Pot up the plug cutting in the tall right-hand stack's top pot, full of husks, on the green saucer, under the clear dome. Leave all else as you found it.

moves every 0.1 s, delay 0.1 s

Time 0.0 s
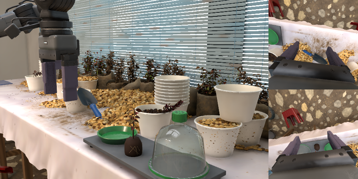C511 R459533403500600500438500578094e434434341 L423528513500600500438500578094e338502506

hold
R500498500 L500498500
R500492500e500492500 L500492500e500492500
R500485500e500485500 L500485500e500484500
R501479500e500479500 L501479500e500479500
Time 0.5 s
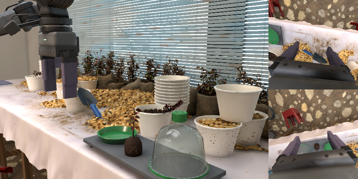C511 R459529403500600500438500578094e434431341 L423524513500600500438500578094e338498506

R500475500e500476500 L500475500e501479500
R500475500e500476499 L500475500e501479500
R500479500e500479500 L500479500e500480500
R499481500e500481500 L500481500e500480500
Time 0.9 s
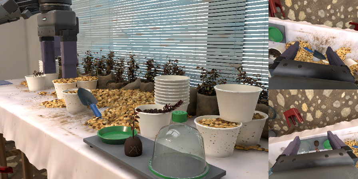C511 R459519403500600500438500578094e434421341 L423514513500600500438500578094e338489506

R500481500e500481500 L500481500e500480500
R500480500e500480500 L500480500e500480500
R500480500e500480500 L500480500e500480500
R500480500e500480500 L500480500e500480500
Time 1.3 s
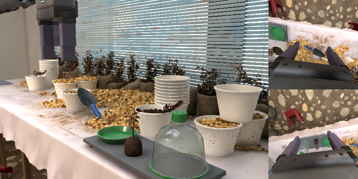C511 R459511403500600500438500578094e434414341 L423506513500600500438500578094e338483506

R500480500e500480500 L500481500e500480500
R500484500e500483500 L500484500e499481500
R500490500e500488501 L499490500e498484500
hold
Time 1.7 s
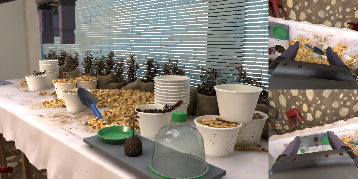C511 R459503403500600500438500578094e434404341 L423498513500600500438500578094e338472506

hold
R500500500
hold
L501499500
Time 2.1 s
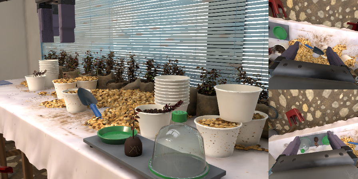C511 R459503403500600500438500578094e434404341 L423498513500600500438500578094e337472506

hold
Le501499505
Le501499509
Le501498510
hold
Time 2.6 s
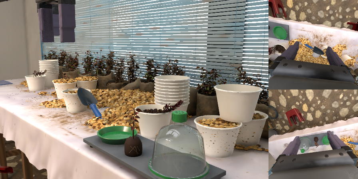C511 R459503403500600500438500578094e435404341 L423498513500600500438500578094e338472508

hold
hold
hold
B502496498
B506489494
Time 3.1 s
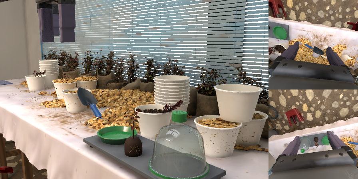C511 R459503403500600500438500578094e435404341 L423498513500600500438500578094e338471509

B510480489
B514472484
B517465479
B521458475
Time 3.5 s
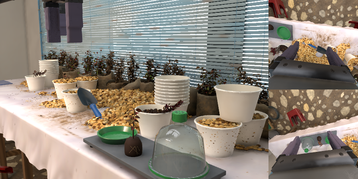C511 R467503394500600500441500581094e441404330 L435498505500600500441500581094e353471503

B524452472
B526447470
B527443468
B528441466
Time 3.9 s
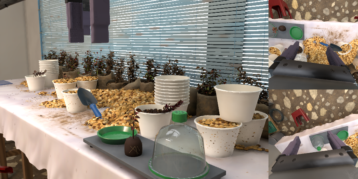C511 R484503371500600500448500586094e453404309 L462498485500600500448500586094e381471489

B529439465
B530439465
B529439465
B528442466
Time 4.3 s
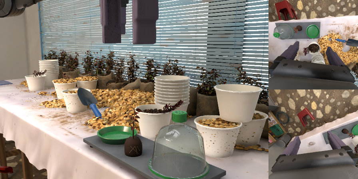C511 R502503341500600500458500591094e465404283 L493498456500600500458500591094e412471470

B526445468
B524450471
B522455474
B519461477
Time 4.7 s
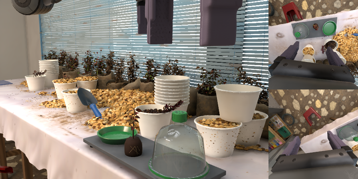C511 R514503313500600500466500594094e472404260 L516498429500600500467500594094e437471451

B516468481
B512476486
B508485491
hold
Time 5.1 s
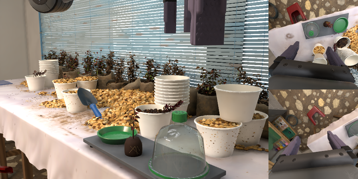C511 R520503298500600500471500596094e474404250 L528498414500600500471500596094e447471442

hold
hold
hold
hold
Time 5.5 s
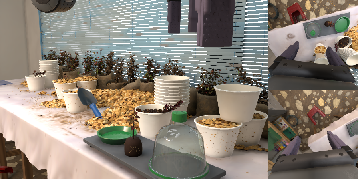C511 R520503297500600500472500596094e475404248 L529498412500600500472500596094e448471441

hold
L500500501
L502502506500497500500
L506505516499490499500
L510509531499481499500e496502507
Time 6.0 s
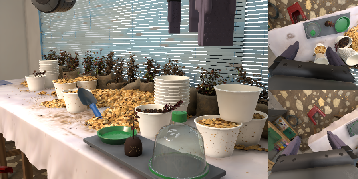C511 R520503297500600500472500596094e475404248 L529498414500600500468500595094e448471442

L512514546499472499500e494503509
L512518560498465498500e493504513
L511521573498459497500e491505516
L506523583499455497500e490505518
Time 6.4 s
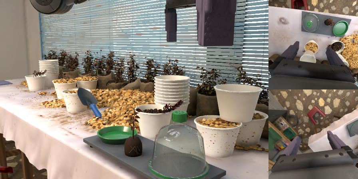C511 R520503297500600500472500596094e475404248 L534505436503600498430504571094e445473447

L499524589500452497500e488504519
L492523592500451496500e487504519
L486522591500453495500e487503519
L480520585500457495500e487503518
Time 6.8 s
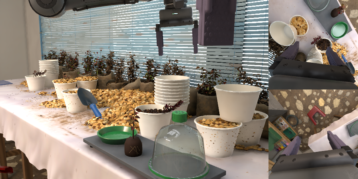C511 R521503297500600500472500596094e475404248 L533514470508600500401508515094e442474453

L477516575501461496500e488503515
L478512562501468497500e490502513
L482508547501476497500
L488505529501485498500
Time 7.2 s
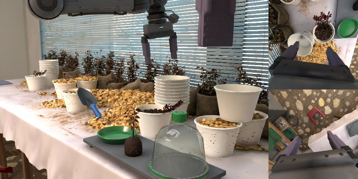C511 R520503297500600500472500596094e475404248 L523522506512599507412514454094e436475460

L494502513501493499500
hold
L500500500500500500500
hold
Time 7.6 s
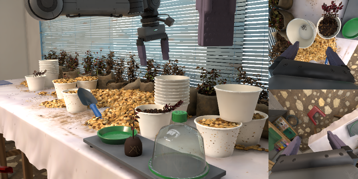C511 R520503297500600500472500596094e475404248 L520523511513599509418516445094e436475461

hold
R500501501
R499503504501500500500
R498506510502499500500
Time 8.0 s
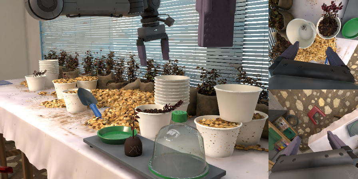C511 R520503298500600500472500596094e475405248 L520523511513599509418516446094e436475461

R497511518503498501500
R496515527504497501500e505522505
R495517534506496501500e508525509
R495518542507494501500e510530512
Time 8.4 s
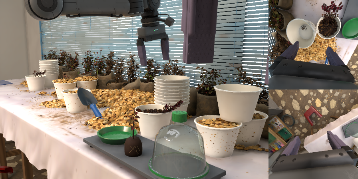C511 R519509309498600507468493594094e477414251 L520523511513599509418516446094e436475461

R493519551507492501500e513534516
R493518559507490500500e517535521
R492515566508489500500e519536526
R490512572508487499500e522535531
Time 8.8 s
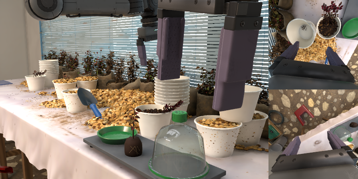C511 R515517334496598518455482587094e484430260 L520523511513599509418516446094e436475461

R489508575507485498500e526532537
R488503576507483497500e528527541
R486498575506481495500e529522545
R484495572505480494500e530517548
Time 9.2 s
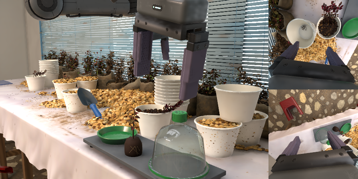C511 R510519363494597526436477573094e492440273 L520523511513599509418516446094e436475461

R483493568504480493500e529511550
R482491561503480492500e527505550
R482490554502481492500e525500548
R483490547502482492500e522497545
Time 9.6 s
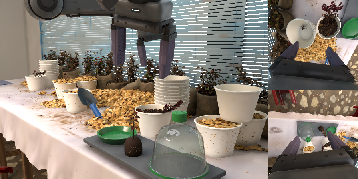C511 R501515394497596529413483546094e508445301 L520523511513599509418516446094e436475461

R485490540501483491500e518495542
R487491532500485491500e514494537
R489493525500488492500e512492531
R491495519500490494500e509492524
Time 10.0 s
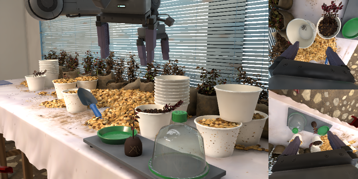C511 R496512408502595530404494526094e513443314 L520523511513599509418516446094e436475461

R493496513500493496500e506493518
R496498508500496497500e504496511
hold
R500499501500499500500
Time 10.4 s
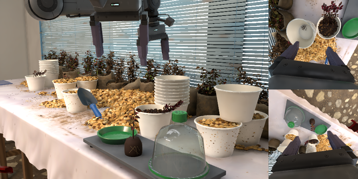C511 R493510413505595530401500517094e516440323 L520523511513599509417516446094e436476461

hold
R500500500
hold
hold
L503514498500500500467
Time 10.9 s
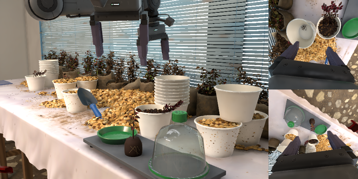C511 R493510413505595530401500516094e516440323 L520523511513599509418516446094e436476461

L507528496500500500460
L507532495500500500460
L506528497500500500460
L504523499500500500460
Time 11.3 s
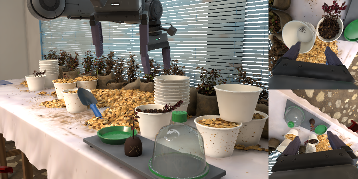C511 R493510413505595530401500516094e516440323 L523534510513599508418515446071e439475459

L504516499500500500467
L502508500
hold
hold
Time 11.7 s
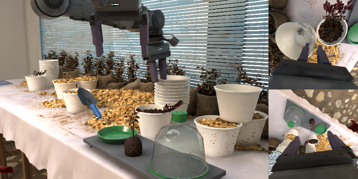C511 R493510413505595530401500516094e516440323 L524540509513599508418515446030e441474459

L500500500500500499470
hold
hold
hold
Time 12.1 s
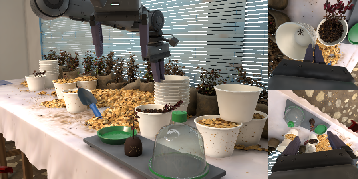C511 R493510413505595530401500516094e516440323 L524540510514599508418516445007e440474458

hold
hold
hold
L499491500
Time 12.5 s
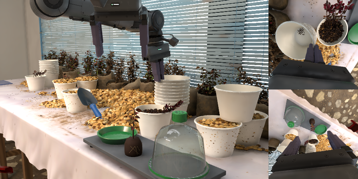C511 R493510413505595530401500516094e516440323 L524540510514599508418516445007e440474458

L500479500
L501466500
L501456500
L500451500
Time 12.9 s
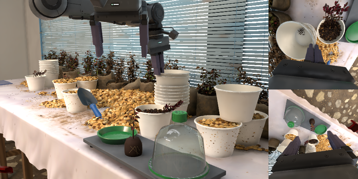C511 R493510413505595530401500516094e516440323 L524529509514599508418516446007e438475460

L497453498
L487471486
L474491473
L463506462500500501500e457514483
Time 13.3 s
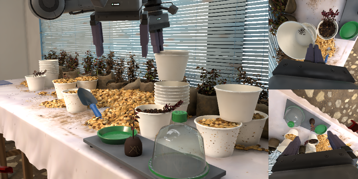C511 R493510413505595531401500516094e516440323 L520513505514599508418516446007e431477461

L459513458
L458516456
L458516456
L460516458
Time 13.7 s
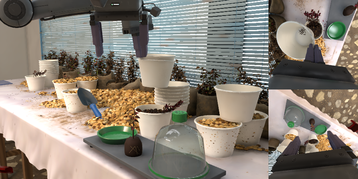C511 R493510413505595530401500516094e516440323 L502518486513599509418516446007e408481453

L462518460
L465523463
L468527466
L471532469
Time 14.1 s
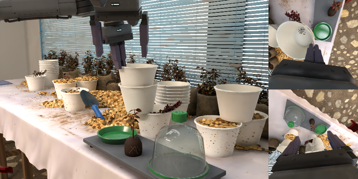C511 R493510413505595530401500516094e516440323 L488526471513599509418516446007e393480451

L474537472
L476539475
L478536477
L487522486
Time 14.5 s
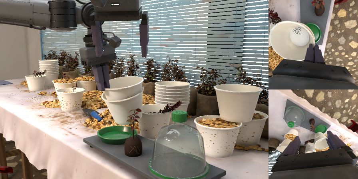C511 R493510413505595530401500516094e516440323 L475543457513599509418516446008e379476447

L496507495
hold
hold
hold
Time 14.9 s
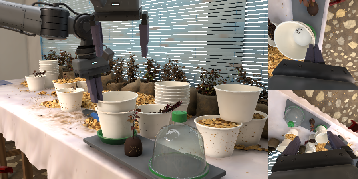C511 R493510413505595530401500516094e516440323 L473547454513599509417515446007e378476446

hold
L501499501
hold
hold
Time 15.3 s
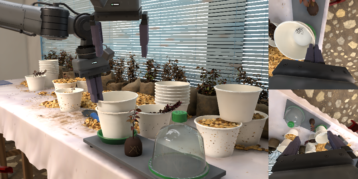C511 R493510413505595530401500516094e516440323 L473547455513599509418515446007e378476446

L500500501
hold
hold
hold
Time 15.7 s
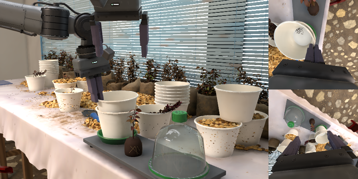C511 R493510413505595530401500516094e516440323 L473547455513599509418515446007e378476446

hold
hold
hold
hold
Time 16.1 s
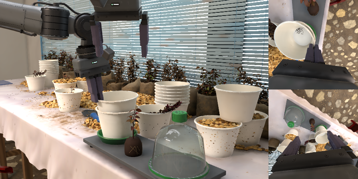C511 R493510413505595530401500516094e516440323 L473547455513599509417515446007e378476446

hold
hold
hold
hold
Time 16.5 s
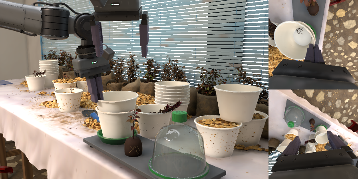C511 R493510413505595530401500516094e516440323 L473547455513599509417515446007e378476446

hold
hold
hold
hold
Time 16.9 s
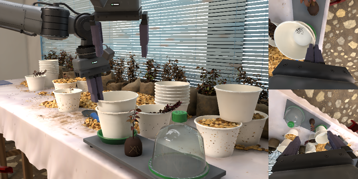C511 R493510413505595530401500516094e516440323 L473547455513599509417515446007e378476446

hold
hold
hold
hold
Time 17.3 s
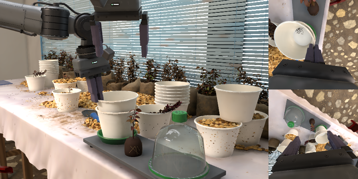C511 R493510413505595530401500516094e516440323 L473547455513599509417515446007e378476446

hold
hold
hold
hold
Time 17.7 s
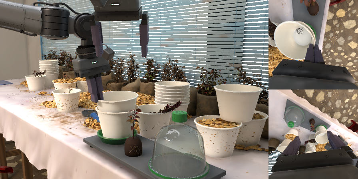C511 R493510413505595530401500516094e516440323 L473547455513599509417515446007e378476446

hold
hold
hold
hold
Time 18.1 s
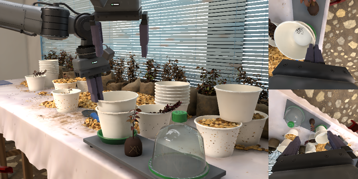C511 R493510413505595530401500516094e516440323 L473547455513599509417515446007e378476446

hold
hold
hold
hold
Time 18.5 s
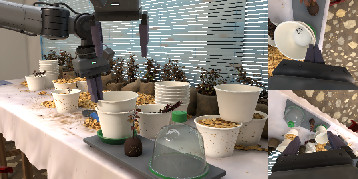C511 R493510413505595530401500516094e516440323 L473547455513599509417515446007e378476446

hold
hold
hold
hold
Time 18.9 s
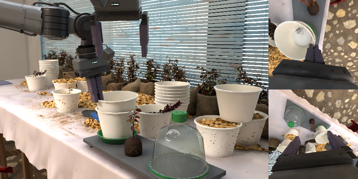C511 R493510413505595530401500516094e516440323 L473547455513599509417515446007e378476446

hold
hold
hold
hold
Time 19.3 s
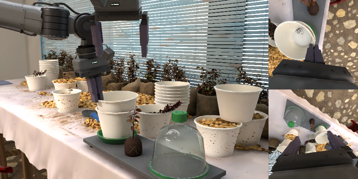C511 R493510413505595530401500516094e516440323 L473547455513599509417515446007e378476446

L500501500
L501507500
L501514501
L502515500
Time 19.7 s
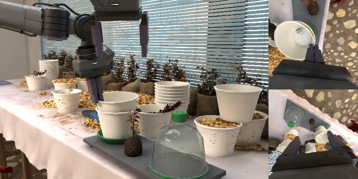C511 R493510413505595530401500516094e516440323 L473548455513599509418515446007e379476445

L501513500
L500510501e502500499
L499509501500500500523
L499510500
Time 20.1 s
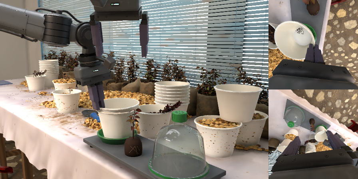C511 R493510413505595530401500516094e516440323 L474552455513599508418516446007e380476443

L499510500
hold
hold
hold
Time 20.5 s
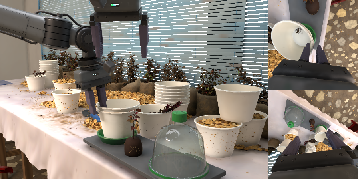C511 R493510413505595530401500517094e516440323 L474555455513599508418515446030e381476442

hold
hold
hold
hold
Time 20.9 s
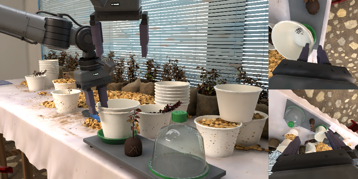C511 R493510413505595530401500516094e516440323 L474555455513599508418516446030e381476442

L499500500
hold
hold
hold
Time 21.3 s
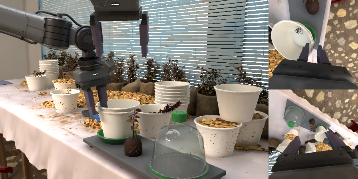C511 R493510413505595530401500516094e516440323 L474555455513599508418515446030e380476442

hold
hold
hold
hold
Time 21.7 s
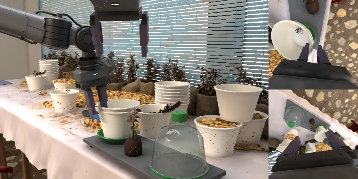C511 R493510413505595530401500516094e516440323 L474555455513599508418516446030e380476442

L498484500
L497469502500500500507
L495472516501500502500
L495482531502500503518
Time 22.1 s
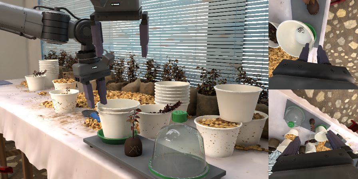C511 R493510413505595530401500516094e516440323 L472547456513599509417515446030e378475446

L494491545503501505500
L493497553503501506525
L493500556503500505500
L492503554503501505500
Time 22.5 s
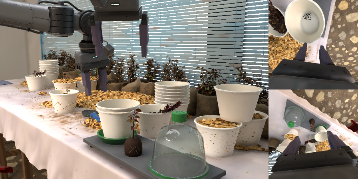C511 R493510413505595530401500516094e516440323 L470543477506599513416512447055e382477445

L491507553503501506500
L491510554503500506500
L491512552503500505500
L492513550503501505500
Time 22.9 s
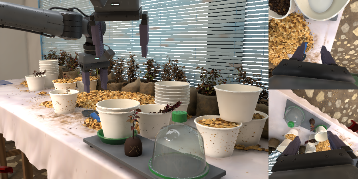C511 R493510413505595530401500516094e516440323 L465547500497599516415506448055e390479449

L492514549503501505500
L492513549503500505500
L491513548503501505500
L492512545503501504500e513497527
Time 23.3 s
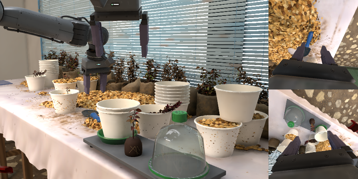C511 R493510413505595530401500516094e516440323 L462553522490597520414502449055e398479459

L495507527502500502500
L498502509
hold
hold
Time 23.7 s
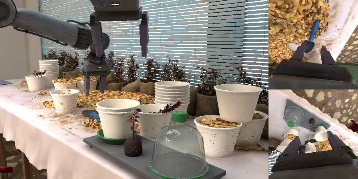C511 R493510413505595530401500516094e516440323 L460556532487597522414500450055e399479463

hold
hold
hold
hold
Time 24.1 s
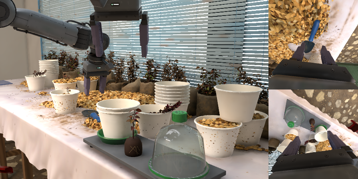C511 R493510413505595530401500516094e516440323 L460556532487597522414500450055e399479463

hold
hold
hold
hold
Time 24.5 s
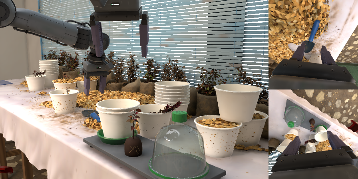C511 R493510413505595530401500516094e516440323 L460556532487597522414500450055e399479463

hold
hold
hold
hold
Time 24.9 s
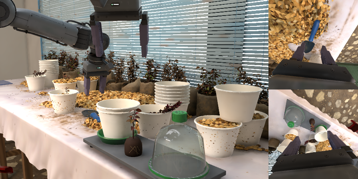C511 R493510413505595530401500516094e516440323 L460556532487597522414500450055e399479463

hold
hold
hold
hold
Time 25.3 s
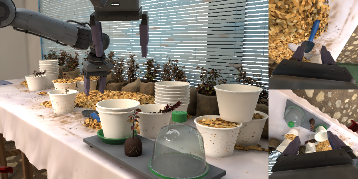C511 R493510413505595530401500516094e516440323 L460556532487597522414500450055e399479463

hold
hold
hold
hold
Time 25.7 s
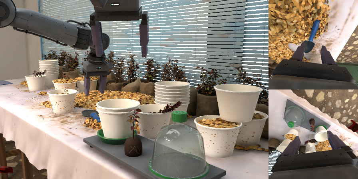C511 R493510413505595530401500516094e516440323 L460556532487597522414500450055e399479463

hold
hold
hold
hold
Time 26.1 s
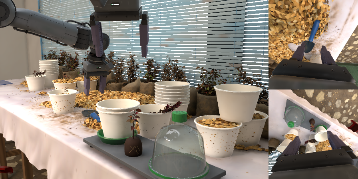C511 R493510413505595530401500516094e516440323 L460556532487597522414500450055e399479463

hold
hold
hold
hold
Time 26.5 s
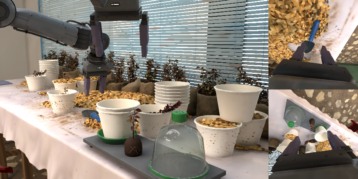C511 R493510413505595530401500516094e516440323 L460556532487597522414500450055e399479463

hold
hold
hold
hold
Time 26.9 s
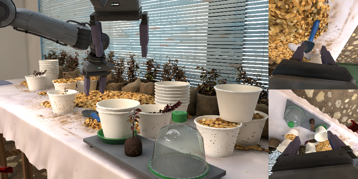C511 R493510413505595530401500516094e516440323 L460556532487597522414500450055e399479463

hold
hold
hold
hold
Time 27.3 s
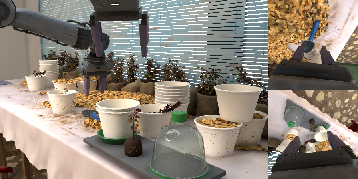C511 R493510413505595530401500516094e516440323 L460556532487597522414500450055e399479463

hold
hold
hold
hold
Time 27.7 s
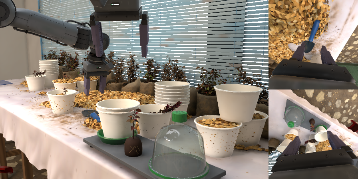C511 R493510413505595530401500516094e516440323 L460556532487597522414500450055e399479463

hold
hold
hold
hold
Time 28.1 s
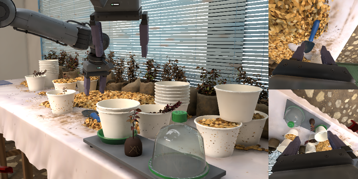C511 R493510413505595530401500516094e516440323 L460556532487597522414500450055e399479463

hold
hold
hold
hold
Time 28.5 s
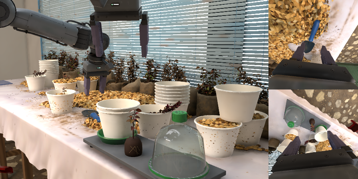C511 R493510413505595530401500516094e516440323 L460556532487597522414500450055e399479463

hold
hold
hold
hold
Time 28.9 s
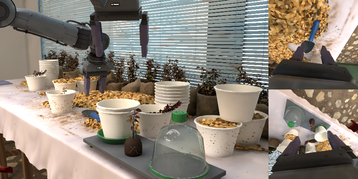C511 R493510413505595530401500516094e516440323 L460556532487597522414500450055e399479463

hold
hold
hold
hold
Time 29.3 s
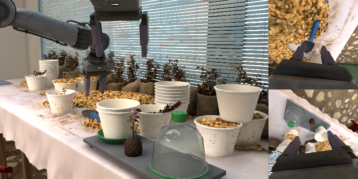C511 R493510413505595530401500516094e516440323 L460556532487597522414500450055e399479463

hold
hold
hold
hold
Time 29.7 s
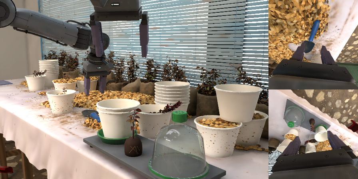C511 R493510413505595530401500516094e516440323 L460556532487597522414500450055e399479463

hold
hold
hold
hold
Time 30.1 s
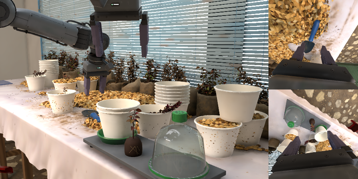C511 R493510413505595530401500516094e516440323 L460556532487597522414500450055e399479463

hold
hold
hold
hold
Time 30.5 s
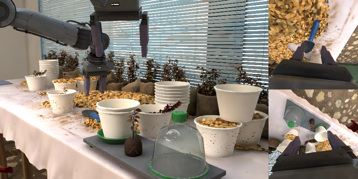C511 R493510413505595530401500516094e516440323 L460556532487597522414500450055e399479463

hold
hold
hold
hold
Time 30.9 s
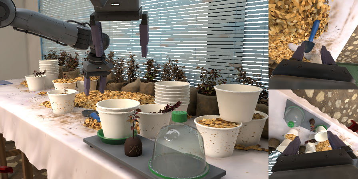C511 R493510413505595530401500516094e516440323 L460556532487597522414500450055e399479463

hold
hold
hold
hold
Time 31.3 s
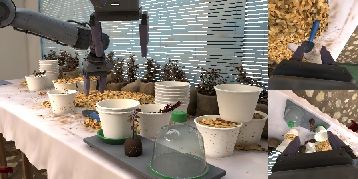C511 R493510413505595530401500516094e516440323 L460556532487597522414500450055e399479463

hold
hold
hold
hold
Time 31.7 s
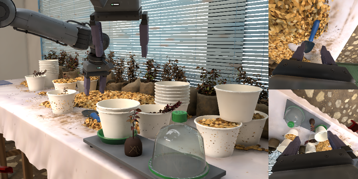C511 R493510413505595530401500516094e516440323 L460556532487597522414500450055e399479463

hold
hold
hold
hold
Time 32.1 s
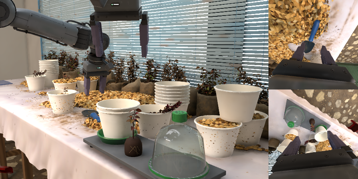C511 R493510413505595530401500516094e516440323 L460556532487597522414500450055e399479463

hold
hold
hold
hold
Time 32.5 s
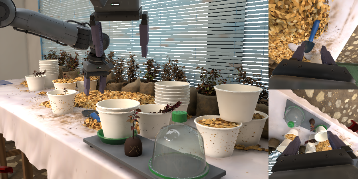C511 R493510413505595530401500516094e516440323 L460556532487597522414500450055e399479463

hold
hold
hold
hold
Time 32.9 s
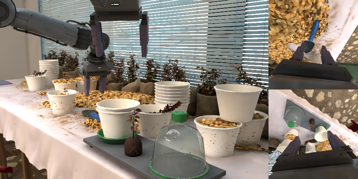C511 R493510413505595530401500516094e516440323 L460556532487597522414500450055e399479463

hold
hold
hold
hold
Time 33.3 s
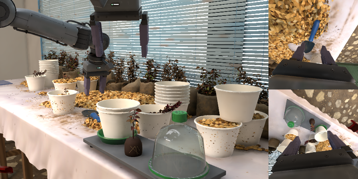C511 R493510413505595530401500516094e516440323 L460556532487597522414500450055e399479463

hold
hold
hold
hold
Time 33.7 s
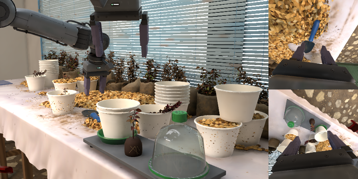C511 R493510413505595530401500516094e516440323 L460556532487597522414500450055e399479463

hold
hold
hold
R504512515500504502488
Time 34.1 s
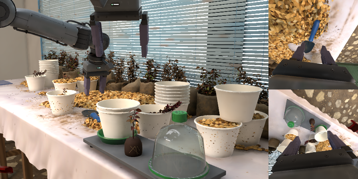C511 R493510413505595530401500516094e516440323 L460556532487597522414500450055e399479463

R507523530500509503476
R507527537501510504500
R508527535501510504466
R509527534500510504500
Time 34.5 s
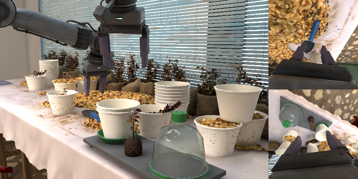C511 R496520426504595530404495528070e512446335 L460555532487597522414500450055e399479463

R508526535500510504483
R508526536501510504500
R508527535501510504488
R508527535501510505500
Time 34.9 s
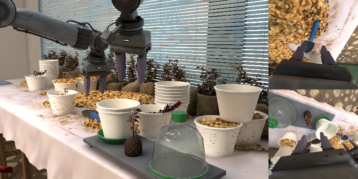C511 R499530439502596530409490540046e507449345 L460555532487597522414500450055e399479463

R507525533501509504500e483501537
R505515521500506502500
hold
hold
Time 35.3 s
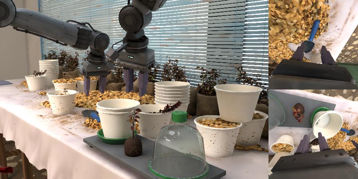C511 R502540452500596529416484552034e500450360 L460555532487597522414500450055e399479463

hold
hold
hold
hold
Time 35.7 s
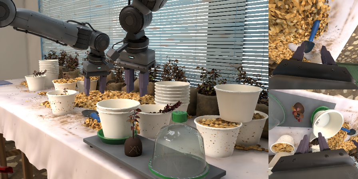C511 R502540452501596530416485552034e500450360 L460556532487597522414500450055e399479463

hold
hold
hold
hold
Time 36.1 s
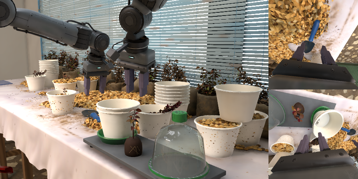C511 R502540452501596530416485552034e500450360 L460556532487597522414500450055e399479463

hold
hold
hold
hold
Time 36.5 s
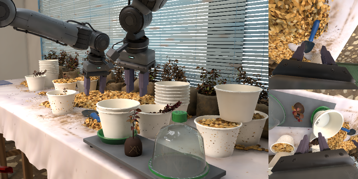C511 R502540452501596530416485552034e500450360 L460556532487597522414500450055e399479463

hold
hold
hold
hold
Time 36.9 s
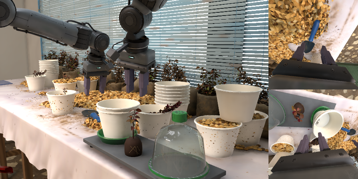C511 R502540452501596530416485552034e500450360 L460556532487597522414500450055e399479463

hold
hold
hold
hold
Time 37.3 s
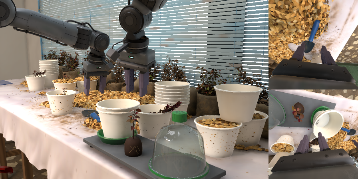C511 R502540452501596530416485552034e500450360 L460556532487597522414500450055e399479463

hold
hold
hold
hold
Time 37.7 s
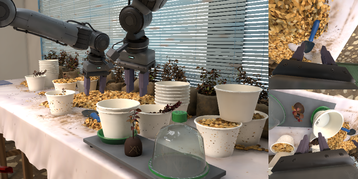C511 R502540452501596530416485552034e500450360 L460556532487597522414500450055e399479463

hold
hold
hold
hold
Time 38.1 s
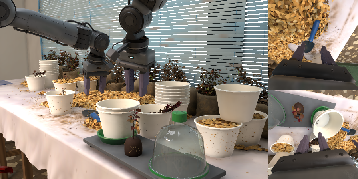C511 R502540452501596530416485552034e500450360 L460556532487597522414500450055e399479463

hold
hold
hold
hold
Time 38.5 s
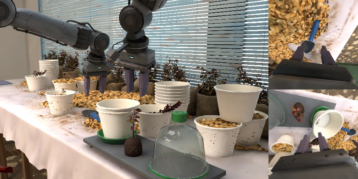C511 R502540452501596530416485552034e500450360 L460556532487597522414500450055e399479463

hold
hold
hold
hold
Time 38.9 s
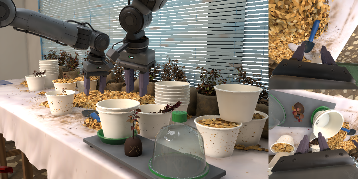C511 R502540452501596530416485552034e500450360 L460556532487597522414500450055e399479463

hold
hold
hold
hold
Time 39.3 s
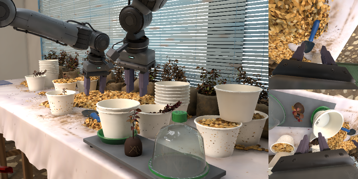C511 R502540452501596530416485552034e500450360 L460556532487597522414500450055e399479463

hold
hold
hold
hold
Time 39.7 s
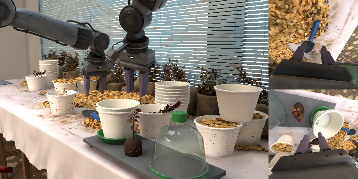C511 R502540452501596530416485552034e500450360 L460556532487597522414500450055e399479463

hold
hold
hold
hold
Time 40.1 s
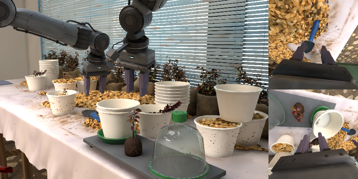C511 R502540452501596530416485552034e500450360 L460556532487597522414500450055e399479463

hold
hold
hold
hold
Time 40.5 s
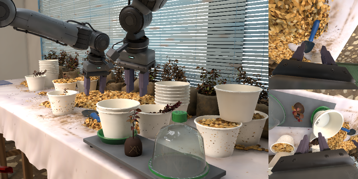C511 R502540452501596530416485552034e500450360 L460556532487597522414500450055e399479463

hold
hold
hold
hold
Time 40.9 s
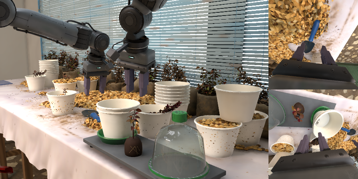C511 R502540452501596530416485552034e500450360 L460556532487597522414500450055e399479463

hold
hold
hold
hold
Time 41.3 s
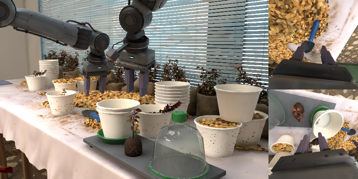C511 R502540452501596530416485552034e500450360 L460556532487597522414500450055e399479463

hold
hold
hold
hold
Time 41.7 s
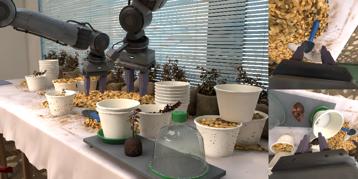C511 R502540452501596530416485552034e500450360 L460556532487597522414500450055e399479463

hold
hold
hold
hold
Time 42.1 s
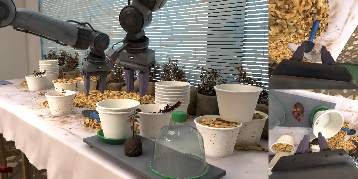C511 R502540452501596530416485552034e500450360 L460556532487597522414500450055e399479463

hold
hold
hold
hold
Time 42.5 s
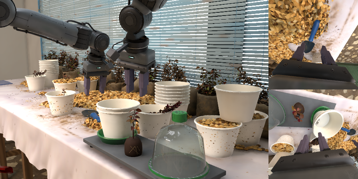C511 R502540452501596530416485552034e500450360 L460556532487597522414500450055e399479463

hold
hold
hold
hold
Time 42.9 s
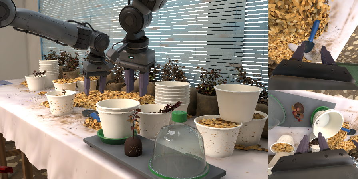C511 R502540452501596530416485552034e500450360 L460556532487597522414500450055e399479463

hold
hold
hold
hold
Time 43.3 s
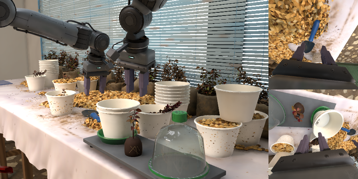C511 R502540452501596530416485552034e500450360 L460556532487597522414500450055e399479463

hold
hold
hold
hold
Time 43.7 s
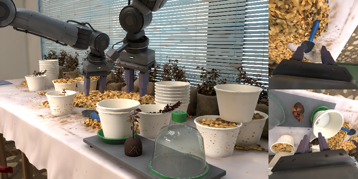C511 R502540452501596530416485552034e500450360 L460556532487597522414500450055e399479463

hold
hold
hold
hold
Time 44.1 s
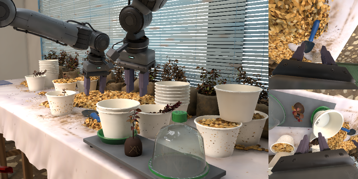C511 R502540452501596530416485552034e500450360 L460556532487597522414500450055e399479463

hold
R500509503500500500496
R500519506500500500492
R499521507
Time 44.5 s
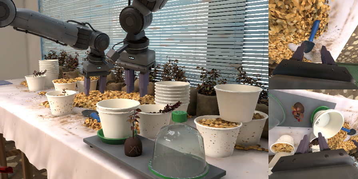C511 R502542452501596530416485552034e499450361 L460556531487597522414500450055e399479463

R500518506
R501515505
R501511504
R500506502
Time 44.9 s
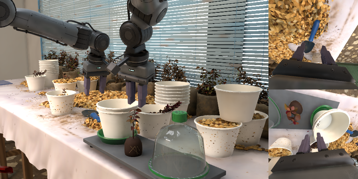C511 R502550455500596530416484552026e493451368 L460556532487597522414500450055e399479463

hold
hold
R500500500500500500474
hold
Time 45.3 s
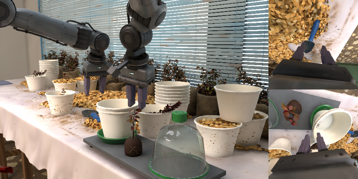C511 R502551456501596530416485552026e493452368 L460556532487597522414500450055e399479463

R500500500
hold
hold
hold
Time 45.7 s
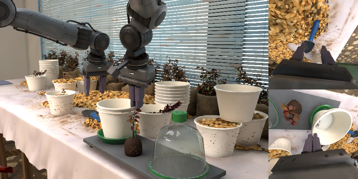C511 R502551456501596530416485552006e493452368 L460556532487597522414500450055e399479463

hold
hold
hold
hold
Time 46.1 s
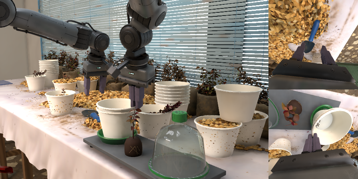C511 R502551456501596530416485552006e493452368 L460556532487597522414500450055e399479463

hold
hold
hold
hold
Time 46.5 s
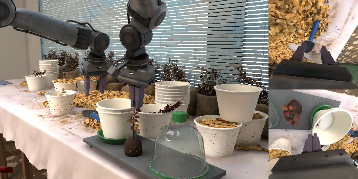C511 R502551456501596530416485552006e493452368 L460556532487597522414500450055e399479463

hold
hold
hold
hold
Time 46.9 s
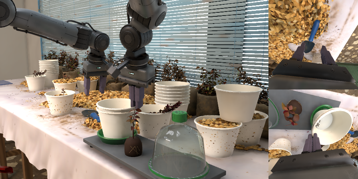C511 R502551456501596530416485552006e493452368 L460556532487597522414500450055e399479463

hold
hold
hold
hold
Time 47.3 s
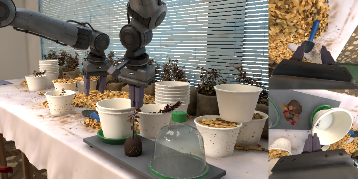C511 R502551456501596530416485552006e493452368 L460556532487597522414500450055e399479463

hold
R500490500
R500479500
R501468500
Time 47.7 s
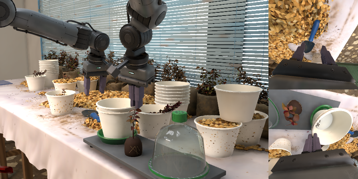C511 R502550456501596530416485552006e494451367 L459556532487597522414500450055e399479463

R500459500e519490488 L501498498500500500497
R500453500e519487490 L502490486
R501453499e516487493 L503481472
R502456495e514488492 L503477466
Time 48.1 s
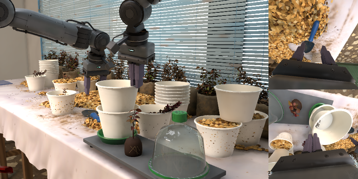C511 R502533456501595530416485552006e501448362 L460554529488597522414501450055e398479462

R505462489e514490488 L504477466
R512473478e515494477 L504480466499500500495
R517486466e515498466 L504483466499500499492
R520493458e514500459 L504486464499500498500
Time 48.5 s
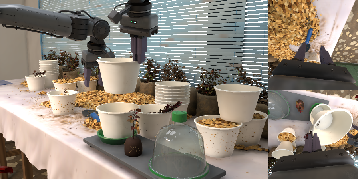C511 R506516448501595530416485552006e510444352 L462543512488597522414501450044e388478459

R521494457e512499457 L505488463498499498500
R522495456e510498457 L505491461498499497500
R522495456e508496457 L506494459497500495496
R521496456e506495457 L506498457497500495500
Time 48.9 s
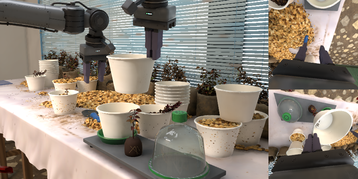C511 R516513429501595530416485552006e514443333 L465538496492598520414504449040e382476456

R522495456e504494458 L507499456497499494500
R522495457e502493458 L506500457496499494500
R520495460 L506501457496499494496
R513497475 L507502458496499493500
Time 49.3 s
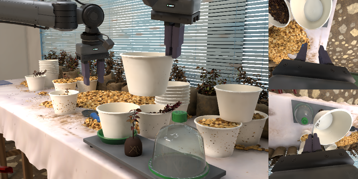C511 R525511410501596530416485552006e516440315 L467537476501599515415508448036e378475453

L507501459497499493500
L506501458497499494500
R500500501 L506501462497500494500
L504500475497500496500
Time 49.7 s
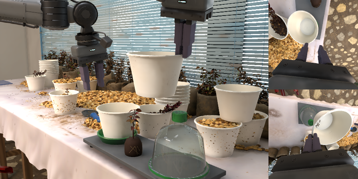C511 R527510406501596530416484552006e515439313 L470538460509599511417514446036e376474454

L501500491499500499497
L500500500500500500497
L500500501500500500497
L500500499499500500497
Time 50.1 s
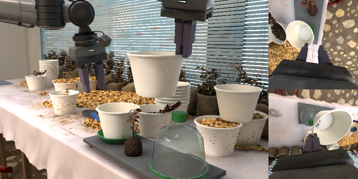C511 R527510406501596530416485552006e515439313 L471538454513599509417516446036e375474455

hold
hold
hold
hold
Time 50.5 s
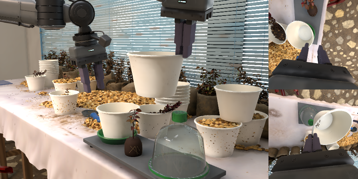C511 R527510406501596530416485552006e516439313 L471538454513599508418515446033e375474453

hold
hold
hold
hold
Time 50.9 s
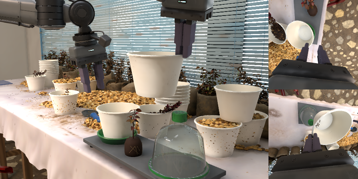C511 R527510406501596530416485552006e515439313 L471538454513599508417515446033e375474453

hold
hold
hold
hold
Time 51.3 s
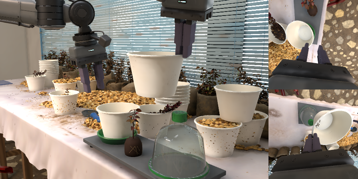C511 R527510406501596530416485552006e515439313 L471538454513599508417515446033e375474453

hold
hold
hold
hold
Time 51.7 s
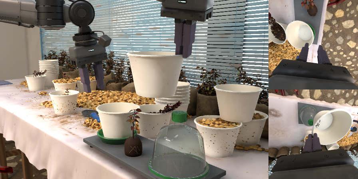C511 R527510406501596530416485552006e515439313 L471538454513599508417515446033e375474453

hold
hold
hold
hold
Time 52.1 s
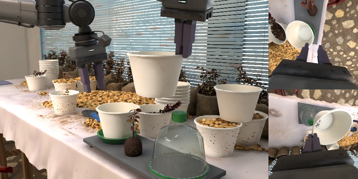C511 R527510406501596530416485552006e515439313 L471538454513599508417515446033e375474453

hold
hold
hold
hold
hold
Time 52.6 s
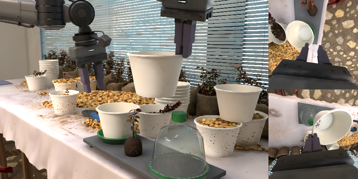C511 R527510406501596530416485552006e515439313 L471538454513599508417515446033e375474453

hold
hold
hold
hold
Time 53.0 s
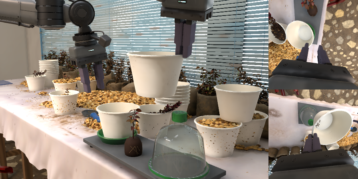C511 R527510406501596530416485552006e515439313 L471538454513599508417515446033e375474453

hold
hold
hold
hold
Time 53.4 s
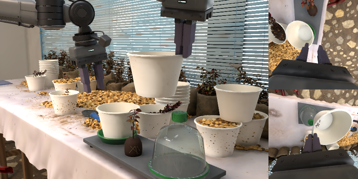C511 R527510406501596530416485552006e515439313 L471538454513599508417515446033e375474453

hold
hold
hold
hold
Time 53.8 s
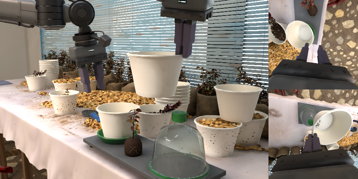C511 R527510406501596530416485552006e515439313 L471538454513599508417515446033e375474453

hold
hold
L503513501
L505527501500500500497
L506531499
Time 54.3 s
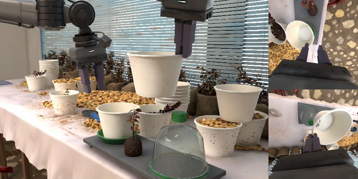C511 R527510406501596530416485552006e516439314 L472542454513599508417515446033e377475449

L506528500
L504523501e507502494
L502517501e504501498
L501509501e502501498
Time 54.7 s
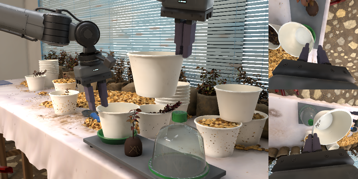C511 R527510406501596530416485552006e515439313 L474554454513599508417515446030e380476446

L501502500e500500498
Le499500499
L500500501500500500470
L500500500
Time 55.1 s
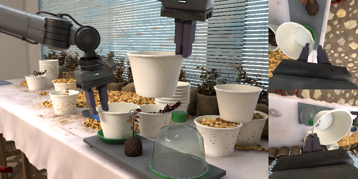C511 R527510406501596530416485552006e515439313 L474555454513599508417515446030e381476445

hold
hold
hold
hold
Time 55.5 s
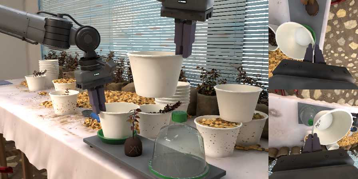C511 R527510406501596530416485552006e515439313 L474555454513599508417515446007e381477445

hold
hold
hold
hold
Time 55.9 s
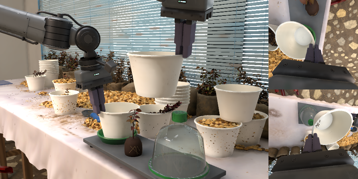C511 R527510406501596530416485552006e516439313 L474555454513599508417515446007e381477445

hold
L500498500
L500488500
L501476501
L505468506
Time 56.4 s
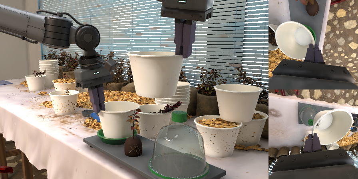C511 R527510406501596530416485552006e516439313 L474553454513599508417515446007e380476446

L510463511
L516457518
L521454522
L525456526
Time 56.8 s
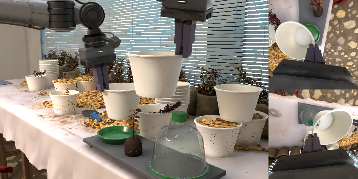C511 R527510406501596530416485552006e515439313 L479534460513599508417515446007e384477451

L528461530
L532470535
R498500503 L535478538
R489501520 L539484542
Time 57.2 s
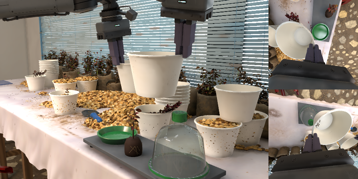C511 R527510406501596530416485552006e515439314 L492518474513599508417515446007e401481452

R480502539 L541489546
R475502549 L542490548
R475502548 L542490546
R475503547 L541492544501500499500
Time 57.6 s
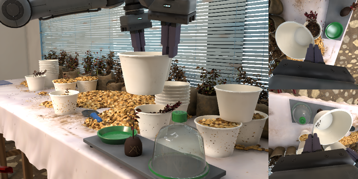C511 R520511420501596530416485552006e515442327 L508514492512599508417515445007e419480456

R475503548 L537495541
R475502548501500500500 L524508528
R476503545e489498543 L511520513
R479510537 L503518503
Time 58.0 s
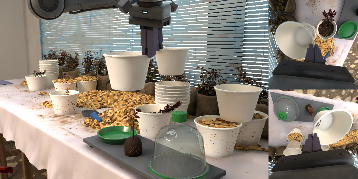C511 R507513444501595530416484552006e510443352 L523514509513599508418515446007e438474462

R484516530
R490527519
R495537510 L499501500
R498543503
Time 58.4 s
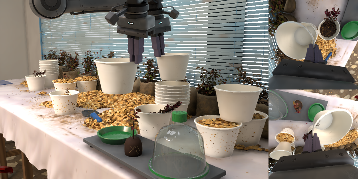C511 R501522455501595530416484552006e504446361 L524517510513599509418516446007e438474462

R499544500
R500544499
R501542499e487508509
R501525499
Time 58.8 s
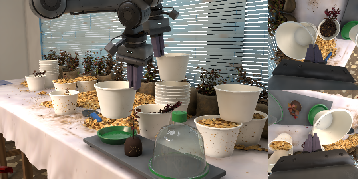C511 R501542455500595530416484552006e497451364 L524517510513599509418516446007e438474462

R501508499
hold
hold
hold
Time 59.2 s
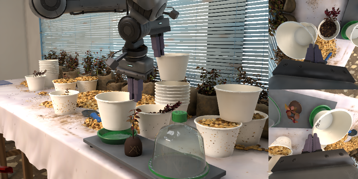C511 R501546455501595530416484552006e497451364 L524517510513599509418516446007e438474462

hold
hold
hold
hold
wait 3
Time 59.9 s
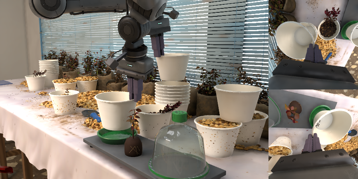C511 R501546455501595530416484552006e497451364 L524517510513599509418516446007e438474462

hold
hold
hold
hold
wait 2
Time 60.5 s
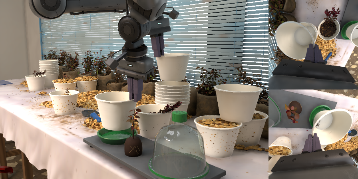C511 R501546455501595530416484552006e497451364 L524517510513599509418516446007e438474462

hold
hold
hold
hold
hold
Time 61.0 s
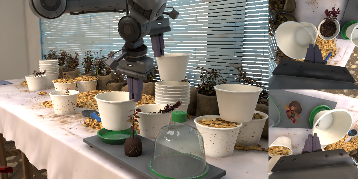C511 R501546455501595530416484552006e497451364 L524517510513599509418516446007e438474462

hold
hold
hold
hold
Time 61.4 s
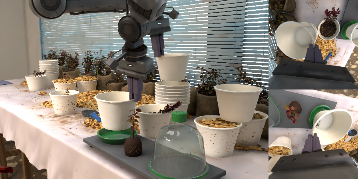C511 R501546455501595530416484552006e497451364 L524517510513599509418516446007e438474462

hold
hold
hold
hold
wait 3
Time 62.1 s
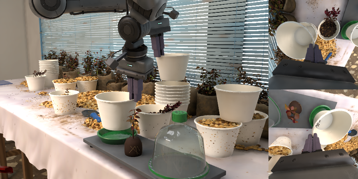C511 R501546455501595530416484552006e497451364 L524517510513599509418516446007e438474462

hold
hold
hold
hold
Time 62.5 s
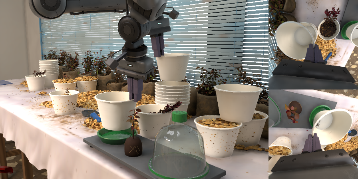C511 R501546455501595530416484552006e497451364 L524517510513599509418516446007e438474462

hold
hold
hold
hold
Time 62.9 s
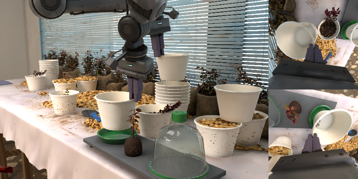C511 R501546455501595530416484552006e497451364 L524517510513599509418516446007e438474462

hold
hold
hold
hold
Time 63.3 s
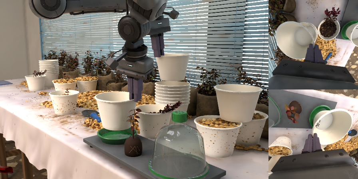C511 R501546455501595530416484552006e497451364 L524517510513599509418516446007e438474462

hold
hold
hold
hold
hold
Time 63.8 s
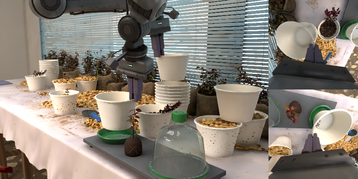C511 R501546455501595530416484552006e497451364 L524517510513599509418516446007e438474462

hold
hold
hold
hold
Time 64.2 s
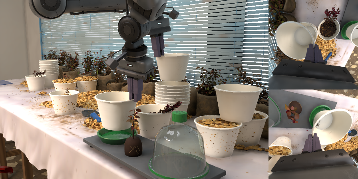C511 R501546455501595530416484552006e497451364 L524517510513599509418516446007e438474462

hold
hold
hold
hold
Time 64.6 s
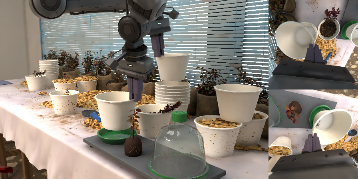C511 R501546455501595530416484552006e497451364 L524517510513599509418516446007e438474462

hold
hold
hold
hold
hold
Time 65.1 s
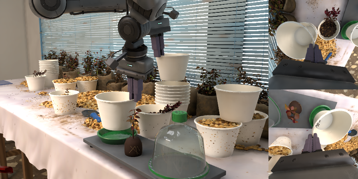C511 R501546455501595530416484552006e497451364 L524517510513599509418516446007e438474462

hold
L500513500
L500526500
R500506499 L500532499
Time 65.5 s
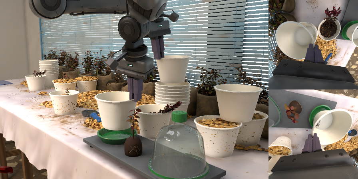C511 R501546455501595530416484552006e497451364 L524523510513599508418515445007e438475461

R500511500 L500530500
R500512500 L500529500
R501511500 L500527500
R501510499 L500520500
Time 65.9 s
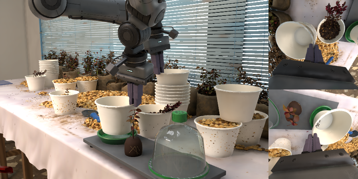C511 R501551455501595530416484552006e494452366 L524536510513599508418516446007e439474459

R500508499 L500514500
R500507500 L500511500
R500506500500500500520 L500509500500500500523
L500506500
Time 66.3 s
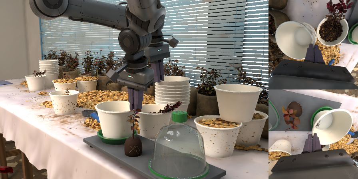C511 R501554455501595530416484552006e492453367 L524541510513599508418515446007e440474459

L500502500
R501500500
hold
hold
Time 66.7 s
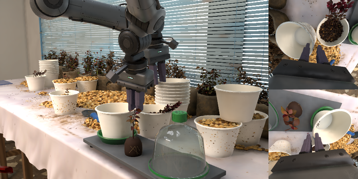C511 R501554455501595530416484552026e492453367 L524542510513599508418516446030e440474459

hold
hold
hold
hold
hold
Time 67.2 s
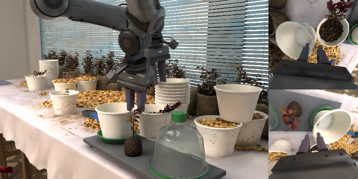C511 R501554455501595530416484552026e492453367 L524542510513599509418516446030e440474459

hold
R500487496 L498484499
R500474491500500500503 L494470500500500500507
R500470486500499499500 L485474504
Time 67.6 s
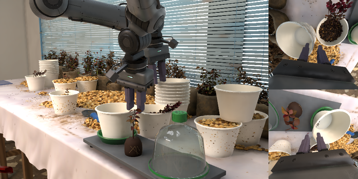C511 R501550454501595530416484552026e496452363 L523537509513599509418516446030e438475459

R496471482500497499509e521494474 L473487510500500500517
R494472476499494498500e520493471 L461498515
R494473471499491497507e518494468 L456505518500500501509
R493473469500491496500e517493467 L455510519501501502500
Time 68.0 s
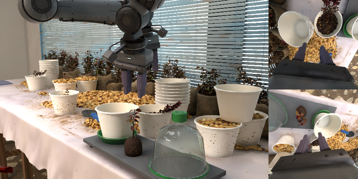C511 R500537445502595530412487546041e505450349 L510532514513599509418516446053e428478456

R493473469500491496506 L457514518502503503500
R493473468499491496500 L457518518503505504500
R493473468499491497507 L457522518504506505500
R493472469499490497500 L456526518505507507500e472502508
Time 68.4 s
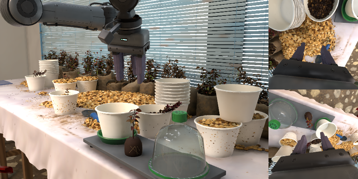C511 R497525430504595530406493534054e511446336 L490539522509599511414514451055e417480455

R494472469500490496507 L456529518505508508500e470501512
R493473469500491496500 L458528518505508508500e473499512
R494475470499492497500 L461528516506508508500e476498511
R497484482499495498500 L462527515506508508500e477497512
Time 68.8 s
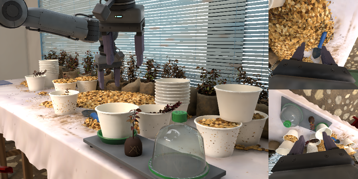C511 R494514418505595531402498521062e515442327 L474550529500598517408507461055e408480459

L464525514505507507500e479496512
R499500500 L478515510503504504500
R500501500 L493504503
L501500499
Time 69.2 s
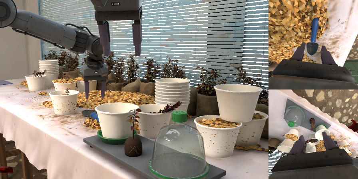C511 R493510413505595531401500517062e516440323 L459560535493597525405500470055e399479463

hold
hold
hold
L501500500
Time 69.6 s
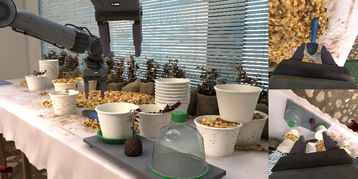C511 R493510413505595530401500517062e516440323 L459560534493597525405500470055e399479463

L501500500
hold
hold
hold
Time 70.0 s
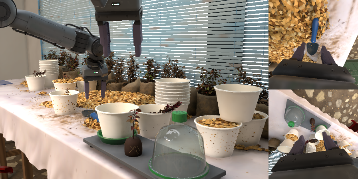C511 R494510413505595530401500517062e516440323 L460560534493597525405500470055e400479463

hold
hold
hold
hold
hold
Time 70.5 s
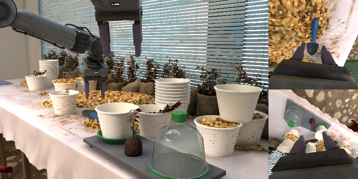C511 R494510413505595530401500517062e516440323 L460560534493597525405500470055e400479463

hold
hold
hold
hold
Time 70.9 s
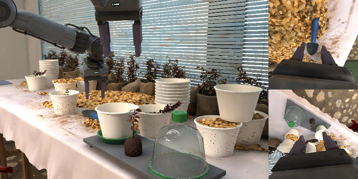C511 R494510413505595530401500517062e516440323 L460560534493597525405500470055e400479463

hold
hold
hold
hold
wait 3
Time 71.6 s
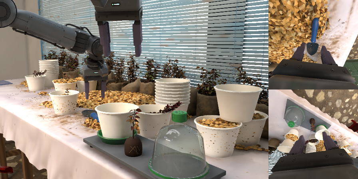C511 R494510413505595530401500517062e516440323 L460560534493597525405500470055e400479463

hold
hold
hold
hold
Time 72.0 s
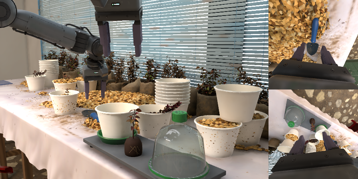C511 R494510413505595530401500517062e516440323 L460560534493597525405500470055e400479463

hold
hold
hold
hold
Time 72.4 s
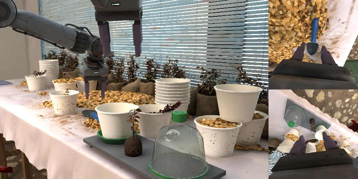C511 R494510413505595530401500517062e516440323 L460560534493597525405500470055e400479463

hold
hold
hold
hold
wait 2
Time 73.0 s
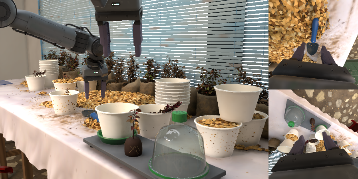C511 R494510413505595530401500517062e516440323 L460560534493597525405500470055e400479463

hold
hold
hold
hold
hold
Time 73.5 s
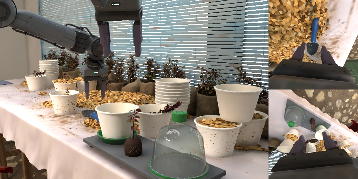C511 R494510413505595530401500517062e516440323 L460560534493597525405500470055e400479463

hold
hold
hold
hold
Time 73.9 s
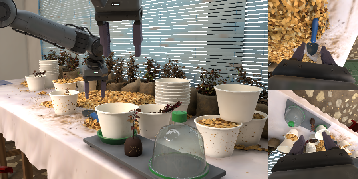C511 R494510413505595530401500517062e516440323 L460560534493597525405500470055e400479463

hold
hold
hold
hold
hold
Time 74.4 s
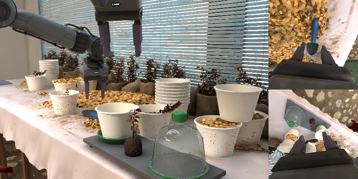C511 R494510413505595530401500517062e516440323 L460560534493597525405500470055e400479463

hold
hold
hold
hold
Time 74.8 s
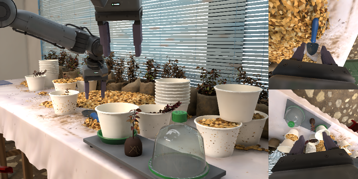C511 R494510413505595530401500517062e516440323 L460560534493597525405500470055e400479463

L500502500500500500494
L500513502502499501500
L500524503503498501488
L499529504503497501500
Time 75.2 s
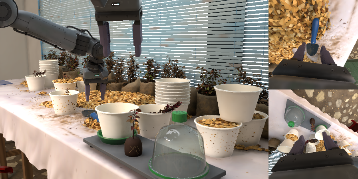C511 R494510413505595530401500517062e516440323 L460566535491596527405500469043e401478465

L499530503503496501495
L499526503503497501500
L499522503503498501500
L498519504
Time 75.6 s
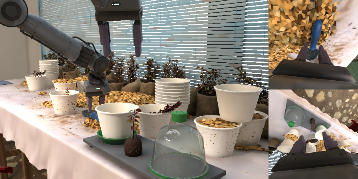C511 R493510413505595530401500517062e516440323 L459578537488595530407500464038e408478469

L499516503501499500500
L499513503
L499511502
L500506502
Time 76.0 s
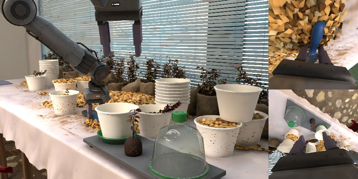C511 R494510413505595530401500517062e516440323 L459584538488594531407500463038e414477471

hold
hold
L499500499500500500462
hold
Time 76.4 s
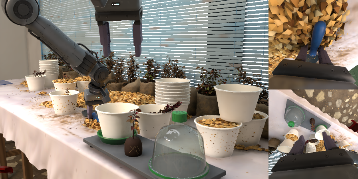C511 R494510413505595530401500517062e516440323 L459584538488594531407500463038e414477471

hold
hold
hold
hold
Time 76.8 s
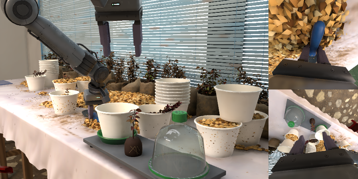C511 R494510413505595530401500517062e516440323 L459584538488594531407500463028e414477471

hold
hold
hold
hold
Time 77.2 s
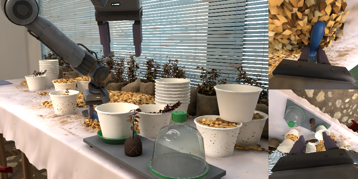C511 R494510413505595530401500517062e516440323 L459584538488594531407500463028e414477471

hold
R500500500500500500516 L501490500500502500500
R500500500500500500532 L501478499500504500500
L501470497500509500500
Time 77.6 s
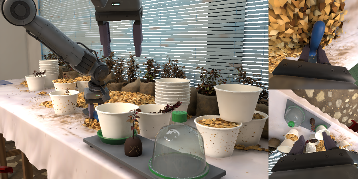C511 R494510413505595530401500517062e516440323 L459579538489594531406500466028e409478469

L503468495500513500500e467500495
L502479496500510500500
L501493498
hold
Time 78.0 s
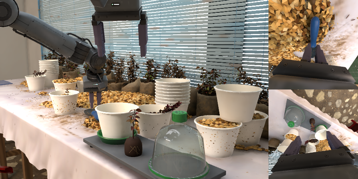C511 R493510413505595530401500517094e516440323 L460570536493594533402500479004e400478468

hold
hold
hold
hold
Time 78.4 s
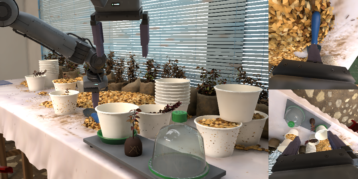C511 R494510413505595530401500517094e516440323 L460571536493594533402500479000e400478468

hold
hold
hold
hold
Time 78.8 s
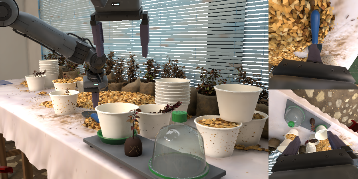C511 R494510413505595530401500517094e516440323 L460571536493594533402500479000e400478468

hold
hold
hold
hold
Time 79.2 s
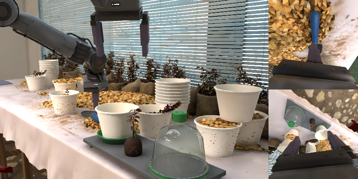C511 R494510413505595530401500517094e516440323 L460571536493594533402500479000e400478468

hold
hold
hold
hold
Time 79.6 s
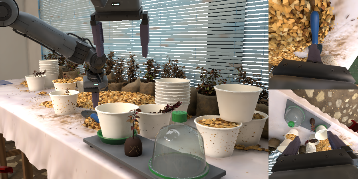C511 R494510413505595530401500517094e516440323 L460571536493594533402500479000e400478468

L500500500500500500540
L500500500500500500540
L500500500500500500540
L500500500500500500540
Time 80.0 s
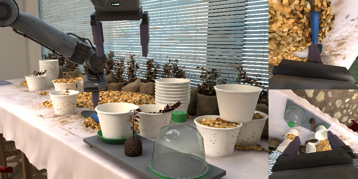C511 R494510413505595530401500517094e516440323 L460571536493594533402500479004e400478468

L500500500500500500540
L500500500500500500531
hold
hold
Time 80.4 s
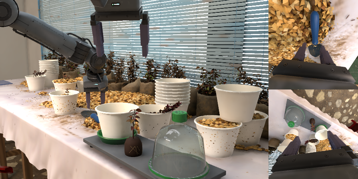C511 R494510413505595530401500517094e516440323 L460571536493594533402500479050e400478468

hold
hold
hold
hold
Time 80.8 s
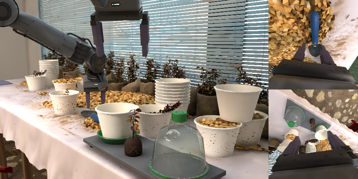C511 R494510413505595530401500517094e516440323 L460571536493594533402500479050e400478468

hold
hold
hold
hold
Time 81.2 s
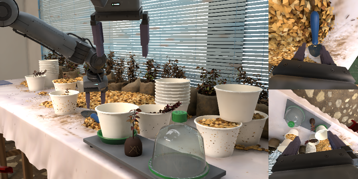C511 R494510413505595530401500517094e516440323 L460571536493594533402500479050e400478468

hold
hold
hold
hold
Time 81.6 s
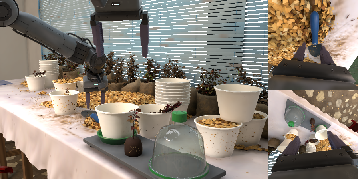C511 R494510413505595530401500517094e516440323 L460571536493594533402500479050e400478468

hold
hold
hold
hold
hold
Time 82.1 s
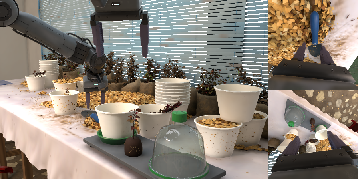C511 R494510413505595530401500517094e516440323 L460571536493594533402500479050e400478468

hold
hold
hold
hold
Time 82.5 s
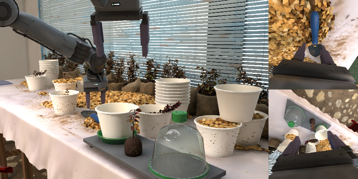C511 R494510413505595530401500517094e516440323 L460571536493594533402500479050e400478468

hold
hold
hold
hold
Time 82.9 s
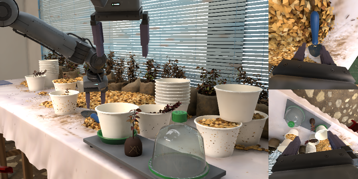C511 R494510413505595530401500517094e516440323 L460571536493594533402500479050e400478468

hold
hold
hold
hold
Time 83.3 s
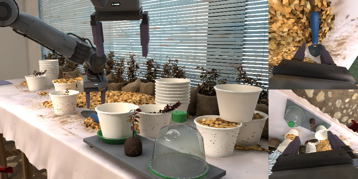C511 R494510413505595530401500517094e516440323 L460571536493594533402500479050e400478468

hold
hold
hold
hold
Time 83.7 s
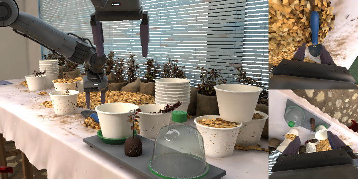C511 R494510413505595530401500517094e516440323 L460571536493594533402500479050e400478468

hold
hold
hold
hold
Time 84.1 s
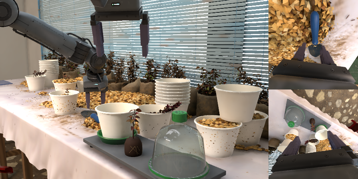C511 R494510413505595530401500517094e516440323 L460571536493594533402500479050e400478468

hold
L500511496500493500494
L500522493500487500490
L501523494499488500500
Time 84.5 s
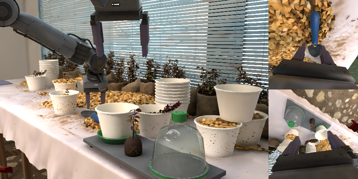C511 R493510414505595530401500517094e516440323 L459572536492594532403500475050e402478468

L500517497500492500500
L499513500500496500500
L499513501500498500500
L499511503
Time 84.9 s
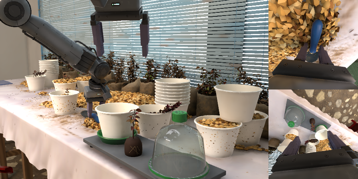C511 R493510413505595530401500517094e516440323 L460582534488594530408500462040e411478468

L499509503
hold
L500502500
L500501499500500500460
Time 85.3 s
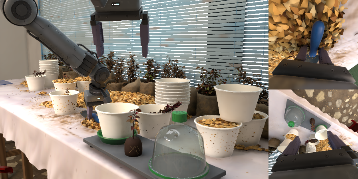C511 R494510414505595530401500517094e516440323 L459584535487594531408500461040e414477470

hold
hold
hold
hold
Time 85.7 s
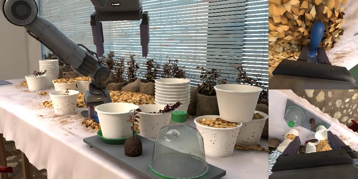C511 R494510413505595530401500517094e516440323 L459585535487594531408500461028e414478469

hold
hold
hold
hold
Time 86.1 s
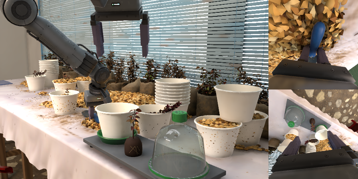C511 R494510413505595530401500517094e516440323 L459585535487594531408500461028e414478469

hold
hold
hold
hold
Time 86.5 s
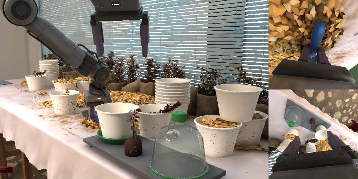C511 R494510413505595530401500517094e516440323 L459585535487594531408500461028e414478469

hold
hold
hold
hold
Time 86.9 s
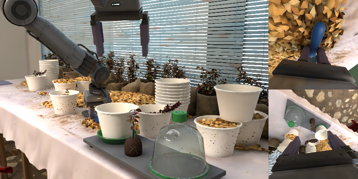C511 R494510413505595530401500517094e516440323 L459585535487594531408500461028e414478469

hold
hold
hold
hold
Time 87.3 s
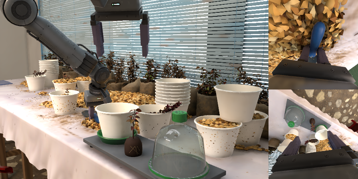C511 R494510413505595530401500517094e516440323 L459585535487594531408500461028e414478469

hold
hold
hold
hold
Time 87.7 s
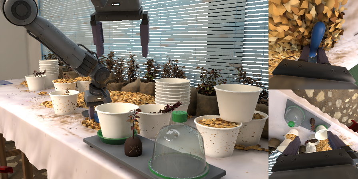C511 R494510413505595530401500517094e516440323 L459585535487594531408500461028e414478469

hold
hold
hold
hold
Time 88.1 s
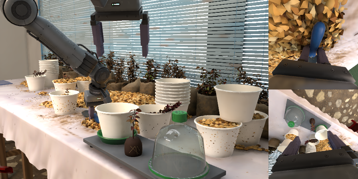C511 R494510413505595530401500517094e516440323 L459585535487594531408500461028e414478469

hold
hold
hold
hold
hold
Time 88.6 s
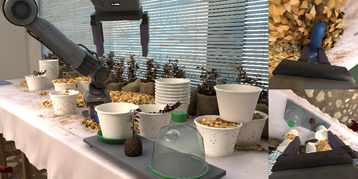C511 R494510413505595530401500517094e516440323 L459585535487594531408500461028e414478469

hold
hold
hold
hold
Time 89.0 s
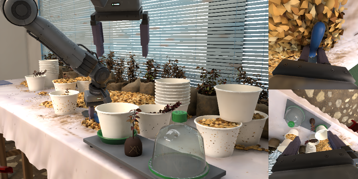C511 R494510413505595530401500517094e516440323 L459585535487594531408500461028e414478469

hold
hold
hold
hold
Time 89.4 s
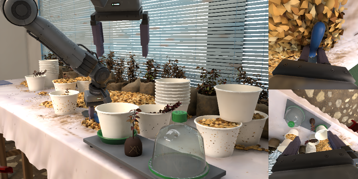C511 R494510413505595530401500517094e516440323 L459585535487594531408500461028e414478469

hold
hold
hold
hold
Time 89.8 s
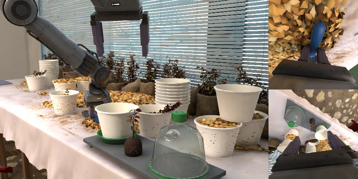C511 R494510413505595530401500517094e516440323 L459585535487594531408500461028e414478469

L499494500
L500487500500501500500
L500483499500504500500
L502480498500507500500
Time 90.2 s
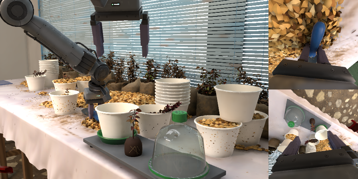C511 R494510413505595530401500517094e516440323 L459580535488594531407500464028e409478468

L503477497500510500500
L503476497500511500500
L501484498
L500495499500502501500
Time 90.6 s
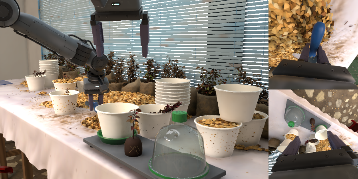C511 R493510413505595530401500517094e516440323 L460571533492594532403500476028e401478466

L501500500
L500500501500500500500
L500500500
hold
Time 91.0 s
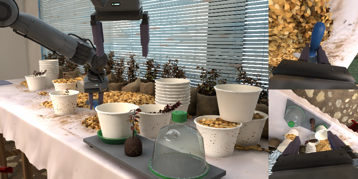C511 R493510413505595530401500517094e516440323 L460571533492594532403500476028e401478466

hold
hold
hold
hold
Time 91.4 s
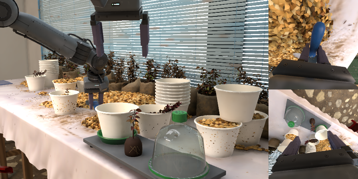C511 R494510413505595530401500517094e516440323 L461571533492594532403500476028e401478466

hold
hold
hold
hold
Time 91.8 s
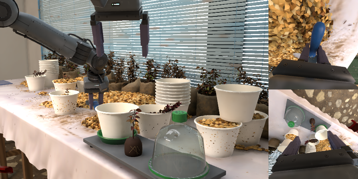C511 R493510413505595530401500517094e516440323 L461571533492594532403500476028e401478466

hold
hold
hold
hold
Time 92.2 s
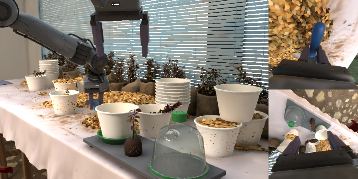C511 R494510413505595530401500517094e516440323 L461571533492594532403500476028e401478466

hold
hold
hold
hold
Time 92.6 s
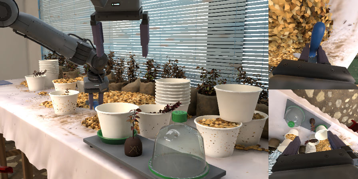C511 R494510413505595530401500517094e516440323 L461571533492594532403500476028e401478466

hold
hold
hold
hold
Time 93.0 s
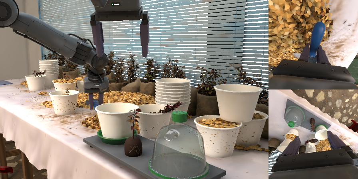C511 R494510413505595530401500517094e516440323 L461571533492594532403500476028e401478466

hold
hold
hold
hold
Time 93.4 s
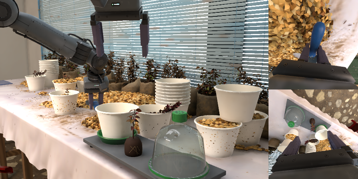C511 R494510413505595530401500517094e516440323 L461571533492594532403500476028e401478466

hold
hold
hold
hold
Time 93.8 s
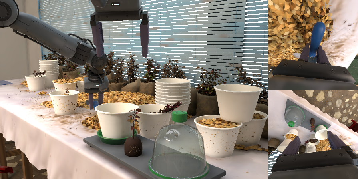C511 R494510413505595530401500517094e516440323 L461571533492594532403500476028e401478466

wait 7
L499496477503516500500e472497496
L498492453505531500500e447492494
L495493440505537500500
L499491444504537499500
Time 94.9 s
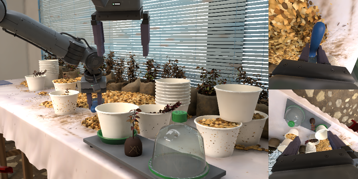C511 R493510413505595530401500517094e516440323 L460569520502593537400500506028e384475465

L499492451503533500500
L497496458501527501500
L495500467497523503500
L494503476494519505500e490493507
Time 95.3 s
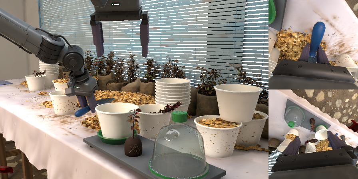C511 R493510413505595530401500517094e516440323 L459566502518591537411499546028e373470467

L491507486491516507500
L490509493489513509500
L492510498489510510500
L497510503491508509500
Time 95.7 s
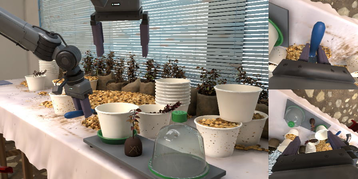C511 R493510413505595530401500517094e516440323 L456569494516597520426498567028e371469469

L504508509494505506500
L511507513497503502500
L521507520500501499500
L530508528502500498500
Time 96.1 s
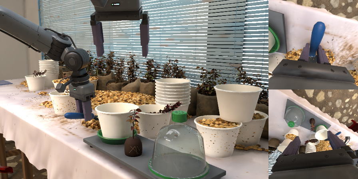C511 R493510413505595530401500517094e516440323 L458574498509599510433499574028e383473471

L535508531503500497500
L535507530503500497500
L532507529503500497500
L529506527504500496500
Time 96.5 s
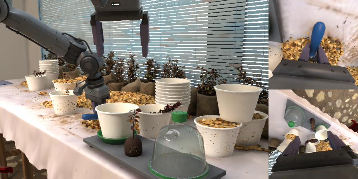C511 R493510413505595530401500517094e516440323 L473577512513598514433498574028e399475477

L520502519506500494500
L511498510507500492500
L502495504509501489500
L498490502510502488500
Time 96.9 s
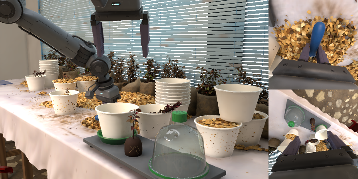C511 R493510413505595530401500517094e516440323 L480578519522595522433498574028e398474478

L491484499508506491500
L486478498505510494500
L478471497502514498500
L471465496500518500500e456472522
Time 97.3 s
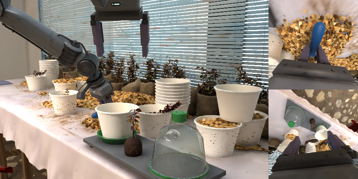C511 R494510413505595530401500517094e516440323 L476570518536589528441498581028e382469480

L469464495499522501500e459466527
L471467494499525502500e467464528
L474474491499527502500e476464528
L477480490499529502500
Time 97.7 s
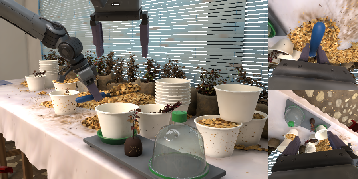C511 R493510413505595530401500517094e516440323 L463555515542590514472498596028e367453492

L482487489500532502500
L488491487500534502500
L497494484500536503500
L507494483501537503500
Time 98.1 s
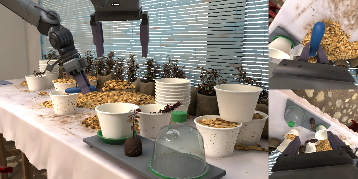C511 R493510413505595530401500517094e516440323 L456550510540591493522498598028e368442504

L520494482502538503500
L528494480503539504500
L532494481504537504500
L531492482507533504500
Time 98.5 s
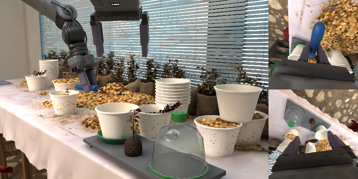C511 R493510413505595530401500517094e516440323 L463548502529593478567497574028e381443511

L522487486517524503500
L514480491527516501500
L508477494532510499500
L509474495533508498500
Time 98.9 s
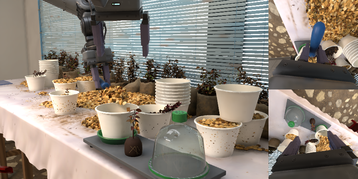C511 R494510413505595530401500517094e516440323 L473542496517598494590487541028e393445513

L508473495533508498500
L507473495532507498500
L504483496520504498500
L501494499507501499500
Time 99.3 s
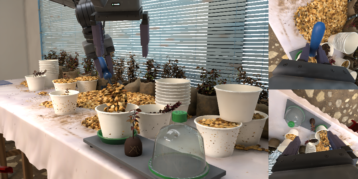C511 R494510413505595530401500517094e516440323 L477531494521590539594470519028e397449511

hold
hold
hold
hold
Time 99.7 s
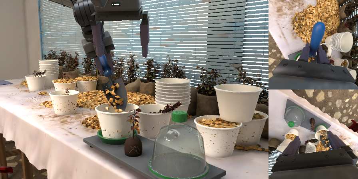C511 R494510413505595530401500517094e516440323 L477529494522587544593468516028e398449511

hold
L500501500
hold
hold
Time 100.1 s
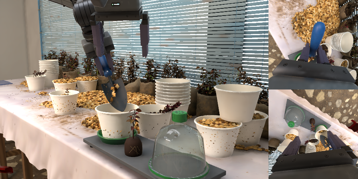C511 R493510413505595530401500517094e516440323 L477530494522587544593468516028e398449511

hold
hold
hold
hold
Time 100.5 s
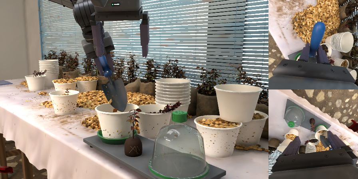C511 R494510413505595530401500517094e516440323 L477529494522587544593468516028e398449511

L478497506491488496500
L458496512482475491500
L455502513482469488500
L468511509486467486500
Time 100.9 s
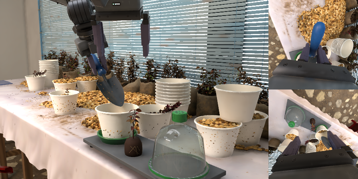C511 R493510414505595530401500517094e516440323 L465529497521592535583465543028e385438515

L479524504489463483500
L484533503492460482500
L489535502494460483500
L492535501494461485500
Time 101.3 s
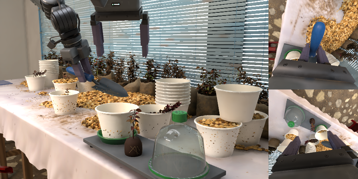C511 R493510413505595530401500517094e516440323 L456540499525591533535459584028e377438512

L495535498492461489500
L499535495489460492500
L503534493486460494500
L505533492484460497500
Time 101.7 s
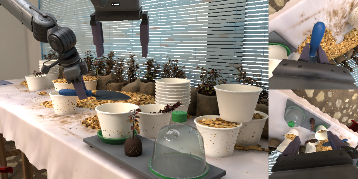C511 R493510413505595530401500517094e516440323 L455554499520591535481468593028e373451499

L507531491483461498500
L509529491483464499500
L512525498486471499500
L516520508491479498500
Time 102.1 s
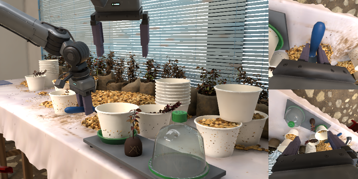C511 R494510413505595530401500517094e516440323 L458569495506598516426493567028e380472470

L521514522497489498500
L524509532501496498500
L526507538503499497500
L525507539504500497500
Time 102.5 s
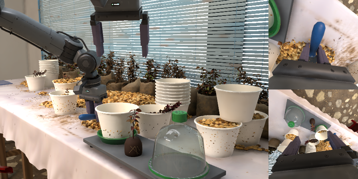C511 R494510413505595530401500517094e516440323 L468575505507599513417498555028e394475472

L525507539504501498500
L525507537504500498500
L519503527506500496500
L510500515508500495500
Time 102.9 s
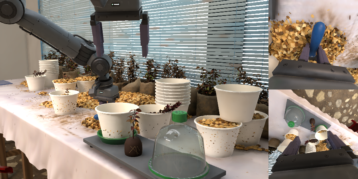C511 R494510414505595530401500517094e516440323 L478579522511598519417498555028e406474479

L502496506511501493500
L500491502514503491500
L494486496511506492500
L488481492507511494500
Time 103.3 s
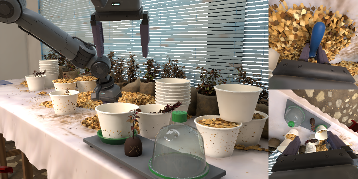C511 R494510413505595530401500517094e516440323 L479576524522591535418498558028e396473479

L481473488503518497500
L475466484500523500500e450474521
L473464482499527501500e453466527
L473465482499531501500
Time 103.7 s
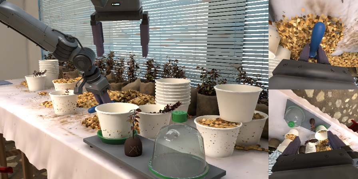C511 R493510413505595530401500517094e516440323 L472566519533589532434498575028e381467484

L473472484499534502500
L475478487499536502500
L480484490499537502500
L484490492499539503500
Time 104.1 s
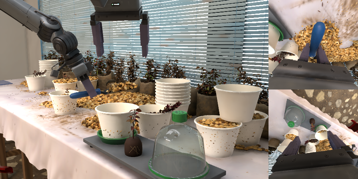C511 R493510413505595530401500517094e516440323 L459552511542590509485498599028e366445500

L493493491500541503500
L503494488501541503500
L516494484502541503500
L526494482502540504500
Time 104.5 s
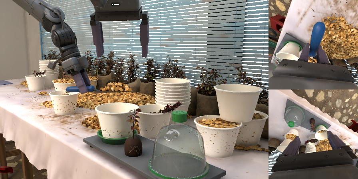C511 R493510413505595530401500517094e516440323 L458549506536592485545497589028e377438512

L532494482504538504500
L532492483506535504500
L524487486515526503500
L516481490526517501500
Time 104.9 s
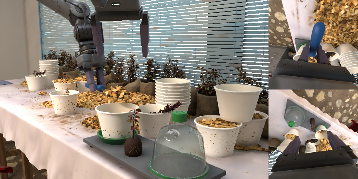C511 R494510413505595530401500517094e516440323 L471546498519596478586495552028e393444514

L508478493532511500500
L508474495534508498500
L508472495534508497500
L508473495533507498500
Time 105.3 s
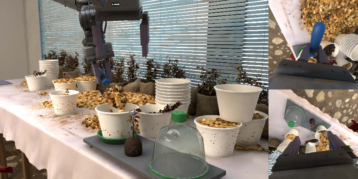C511 R494510413505595530401500517094e516440323 L475537495518597516592478531028e395445514

L505482496521504499500
L502493499508501499500
hold
hold
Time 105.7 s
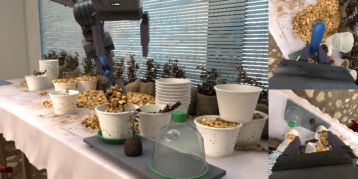C511 R494510413505595530401500517094e516440323 L477529494522587544594468516028e399449511

hold
hold
hold
hold
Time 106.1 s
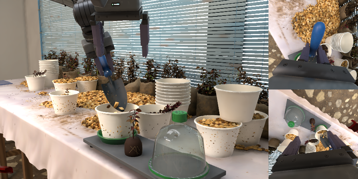C511 R493510413505595530401500517094e516440323 L477529494522587544593468516028e399448512

hold
hold
hold
hold
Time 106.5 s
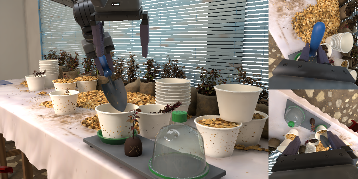C511 R494510413505595530401500517094e516440323 L477529494522587544593468516028e399448512

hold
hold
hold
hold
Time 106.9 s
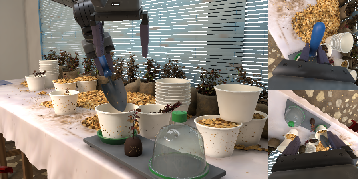C511 R494510413505595530401500517094e516440323 L477529494522587544593468516028e399448512

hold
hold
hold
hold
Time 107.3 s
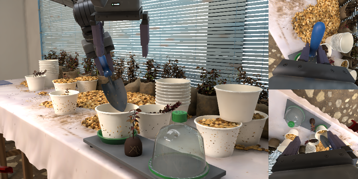C511 R494510413505595530401500517094e516440323 L477529494522587544593468516028e399448512

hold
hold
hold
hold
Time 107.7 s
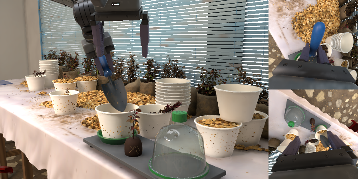C511 R494510413505595530401500517094e516440323 L477529494522587544593468516028e399448512

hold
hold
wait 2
L478497506491488496500
L458496511482475491500
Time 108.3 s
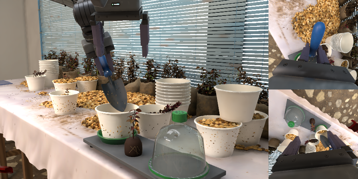C511 R494510413505595530401500517094e516440323 L476529494522588543593468519028e395447512

L456503512482469488500
L469512509486467485500
L478524504489463483500
L484532504492460482500
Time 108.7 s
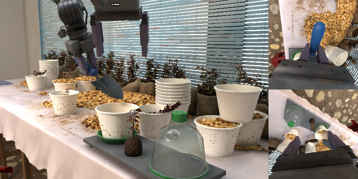C511 R494510413505595530401500517094e516440323 L459533499523592531564462567028e382433517

L489535502494461483500
L492535502494462486500
L495535501492463490500
L498535500489465492500
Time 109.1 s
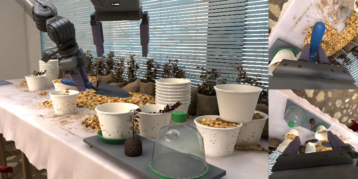C511 R493510413505595530401500517094e516440323 L455548500524590536506462592028e376445507

L501534499487467495500
L503533499484468499500
L506531498483470500500
L508529499483472501500
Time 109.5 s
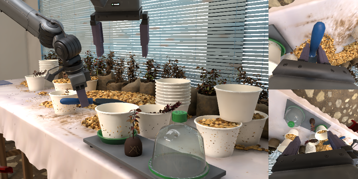C511 R494510413505595530401500517094e516440323 L456563500513596525457482589028e376461489

L513525504486478500500
L518519511490484499500e530518488
L524513520496491498500
L530509527501497498500
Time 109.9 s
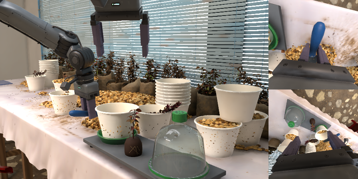C511 R493510413505595530401500517094e516440323 L462573503508599510432498573028e388470482

L533508530503500497500
L535508531503501496500
L534507532503501497500
L532507530504500497500
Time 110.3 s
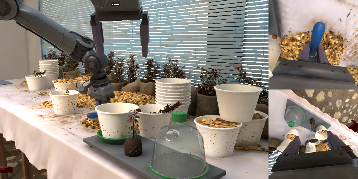C511 R493510413505595530401500517094e516440323 L476577516512598513431499573028e404471485

L524504522505500495500
L513500512507500493500
L503496506509500490500
L499492502511502488500
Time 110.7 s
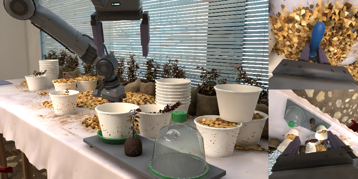C511 R494510413505595530401500517094e516440323 L485579524519596520431498573028e410471486

L492486498509505490500
L485480495506508493500
L474472492503513497500
L465466488500518500500e450468525
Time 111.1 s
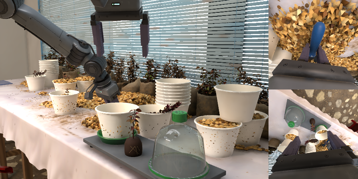C511 R494510413505595530401500517094e516440323 L480571523535589530438498579028e389466489

L462464487499521501500e453460530
L463466487499523501500
L467472485499527502500
L472478485499530502500
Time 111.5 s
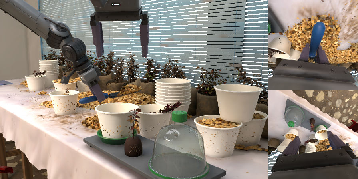C511 R493510413505595530401500517094e516440323 L464556517541590516467498594028e371448501

L479484487499533502500
L484490487500536503500
L496493486501537503500
L508494485501538503500
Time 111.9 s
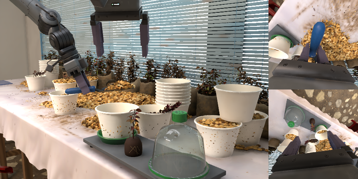C511 R493510414505595530401500517094e516440323 L456550510541591495519498598028e373435512

L521494484501539503500
L531494485502539504500
L537494484504537504500
L537493485506534503500
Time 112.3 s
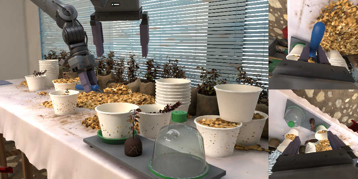C511 R493510413505595530401500517094e516440323 L466548503527593477570497571028e389440516

L527488488516526503500
L517481492526517502500
L509477493532511500500
L508474494534509498500
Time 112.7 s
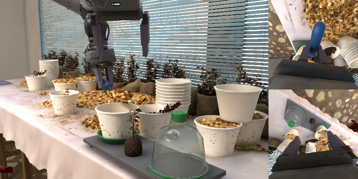C511 R494510414505595530401500517094e516440323 L476543499517598492590488542028e398442516

L507473495534508498500
L507473495533507498500
L505481497521504498500
L502493499508501499500
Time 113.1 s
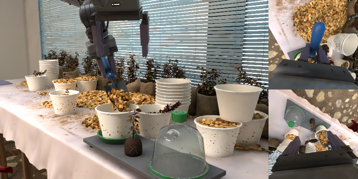C511 R494510413505595530401500517094e516440323 L479531496521590538594470519028e401447513

hold
hold
hold
hold
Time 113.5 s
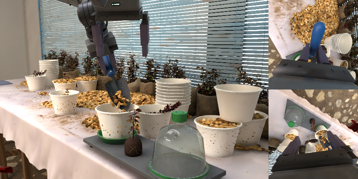C511 R494510413505595530401500517094e516440323 L480529496522587544593468516028e402448513

L500500500
hold
hold
hold
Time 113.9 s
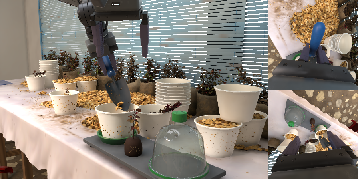C511 R494510413505595530401500517094e516440323 L480529496522587544593468516028e402448512

hold
hold
hold
L475497503491488496500
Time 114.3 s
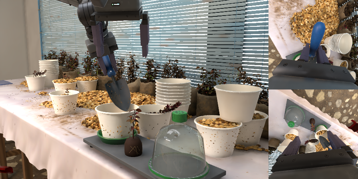C511 R494510413505595530401500517094e516440323 L480529496522587544593468516028e402448512

L452496506482476491500
L450502508482470488500
L464510506486466486500
L475523502489462484500
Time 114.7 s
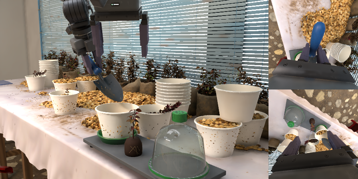C511 R493510414505595531401500517094e516440323 L462530499521592532575464555028e387432519

L482532503491458483500
L489534503493458484500
L494534502493459486500
L498534500492460490500
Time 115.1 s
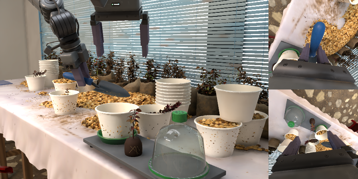C511 R493510413505595530401500517094e516440323 L456542500523591534526461588028e381436515

L502534499490461492500
L508534499487461494500
L510533498485461496500
L513532497484461498500e512543452
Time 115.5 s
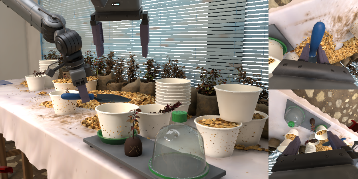C511 R493510413505595530401500517094e516440323 L457559500513595529459478588028e378458495

L514531498484463499500
L518526505487471498500
L519520513492480498500
L522513525498490498500
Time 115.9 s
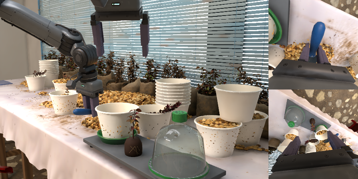C511 R494510413505595530401500517094e516440323 L464572500505599512420497560028e390471481

L525509534502497497500
L526508539504500497500
L525507539504500497500
L526507538504500498500
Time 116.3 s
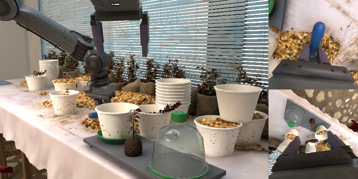C511 R493510413505595530401500517094e516440323 L473576513508599514417499555028e400471484

L524507536504500498500
L518503525506500496500
L509499514508500494500
L501496506512501492500
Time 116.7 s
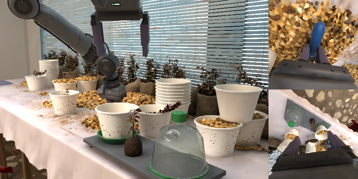C511 R494510414505595530401500517094e516440323 L483579528512597521417498555028e413470487

L498491501514503491500
L492486494511506492500
L486480489506511495500e459488512
L476472482502518498500e452478521
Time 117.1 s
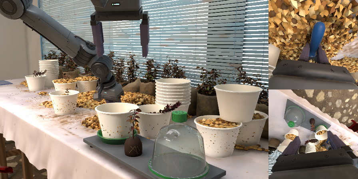C511 R494510413505595530401500517094e516440323 L482574527526590536420498561028e396468489

L469465477500524500500e447467527
L465464474499528501500e452458531
L467466475499530501500e463453533
L470472479499533502500
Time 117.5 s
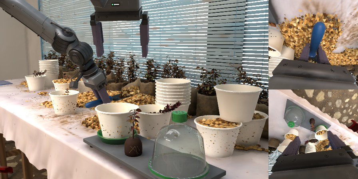C511 R493510413505595530401500517094e516440323 L470561519536589527443498582028e380456498

L473479483499536502500
L478485488499539502500
L483491491500541503500
L494493491501541503500
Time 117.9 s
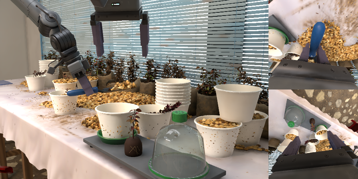C511 R493510413505595530401500517094e516440323 L457551510542591501502498600028e375433514

L506494488501541503500
L519494485501541503500
L529494483502540504500
L533493481504538504500
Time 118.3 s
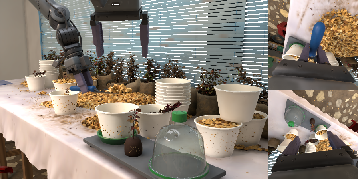C511 R493510413505595530401500517094e516440323 L461548504532593480560497580028e386435518

L533492482507534504500
L524485487517525503500
L516477491527516501500
L508473494532511499500
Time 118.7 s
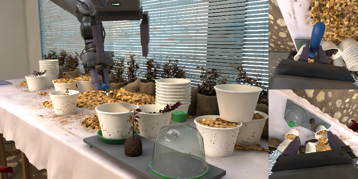C511 R494510413505595530401500517094e516440323 L474543498517598487589490545028e397439518

L508471494534508498500
L507470495534507498500
L508470495532507498500
L506480497520504499500
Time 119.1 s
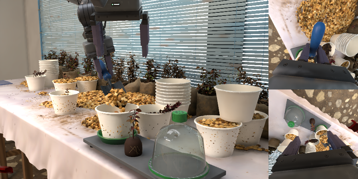C511 R494510413505595530401500517094e516440323 L476532495519594529593473525028e400443516

L502493499507501499500
hold
hold
hold
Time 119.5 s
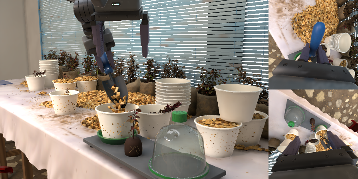C511 R493510414505595530401500517094e516440323 L477527495522587544593468516028e403447513

hold
hold
hold
hold
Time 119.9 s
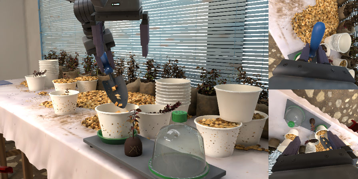C511 R494510413505595530401500517094e516440323 L478527495522587544593468516028e403447513

hold
hold
hold
hold
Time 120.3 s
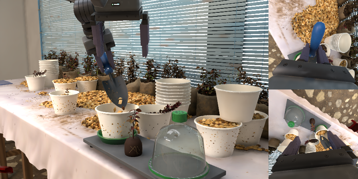C511 R494510413505595530401500517094e516440323 L477527495522587544593468516028e403447513

hold
L478501505491488496500
L457502510483475491500
L454507511482469488500
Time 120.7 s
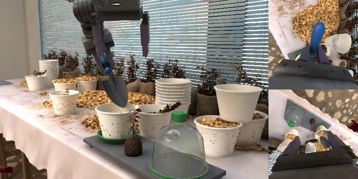C511 R494510413505595530401500517094e516440323 L474527495521589541591467525028e400444515

L466516507485467485500
L477527504489463482500
L483534504492459481500
L489536504493459483500
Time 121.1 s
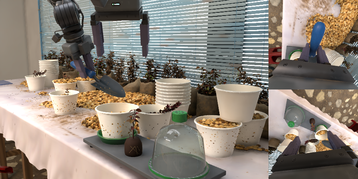C511 R494510414505595530401500517094e516440323 L458534499524592532557460572028e387429520

L493536503493461486500
L498536503491463490500
L502535503489465493500
L506533503487467496500
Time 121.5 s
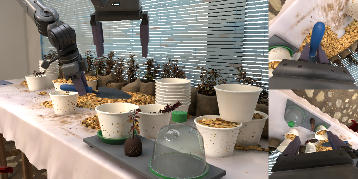C511 R493510413505595530401500517094e516440323 L455552501521591535490466594028e381445509

L509532503484468499500e503536469
L511531504482469500500e511535469
L514529505483471500500
L517524509487478500500
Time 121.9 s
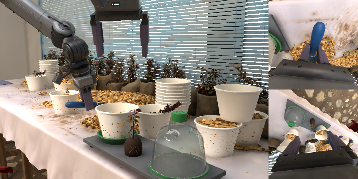C511 R494510413505595530401500517094e516440323 L460567502510598520446489583028e385461495

L522518514491485499500
L527513523496492498500
L531510528501497498500
L533507531503500497500
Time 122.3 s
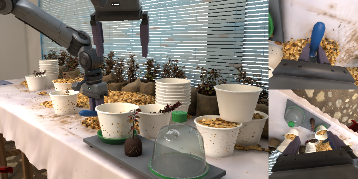C511 R493510413505595530401500517094e516440323 L470575510509599510430499572028e399467492

L533507532504500497500
L533507533504500497500
L532507530504500496500
L523503522505500495500
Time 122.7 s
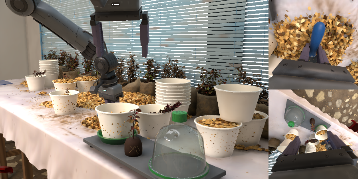C511 R493510413505595530401500517094e516440323 L482578522512598514430498571028e412467492

L511500512507500493500
L502496505510501490500
L497491501511502488500
L490486496509505490500
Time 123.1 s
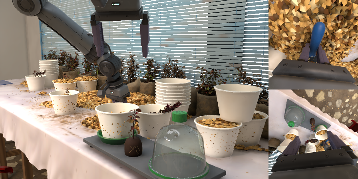C511 R494510413505595530401500517094e516440323 L489577529525593526430498572028e409467492

L482481492506509494500
L469472486502514497500e450475523
L459465481500519500500e447461532
L455464480499522501500
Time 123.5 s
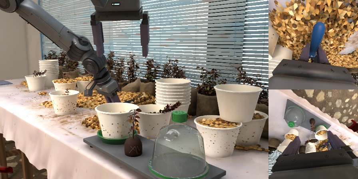C511 R494510413505595530401500517094e516440323 L479567524537589528443498582028e388457501

L458466479499524502500
L464472480499527502500
L470479483499530502500
L477486485499534502500
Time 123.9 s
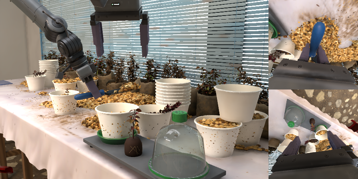C511 R493510413505595530401500517094e516440323 L461554515542590511479498598028e377436513

L485490487500537502500
L497493487501538503500
L508494485501538503500
L522494484502539503500
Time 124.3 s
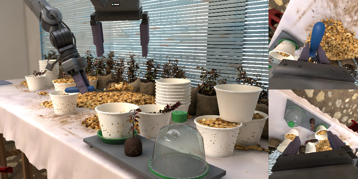C511 R493510414505595530401500517094e516440323 L457550508538592489534497594028e382429519

L531494484503539504500
L537494483504537504500
L535492484507534504500
L526485488516525503500
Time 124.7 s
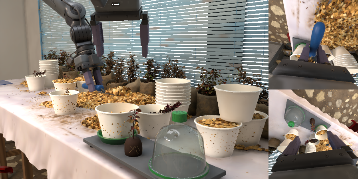C511 R494510413505595530401500517094e516440323 L468547502525594476576497565028e392436519

L516478492527516501500
L508473494532511500500
L508470494534508499500
L508469495534507498500
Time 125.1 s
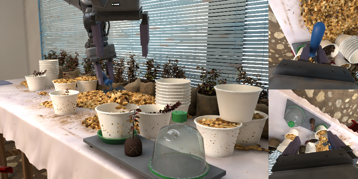C511 R493510413505595530401500517094e516440323 L476539498517598504592483536028e400438518

L507470495532507498500
L505481497520504498500
L503493499
L499500501501500500500
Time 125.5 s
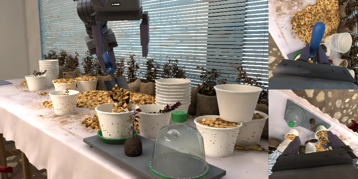C511 R494510413505595530401500517094e516440323 L479527496522588543594469516028e406446514

hold
hold
hold
hold
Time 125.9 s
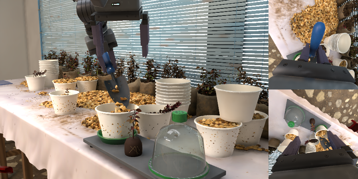C511 R494510413505595530401500517094e516440323 L479527496522587544594469516028e406446514

hold
hold
hold
hold
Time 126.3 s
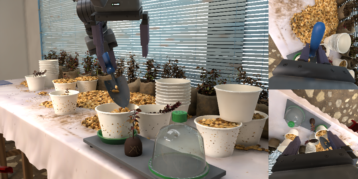C511 R494510413505595530401500517094e516440323 L479527496522587544594469516028e406446514

hold
hold
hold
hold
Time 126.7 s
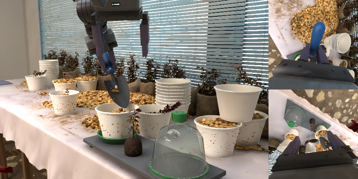C511 R494510413505595530401500517094e516440323 L479527496522587544594469516028e406446514

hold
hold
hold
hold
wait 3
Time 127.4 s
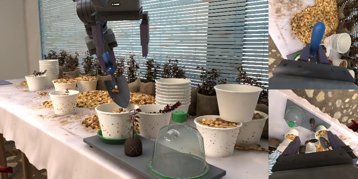C511 R494510413505595530401500517094e516440323 L479527496522587544594469516028e406446514

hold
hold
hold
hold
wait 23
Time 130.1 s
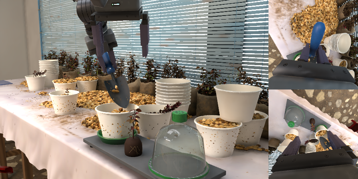C511 R494510413505595530401500517094e516440323 L479527496522587544594469516028e406446514

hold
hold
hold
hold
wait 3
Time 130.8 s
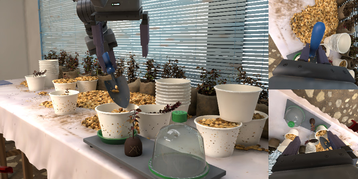C511 R494510413505595530401500517094e516440323 L479527496522587544594469516028e406446514

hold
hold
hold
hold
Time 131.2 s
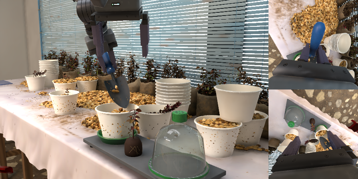C511 R494510413505595530401500517094e516440323 L479527496522587544594469516028e406446514

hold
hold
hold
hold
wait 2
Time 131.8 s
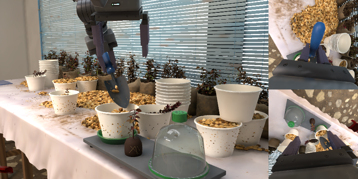C511 R494510413505595530401500517094e516440323 L479527496522587544594469516028e406446514

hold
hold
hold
L475500504491487495500
L452502507483475491500
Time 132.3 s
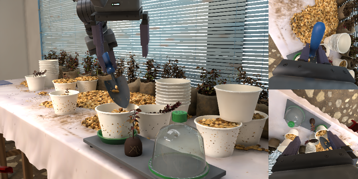C511 R494510413505595530401500517094e516440323 L476527496521589541591467525028e402443516

L451509508482471487500
L465517504485469484500
L477524502490469482500
L486529502494470482500
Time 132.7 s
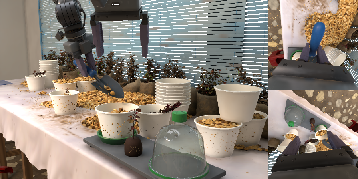C511 R493510414505595530401500517094e516440323 L459534498526591532561459568028e388427522

L490532503496469482500
L492534503496467483500
L493536503495464484500
L498536503492462487500
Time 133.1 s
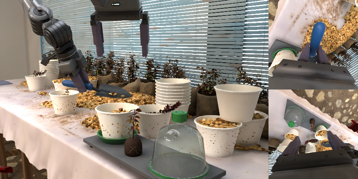C511 R493510413505595530401500517094e516440323 L456549500530587540509456589028e384440514

L503534503488461490500
L510531504484462495500
L513529504481462498500
L516526505479463500500e506539458
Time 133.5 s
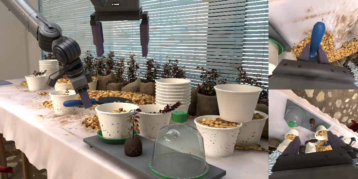C511 R494510413505595530401500517094e516440323 L459563502516593534452477585028e381456499

L516523505478465501500e519538459
L519519510482471500500
L521516515488479500500
L524512524495489499500
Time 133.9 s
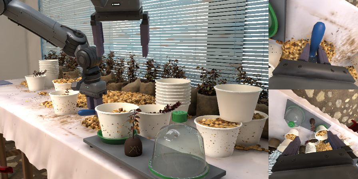C511 R493510413505595530401500517094e516440323 L467573506506599512420497559028e393469485

L526508533501497498500
L526507537503500497500
L526507538504500497500
L526508538504500497500
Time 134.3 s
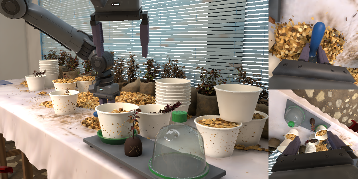C511 R493510413505595530401500517094e516440323 L478577521509598515418499557028e408469488

L526507536504500497500
L519503527506500496500
L510500516508500495500
L501497507512501493500
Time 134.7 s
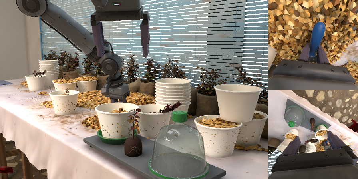C511 R494510414505595530401500517094e516440323 L487579533514596523418499557028e418468490

L498492501514502491500
L492486493511505492500
L485481487507510494500
L474473480503517497500e446479520
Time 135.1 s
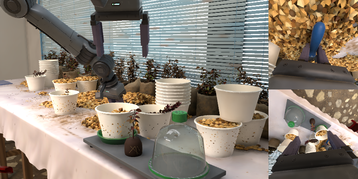C511 R494510413505595530401500517094e516440323 L483573531527589536423498563028e401467491

L464466471500523500500e442466529
L461464468499527501500
L463466469498529502500
L467472474499532502500
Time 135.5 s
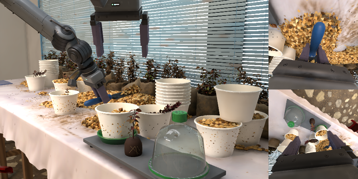C511 R493510413505595530401500517094e516440323 L469560519537589526447498585028e382455500

L470478480499536502500
L476485486499539502500
L482489490500540502500
L493493490500541503500
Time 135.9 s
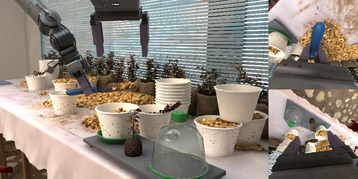C511 R493510414505595530401500517094e516440323 L458551510542591502500498600028e375435513

L503494487501541503500
L516494484502540503500
L525494481502540504500
L531494480504538504500
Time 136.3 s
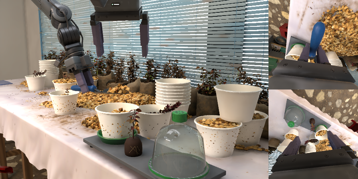C511 R493510413505595530401500517094e516440323 L462548502530593478565497576028e386433518

L532492481506535504500
L524486485516526504500
L515478491526517501500
L508474493532511499500
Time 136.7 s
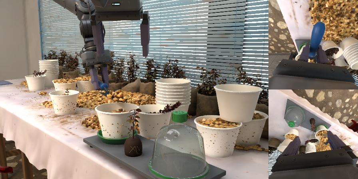C511 R494510413505595530401500517094e516440323 L472542496517598492590488542028e396438518

L508471494534508498500
L508469494534508498500
L507469495533507498500
L506480497521504499500
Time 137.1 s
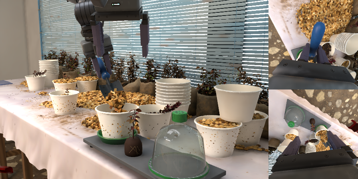C511 R494510413505595530401500517094e516440323 L475530494520592533593472522028e400442516

L503492499508501499500
hold
hold
hold
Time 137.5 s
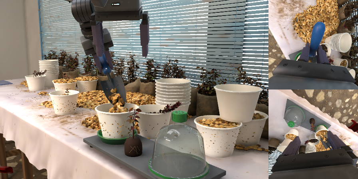C511 R493510414505595530401500517094e516440323 L476527494522587544593468516028e402447513

hold
hold
hold
hold
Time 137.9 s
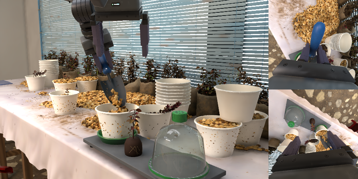C511 R493510413505595530401500517094e516440323 L476527494522587544593468516028e402447513

hold
hold
hold
hold
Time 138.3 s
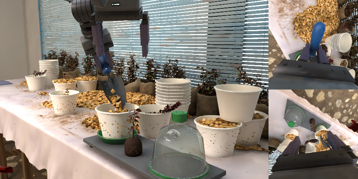C511 R494510413505595530401500517094e516440323 L476527493522587544593468516028e402447513

hold
hold
L479501507491488496500
L460503512482475491500
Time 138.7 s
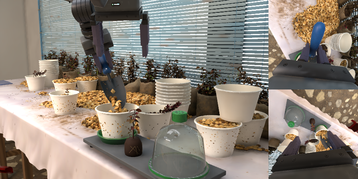C511 R494510413505595530401500517094e516440323 L475527493522588543593468519028e402447513

L458509513482470487500
L470516509486469484500
L480524505490470483500
L487529504494470482500
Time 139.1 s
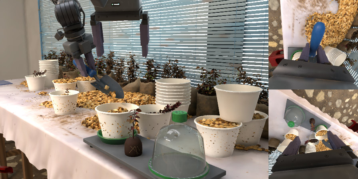C511 R493510413505595530401500517094e516440323 L460533498524592532566461564028e389429521

L490532503496469482500
L491534503496467483500
L494536504495466484500
L499536504492465487500
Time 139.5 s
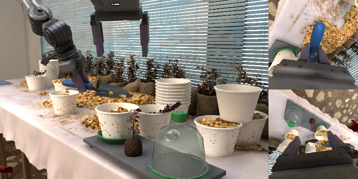C511 R493510413505595530401500517094e516440323 L456547500531587539517455588028e383436516

L504534505488465492500
L510531507484466497500
L513529507481468500500
L515526508479469502500e511535467
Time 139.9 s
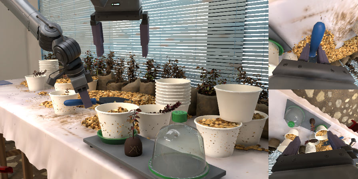C511 R494510413505595530401500517094e516440323 L460563503518593532460477589028e381455500

L517524509479471503500
L521519512483477502500
L524516514488484500500
L527512522495491499500
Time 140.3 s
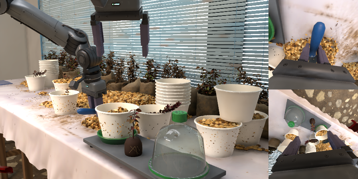C511 R494510413505595530401500517094e516440323 L468573508508599511431497572028e394467489

L531509529500497498500
L532507532503500497500
L532507532504501497500
L532508532504500497500
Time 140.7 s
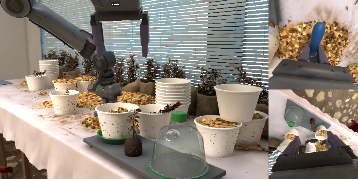C511 R493510413505595530401500517094e516440323 L480576520510599513429498570028e406468490

L532507532504500496500
L523503524505500495500
L512500514507500494500
L503497506510501491500
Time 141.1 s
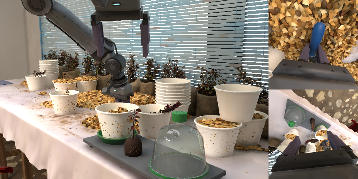C511 R494510414505595530401500517094e516440323 L492579532518596521429498570028e422467490

L498492501512502488500
L489487495509504490500
L480482490505508493500
L468473484502514497500e442480521
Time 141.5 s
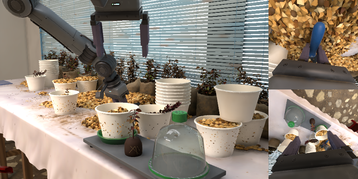C511 R494510413505595530401500517094e516440323 L489574530531590531432498573028e409468491

L455465477500519500500e437466529
L451463474499522501500e442456530
L453466474499524501500e455451529
L460472477499527502500e471450529
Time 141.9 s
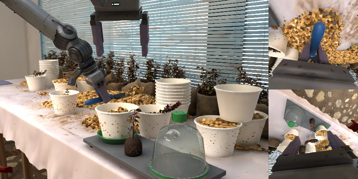C511 R493510413505595530401500517094e516440323 L470560520540589521456498590028e383455501

L466478480499531502500e485453528
L475485484500535502500e498460525
L483490486500537502500
L494492486500538503500
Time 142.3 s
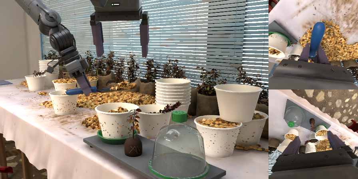C511 R493510413505595530401500517094e516440323 L457551511542591501503498600028e375435513

L504494484501538503500
L517494482502539503500
L526494480503539504500
L531494479504538504500
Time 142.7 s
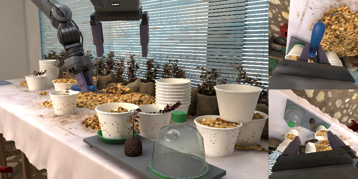C511 R493510413505595530401500517094e516440323 L462548503530593479564497576028e385433518

L531492480506535504500
L524485485515526503500
L515477491526517501500
L508472493532511500500
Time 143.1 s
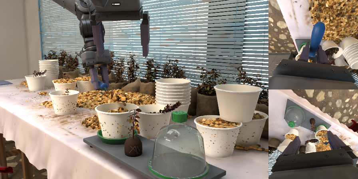C511 R494510414505595530401500517094e516440323 L472542496517598492590488542028e396438518

L507469494534508499500
L508467495534508498500
L507468495533507498500
L506479497521504498500
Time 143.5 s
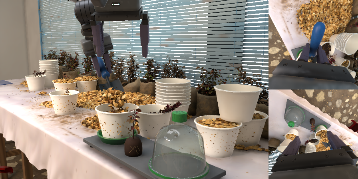C511 R493510414505595530401500517094e516440323 L475528494520590538594471519028e402445514

L503492499508501499500
hold
hold
hold
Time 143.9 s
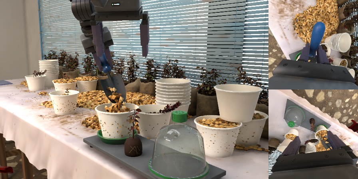C511 R494510413505595530401500517094e516440323 L476526494522587544594469516028e403448512

hold
hold
hold
hold
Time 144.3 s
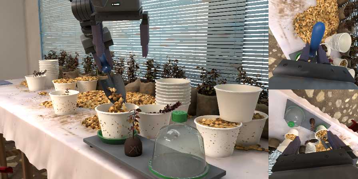C511 R493510413505595530401500517094e516440323 L476526493522587544593469516028e403448512

hold
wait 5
L497500501499498499500
L479502507491488495500
L461505512483477491500
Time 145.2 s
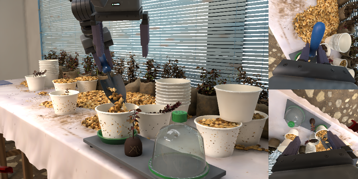C511 R494510413505595530401500517094e516440323 L476526494521587544593468518028e402448512

L461511512483472487500
L471517508486471485500
L480524505489470483500
L488529504493470482500
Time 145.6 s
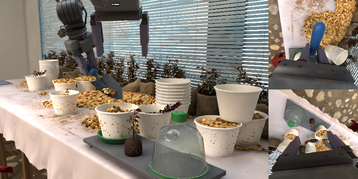C511 R493510413505595530401500517094e516440323 L461531498523592532571462559028e389429521

L491532503496470482500
L492534503497467483500
L493536504495464483500
L498536504492463486500
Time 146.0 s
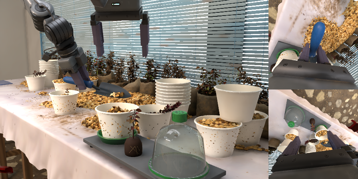C511 R493510413505595530401500517094e516440323 L456544500531588538525455585028e384436516

L503535505489462491500
L511532507484462495500
L514529507481463498500
L516525508479464500500
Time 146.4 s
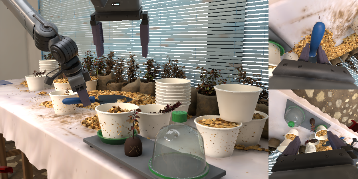C511 R494510413505595530401500517094e516440323 L458560502522590538467470589028e381452503

L517524508478466501500
L520520512482472501500
L522516517487479500500
L525512525494489499500
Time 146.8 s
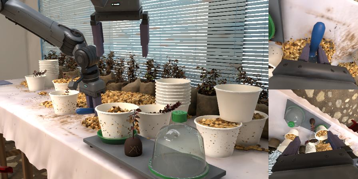C511 R494510413505595530401500517094e516440323 L467572507507599514424496565028e393470485

L526509532500496498500
L528507536503499497500
L528507537504500497500
L528507537504501497500
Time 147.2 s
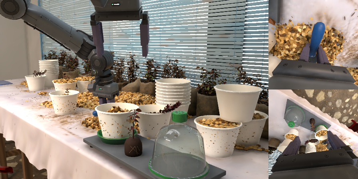C511 R493510413505595530401500517094e516440323 L477576519508599513419499559028e405470487

L527507536504501497500
L520504527506500496500
L511501515508500495500
L502498506511500493500
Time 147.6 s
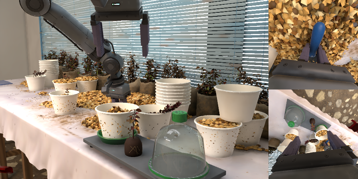C511 R494510414505595530401500517094e516440323 L489578534514597521420499560028e421468489

L498493502513501490500
L492487495511505491500
L484482488507509494500
L473474478503516497500e442484518
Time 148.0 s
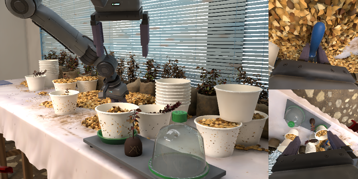C511 R494510413505595530401500517094e516440323 L486575534527590535423498564028e403468489

L462466469500522500500
L457463466499526501500
L459465467499527501500
L464471472499530502500
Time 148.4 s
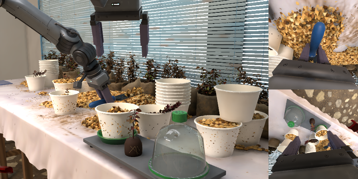C511 R493510413505595530401500517094e516440323 L470560520538589525448498585028e377452501

L468478477499535502500
L476484484499538502500
L481489489500540503500
L492492489500540503500
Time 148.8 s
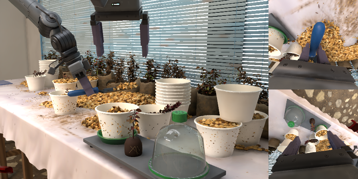C511 R493510413505595530401500517094e516440323 L458551510542591502499498600028e374434513

L501494487501540503500
L515495484502541503500
L525495481502540503500
L531493480503538504500
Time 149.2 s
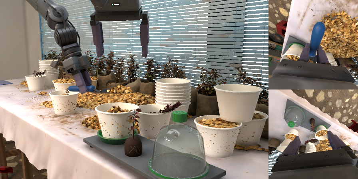C511 R493510414505595530401500517094e516440323 L460549504532593481557497582028e384434517

L531492481506536504500
L525485485515528503500
L516476490525518502500
L509470494531511500500
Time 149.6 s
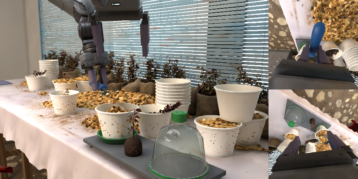C511 R494510413505595530401500517094e516440323 L471545497518596481587493548028e395439517

L508467495534508498500
L506466494534507498500
L507466494533507498500
L507476497523505498500e511531479
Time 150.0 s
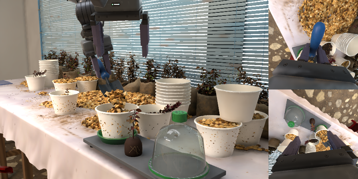C511 R493510413505595530401500517094e516440323 L475529494520593532593472523028e401445514

L504490499e503518486
L499499501502499500500e500505495
Le500500499
L500501500500500500500
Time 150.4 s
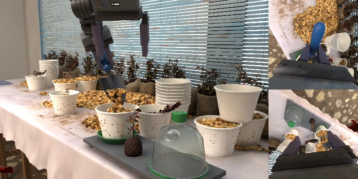C511 R494510414505595530401500517094e516440323 L476524493522587544593468516028e402450511

hold
hold
hold
hold
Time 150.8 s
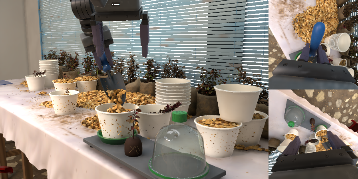C511 R493510413505595530401500517094e516440323 L476524493522587544593468516028e402449511

hold
hold
hold
hold
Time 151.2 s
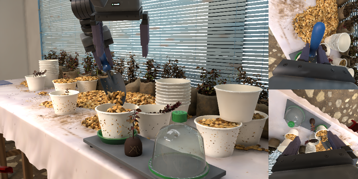C511 R494510413505595530401500517094e516440323 L476524493522587544593468516028e402449511

hold
hold
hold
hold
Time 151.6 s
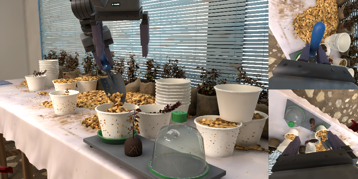C511 R494510413505595530401500517094e516440323 L476524493522587544593468516028e402449511

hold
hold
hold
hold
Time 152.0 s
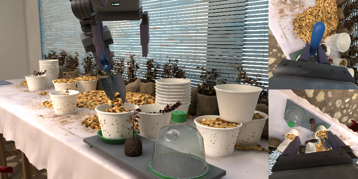C511 R494510413505595530401500517094e516440323 L476524493522587544593468516028e402449511

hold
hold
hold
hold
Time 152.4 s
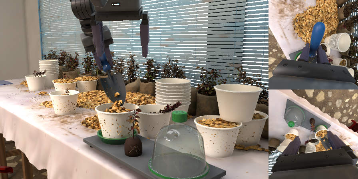C511 R494510413505595530401500517094e516440323 L476524493522587544593468516028e402449511

L479504507491487496500
L459508512482475491500
L460513512482472487500
L472518508486472485500
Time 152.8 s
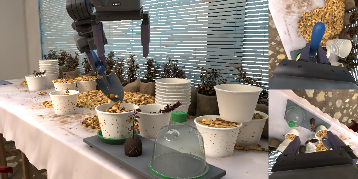C511 R494510413505595530401500517094e516440323 L467527496520591537586466537028e394439517

L481524504490471483500
L486529504494470482500
L489532503496469482500
L492533503496468483500
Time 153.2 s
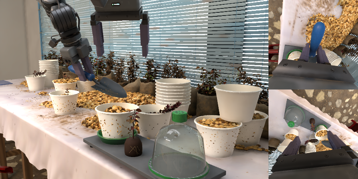C511 R493510413505595530401500517094e516440323 L457539499528590534546456577028e383433518

L494536505495466483500
L498536506493465486500
L503535506489466491500
L511532508485467496500
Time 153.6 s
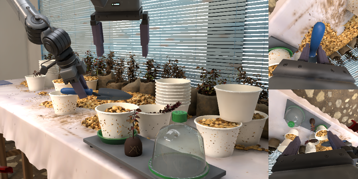C511 R493510413505595530401500517094e516440323 L456552501530586541498458591028e380444509

L514529509481468500500
L517526510479470502500
L518524511479472503500
L521520513482477502500
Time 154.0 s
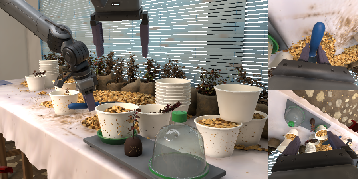C511 R493510413505595530401500517094e516440323 L463567505513596524449485585028e385464491

L525517516487484501500
L528513522493491499500
L532509527499496498500
L532507530503499497500
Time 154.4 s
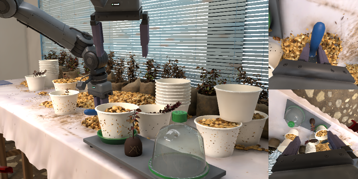C511 R494510413505595530401500517094e516440323 L472574512509599510432498573028e398469487

L534507531503500497500
L534508531503500497500
L534507531504500497500
L525505525505500496500
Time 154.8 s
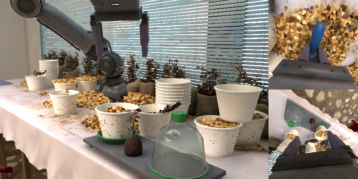C511 R493510413505595530401500517094e516440323 L487578526513598513431499572028e417468489

L515501515506500494500
L504497507509501491500
L498493502512502488500
L490488496510504489500
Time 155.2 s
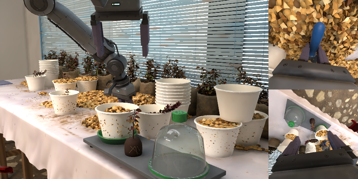C511 R494510413505595530401500517094e516440323 L494578533524594525432498573028e417468489

L482483490506507492500e448496509
L467475485503512496500e439485518
L453467478500517499500e430472524
L446464474499520501500
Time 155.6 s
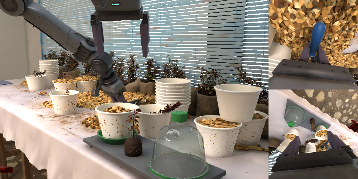C511 R494510413505595530401500517094e516440323 L484569528537589528442498582028e391462495

L449464474499522502500
L457470475499526502500
L464477479499529502500
L472484482499533502500
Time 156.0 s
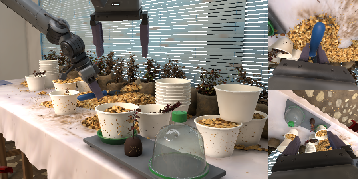C511 R493510413505595530401500517094e516440323 L465556517541590515470498595028e374447504

L480489485500536502500
L491492486500538502500
L501494485501538503500
L513494484502539504500
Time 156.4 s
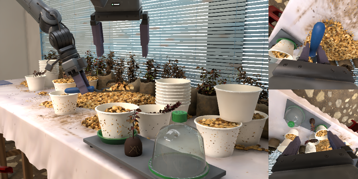C511 R493510413505595530401500517094e516440323 L456550509539591490530498595028e377432515

L522494482502539504500
L528493482504538504500
L529492483506536504500
L524486486513529503500
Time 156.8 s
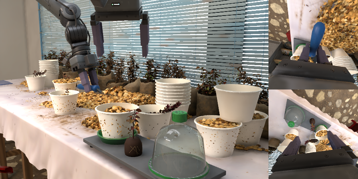C511 R494510414505595530401500517094e516440323 L464548502526594477573497568028e387436517

L516477491524518502500
L508470494531511500500
L508466495533509498500
L507464495534508498500
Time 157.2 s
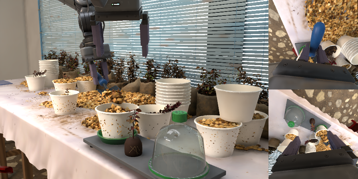C511 R493510413505595530401500517094e516440323 L472536497517598507592481535028e396438518

L507464494534507498500
L507473496524505498500
L504488499510502499500
hold
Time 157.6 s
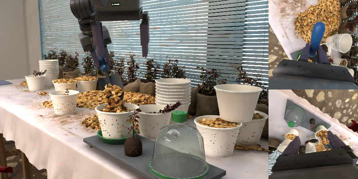C511 R494510413505595530401500517094e516440323 L475523495522587543594468516028e400447513

hold
hold
hold
hold
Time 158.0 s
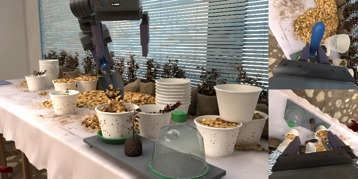C511 R494510413505595530401500517094e516440323 L475523495522587544594468516028e400447513

hold
hold
hold
hold
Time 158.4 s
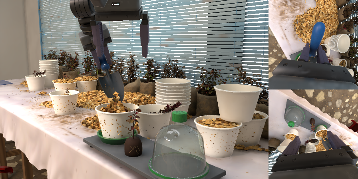C511 R494510413505595530401500517094e516440323 L475523495522587544594469516028e400447513

hold
hold
hold
hold
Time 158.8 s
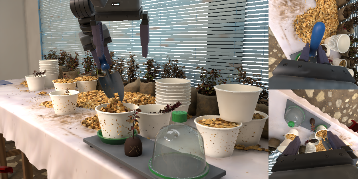C511 R494510413505595530401500517094e516440323 L475523495522587544594469516028e400447513

hold
L481505504491487496500
L463511508482475491500
L462516509483471487500
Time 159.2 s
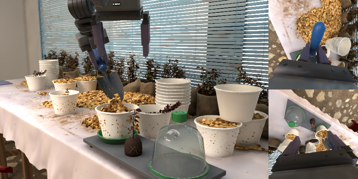C511 R494510413505595530401500517094e516440323 L467526497520591537586466537028e393438517

L473520506486471484500
L482526502490470483500
L488530503494470482500
L490533503496469482500
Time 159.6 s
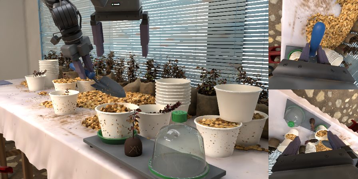C511 R494510414505595530401500517094e516440323 L458537499527590533551457575028e384431519

L491534504496467482500
L493536505495465483500
L498536505492464487500
L504534506489464491500
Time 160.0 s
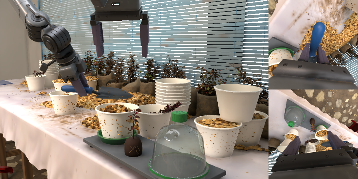C511 R493510413505595530401500517094e516440323 L456553500529587541496459591028e380445509

L510532508485464495500
L514529509481465499500
L517526511479466501500e512538462
L518524511478468502500
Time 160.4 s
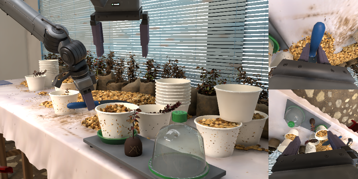C511 R493510413505595530401500517094e516440323 L461564504515594531452480585028e379457497

L520520513482474501500
L523516516487481500500
L526512524494490499500
L529509531500497498500
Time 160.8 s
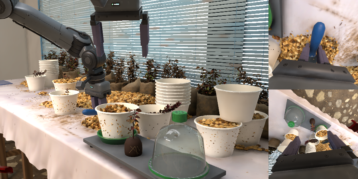C511 R494510413505595530401500517094e516440323 L471574512507599511424499565028e398470485

L529508535503500498500
L530507535504500497500
L531507535504500497500
L529507534504500497500
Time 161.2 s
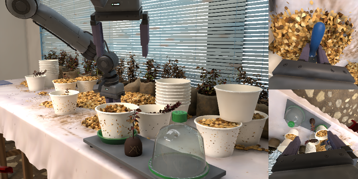C511 R493510413505595530401500517094e516440323 L483577526511598515424499565028e411470488

L522504526505500496500
L512501515507500494500
L503497507510500492500
L498493502513501489500
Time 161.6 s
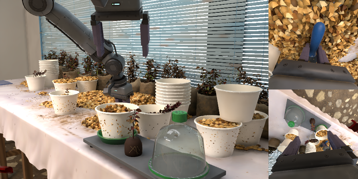C511 R494510413505595530401500517094e516440323 L491578536519595525424498565028e420468489

L491487495511505490500
L482483487507509493500
L469474479503514497500e439485515
L458466470500520500500e432471523
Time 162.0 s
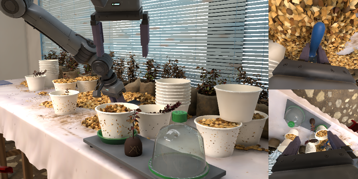C511 R494510413505595530401500517094e516440323 L483570530533589532433498574028e396466491

L453464468499524501500e437461526
L455466469499525501500e449455527
L461471473499528502500e465453529
L467477477499533502500
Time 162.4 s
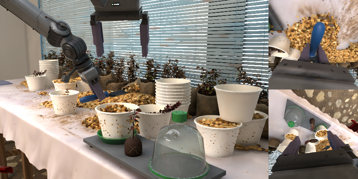C511 R493510413505595530401500517094e516440323 L464555516541590517466497594028e373448503

L474484483499536502500
L481489487500538503500
L492492488500540503500
L502494487501540503500
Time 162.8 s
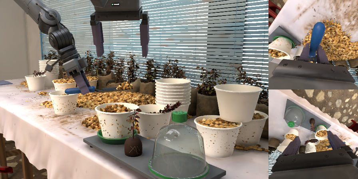C511 R493510413505595530401500517094e516440323 L456550509540591493523498597028e374433514

L513494485502540503500
L522495483502540504500
L528493483504538504500
L530491483506536504500
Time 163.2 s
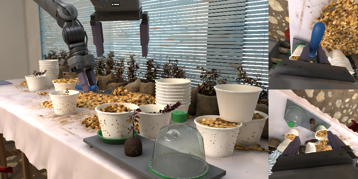C511 R493510413505595530401500517094e516440323 L463548503528593477569497572028e383434517

L523485487515527504500
L516475492525517502500
L508468494531511500500
L508465494533509498500
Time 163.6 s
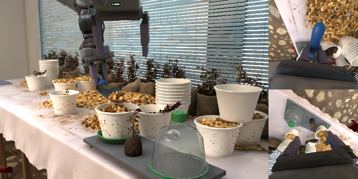C511 R493510414505595530401500517094e516440323 L472537497517599502591484538028e395438518

L507464495533508498500
L507465495532507498500e514529483
L506474497523505498500e510532479
L504488498511502499500e505520486
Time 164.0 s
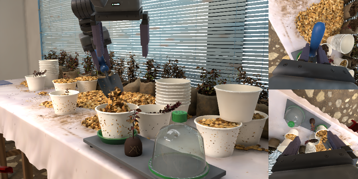C511 R494510413505595530401500517094e516440323 L474524495521589540594470518028e399444515

Le502507495
L500501501500499500500
hold
hold
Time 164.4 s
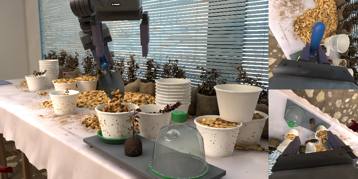C511 R493510413505595530401500517094e516440323 L475523495522587544594468516028e400449512

hold
hold
hold
hold
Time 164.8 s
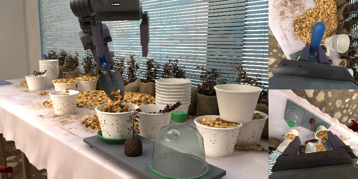C511 R493510413505595530401500517094e516440323 L475523495522587544593468516028e400448512

hold
hold
hold
hold
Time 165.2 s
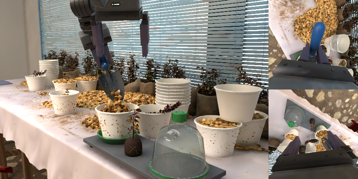C511 R494510413505595530401500517094e516440323 L475523495522587544593468516028e400448512

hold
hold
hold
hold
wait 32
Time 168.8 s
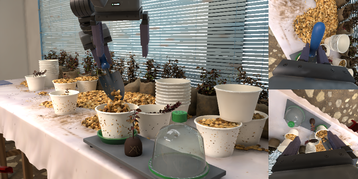C511 R494510413505595530401500517094e516440323 L475523495522587544593468516028e400448512

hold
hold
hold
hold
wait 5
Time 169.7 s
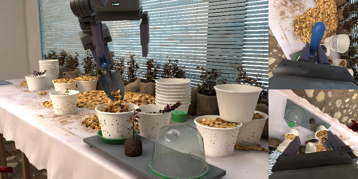C511 R494510413505595530401500517094e516440323 L475523495522587544593468516028e400448512

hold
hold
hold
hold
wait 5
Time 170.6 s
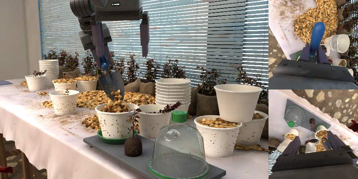C511 R494510413505595530401500517094e516440323 L475523495522587544593468516028e400448512

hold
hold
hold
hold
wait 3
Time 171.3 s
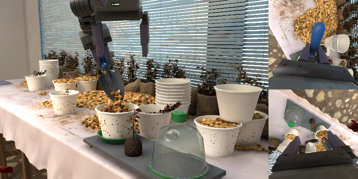C511 R494510413505595530401500517094e516440323 L475523495522587544593468516028e400448512

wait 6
L482505504492489496500
L465510508484477492500
L464512510482472490500
L472514507484469489500
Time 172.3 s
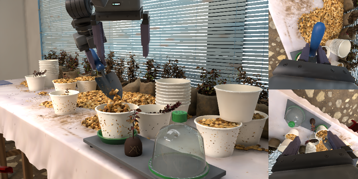C511 R493510413505595530401500517094e516440323 L467525497520590538587466536028e393439517

L476520506485462487500
L478524507486455485500
L481526507487452485500
L486527508489452486500
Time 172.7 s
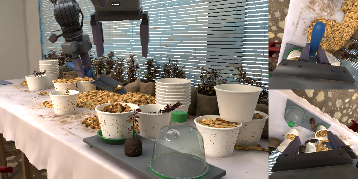C511 R493510414505595530401500517094e516440323 L455535500520594527536467587028e383429519

L491526511491453487500
L496525514493454488500
L501524518496454490500
L505523521498455491500
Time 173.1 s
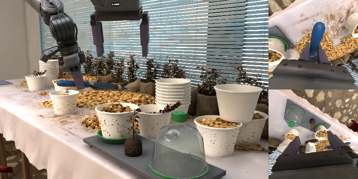C511 R493510413505595530401500517094e516440323 L452545505519594528472478593028e378435514

L509522524499455492500
L512522528500454494500
L514522528500454494500
L514523528501454494500e527539466
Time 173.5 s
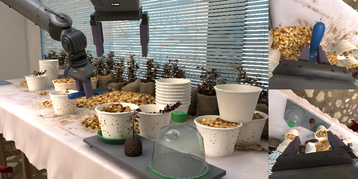C511 R493510413505595530401500517094e516440323 L456557517505593537411487544028e380459495

L513523528501454494500e536534471
L514522527501455494500e542527475
L511523524500462495500e543519482
L508523522501471496500e540510491
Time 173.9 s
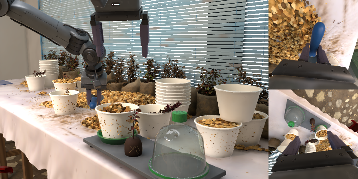C511 R494510413505595530401500517094e516440323 L460567527489593535401494484028e393469486

L502523520501482498500e532504499
L498522517501492499500
L497518513
L498514508
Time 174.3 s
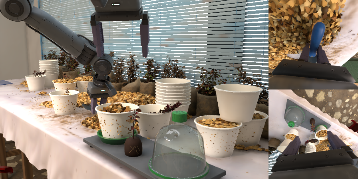C511 R493510413505595530401500517094e516440323 L461579536482593531411498455028e410472484

L499511505
L499508503500501500516
L500504502
L500501501500500500500
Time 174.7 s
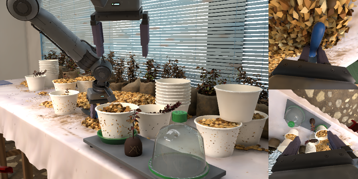C511 R494510413505595530401500517094e516440323 L461583538483593531410498455028e413472485

hold
hold
hold
hold
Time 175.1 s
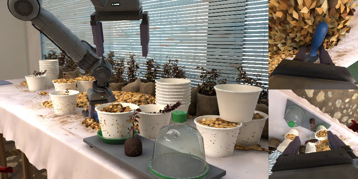C511 R494510413505595530401500517094e516440323 L461583538483593531411498455044e414471485

hold
hold
hold
hold
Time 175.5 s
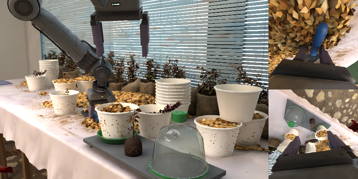C511 R494510413505595530401500517094e516440323 L461583538483593531411498455044e414471485

L501484496
L500468492500501500500
L486469495503506500500
L470478498505512499500
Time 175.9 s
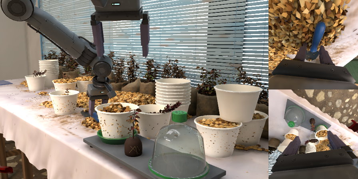C511 R494510413505595530401500517094e516440323 L461576536483593531410498456044e406472484

L455485499506517499500e438479513
L448489501507520500500e438468521
L446491502508522499500e444460525
L448492502508523499500e454456525
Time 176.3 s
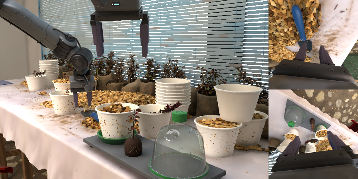C511 R493510413505595530401500517094e516440323 L441568536494589545402503482044e374459492

L451496505508524499500e469459523
L456501511509524499500e482468518
L460507516510526499500e491481511
L465511520510527498500
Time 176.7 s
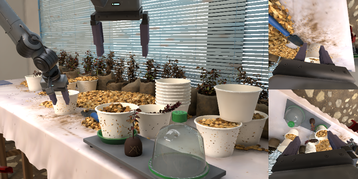C511 R494510414505595530401500517094e516440323 L422567538511584553401504515044e366446499

L469514523510526498500
L476516524508522499500
L486518522505513499500
L495519521502505499500
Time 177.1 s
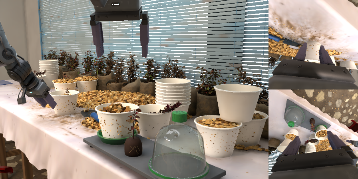C511 R493510413505595530401500517094e516440323 L407574549535575556415500553044e367450496

L499513512
L500504504
L499501500500500501500
L500500500
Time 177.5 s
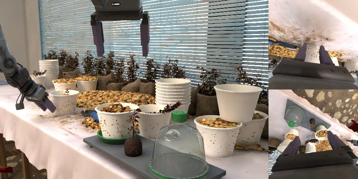C511 R493510414505595530401500517094e516440323 L406578554537574556417500555044e370454494

hold
hold
hold
hold
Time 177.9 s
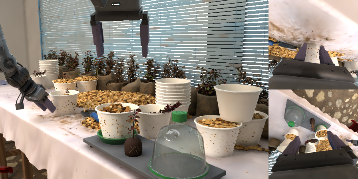C511 R494510413505595530401500517094e516440323 L407578553537574556417500555044e370454494

hold
hold
hold
hold
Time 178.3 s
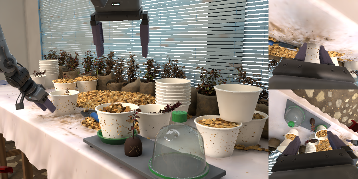C511 R494510413505595530401500517094e516440323 L407578553537574556417500555044e370454494

hold
hold
hold
hold
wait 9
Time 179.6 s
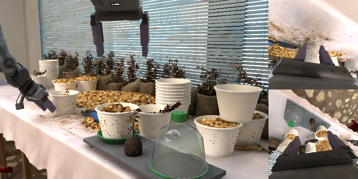C511 R494510413505595530401500517094e516440323 L407578553537574556417500555044e370454494

hold
hold
hold
hold
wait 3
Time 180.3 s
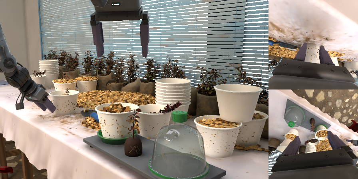C511 R494510413505595530401500517094e516440323 L407578553537574556417500555044e370454494

hold
hold
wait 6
L501501501
L504504504
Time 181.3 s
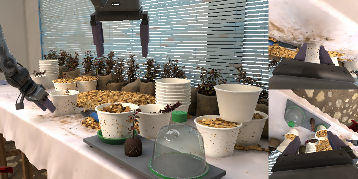C511 R494510413505595530401500517094e516440323 L407578554537574556417500555044e370454494

L507507507
L509506508
L508504507
L507501507
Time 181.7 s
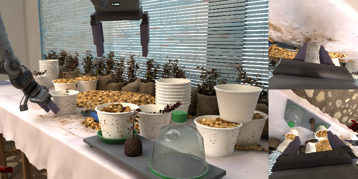C511 R494510413505595530401500517094e516440323 L410580557537574556417500555044e374457493

L506500507
L507500507
L507500507
L506500507
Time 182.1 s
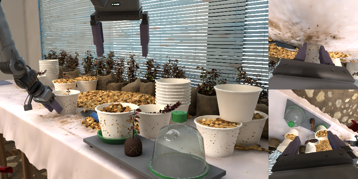C511 R494510413505595530401500517094e516440323 L413581560537574556417500555044e378459494

L507500507
L507500506
L506500506
L507500507
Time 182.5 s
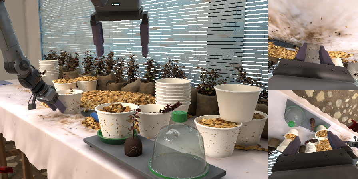C511 R493510413505595530401500517094e516440323 L416581563537574556417500555044e381460495

L507500507
L507500507
L507500507
L507500507
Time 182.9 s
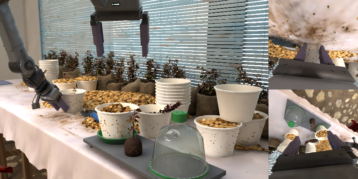C511 R494510413505595530401500517094e516440323 L419581566537574556417500555044e384461495

L506500506
L503500503
hold
hold
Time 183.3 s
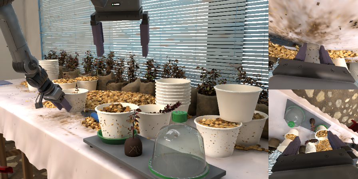C511 R494510413505595530401500517094e516440323 L421581568537574556417500555044e386461495

hold
hold
hold
hold
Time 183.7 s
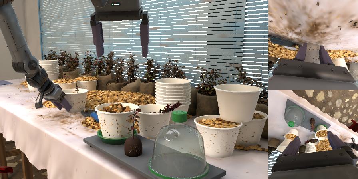C511 R494510413505595530401500517094e516440323 L421581568537574556417500555044e386461495

hold
hold
hold
hold
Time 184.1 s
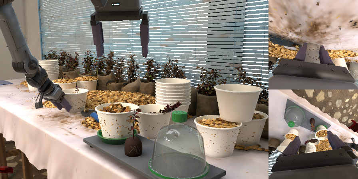C511 R494510413505595530401500517094e516440323 L421581568537574556417500555044e386461495

hold
hold
hold
hold
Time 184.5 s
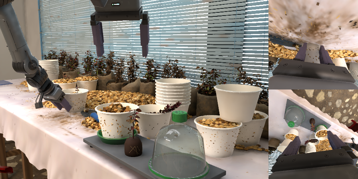C511 R494510413505595530401500517094e516440323 L421581568537574556417500555044e386461495

hold
hold
hold
hold
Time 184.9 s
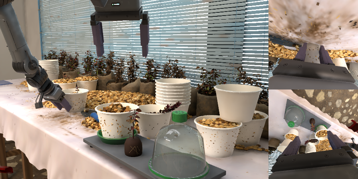C511 R494510413505595530401500517094e516440323 L421581568537574556417500555044e386461495

R497517503507505498500 L494496492
R495535506513511496500e472533464 L488491482
R492540503514512495484e462538457 L485488479
R495535503513511495500e464530462 L494484484499500500500e479477512
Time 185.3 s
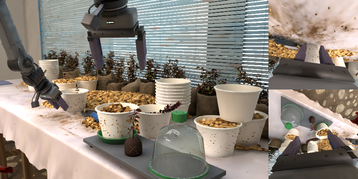C511 R491522416514589543404501529094e506451312 L416577561536575556417500555044e377456497

R498532502512511495500e474518474 L500483487e484476515
R498531503512511495500 L500479486498499501500e484473516
R499534503511510495470 L504468481496498502500
R501536507510508496500 L508457480495499503500
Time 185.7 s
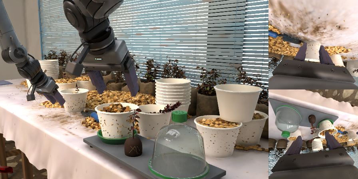C511 R490536417526580553410501544065e498458306 L417567554534577553416500554044e369442505

R504538511507505497500 L508456479495499504500
R506538513504503498500 L506464479495499503500
R507536514e491513525 L503481487497499501500
R506529512e494509522 L501495497
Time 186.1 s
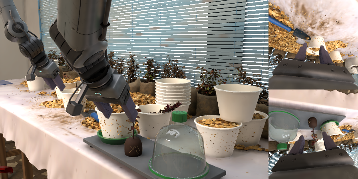C511 R492551422532576557413500548062e493464312 L419552547530582549415500553044e368425514

R504515506e496504512
R501504501
hold
hold
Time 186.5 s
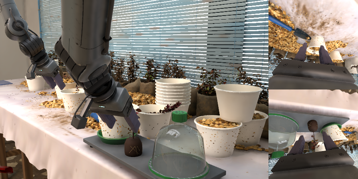C511 R494557424532576557413500548062e491466318 L420552547530582549415500552044e369424515

hold
hold
hold
hold
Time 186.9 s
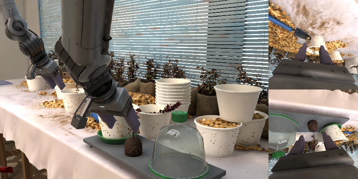C511 R494556424532576557413500548062e491466318 L420552547530582549415500552044e369424515

hold
hold
hold
hold
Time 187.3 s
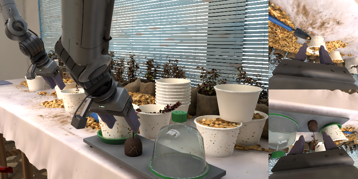C511 R494556424532576557413500548062e491466318 L419552547530582549415500552044e369424515

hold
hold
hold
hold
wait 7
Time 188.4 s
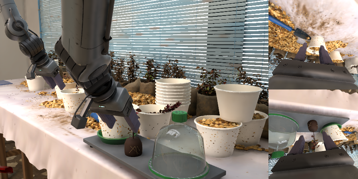C511 R494556424532576557413500548062e491466318 L420552547530582549415500552044e369424515

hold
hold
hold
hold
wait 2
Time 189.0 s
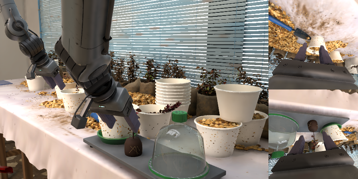C511 R494556424532576557413500548062e491466318 L420552547530582549415500552044e369424515

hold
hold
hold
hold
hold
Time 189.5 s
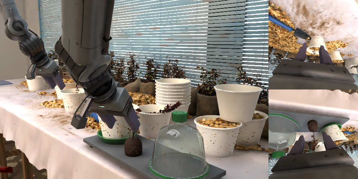C511 R494556424532576557413500548062e491466318 L420552547530582549415500552044e369424515

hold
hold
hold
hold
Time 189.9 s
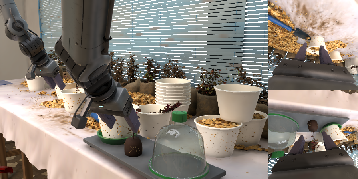C511 R494556424532576557413500548062e491466318 L420552547530582549415500552044e369424515

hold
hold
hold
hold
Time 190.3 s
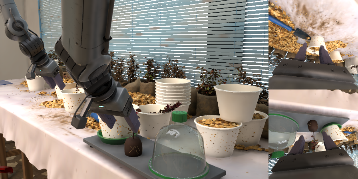C511 R494556424532576557413500548062e491466318 L419552547530582549415500552044e369424515

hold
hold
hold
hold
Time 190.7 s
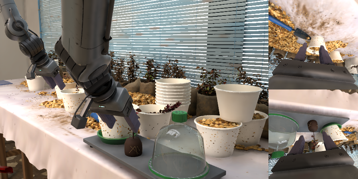C511 R494556424532576557413500548062e491466318 L420552547530582549415500552044e369424515

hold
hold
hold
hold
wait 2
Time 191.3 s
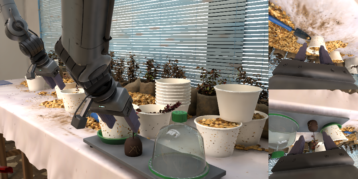C511 R494556424532576557413500548062e491466318 L420552547530582549415500552044e369424515

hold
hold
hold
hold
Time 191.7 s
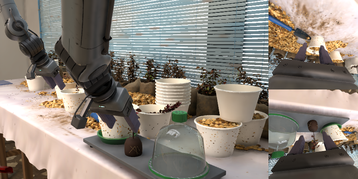C511 R494556424532576557413500548062e491466318 L420552547530582549415500552044e369424515

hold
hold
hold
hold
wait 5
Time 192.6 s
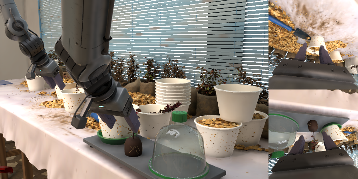C511 R494556424532576557413500548062e491466318 L420552547530582549415500552044e369424515

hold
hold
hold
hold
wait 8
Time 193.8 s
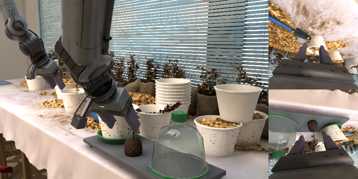C511 R494556424532576557413500548062e491466318 L420552547530582549415500552044e369424515

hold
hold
R504509507
R507517513
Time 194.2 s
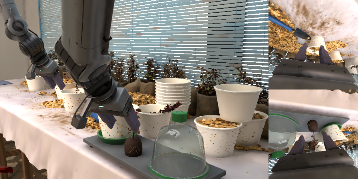C511 R494557424532576557413500548062e491466318 L420552547530582549415500552044e369424515

R508520516
R508520514
R507518512
R506515511
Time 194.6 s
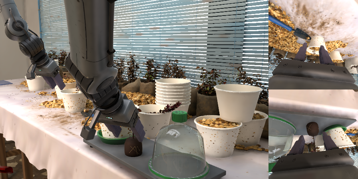C511 R497566431532575557413500548062e488469327 L420552547530582549415500552044e369424515

R505512509
R504509507
hold
R500501501
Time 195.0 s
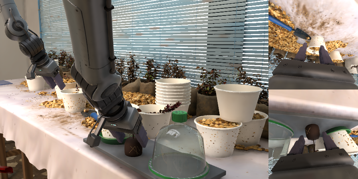C511 R499571435532575557413500548062e484470334 L419552547530582549415500552044e369424515

hold
R500500500500500500496
hold
hold
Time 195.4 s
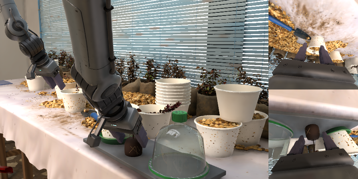C511 R499571435532576557413500548062e484470334 L420552547530582549415500552044e369424515

hold
hold
R500500500500500500496
hold
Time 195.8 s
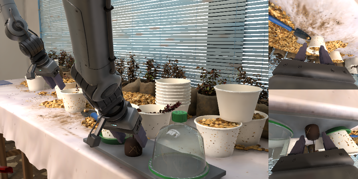C511 R499571435532576557413500548054e484470334 L419552547530582549415500552044e369424515

R500500500500500500496
hold
R500500500500500500496
hold
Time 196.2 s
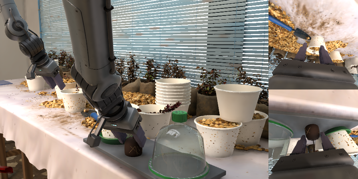C511 R499571435532576557413500548046e484470334 L419552547530582549415500552044e369424515

R500500500500500500496
hold
R500500500500500500496
hold
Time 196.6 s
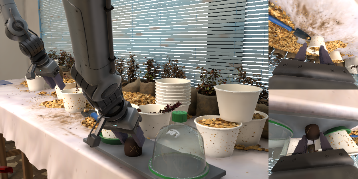C511 R499571435532576557413500548043e484470334 L419552547530582549415500552044e369424515

hold
hold
hold
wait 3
R500490500e508496495
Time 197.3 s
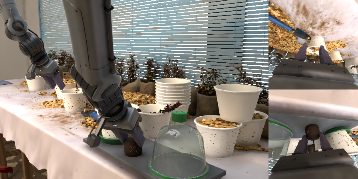C511 R499571435532576557413500548042e484470334 L419552547530582549415500552044e369424515

R500478500e514493488
R501466500e517491482
R500456500e518489479
R500450500e518487479
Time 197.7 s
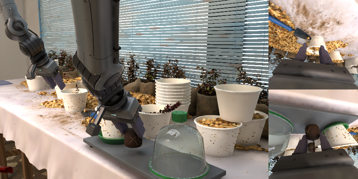C511 R499562435532576557413500549042e489468330 L420552547530582549415500552044e369424515

R500451502e516487482
R498460508500498500500e512491493
R494470517500495500500e508494504
R490484529501492500500e503498518
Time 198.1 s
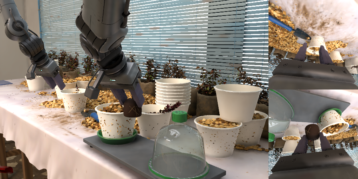C511 R499540437530576558411500547042e497462324 L420552546530582549415500552044e369424515

R486495538500490500500e499501530
R484501541500489500500e497502535
R484502542500488500500e495500537
R485502541500488500500e494498538
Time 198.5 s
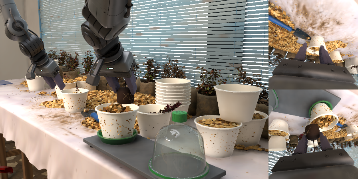C511 R493538451523575562406500534042e496462334 L419552547530582549415500552044e369424515

R485502538500489500500e493497536
R490501523e495498522
R497500507500498500500
hold
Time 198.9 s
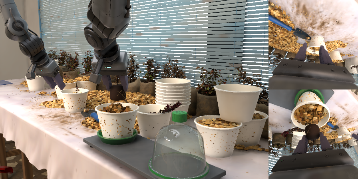C511 R487538466513575564402500520042e493462349 L419552547530582549415500552044e369424515

hold
hold
hold
hold
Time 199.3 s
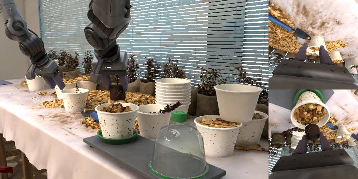C511 R487539466513575564402500520042e493461348 L419552547530582549415500552044e369424515

hold
hold
hold
hold
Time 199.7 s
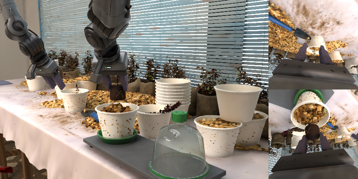C511 R487539466513575564402500520042e493461348 L419552547530582549415500552044e369424515

hold
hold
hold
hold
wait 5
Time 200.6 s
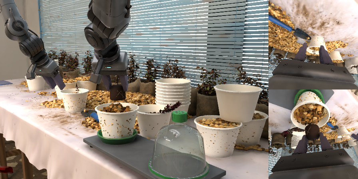C511 R487539466513575564402500520042e493461348 L419552547530582549415500552044e369424515

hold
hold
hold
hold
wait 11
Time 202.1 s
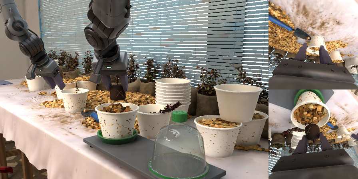C511 R487539466513575564402500520042e493461348 L419552547530582549415500552044e369424515

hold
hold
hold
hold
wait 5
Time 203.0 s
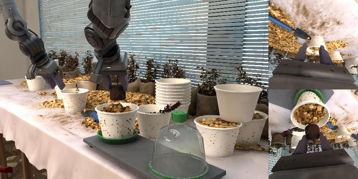C511 R487539466513575564402500520042e493461348 L419552547530582549415500552044e369424515

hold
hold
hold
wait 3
R499513499
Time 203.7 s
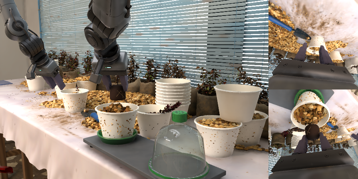C511 R487539466513575564402500520042e493461348 L419552547530582549415500552044e369424515

R499525499
R499526499
R500519500
R500516499
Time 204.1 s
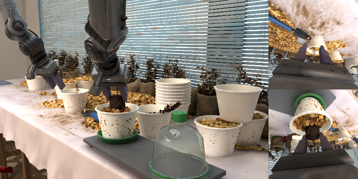C511 R487548466513575564402500520042e490463351 L419552547530582549415500552044e369424515

R499515500
R500513500
R501512500
R500513499
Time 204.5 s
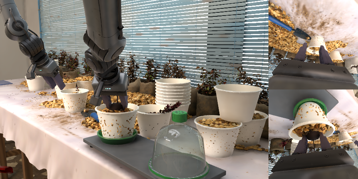C511 R487554465513575564402500520042e487465353 L419552547530582549415500552044e369424515

R499513500
R500513500
R500513500
R499513500e493500509
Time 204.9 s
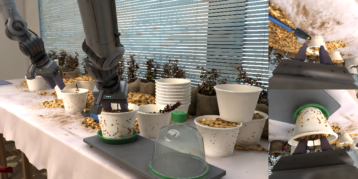C511 R487559466513575564402500520042e483466356 L420552547530582549415500552044e369424515

R500512499e494499509
R501504500
R500497499
R500494499
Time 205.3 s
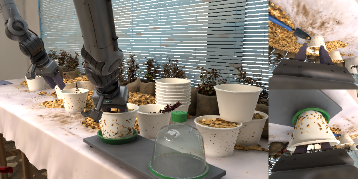C511 R487562466513575565402500520042e481466359 L420552547530582549415500552044e369424515

R500493499
R500495500
hold
hold
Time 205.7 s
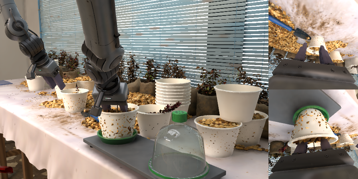C511 R487560465513575564402500520042e483465357 L420552547530582549415500552044e369424515

hold
hold
hold
hold
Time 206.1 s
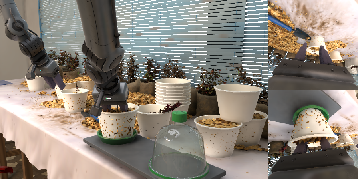C511 R487560465513575564402500520042e483465357 L419552547530582549415500552044e369424515

hold
hold
hold
hold
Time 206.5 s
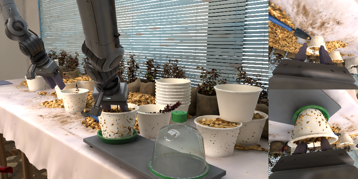C511 R487560465513575564402500520042e483465357 L420552547530582549415500552044e369424515

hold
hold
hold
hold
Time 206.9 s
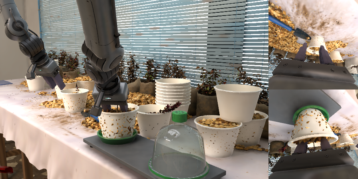C511 R487560465513575564402500520042e483465357 L420552547530582549415500552044e369424515

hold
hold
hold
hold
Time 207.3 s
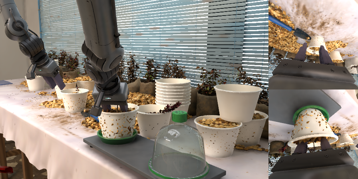C511 R487560465513575564402500520042e483465357 L420552547530582549415500552044e369424515

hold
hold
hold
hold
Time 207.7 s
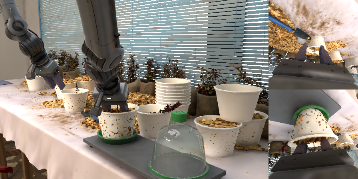C511 R487560465513575564402500520042e483465357 L420552547530582549415500552044e369424515

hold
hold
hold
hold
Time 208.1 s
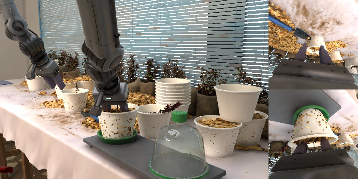C511 R487560465513575564402500520042e483465357 L420552547530582549415500552044e369424515

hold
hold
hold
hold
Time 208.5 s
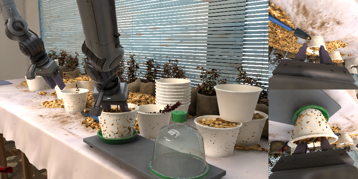C511 R487560465513575564402500520042e483465357 L420552547530582549415500552044e369424515

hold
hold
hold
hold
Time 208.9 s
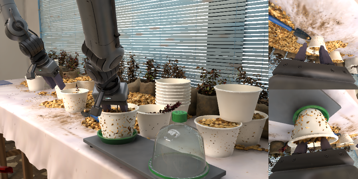C511 R487560465513575564402500520042e483465357 L420552547530582549415500552044e369424515

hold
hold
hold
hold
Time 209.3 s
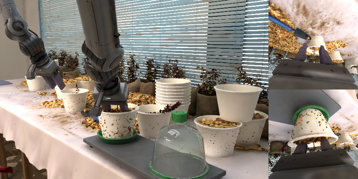C511 R487560465513575564402500520042e483465357 L420552547530582549415500552044e369424515

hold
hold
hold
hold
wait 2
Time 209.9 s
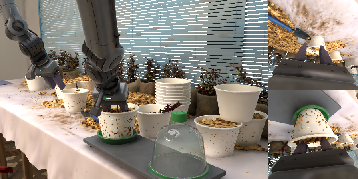C511 R487560465513575564402500520042e483465357 L420552547530582549415500552044e369424515

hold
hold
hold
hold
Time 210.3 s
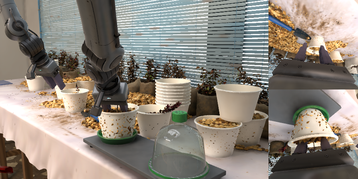C511 R487560465513575564402500520042e483465357 L420552547530582549415500552044e369424515

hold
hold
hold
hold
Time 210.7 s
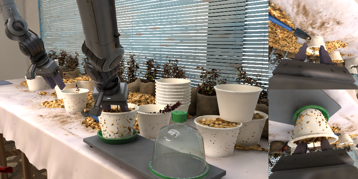C511 R487560465513575564402500520042e483465357 L420552547530582549415500552044e369424515

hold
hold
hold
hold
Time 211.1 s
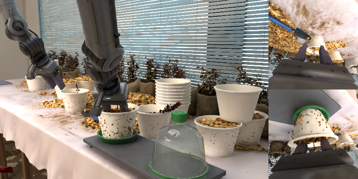C511 R487560465513575564402500520042e483465357 L420552547530582549415500552044e369424515

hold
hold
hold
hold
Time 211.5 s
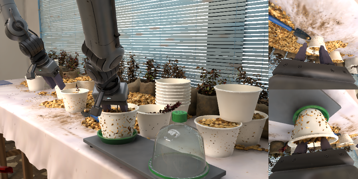C511 R487560465513575564402500520042e483465357 L420552547530582549415500552044e369424515

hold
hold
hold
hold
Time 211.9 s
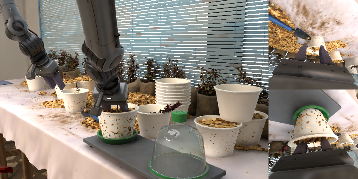C511 R487560465513575564402500520042e483465357 L420552547530582549415500552044e369424515

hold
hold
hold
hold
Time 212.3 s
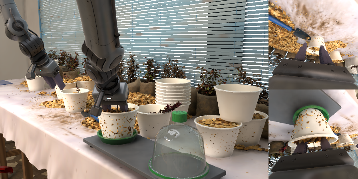C511 R487560465513575564402500520042e483465357 L420552547530582549415500552044e369424515

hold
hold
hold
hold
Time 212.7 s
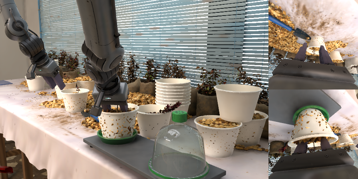C511 R487560465513575564402500520042e483465357 L420552547530582549415500552044e369424515

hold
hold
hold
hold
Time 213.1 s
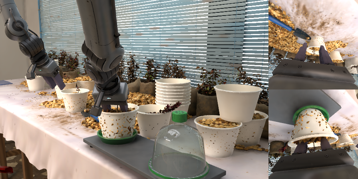C511 R487560465513575564402500520042e483465357 L420552547530582549415500552044e369424515

R500500500500500500512
hold
hold
hold
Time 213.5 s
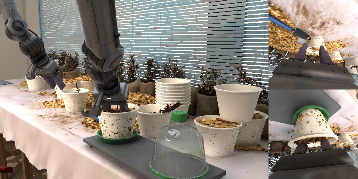C511 R487560465513575564402500520054e483465357 L420552547530582549415500552044e369424515

hold
hold
hold
hold
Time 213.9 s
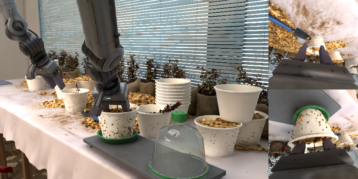C511 R487560465513575564402500520054e483465357 L419552547530582549415500552044e369424515

hold
hold
R499493496
R498485491
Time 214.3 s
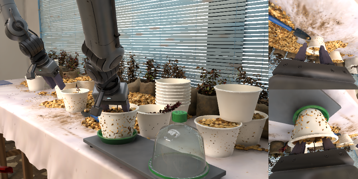C511 R487560465513575564402500520054e483465357 L420552547530582549415500552044e369424515

R498480487
R497477485
R496474482e519495472
R496472478e519494470
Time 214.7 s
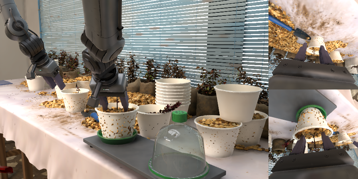C511 R486550459513575564402500520054e491464344 L419552547530582549415500552044e369424515

R496468474e518493466
R497467470e517491463
R507473467500502501500e515490462
R516482464500503501500e512489463
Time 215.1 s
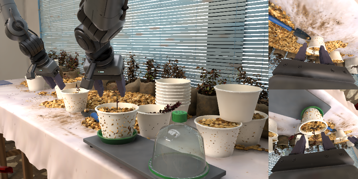C511 R485536447513575564402500520054e499461328 L419552547530582549415500552044e369424515

R527492461499503500500e511488463
R535498460499504500500e509486463
R539501459499505501500e507486464
R539502458498505501500e505485466
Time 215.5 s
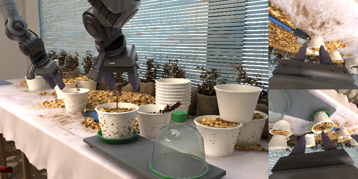C511 R497533430517576562404500526054e503455312 L420552547530582549415500552044e369424515

R540502457498505500500e504484467
R539502458499505500500e503483469
R539502458499505501500e502483471
R537501461499504501500e500484474
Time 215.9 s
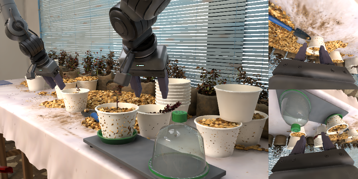C511 R513534413520578559405500533054e504449301 L420552547530582549415500552044e369424515

R523501476499503500500e500491485
R507501492
hold
hold
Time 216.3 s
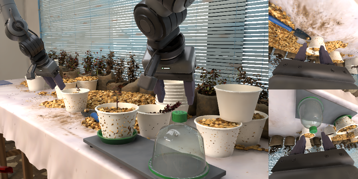C511 R523534403523579558407500537054e505445294 L419552546530582549415500552044e369424515

hold
hold
R500500500
hold
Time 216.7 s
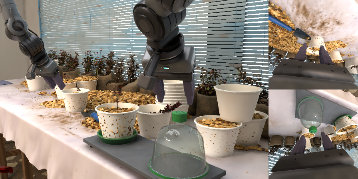C511 R523534403523579557407500537054e505445294 L420552547530582549415500552044e369424515

hold
hold
hold
hold
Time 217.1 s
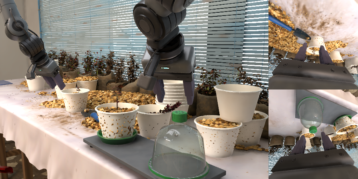C511 R523534403523579557407500537054e505445294 L420552547530582549415500552044e369424515

hold
hold
hold
hold
hold
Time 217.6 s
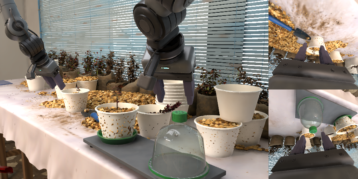C511 R523534403523579557407500537054e505445294 L420552547530582549415500552044e369424515

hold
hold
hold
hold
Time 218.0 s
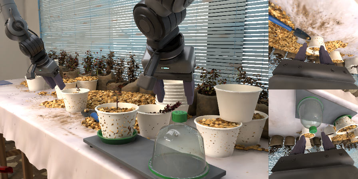C511 R523534403523579557407500537054e505445294 L420552547530582549415500552044e369424515

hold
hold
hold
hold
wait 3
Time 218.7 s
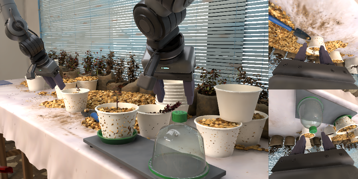C511 R523534403523579557407500537054e505445294 L420552547530582549415500552044e369424515

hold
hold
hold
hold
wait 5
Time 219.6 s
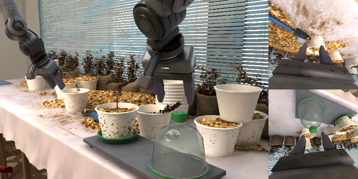C511 R523534403523579557407500537054e505445294 L420552547530582549415500552044e369424515

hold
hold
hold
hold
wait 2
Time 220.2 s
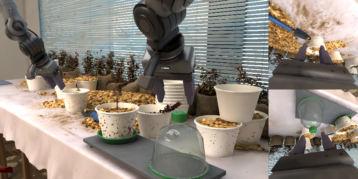C511 R523534403523579557407500537054e505445294 L420552547530582549415500552044e369424515

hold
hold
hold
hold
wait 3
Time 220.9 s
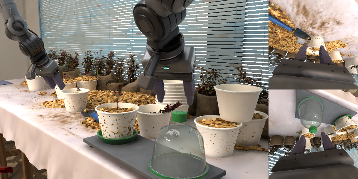C511 R523534403523579557407500537054e505445294 L420552547530582549415500552044e369424515

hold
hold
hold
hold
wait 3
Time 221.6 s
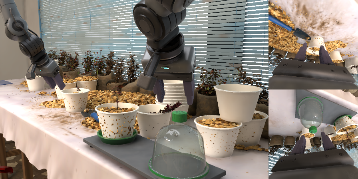C511 R523534403523579557407500537054e505445294 L420552547530582549415500552044e369424515

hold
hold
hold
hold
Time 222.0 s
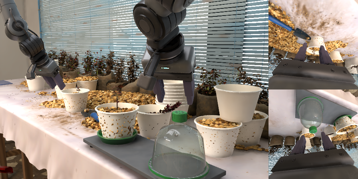C511 R523534403523579557407500537054e505445294 L420552547530582549415500552044e369424515

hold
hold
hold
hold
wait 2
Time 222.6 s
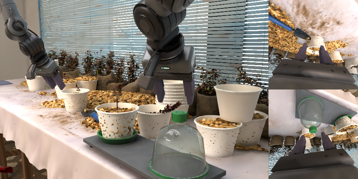C511 R523534403523579557407500537054e505445294 L420552547530582549415500552044e369424515

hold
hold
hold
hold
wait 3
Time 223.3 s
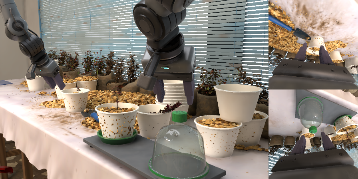C511 R523534403523579557407500537054e505445294 L420552547530582549415500552044e369424515

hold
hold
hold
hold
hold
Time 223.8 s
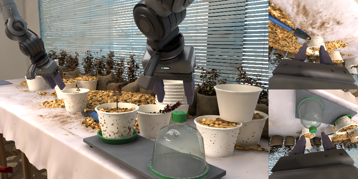C511 R523534403523579557407500537054e505445294 L420552547530582549415500552044e369424515

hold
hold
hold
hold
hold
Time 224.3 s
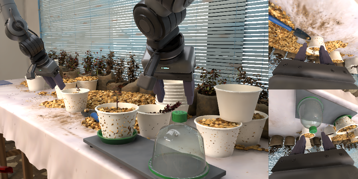C511 R523534403523579557407500537054e505445294 L420552547530582549415500552044e369424515

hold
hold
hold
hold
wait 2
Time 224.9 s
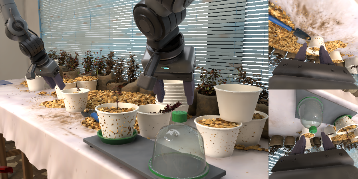C511 R523534403523579557407500537054e505445294 L420552547530582549415500552044e369424515

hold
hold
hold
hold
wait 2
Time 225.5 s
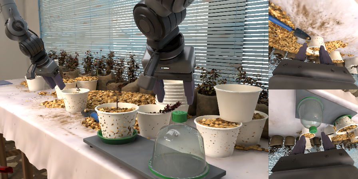C511 R523534403523579557407500537054e505445294 L420552547530582549415500552044e369424515

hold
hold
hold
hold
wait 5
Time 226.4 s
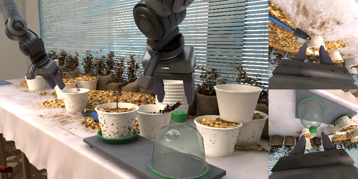C511 R523534403523579557407500537054e505445294 L420552547530582549415500552044e369424515

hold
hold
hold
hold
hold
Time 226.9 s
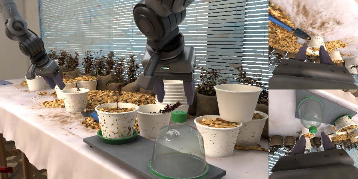C511 R523534403523579557407500537054e505445294 L420552547530582549415500552044e369424515

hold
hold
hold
R503512508
R507523516
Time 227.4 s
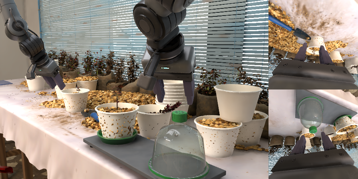C511 R523535403523579557407500537054e505446295 L420552546530582549415500552044e369424515

R507525520
R507523517
R505518512
R503513509
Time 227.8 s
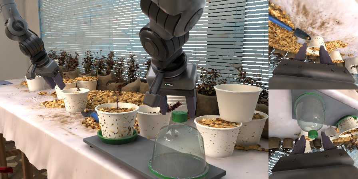C511 R526545411523579558407500537054e504452305 L420552547530582549415500552044e369424515

R502507505
hold
hold
R500500499500500500493
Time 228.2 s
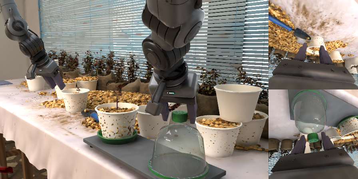C511 R527548413523579558407500537054e504453308 L420552547530582549415500552044e369424515

hold
hold
hold
R500500500500500500493
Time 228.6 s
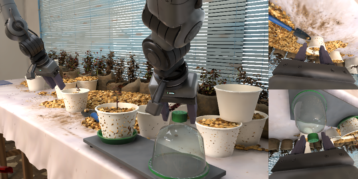C511 R527548412523579558407500537051e504453307 L420552547530582549415500552044e369424515

R500500500500500500493
R500500500500500500493
R500500500500500500493
R500500500500500500493
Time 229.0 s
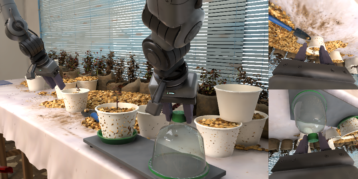C511 R527548412523579558407500537037e504453307 L419552547530582549415500552044e369424515

R500500500500500500493
hold
hold
hold
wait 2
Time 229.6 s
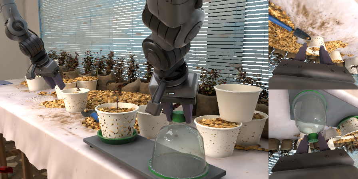C511 R527548412523579558407500537034e504453307 L420552547530582549415500552044e369424515

R499485501
R498469502e508486491
R496458507e511483492
R492453512e511485495
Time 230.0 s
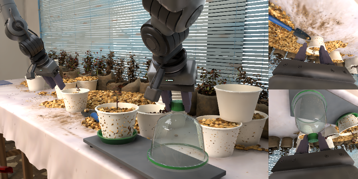C511 R527539413523579557407500537034e505450305 L419552547530582549415500552044e369424515

R488449516e510487498
R488447517e511487503
R487447519e512487508
R485451521500499500500e512489515
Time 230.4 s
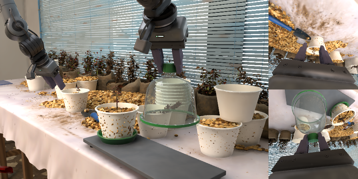C511 R521514421523579558407500537034e511442305 L420552547530582549415500552044e369424515

R481460526500498500500
R477470531500497500500
R472481538500496500500
R468491543500495500500e502505546
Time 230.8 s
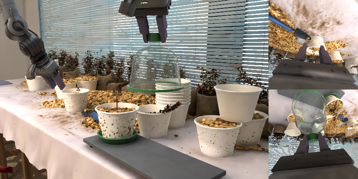C511 R512500432521579558406500534034e514441313 L420552547530582549415500552044e369424515

R465497546500495500500e499506549
R465499546500494500500e494507550
R464500546500494501500e491506549
R466502544500494500500e489504546
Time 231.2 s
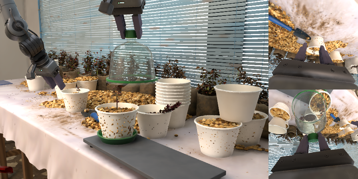C511 R497499452516579560403500526034e513444335 L419552547530582549415500552044e369424515

R475511533500496500500e488505533
R484522520500498500500e489507518
R493533508e492508506
R498536502501499500500
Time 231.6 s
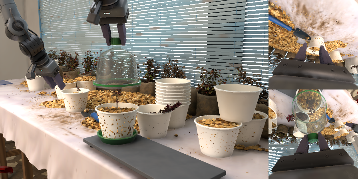C511 R487506464513579560402500520034e508446350 L420552547530582549415500552044e369424515

R501523499
R501508498500500500500
hold
hold
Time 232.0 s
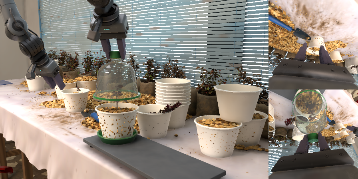C511 R487514464512579561402500520034e506449350 L420552547530582549415500552044e369424515

hold
hold
hold
hold
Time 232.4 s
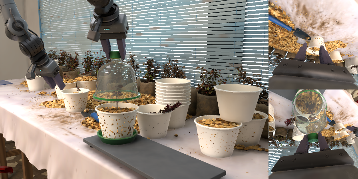C511 R487514464512579561402500520034e506449350 L419552547530582549415500552044e369424515

hold
hold
hold
hold
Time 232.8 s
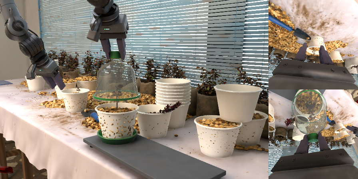C511 R487514464512579561402500520034e506449350 L419552547530582549415500552044e369424515

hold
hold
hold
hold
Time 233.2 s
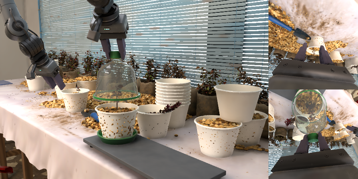C511 R487514464512579561402500520034e506449350 L419552547530582549415500552044e369424515

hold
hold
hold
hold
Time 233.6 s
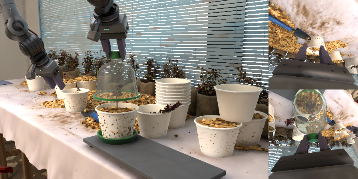C511 R487514464512579561402500520034e506449350 L420552547530582549415500552044e369424515

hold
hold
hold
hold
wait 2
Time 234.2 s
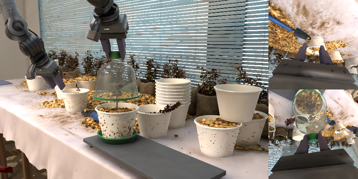C511 R487514464512579561402500520034e506449350 L419552547530582549415500552044e369424515

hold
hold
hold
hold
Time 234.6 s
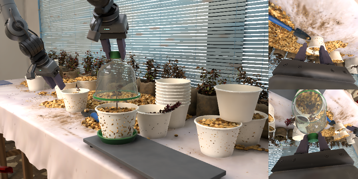C511 R487514464512579561402500520034e506449350 L420552547530582549415500552044e369424515

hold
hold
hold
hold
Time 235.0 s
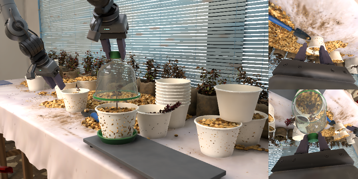C511 R487514464512579561402500520034e506449350 L419552547530582549415500552044e369424515

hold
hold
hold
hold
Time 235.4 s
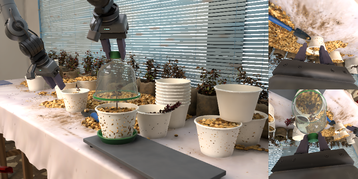C511 R487514464512579561402500520034e506449350 L419552547530582549415500552044e369424515

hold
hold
R500510500
R501520500
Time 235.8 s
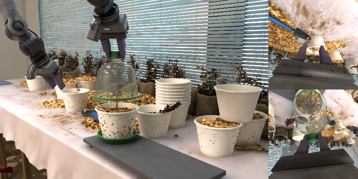C511 R487514464512579561402500520034e506449350 L420552547530582549415500552044e369424515

R500520500
R501514500
R500510500
R500508500500500500522
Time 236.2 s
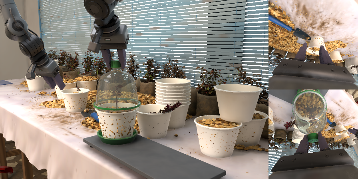C511 R487522464512579561402500520034e504451350 L420552547530582549415500552044e369424515

R500505500
hold
hold
hold
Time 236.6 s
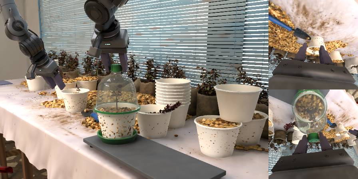C511 R487524464512579561402500520055e504451350 L420552547530582549415500552044e369424515

hold
hold
hold
hold
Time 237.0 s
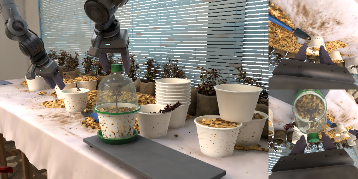C511 R487524464512579561402500520056e504451350 L420552547530582549415500552044e369424515

hold
hold
hold
R498490493e506495494
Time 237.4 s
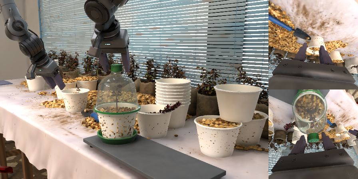C511 R487524464512579561402500520056e504451350 L420552547530582549415500552044e369424515

R496481484500500500503
R498479478
R498481475500500500508
R500482470
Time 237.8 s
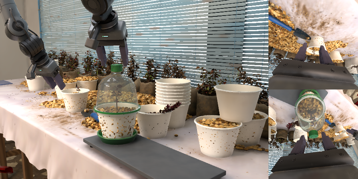C511 R486518458512579561402500520059e507450344 L420552547530582549415500552044e369424515

R501485465500500500506e511493468
R501486462e510491466
R500487464e507492467
R500492478
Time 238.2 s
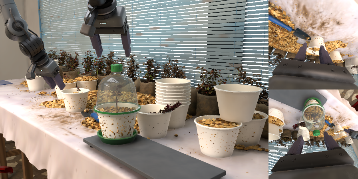C511 R486510443513578561402500520070e512447330 L420552547530582549415500552044e369424515

R500498493
hold
hold
R500500500
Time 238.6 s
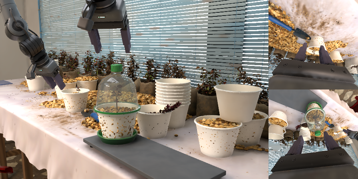C511 R486508438512579561402500520070e513446325 L419552547530582549415500552044e369424515

hold
hold
hold
hold
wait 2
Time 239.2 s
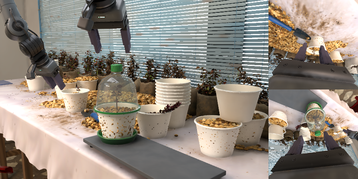C511 R486508438512579561402500520070e513446325 L420552547530582549415500552044e369424515

hold
hold
hold
hold
hold
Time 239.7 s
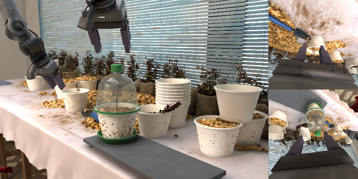C511 R486508438512579561402500520070e513446325 L420552547530582549415500552044e369424515

hold
hold
hold
hold
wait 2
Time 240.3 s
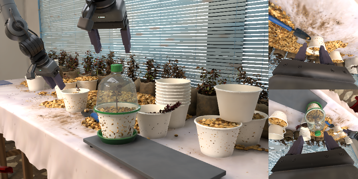C511 R486508438512579561402500520070e513446325 L420552547530582549415500552044e369424515

hold
hold
hold
hold
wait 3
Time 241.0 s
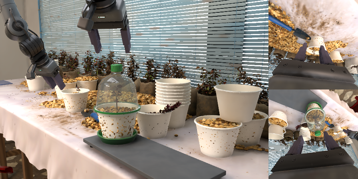C511 R486508438512579561402500520070e513446325 L420552547530582549415500552044e369424515

hold
hold
hold
hold
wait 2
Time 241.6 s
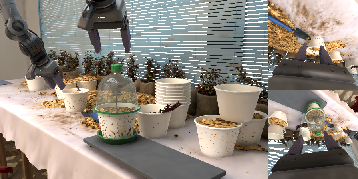C511 R486508438512579561402500520070e513446325 L420552547530582549415500552044e369424515

hold
hold
hold
hold
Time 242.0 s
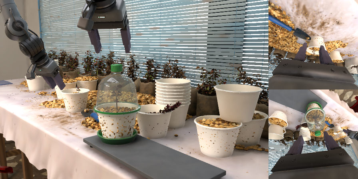C511 R486508438512579561402500520070e513446325 L420552547530582549415500552044e369424515

hold
hold
hold
hold
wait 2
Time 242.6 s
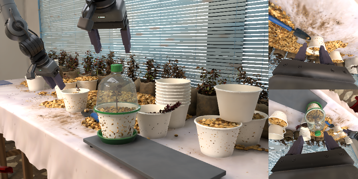C511 R486508438512579561402500520070e513446325 L420552547530582549415500552044e369424515

hold
hold
hold
hold
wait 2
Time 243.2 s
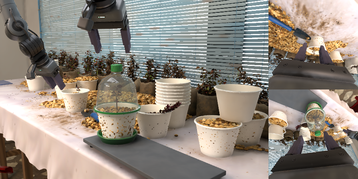C511 R486508438512579561402500520070e513446325 L420552547530582549415500552044e369424515

hold
hold
hold
hold
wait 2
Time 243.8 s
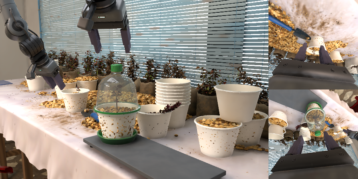C511 R486508438512579561402500520070e513446325 L420552547530582549415500552044e369424515

hold
hold
hold
hold
hold
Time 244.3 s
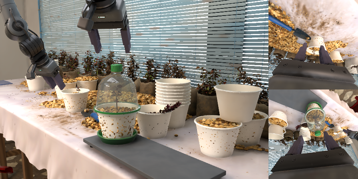C511 R486508438512579561402500520070e513446325 L420552547530582549415500552044e369424515

hold
hold
hold
hold
hold
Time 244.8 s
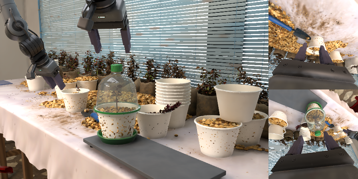C511 R486508438512579561402500520070e513446325 L420552547530582549415500552044e369424515

done
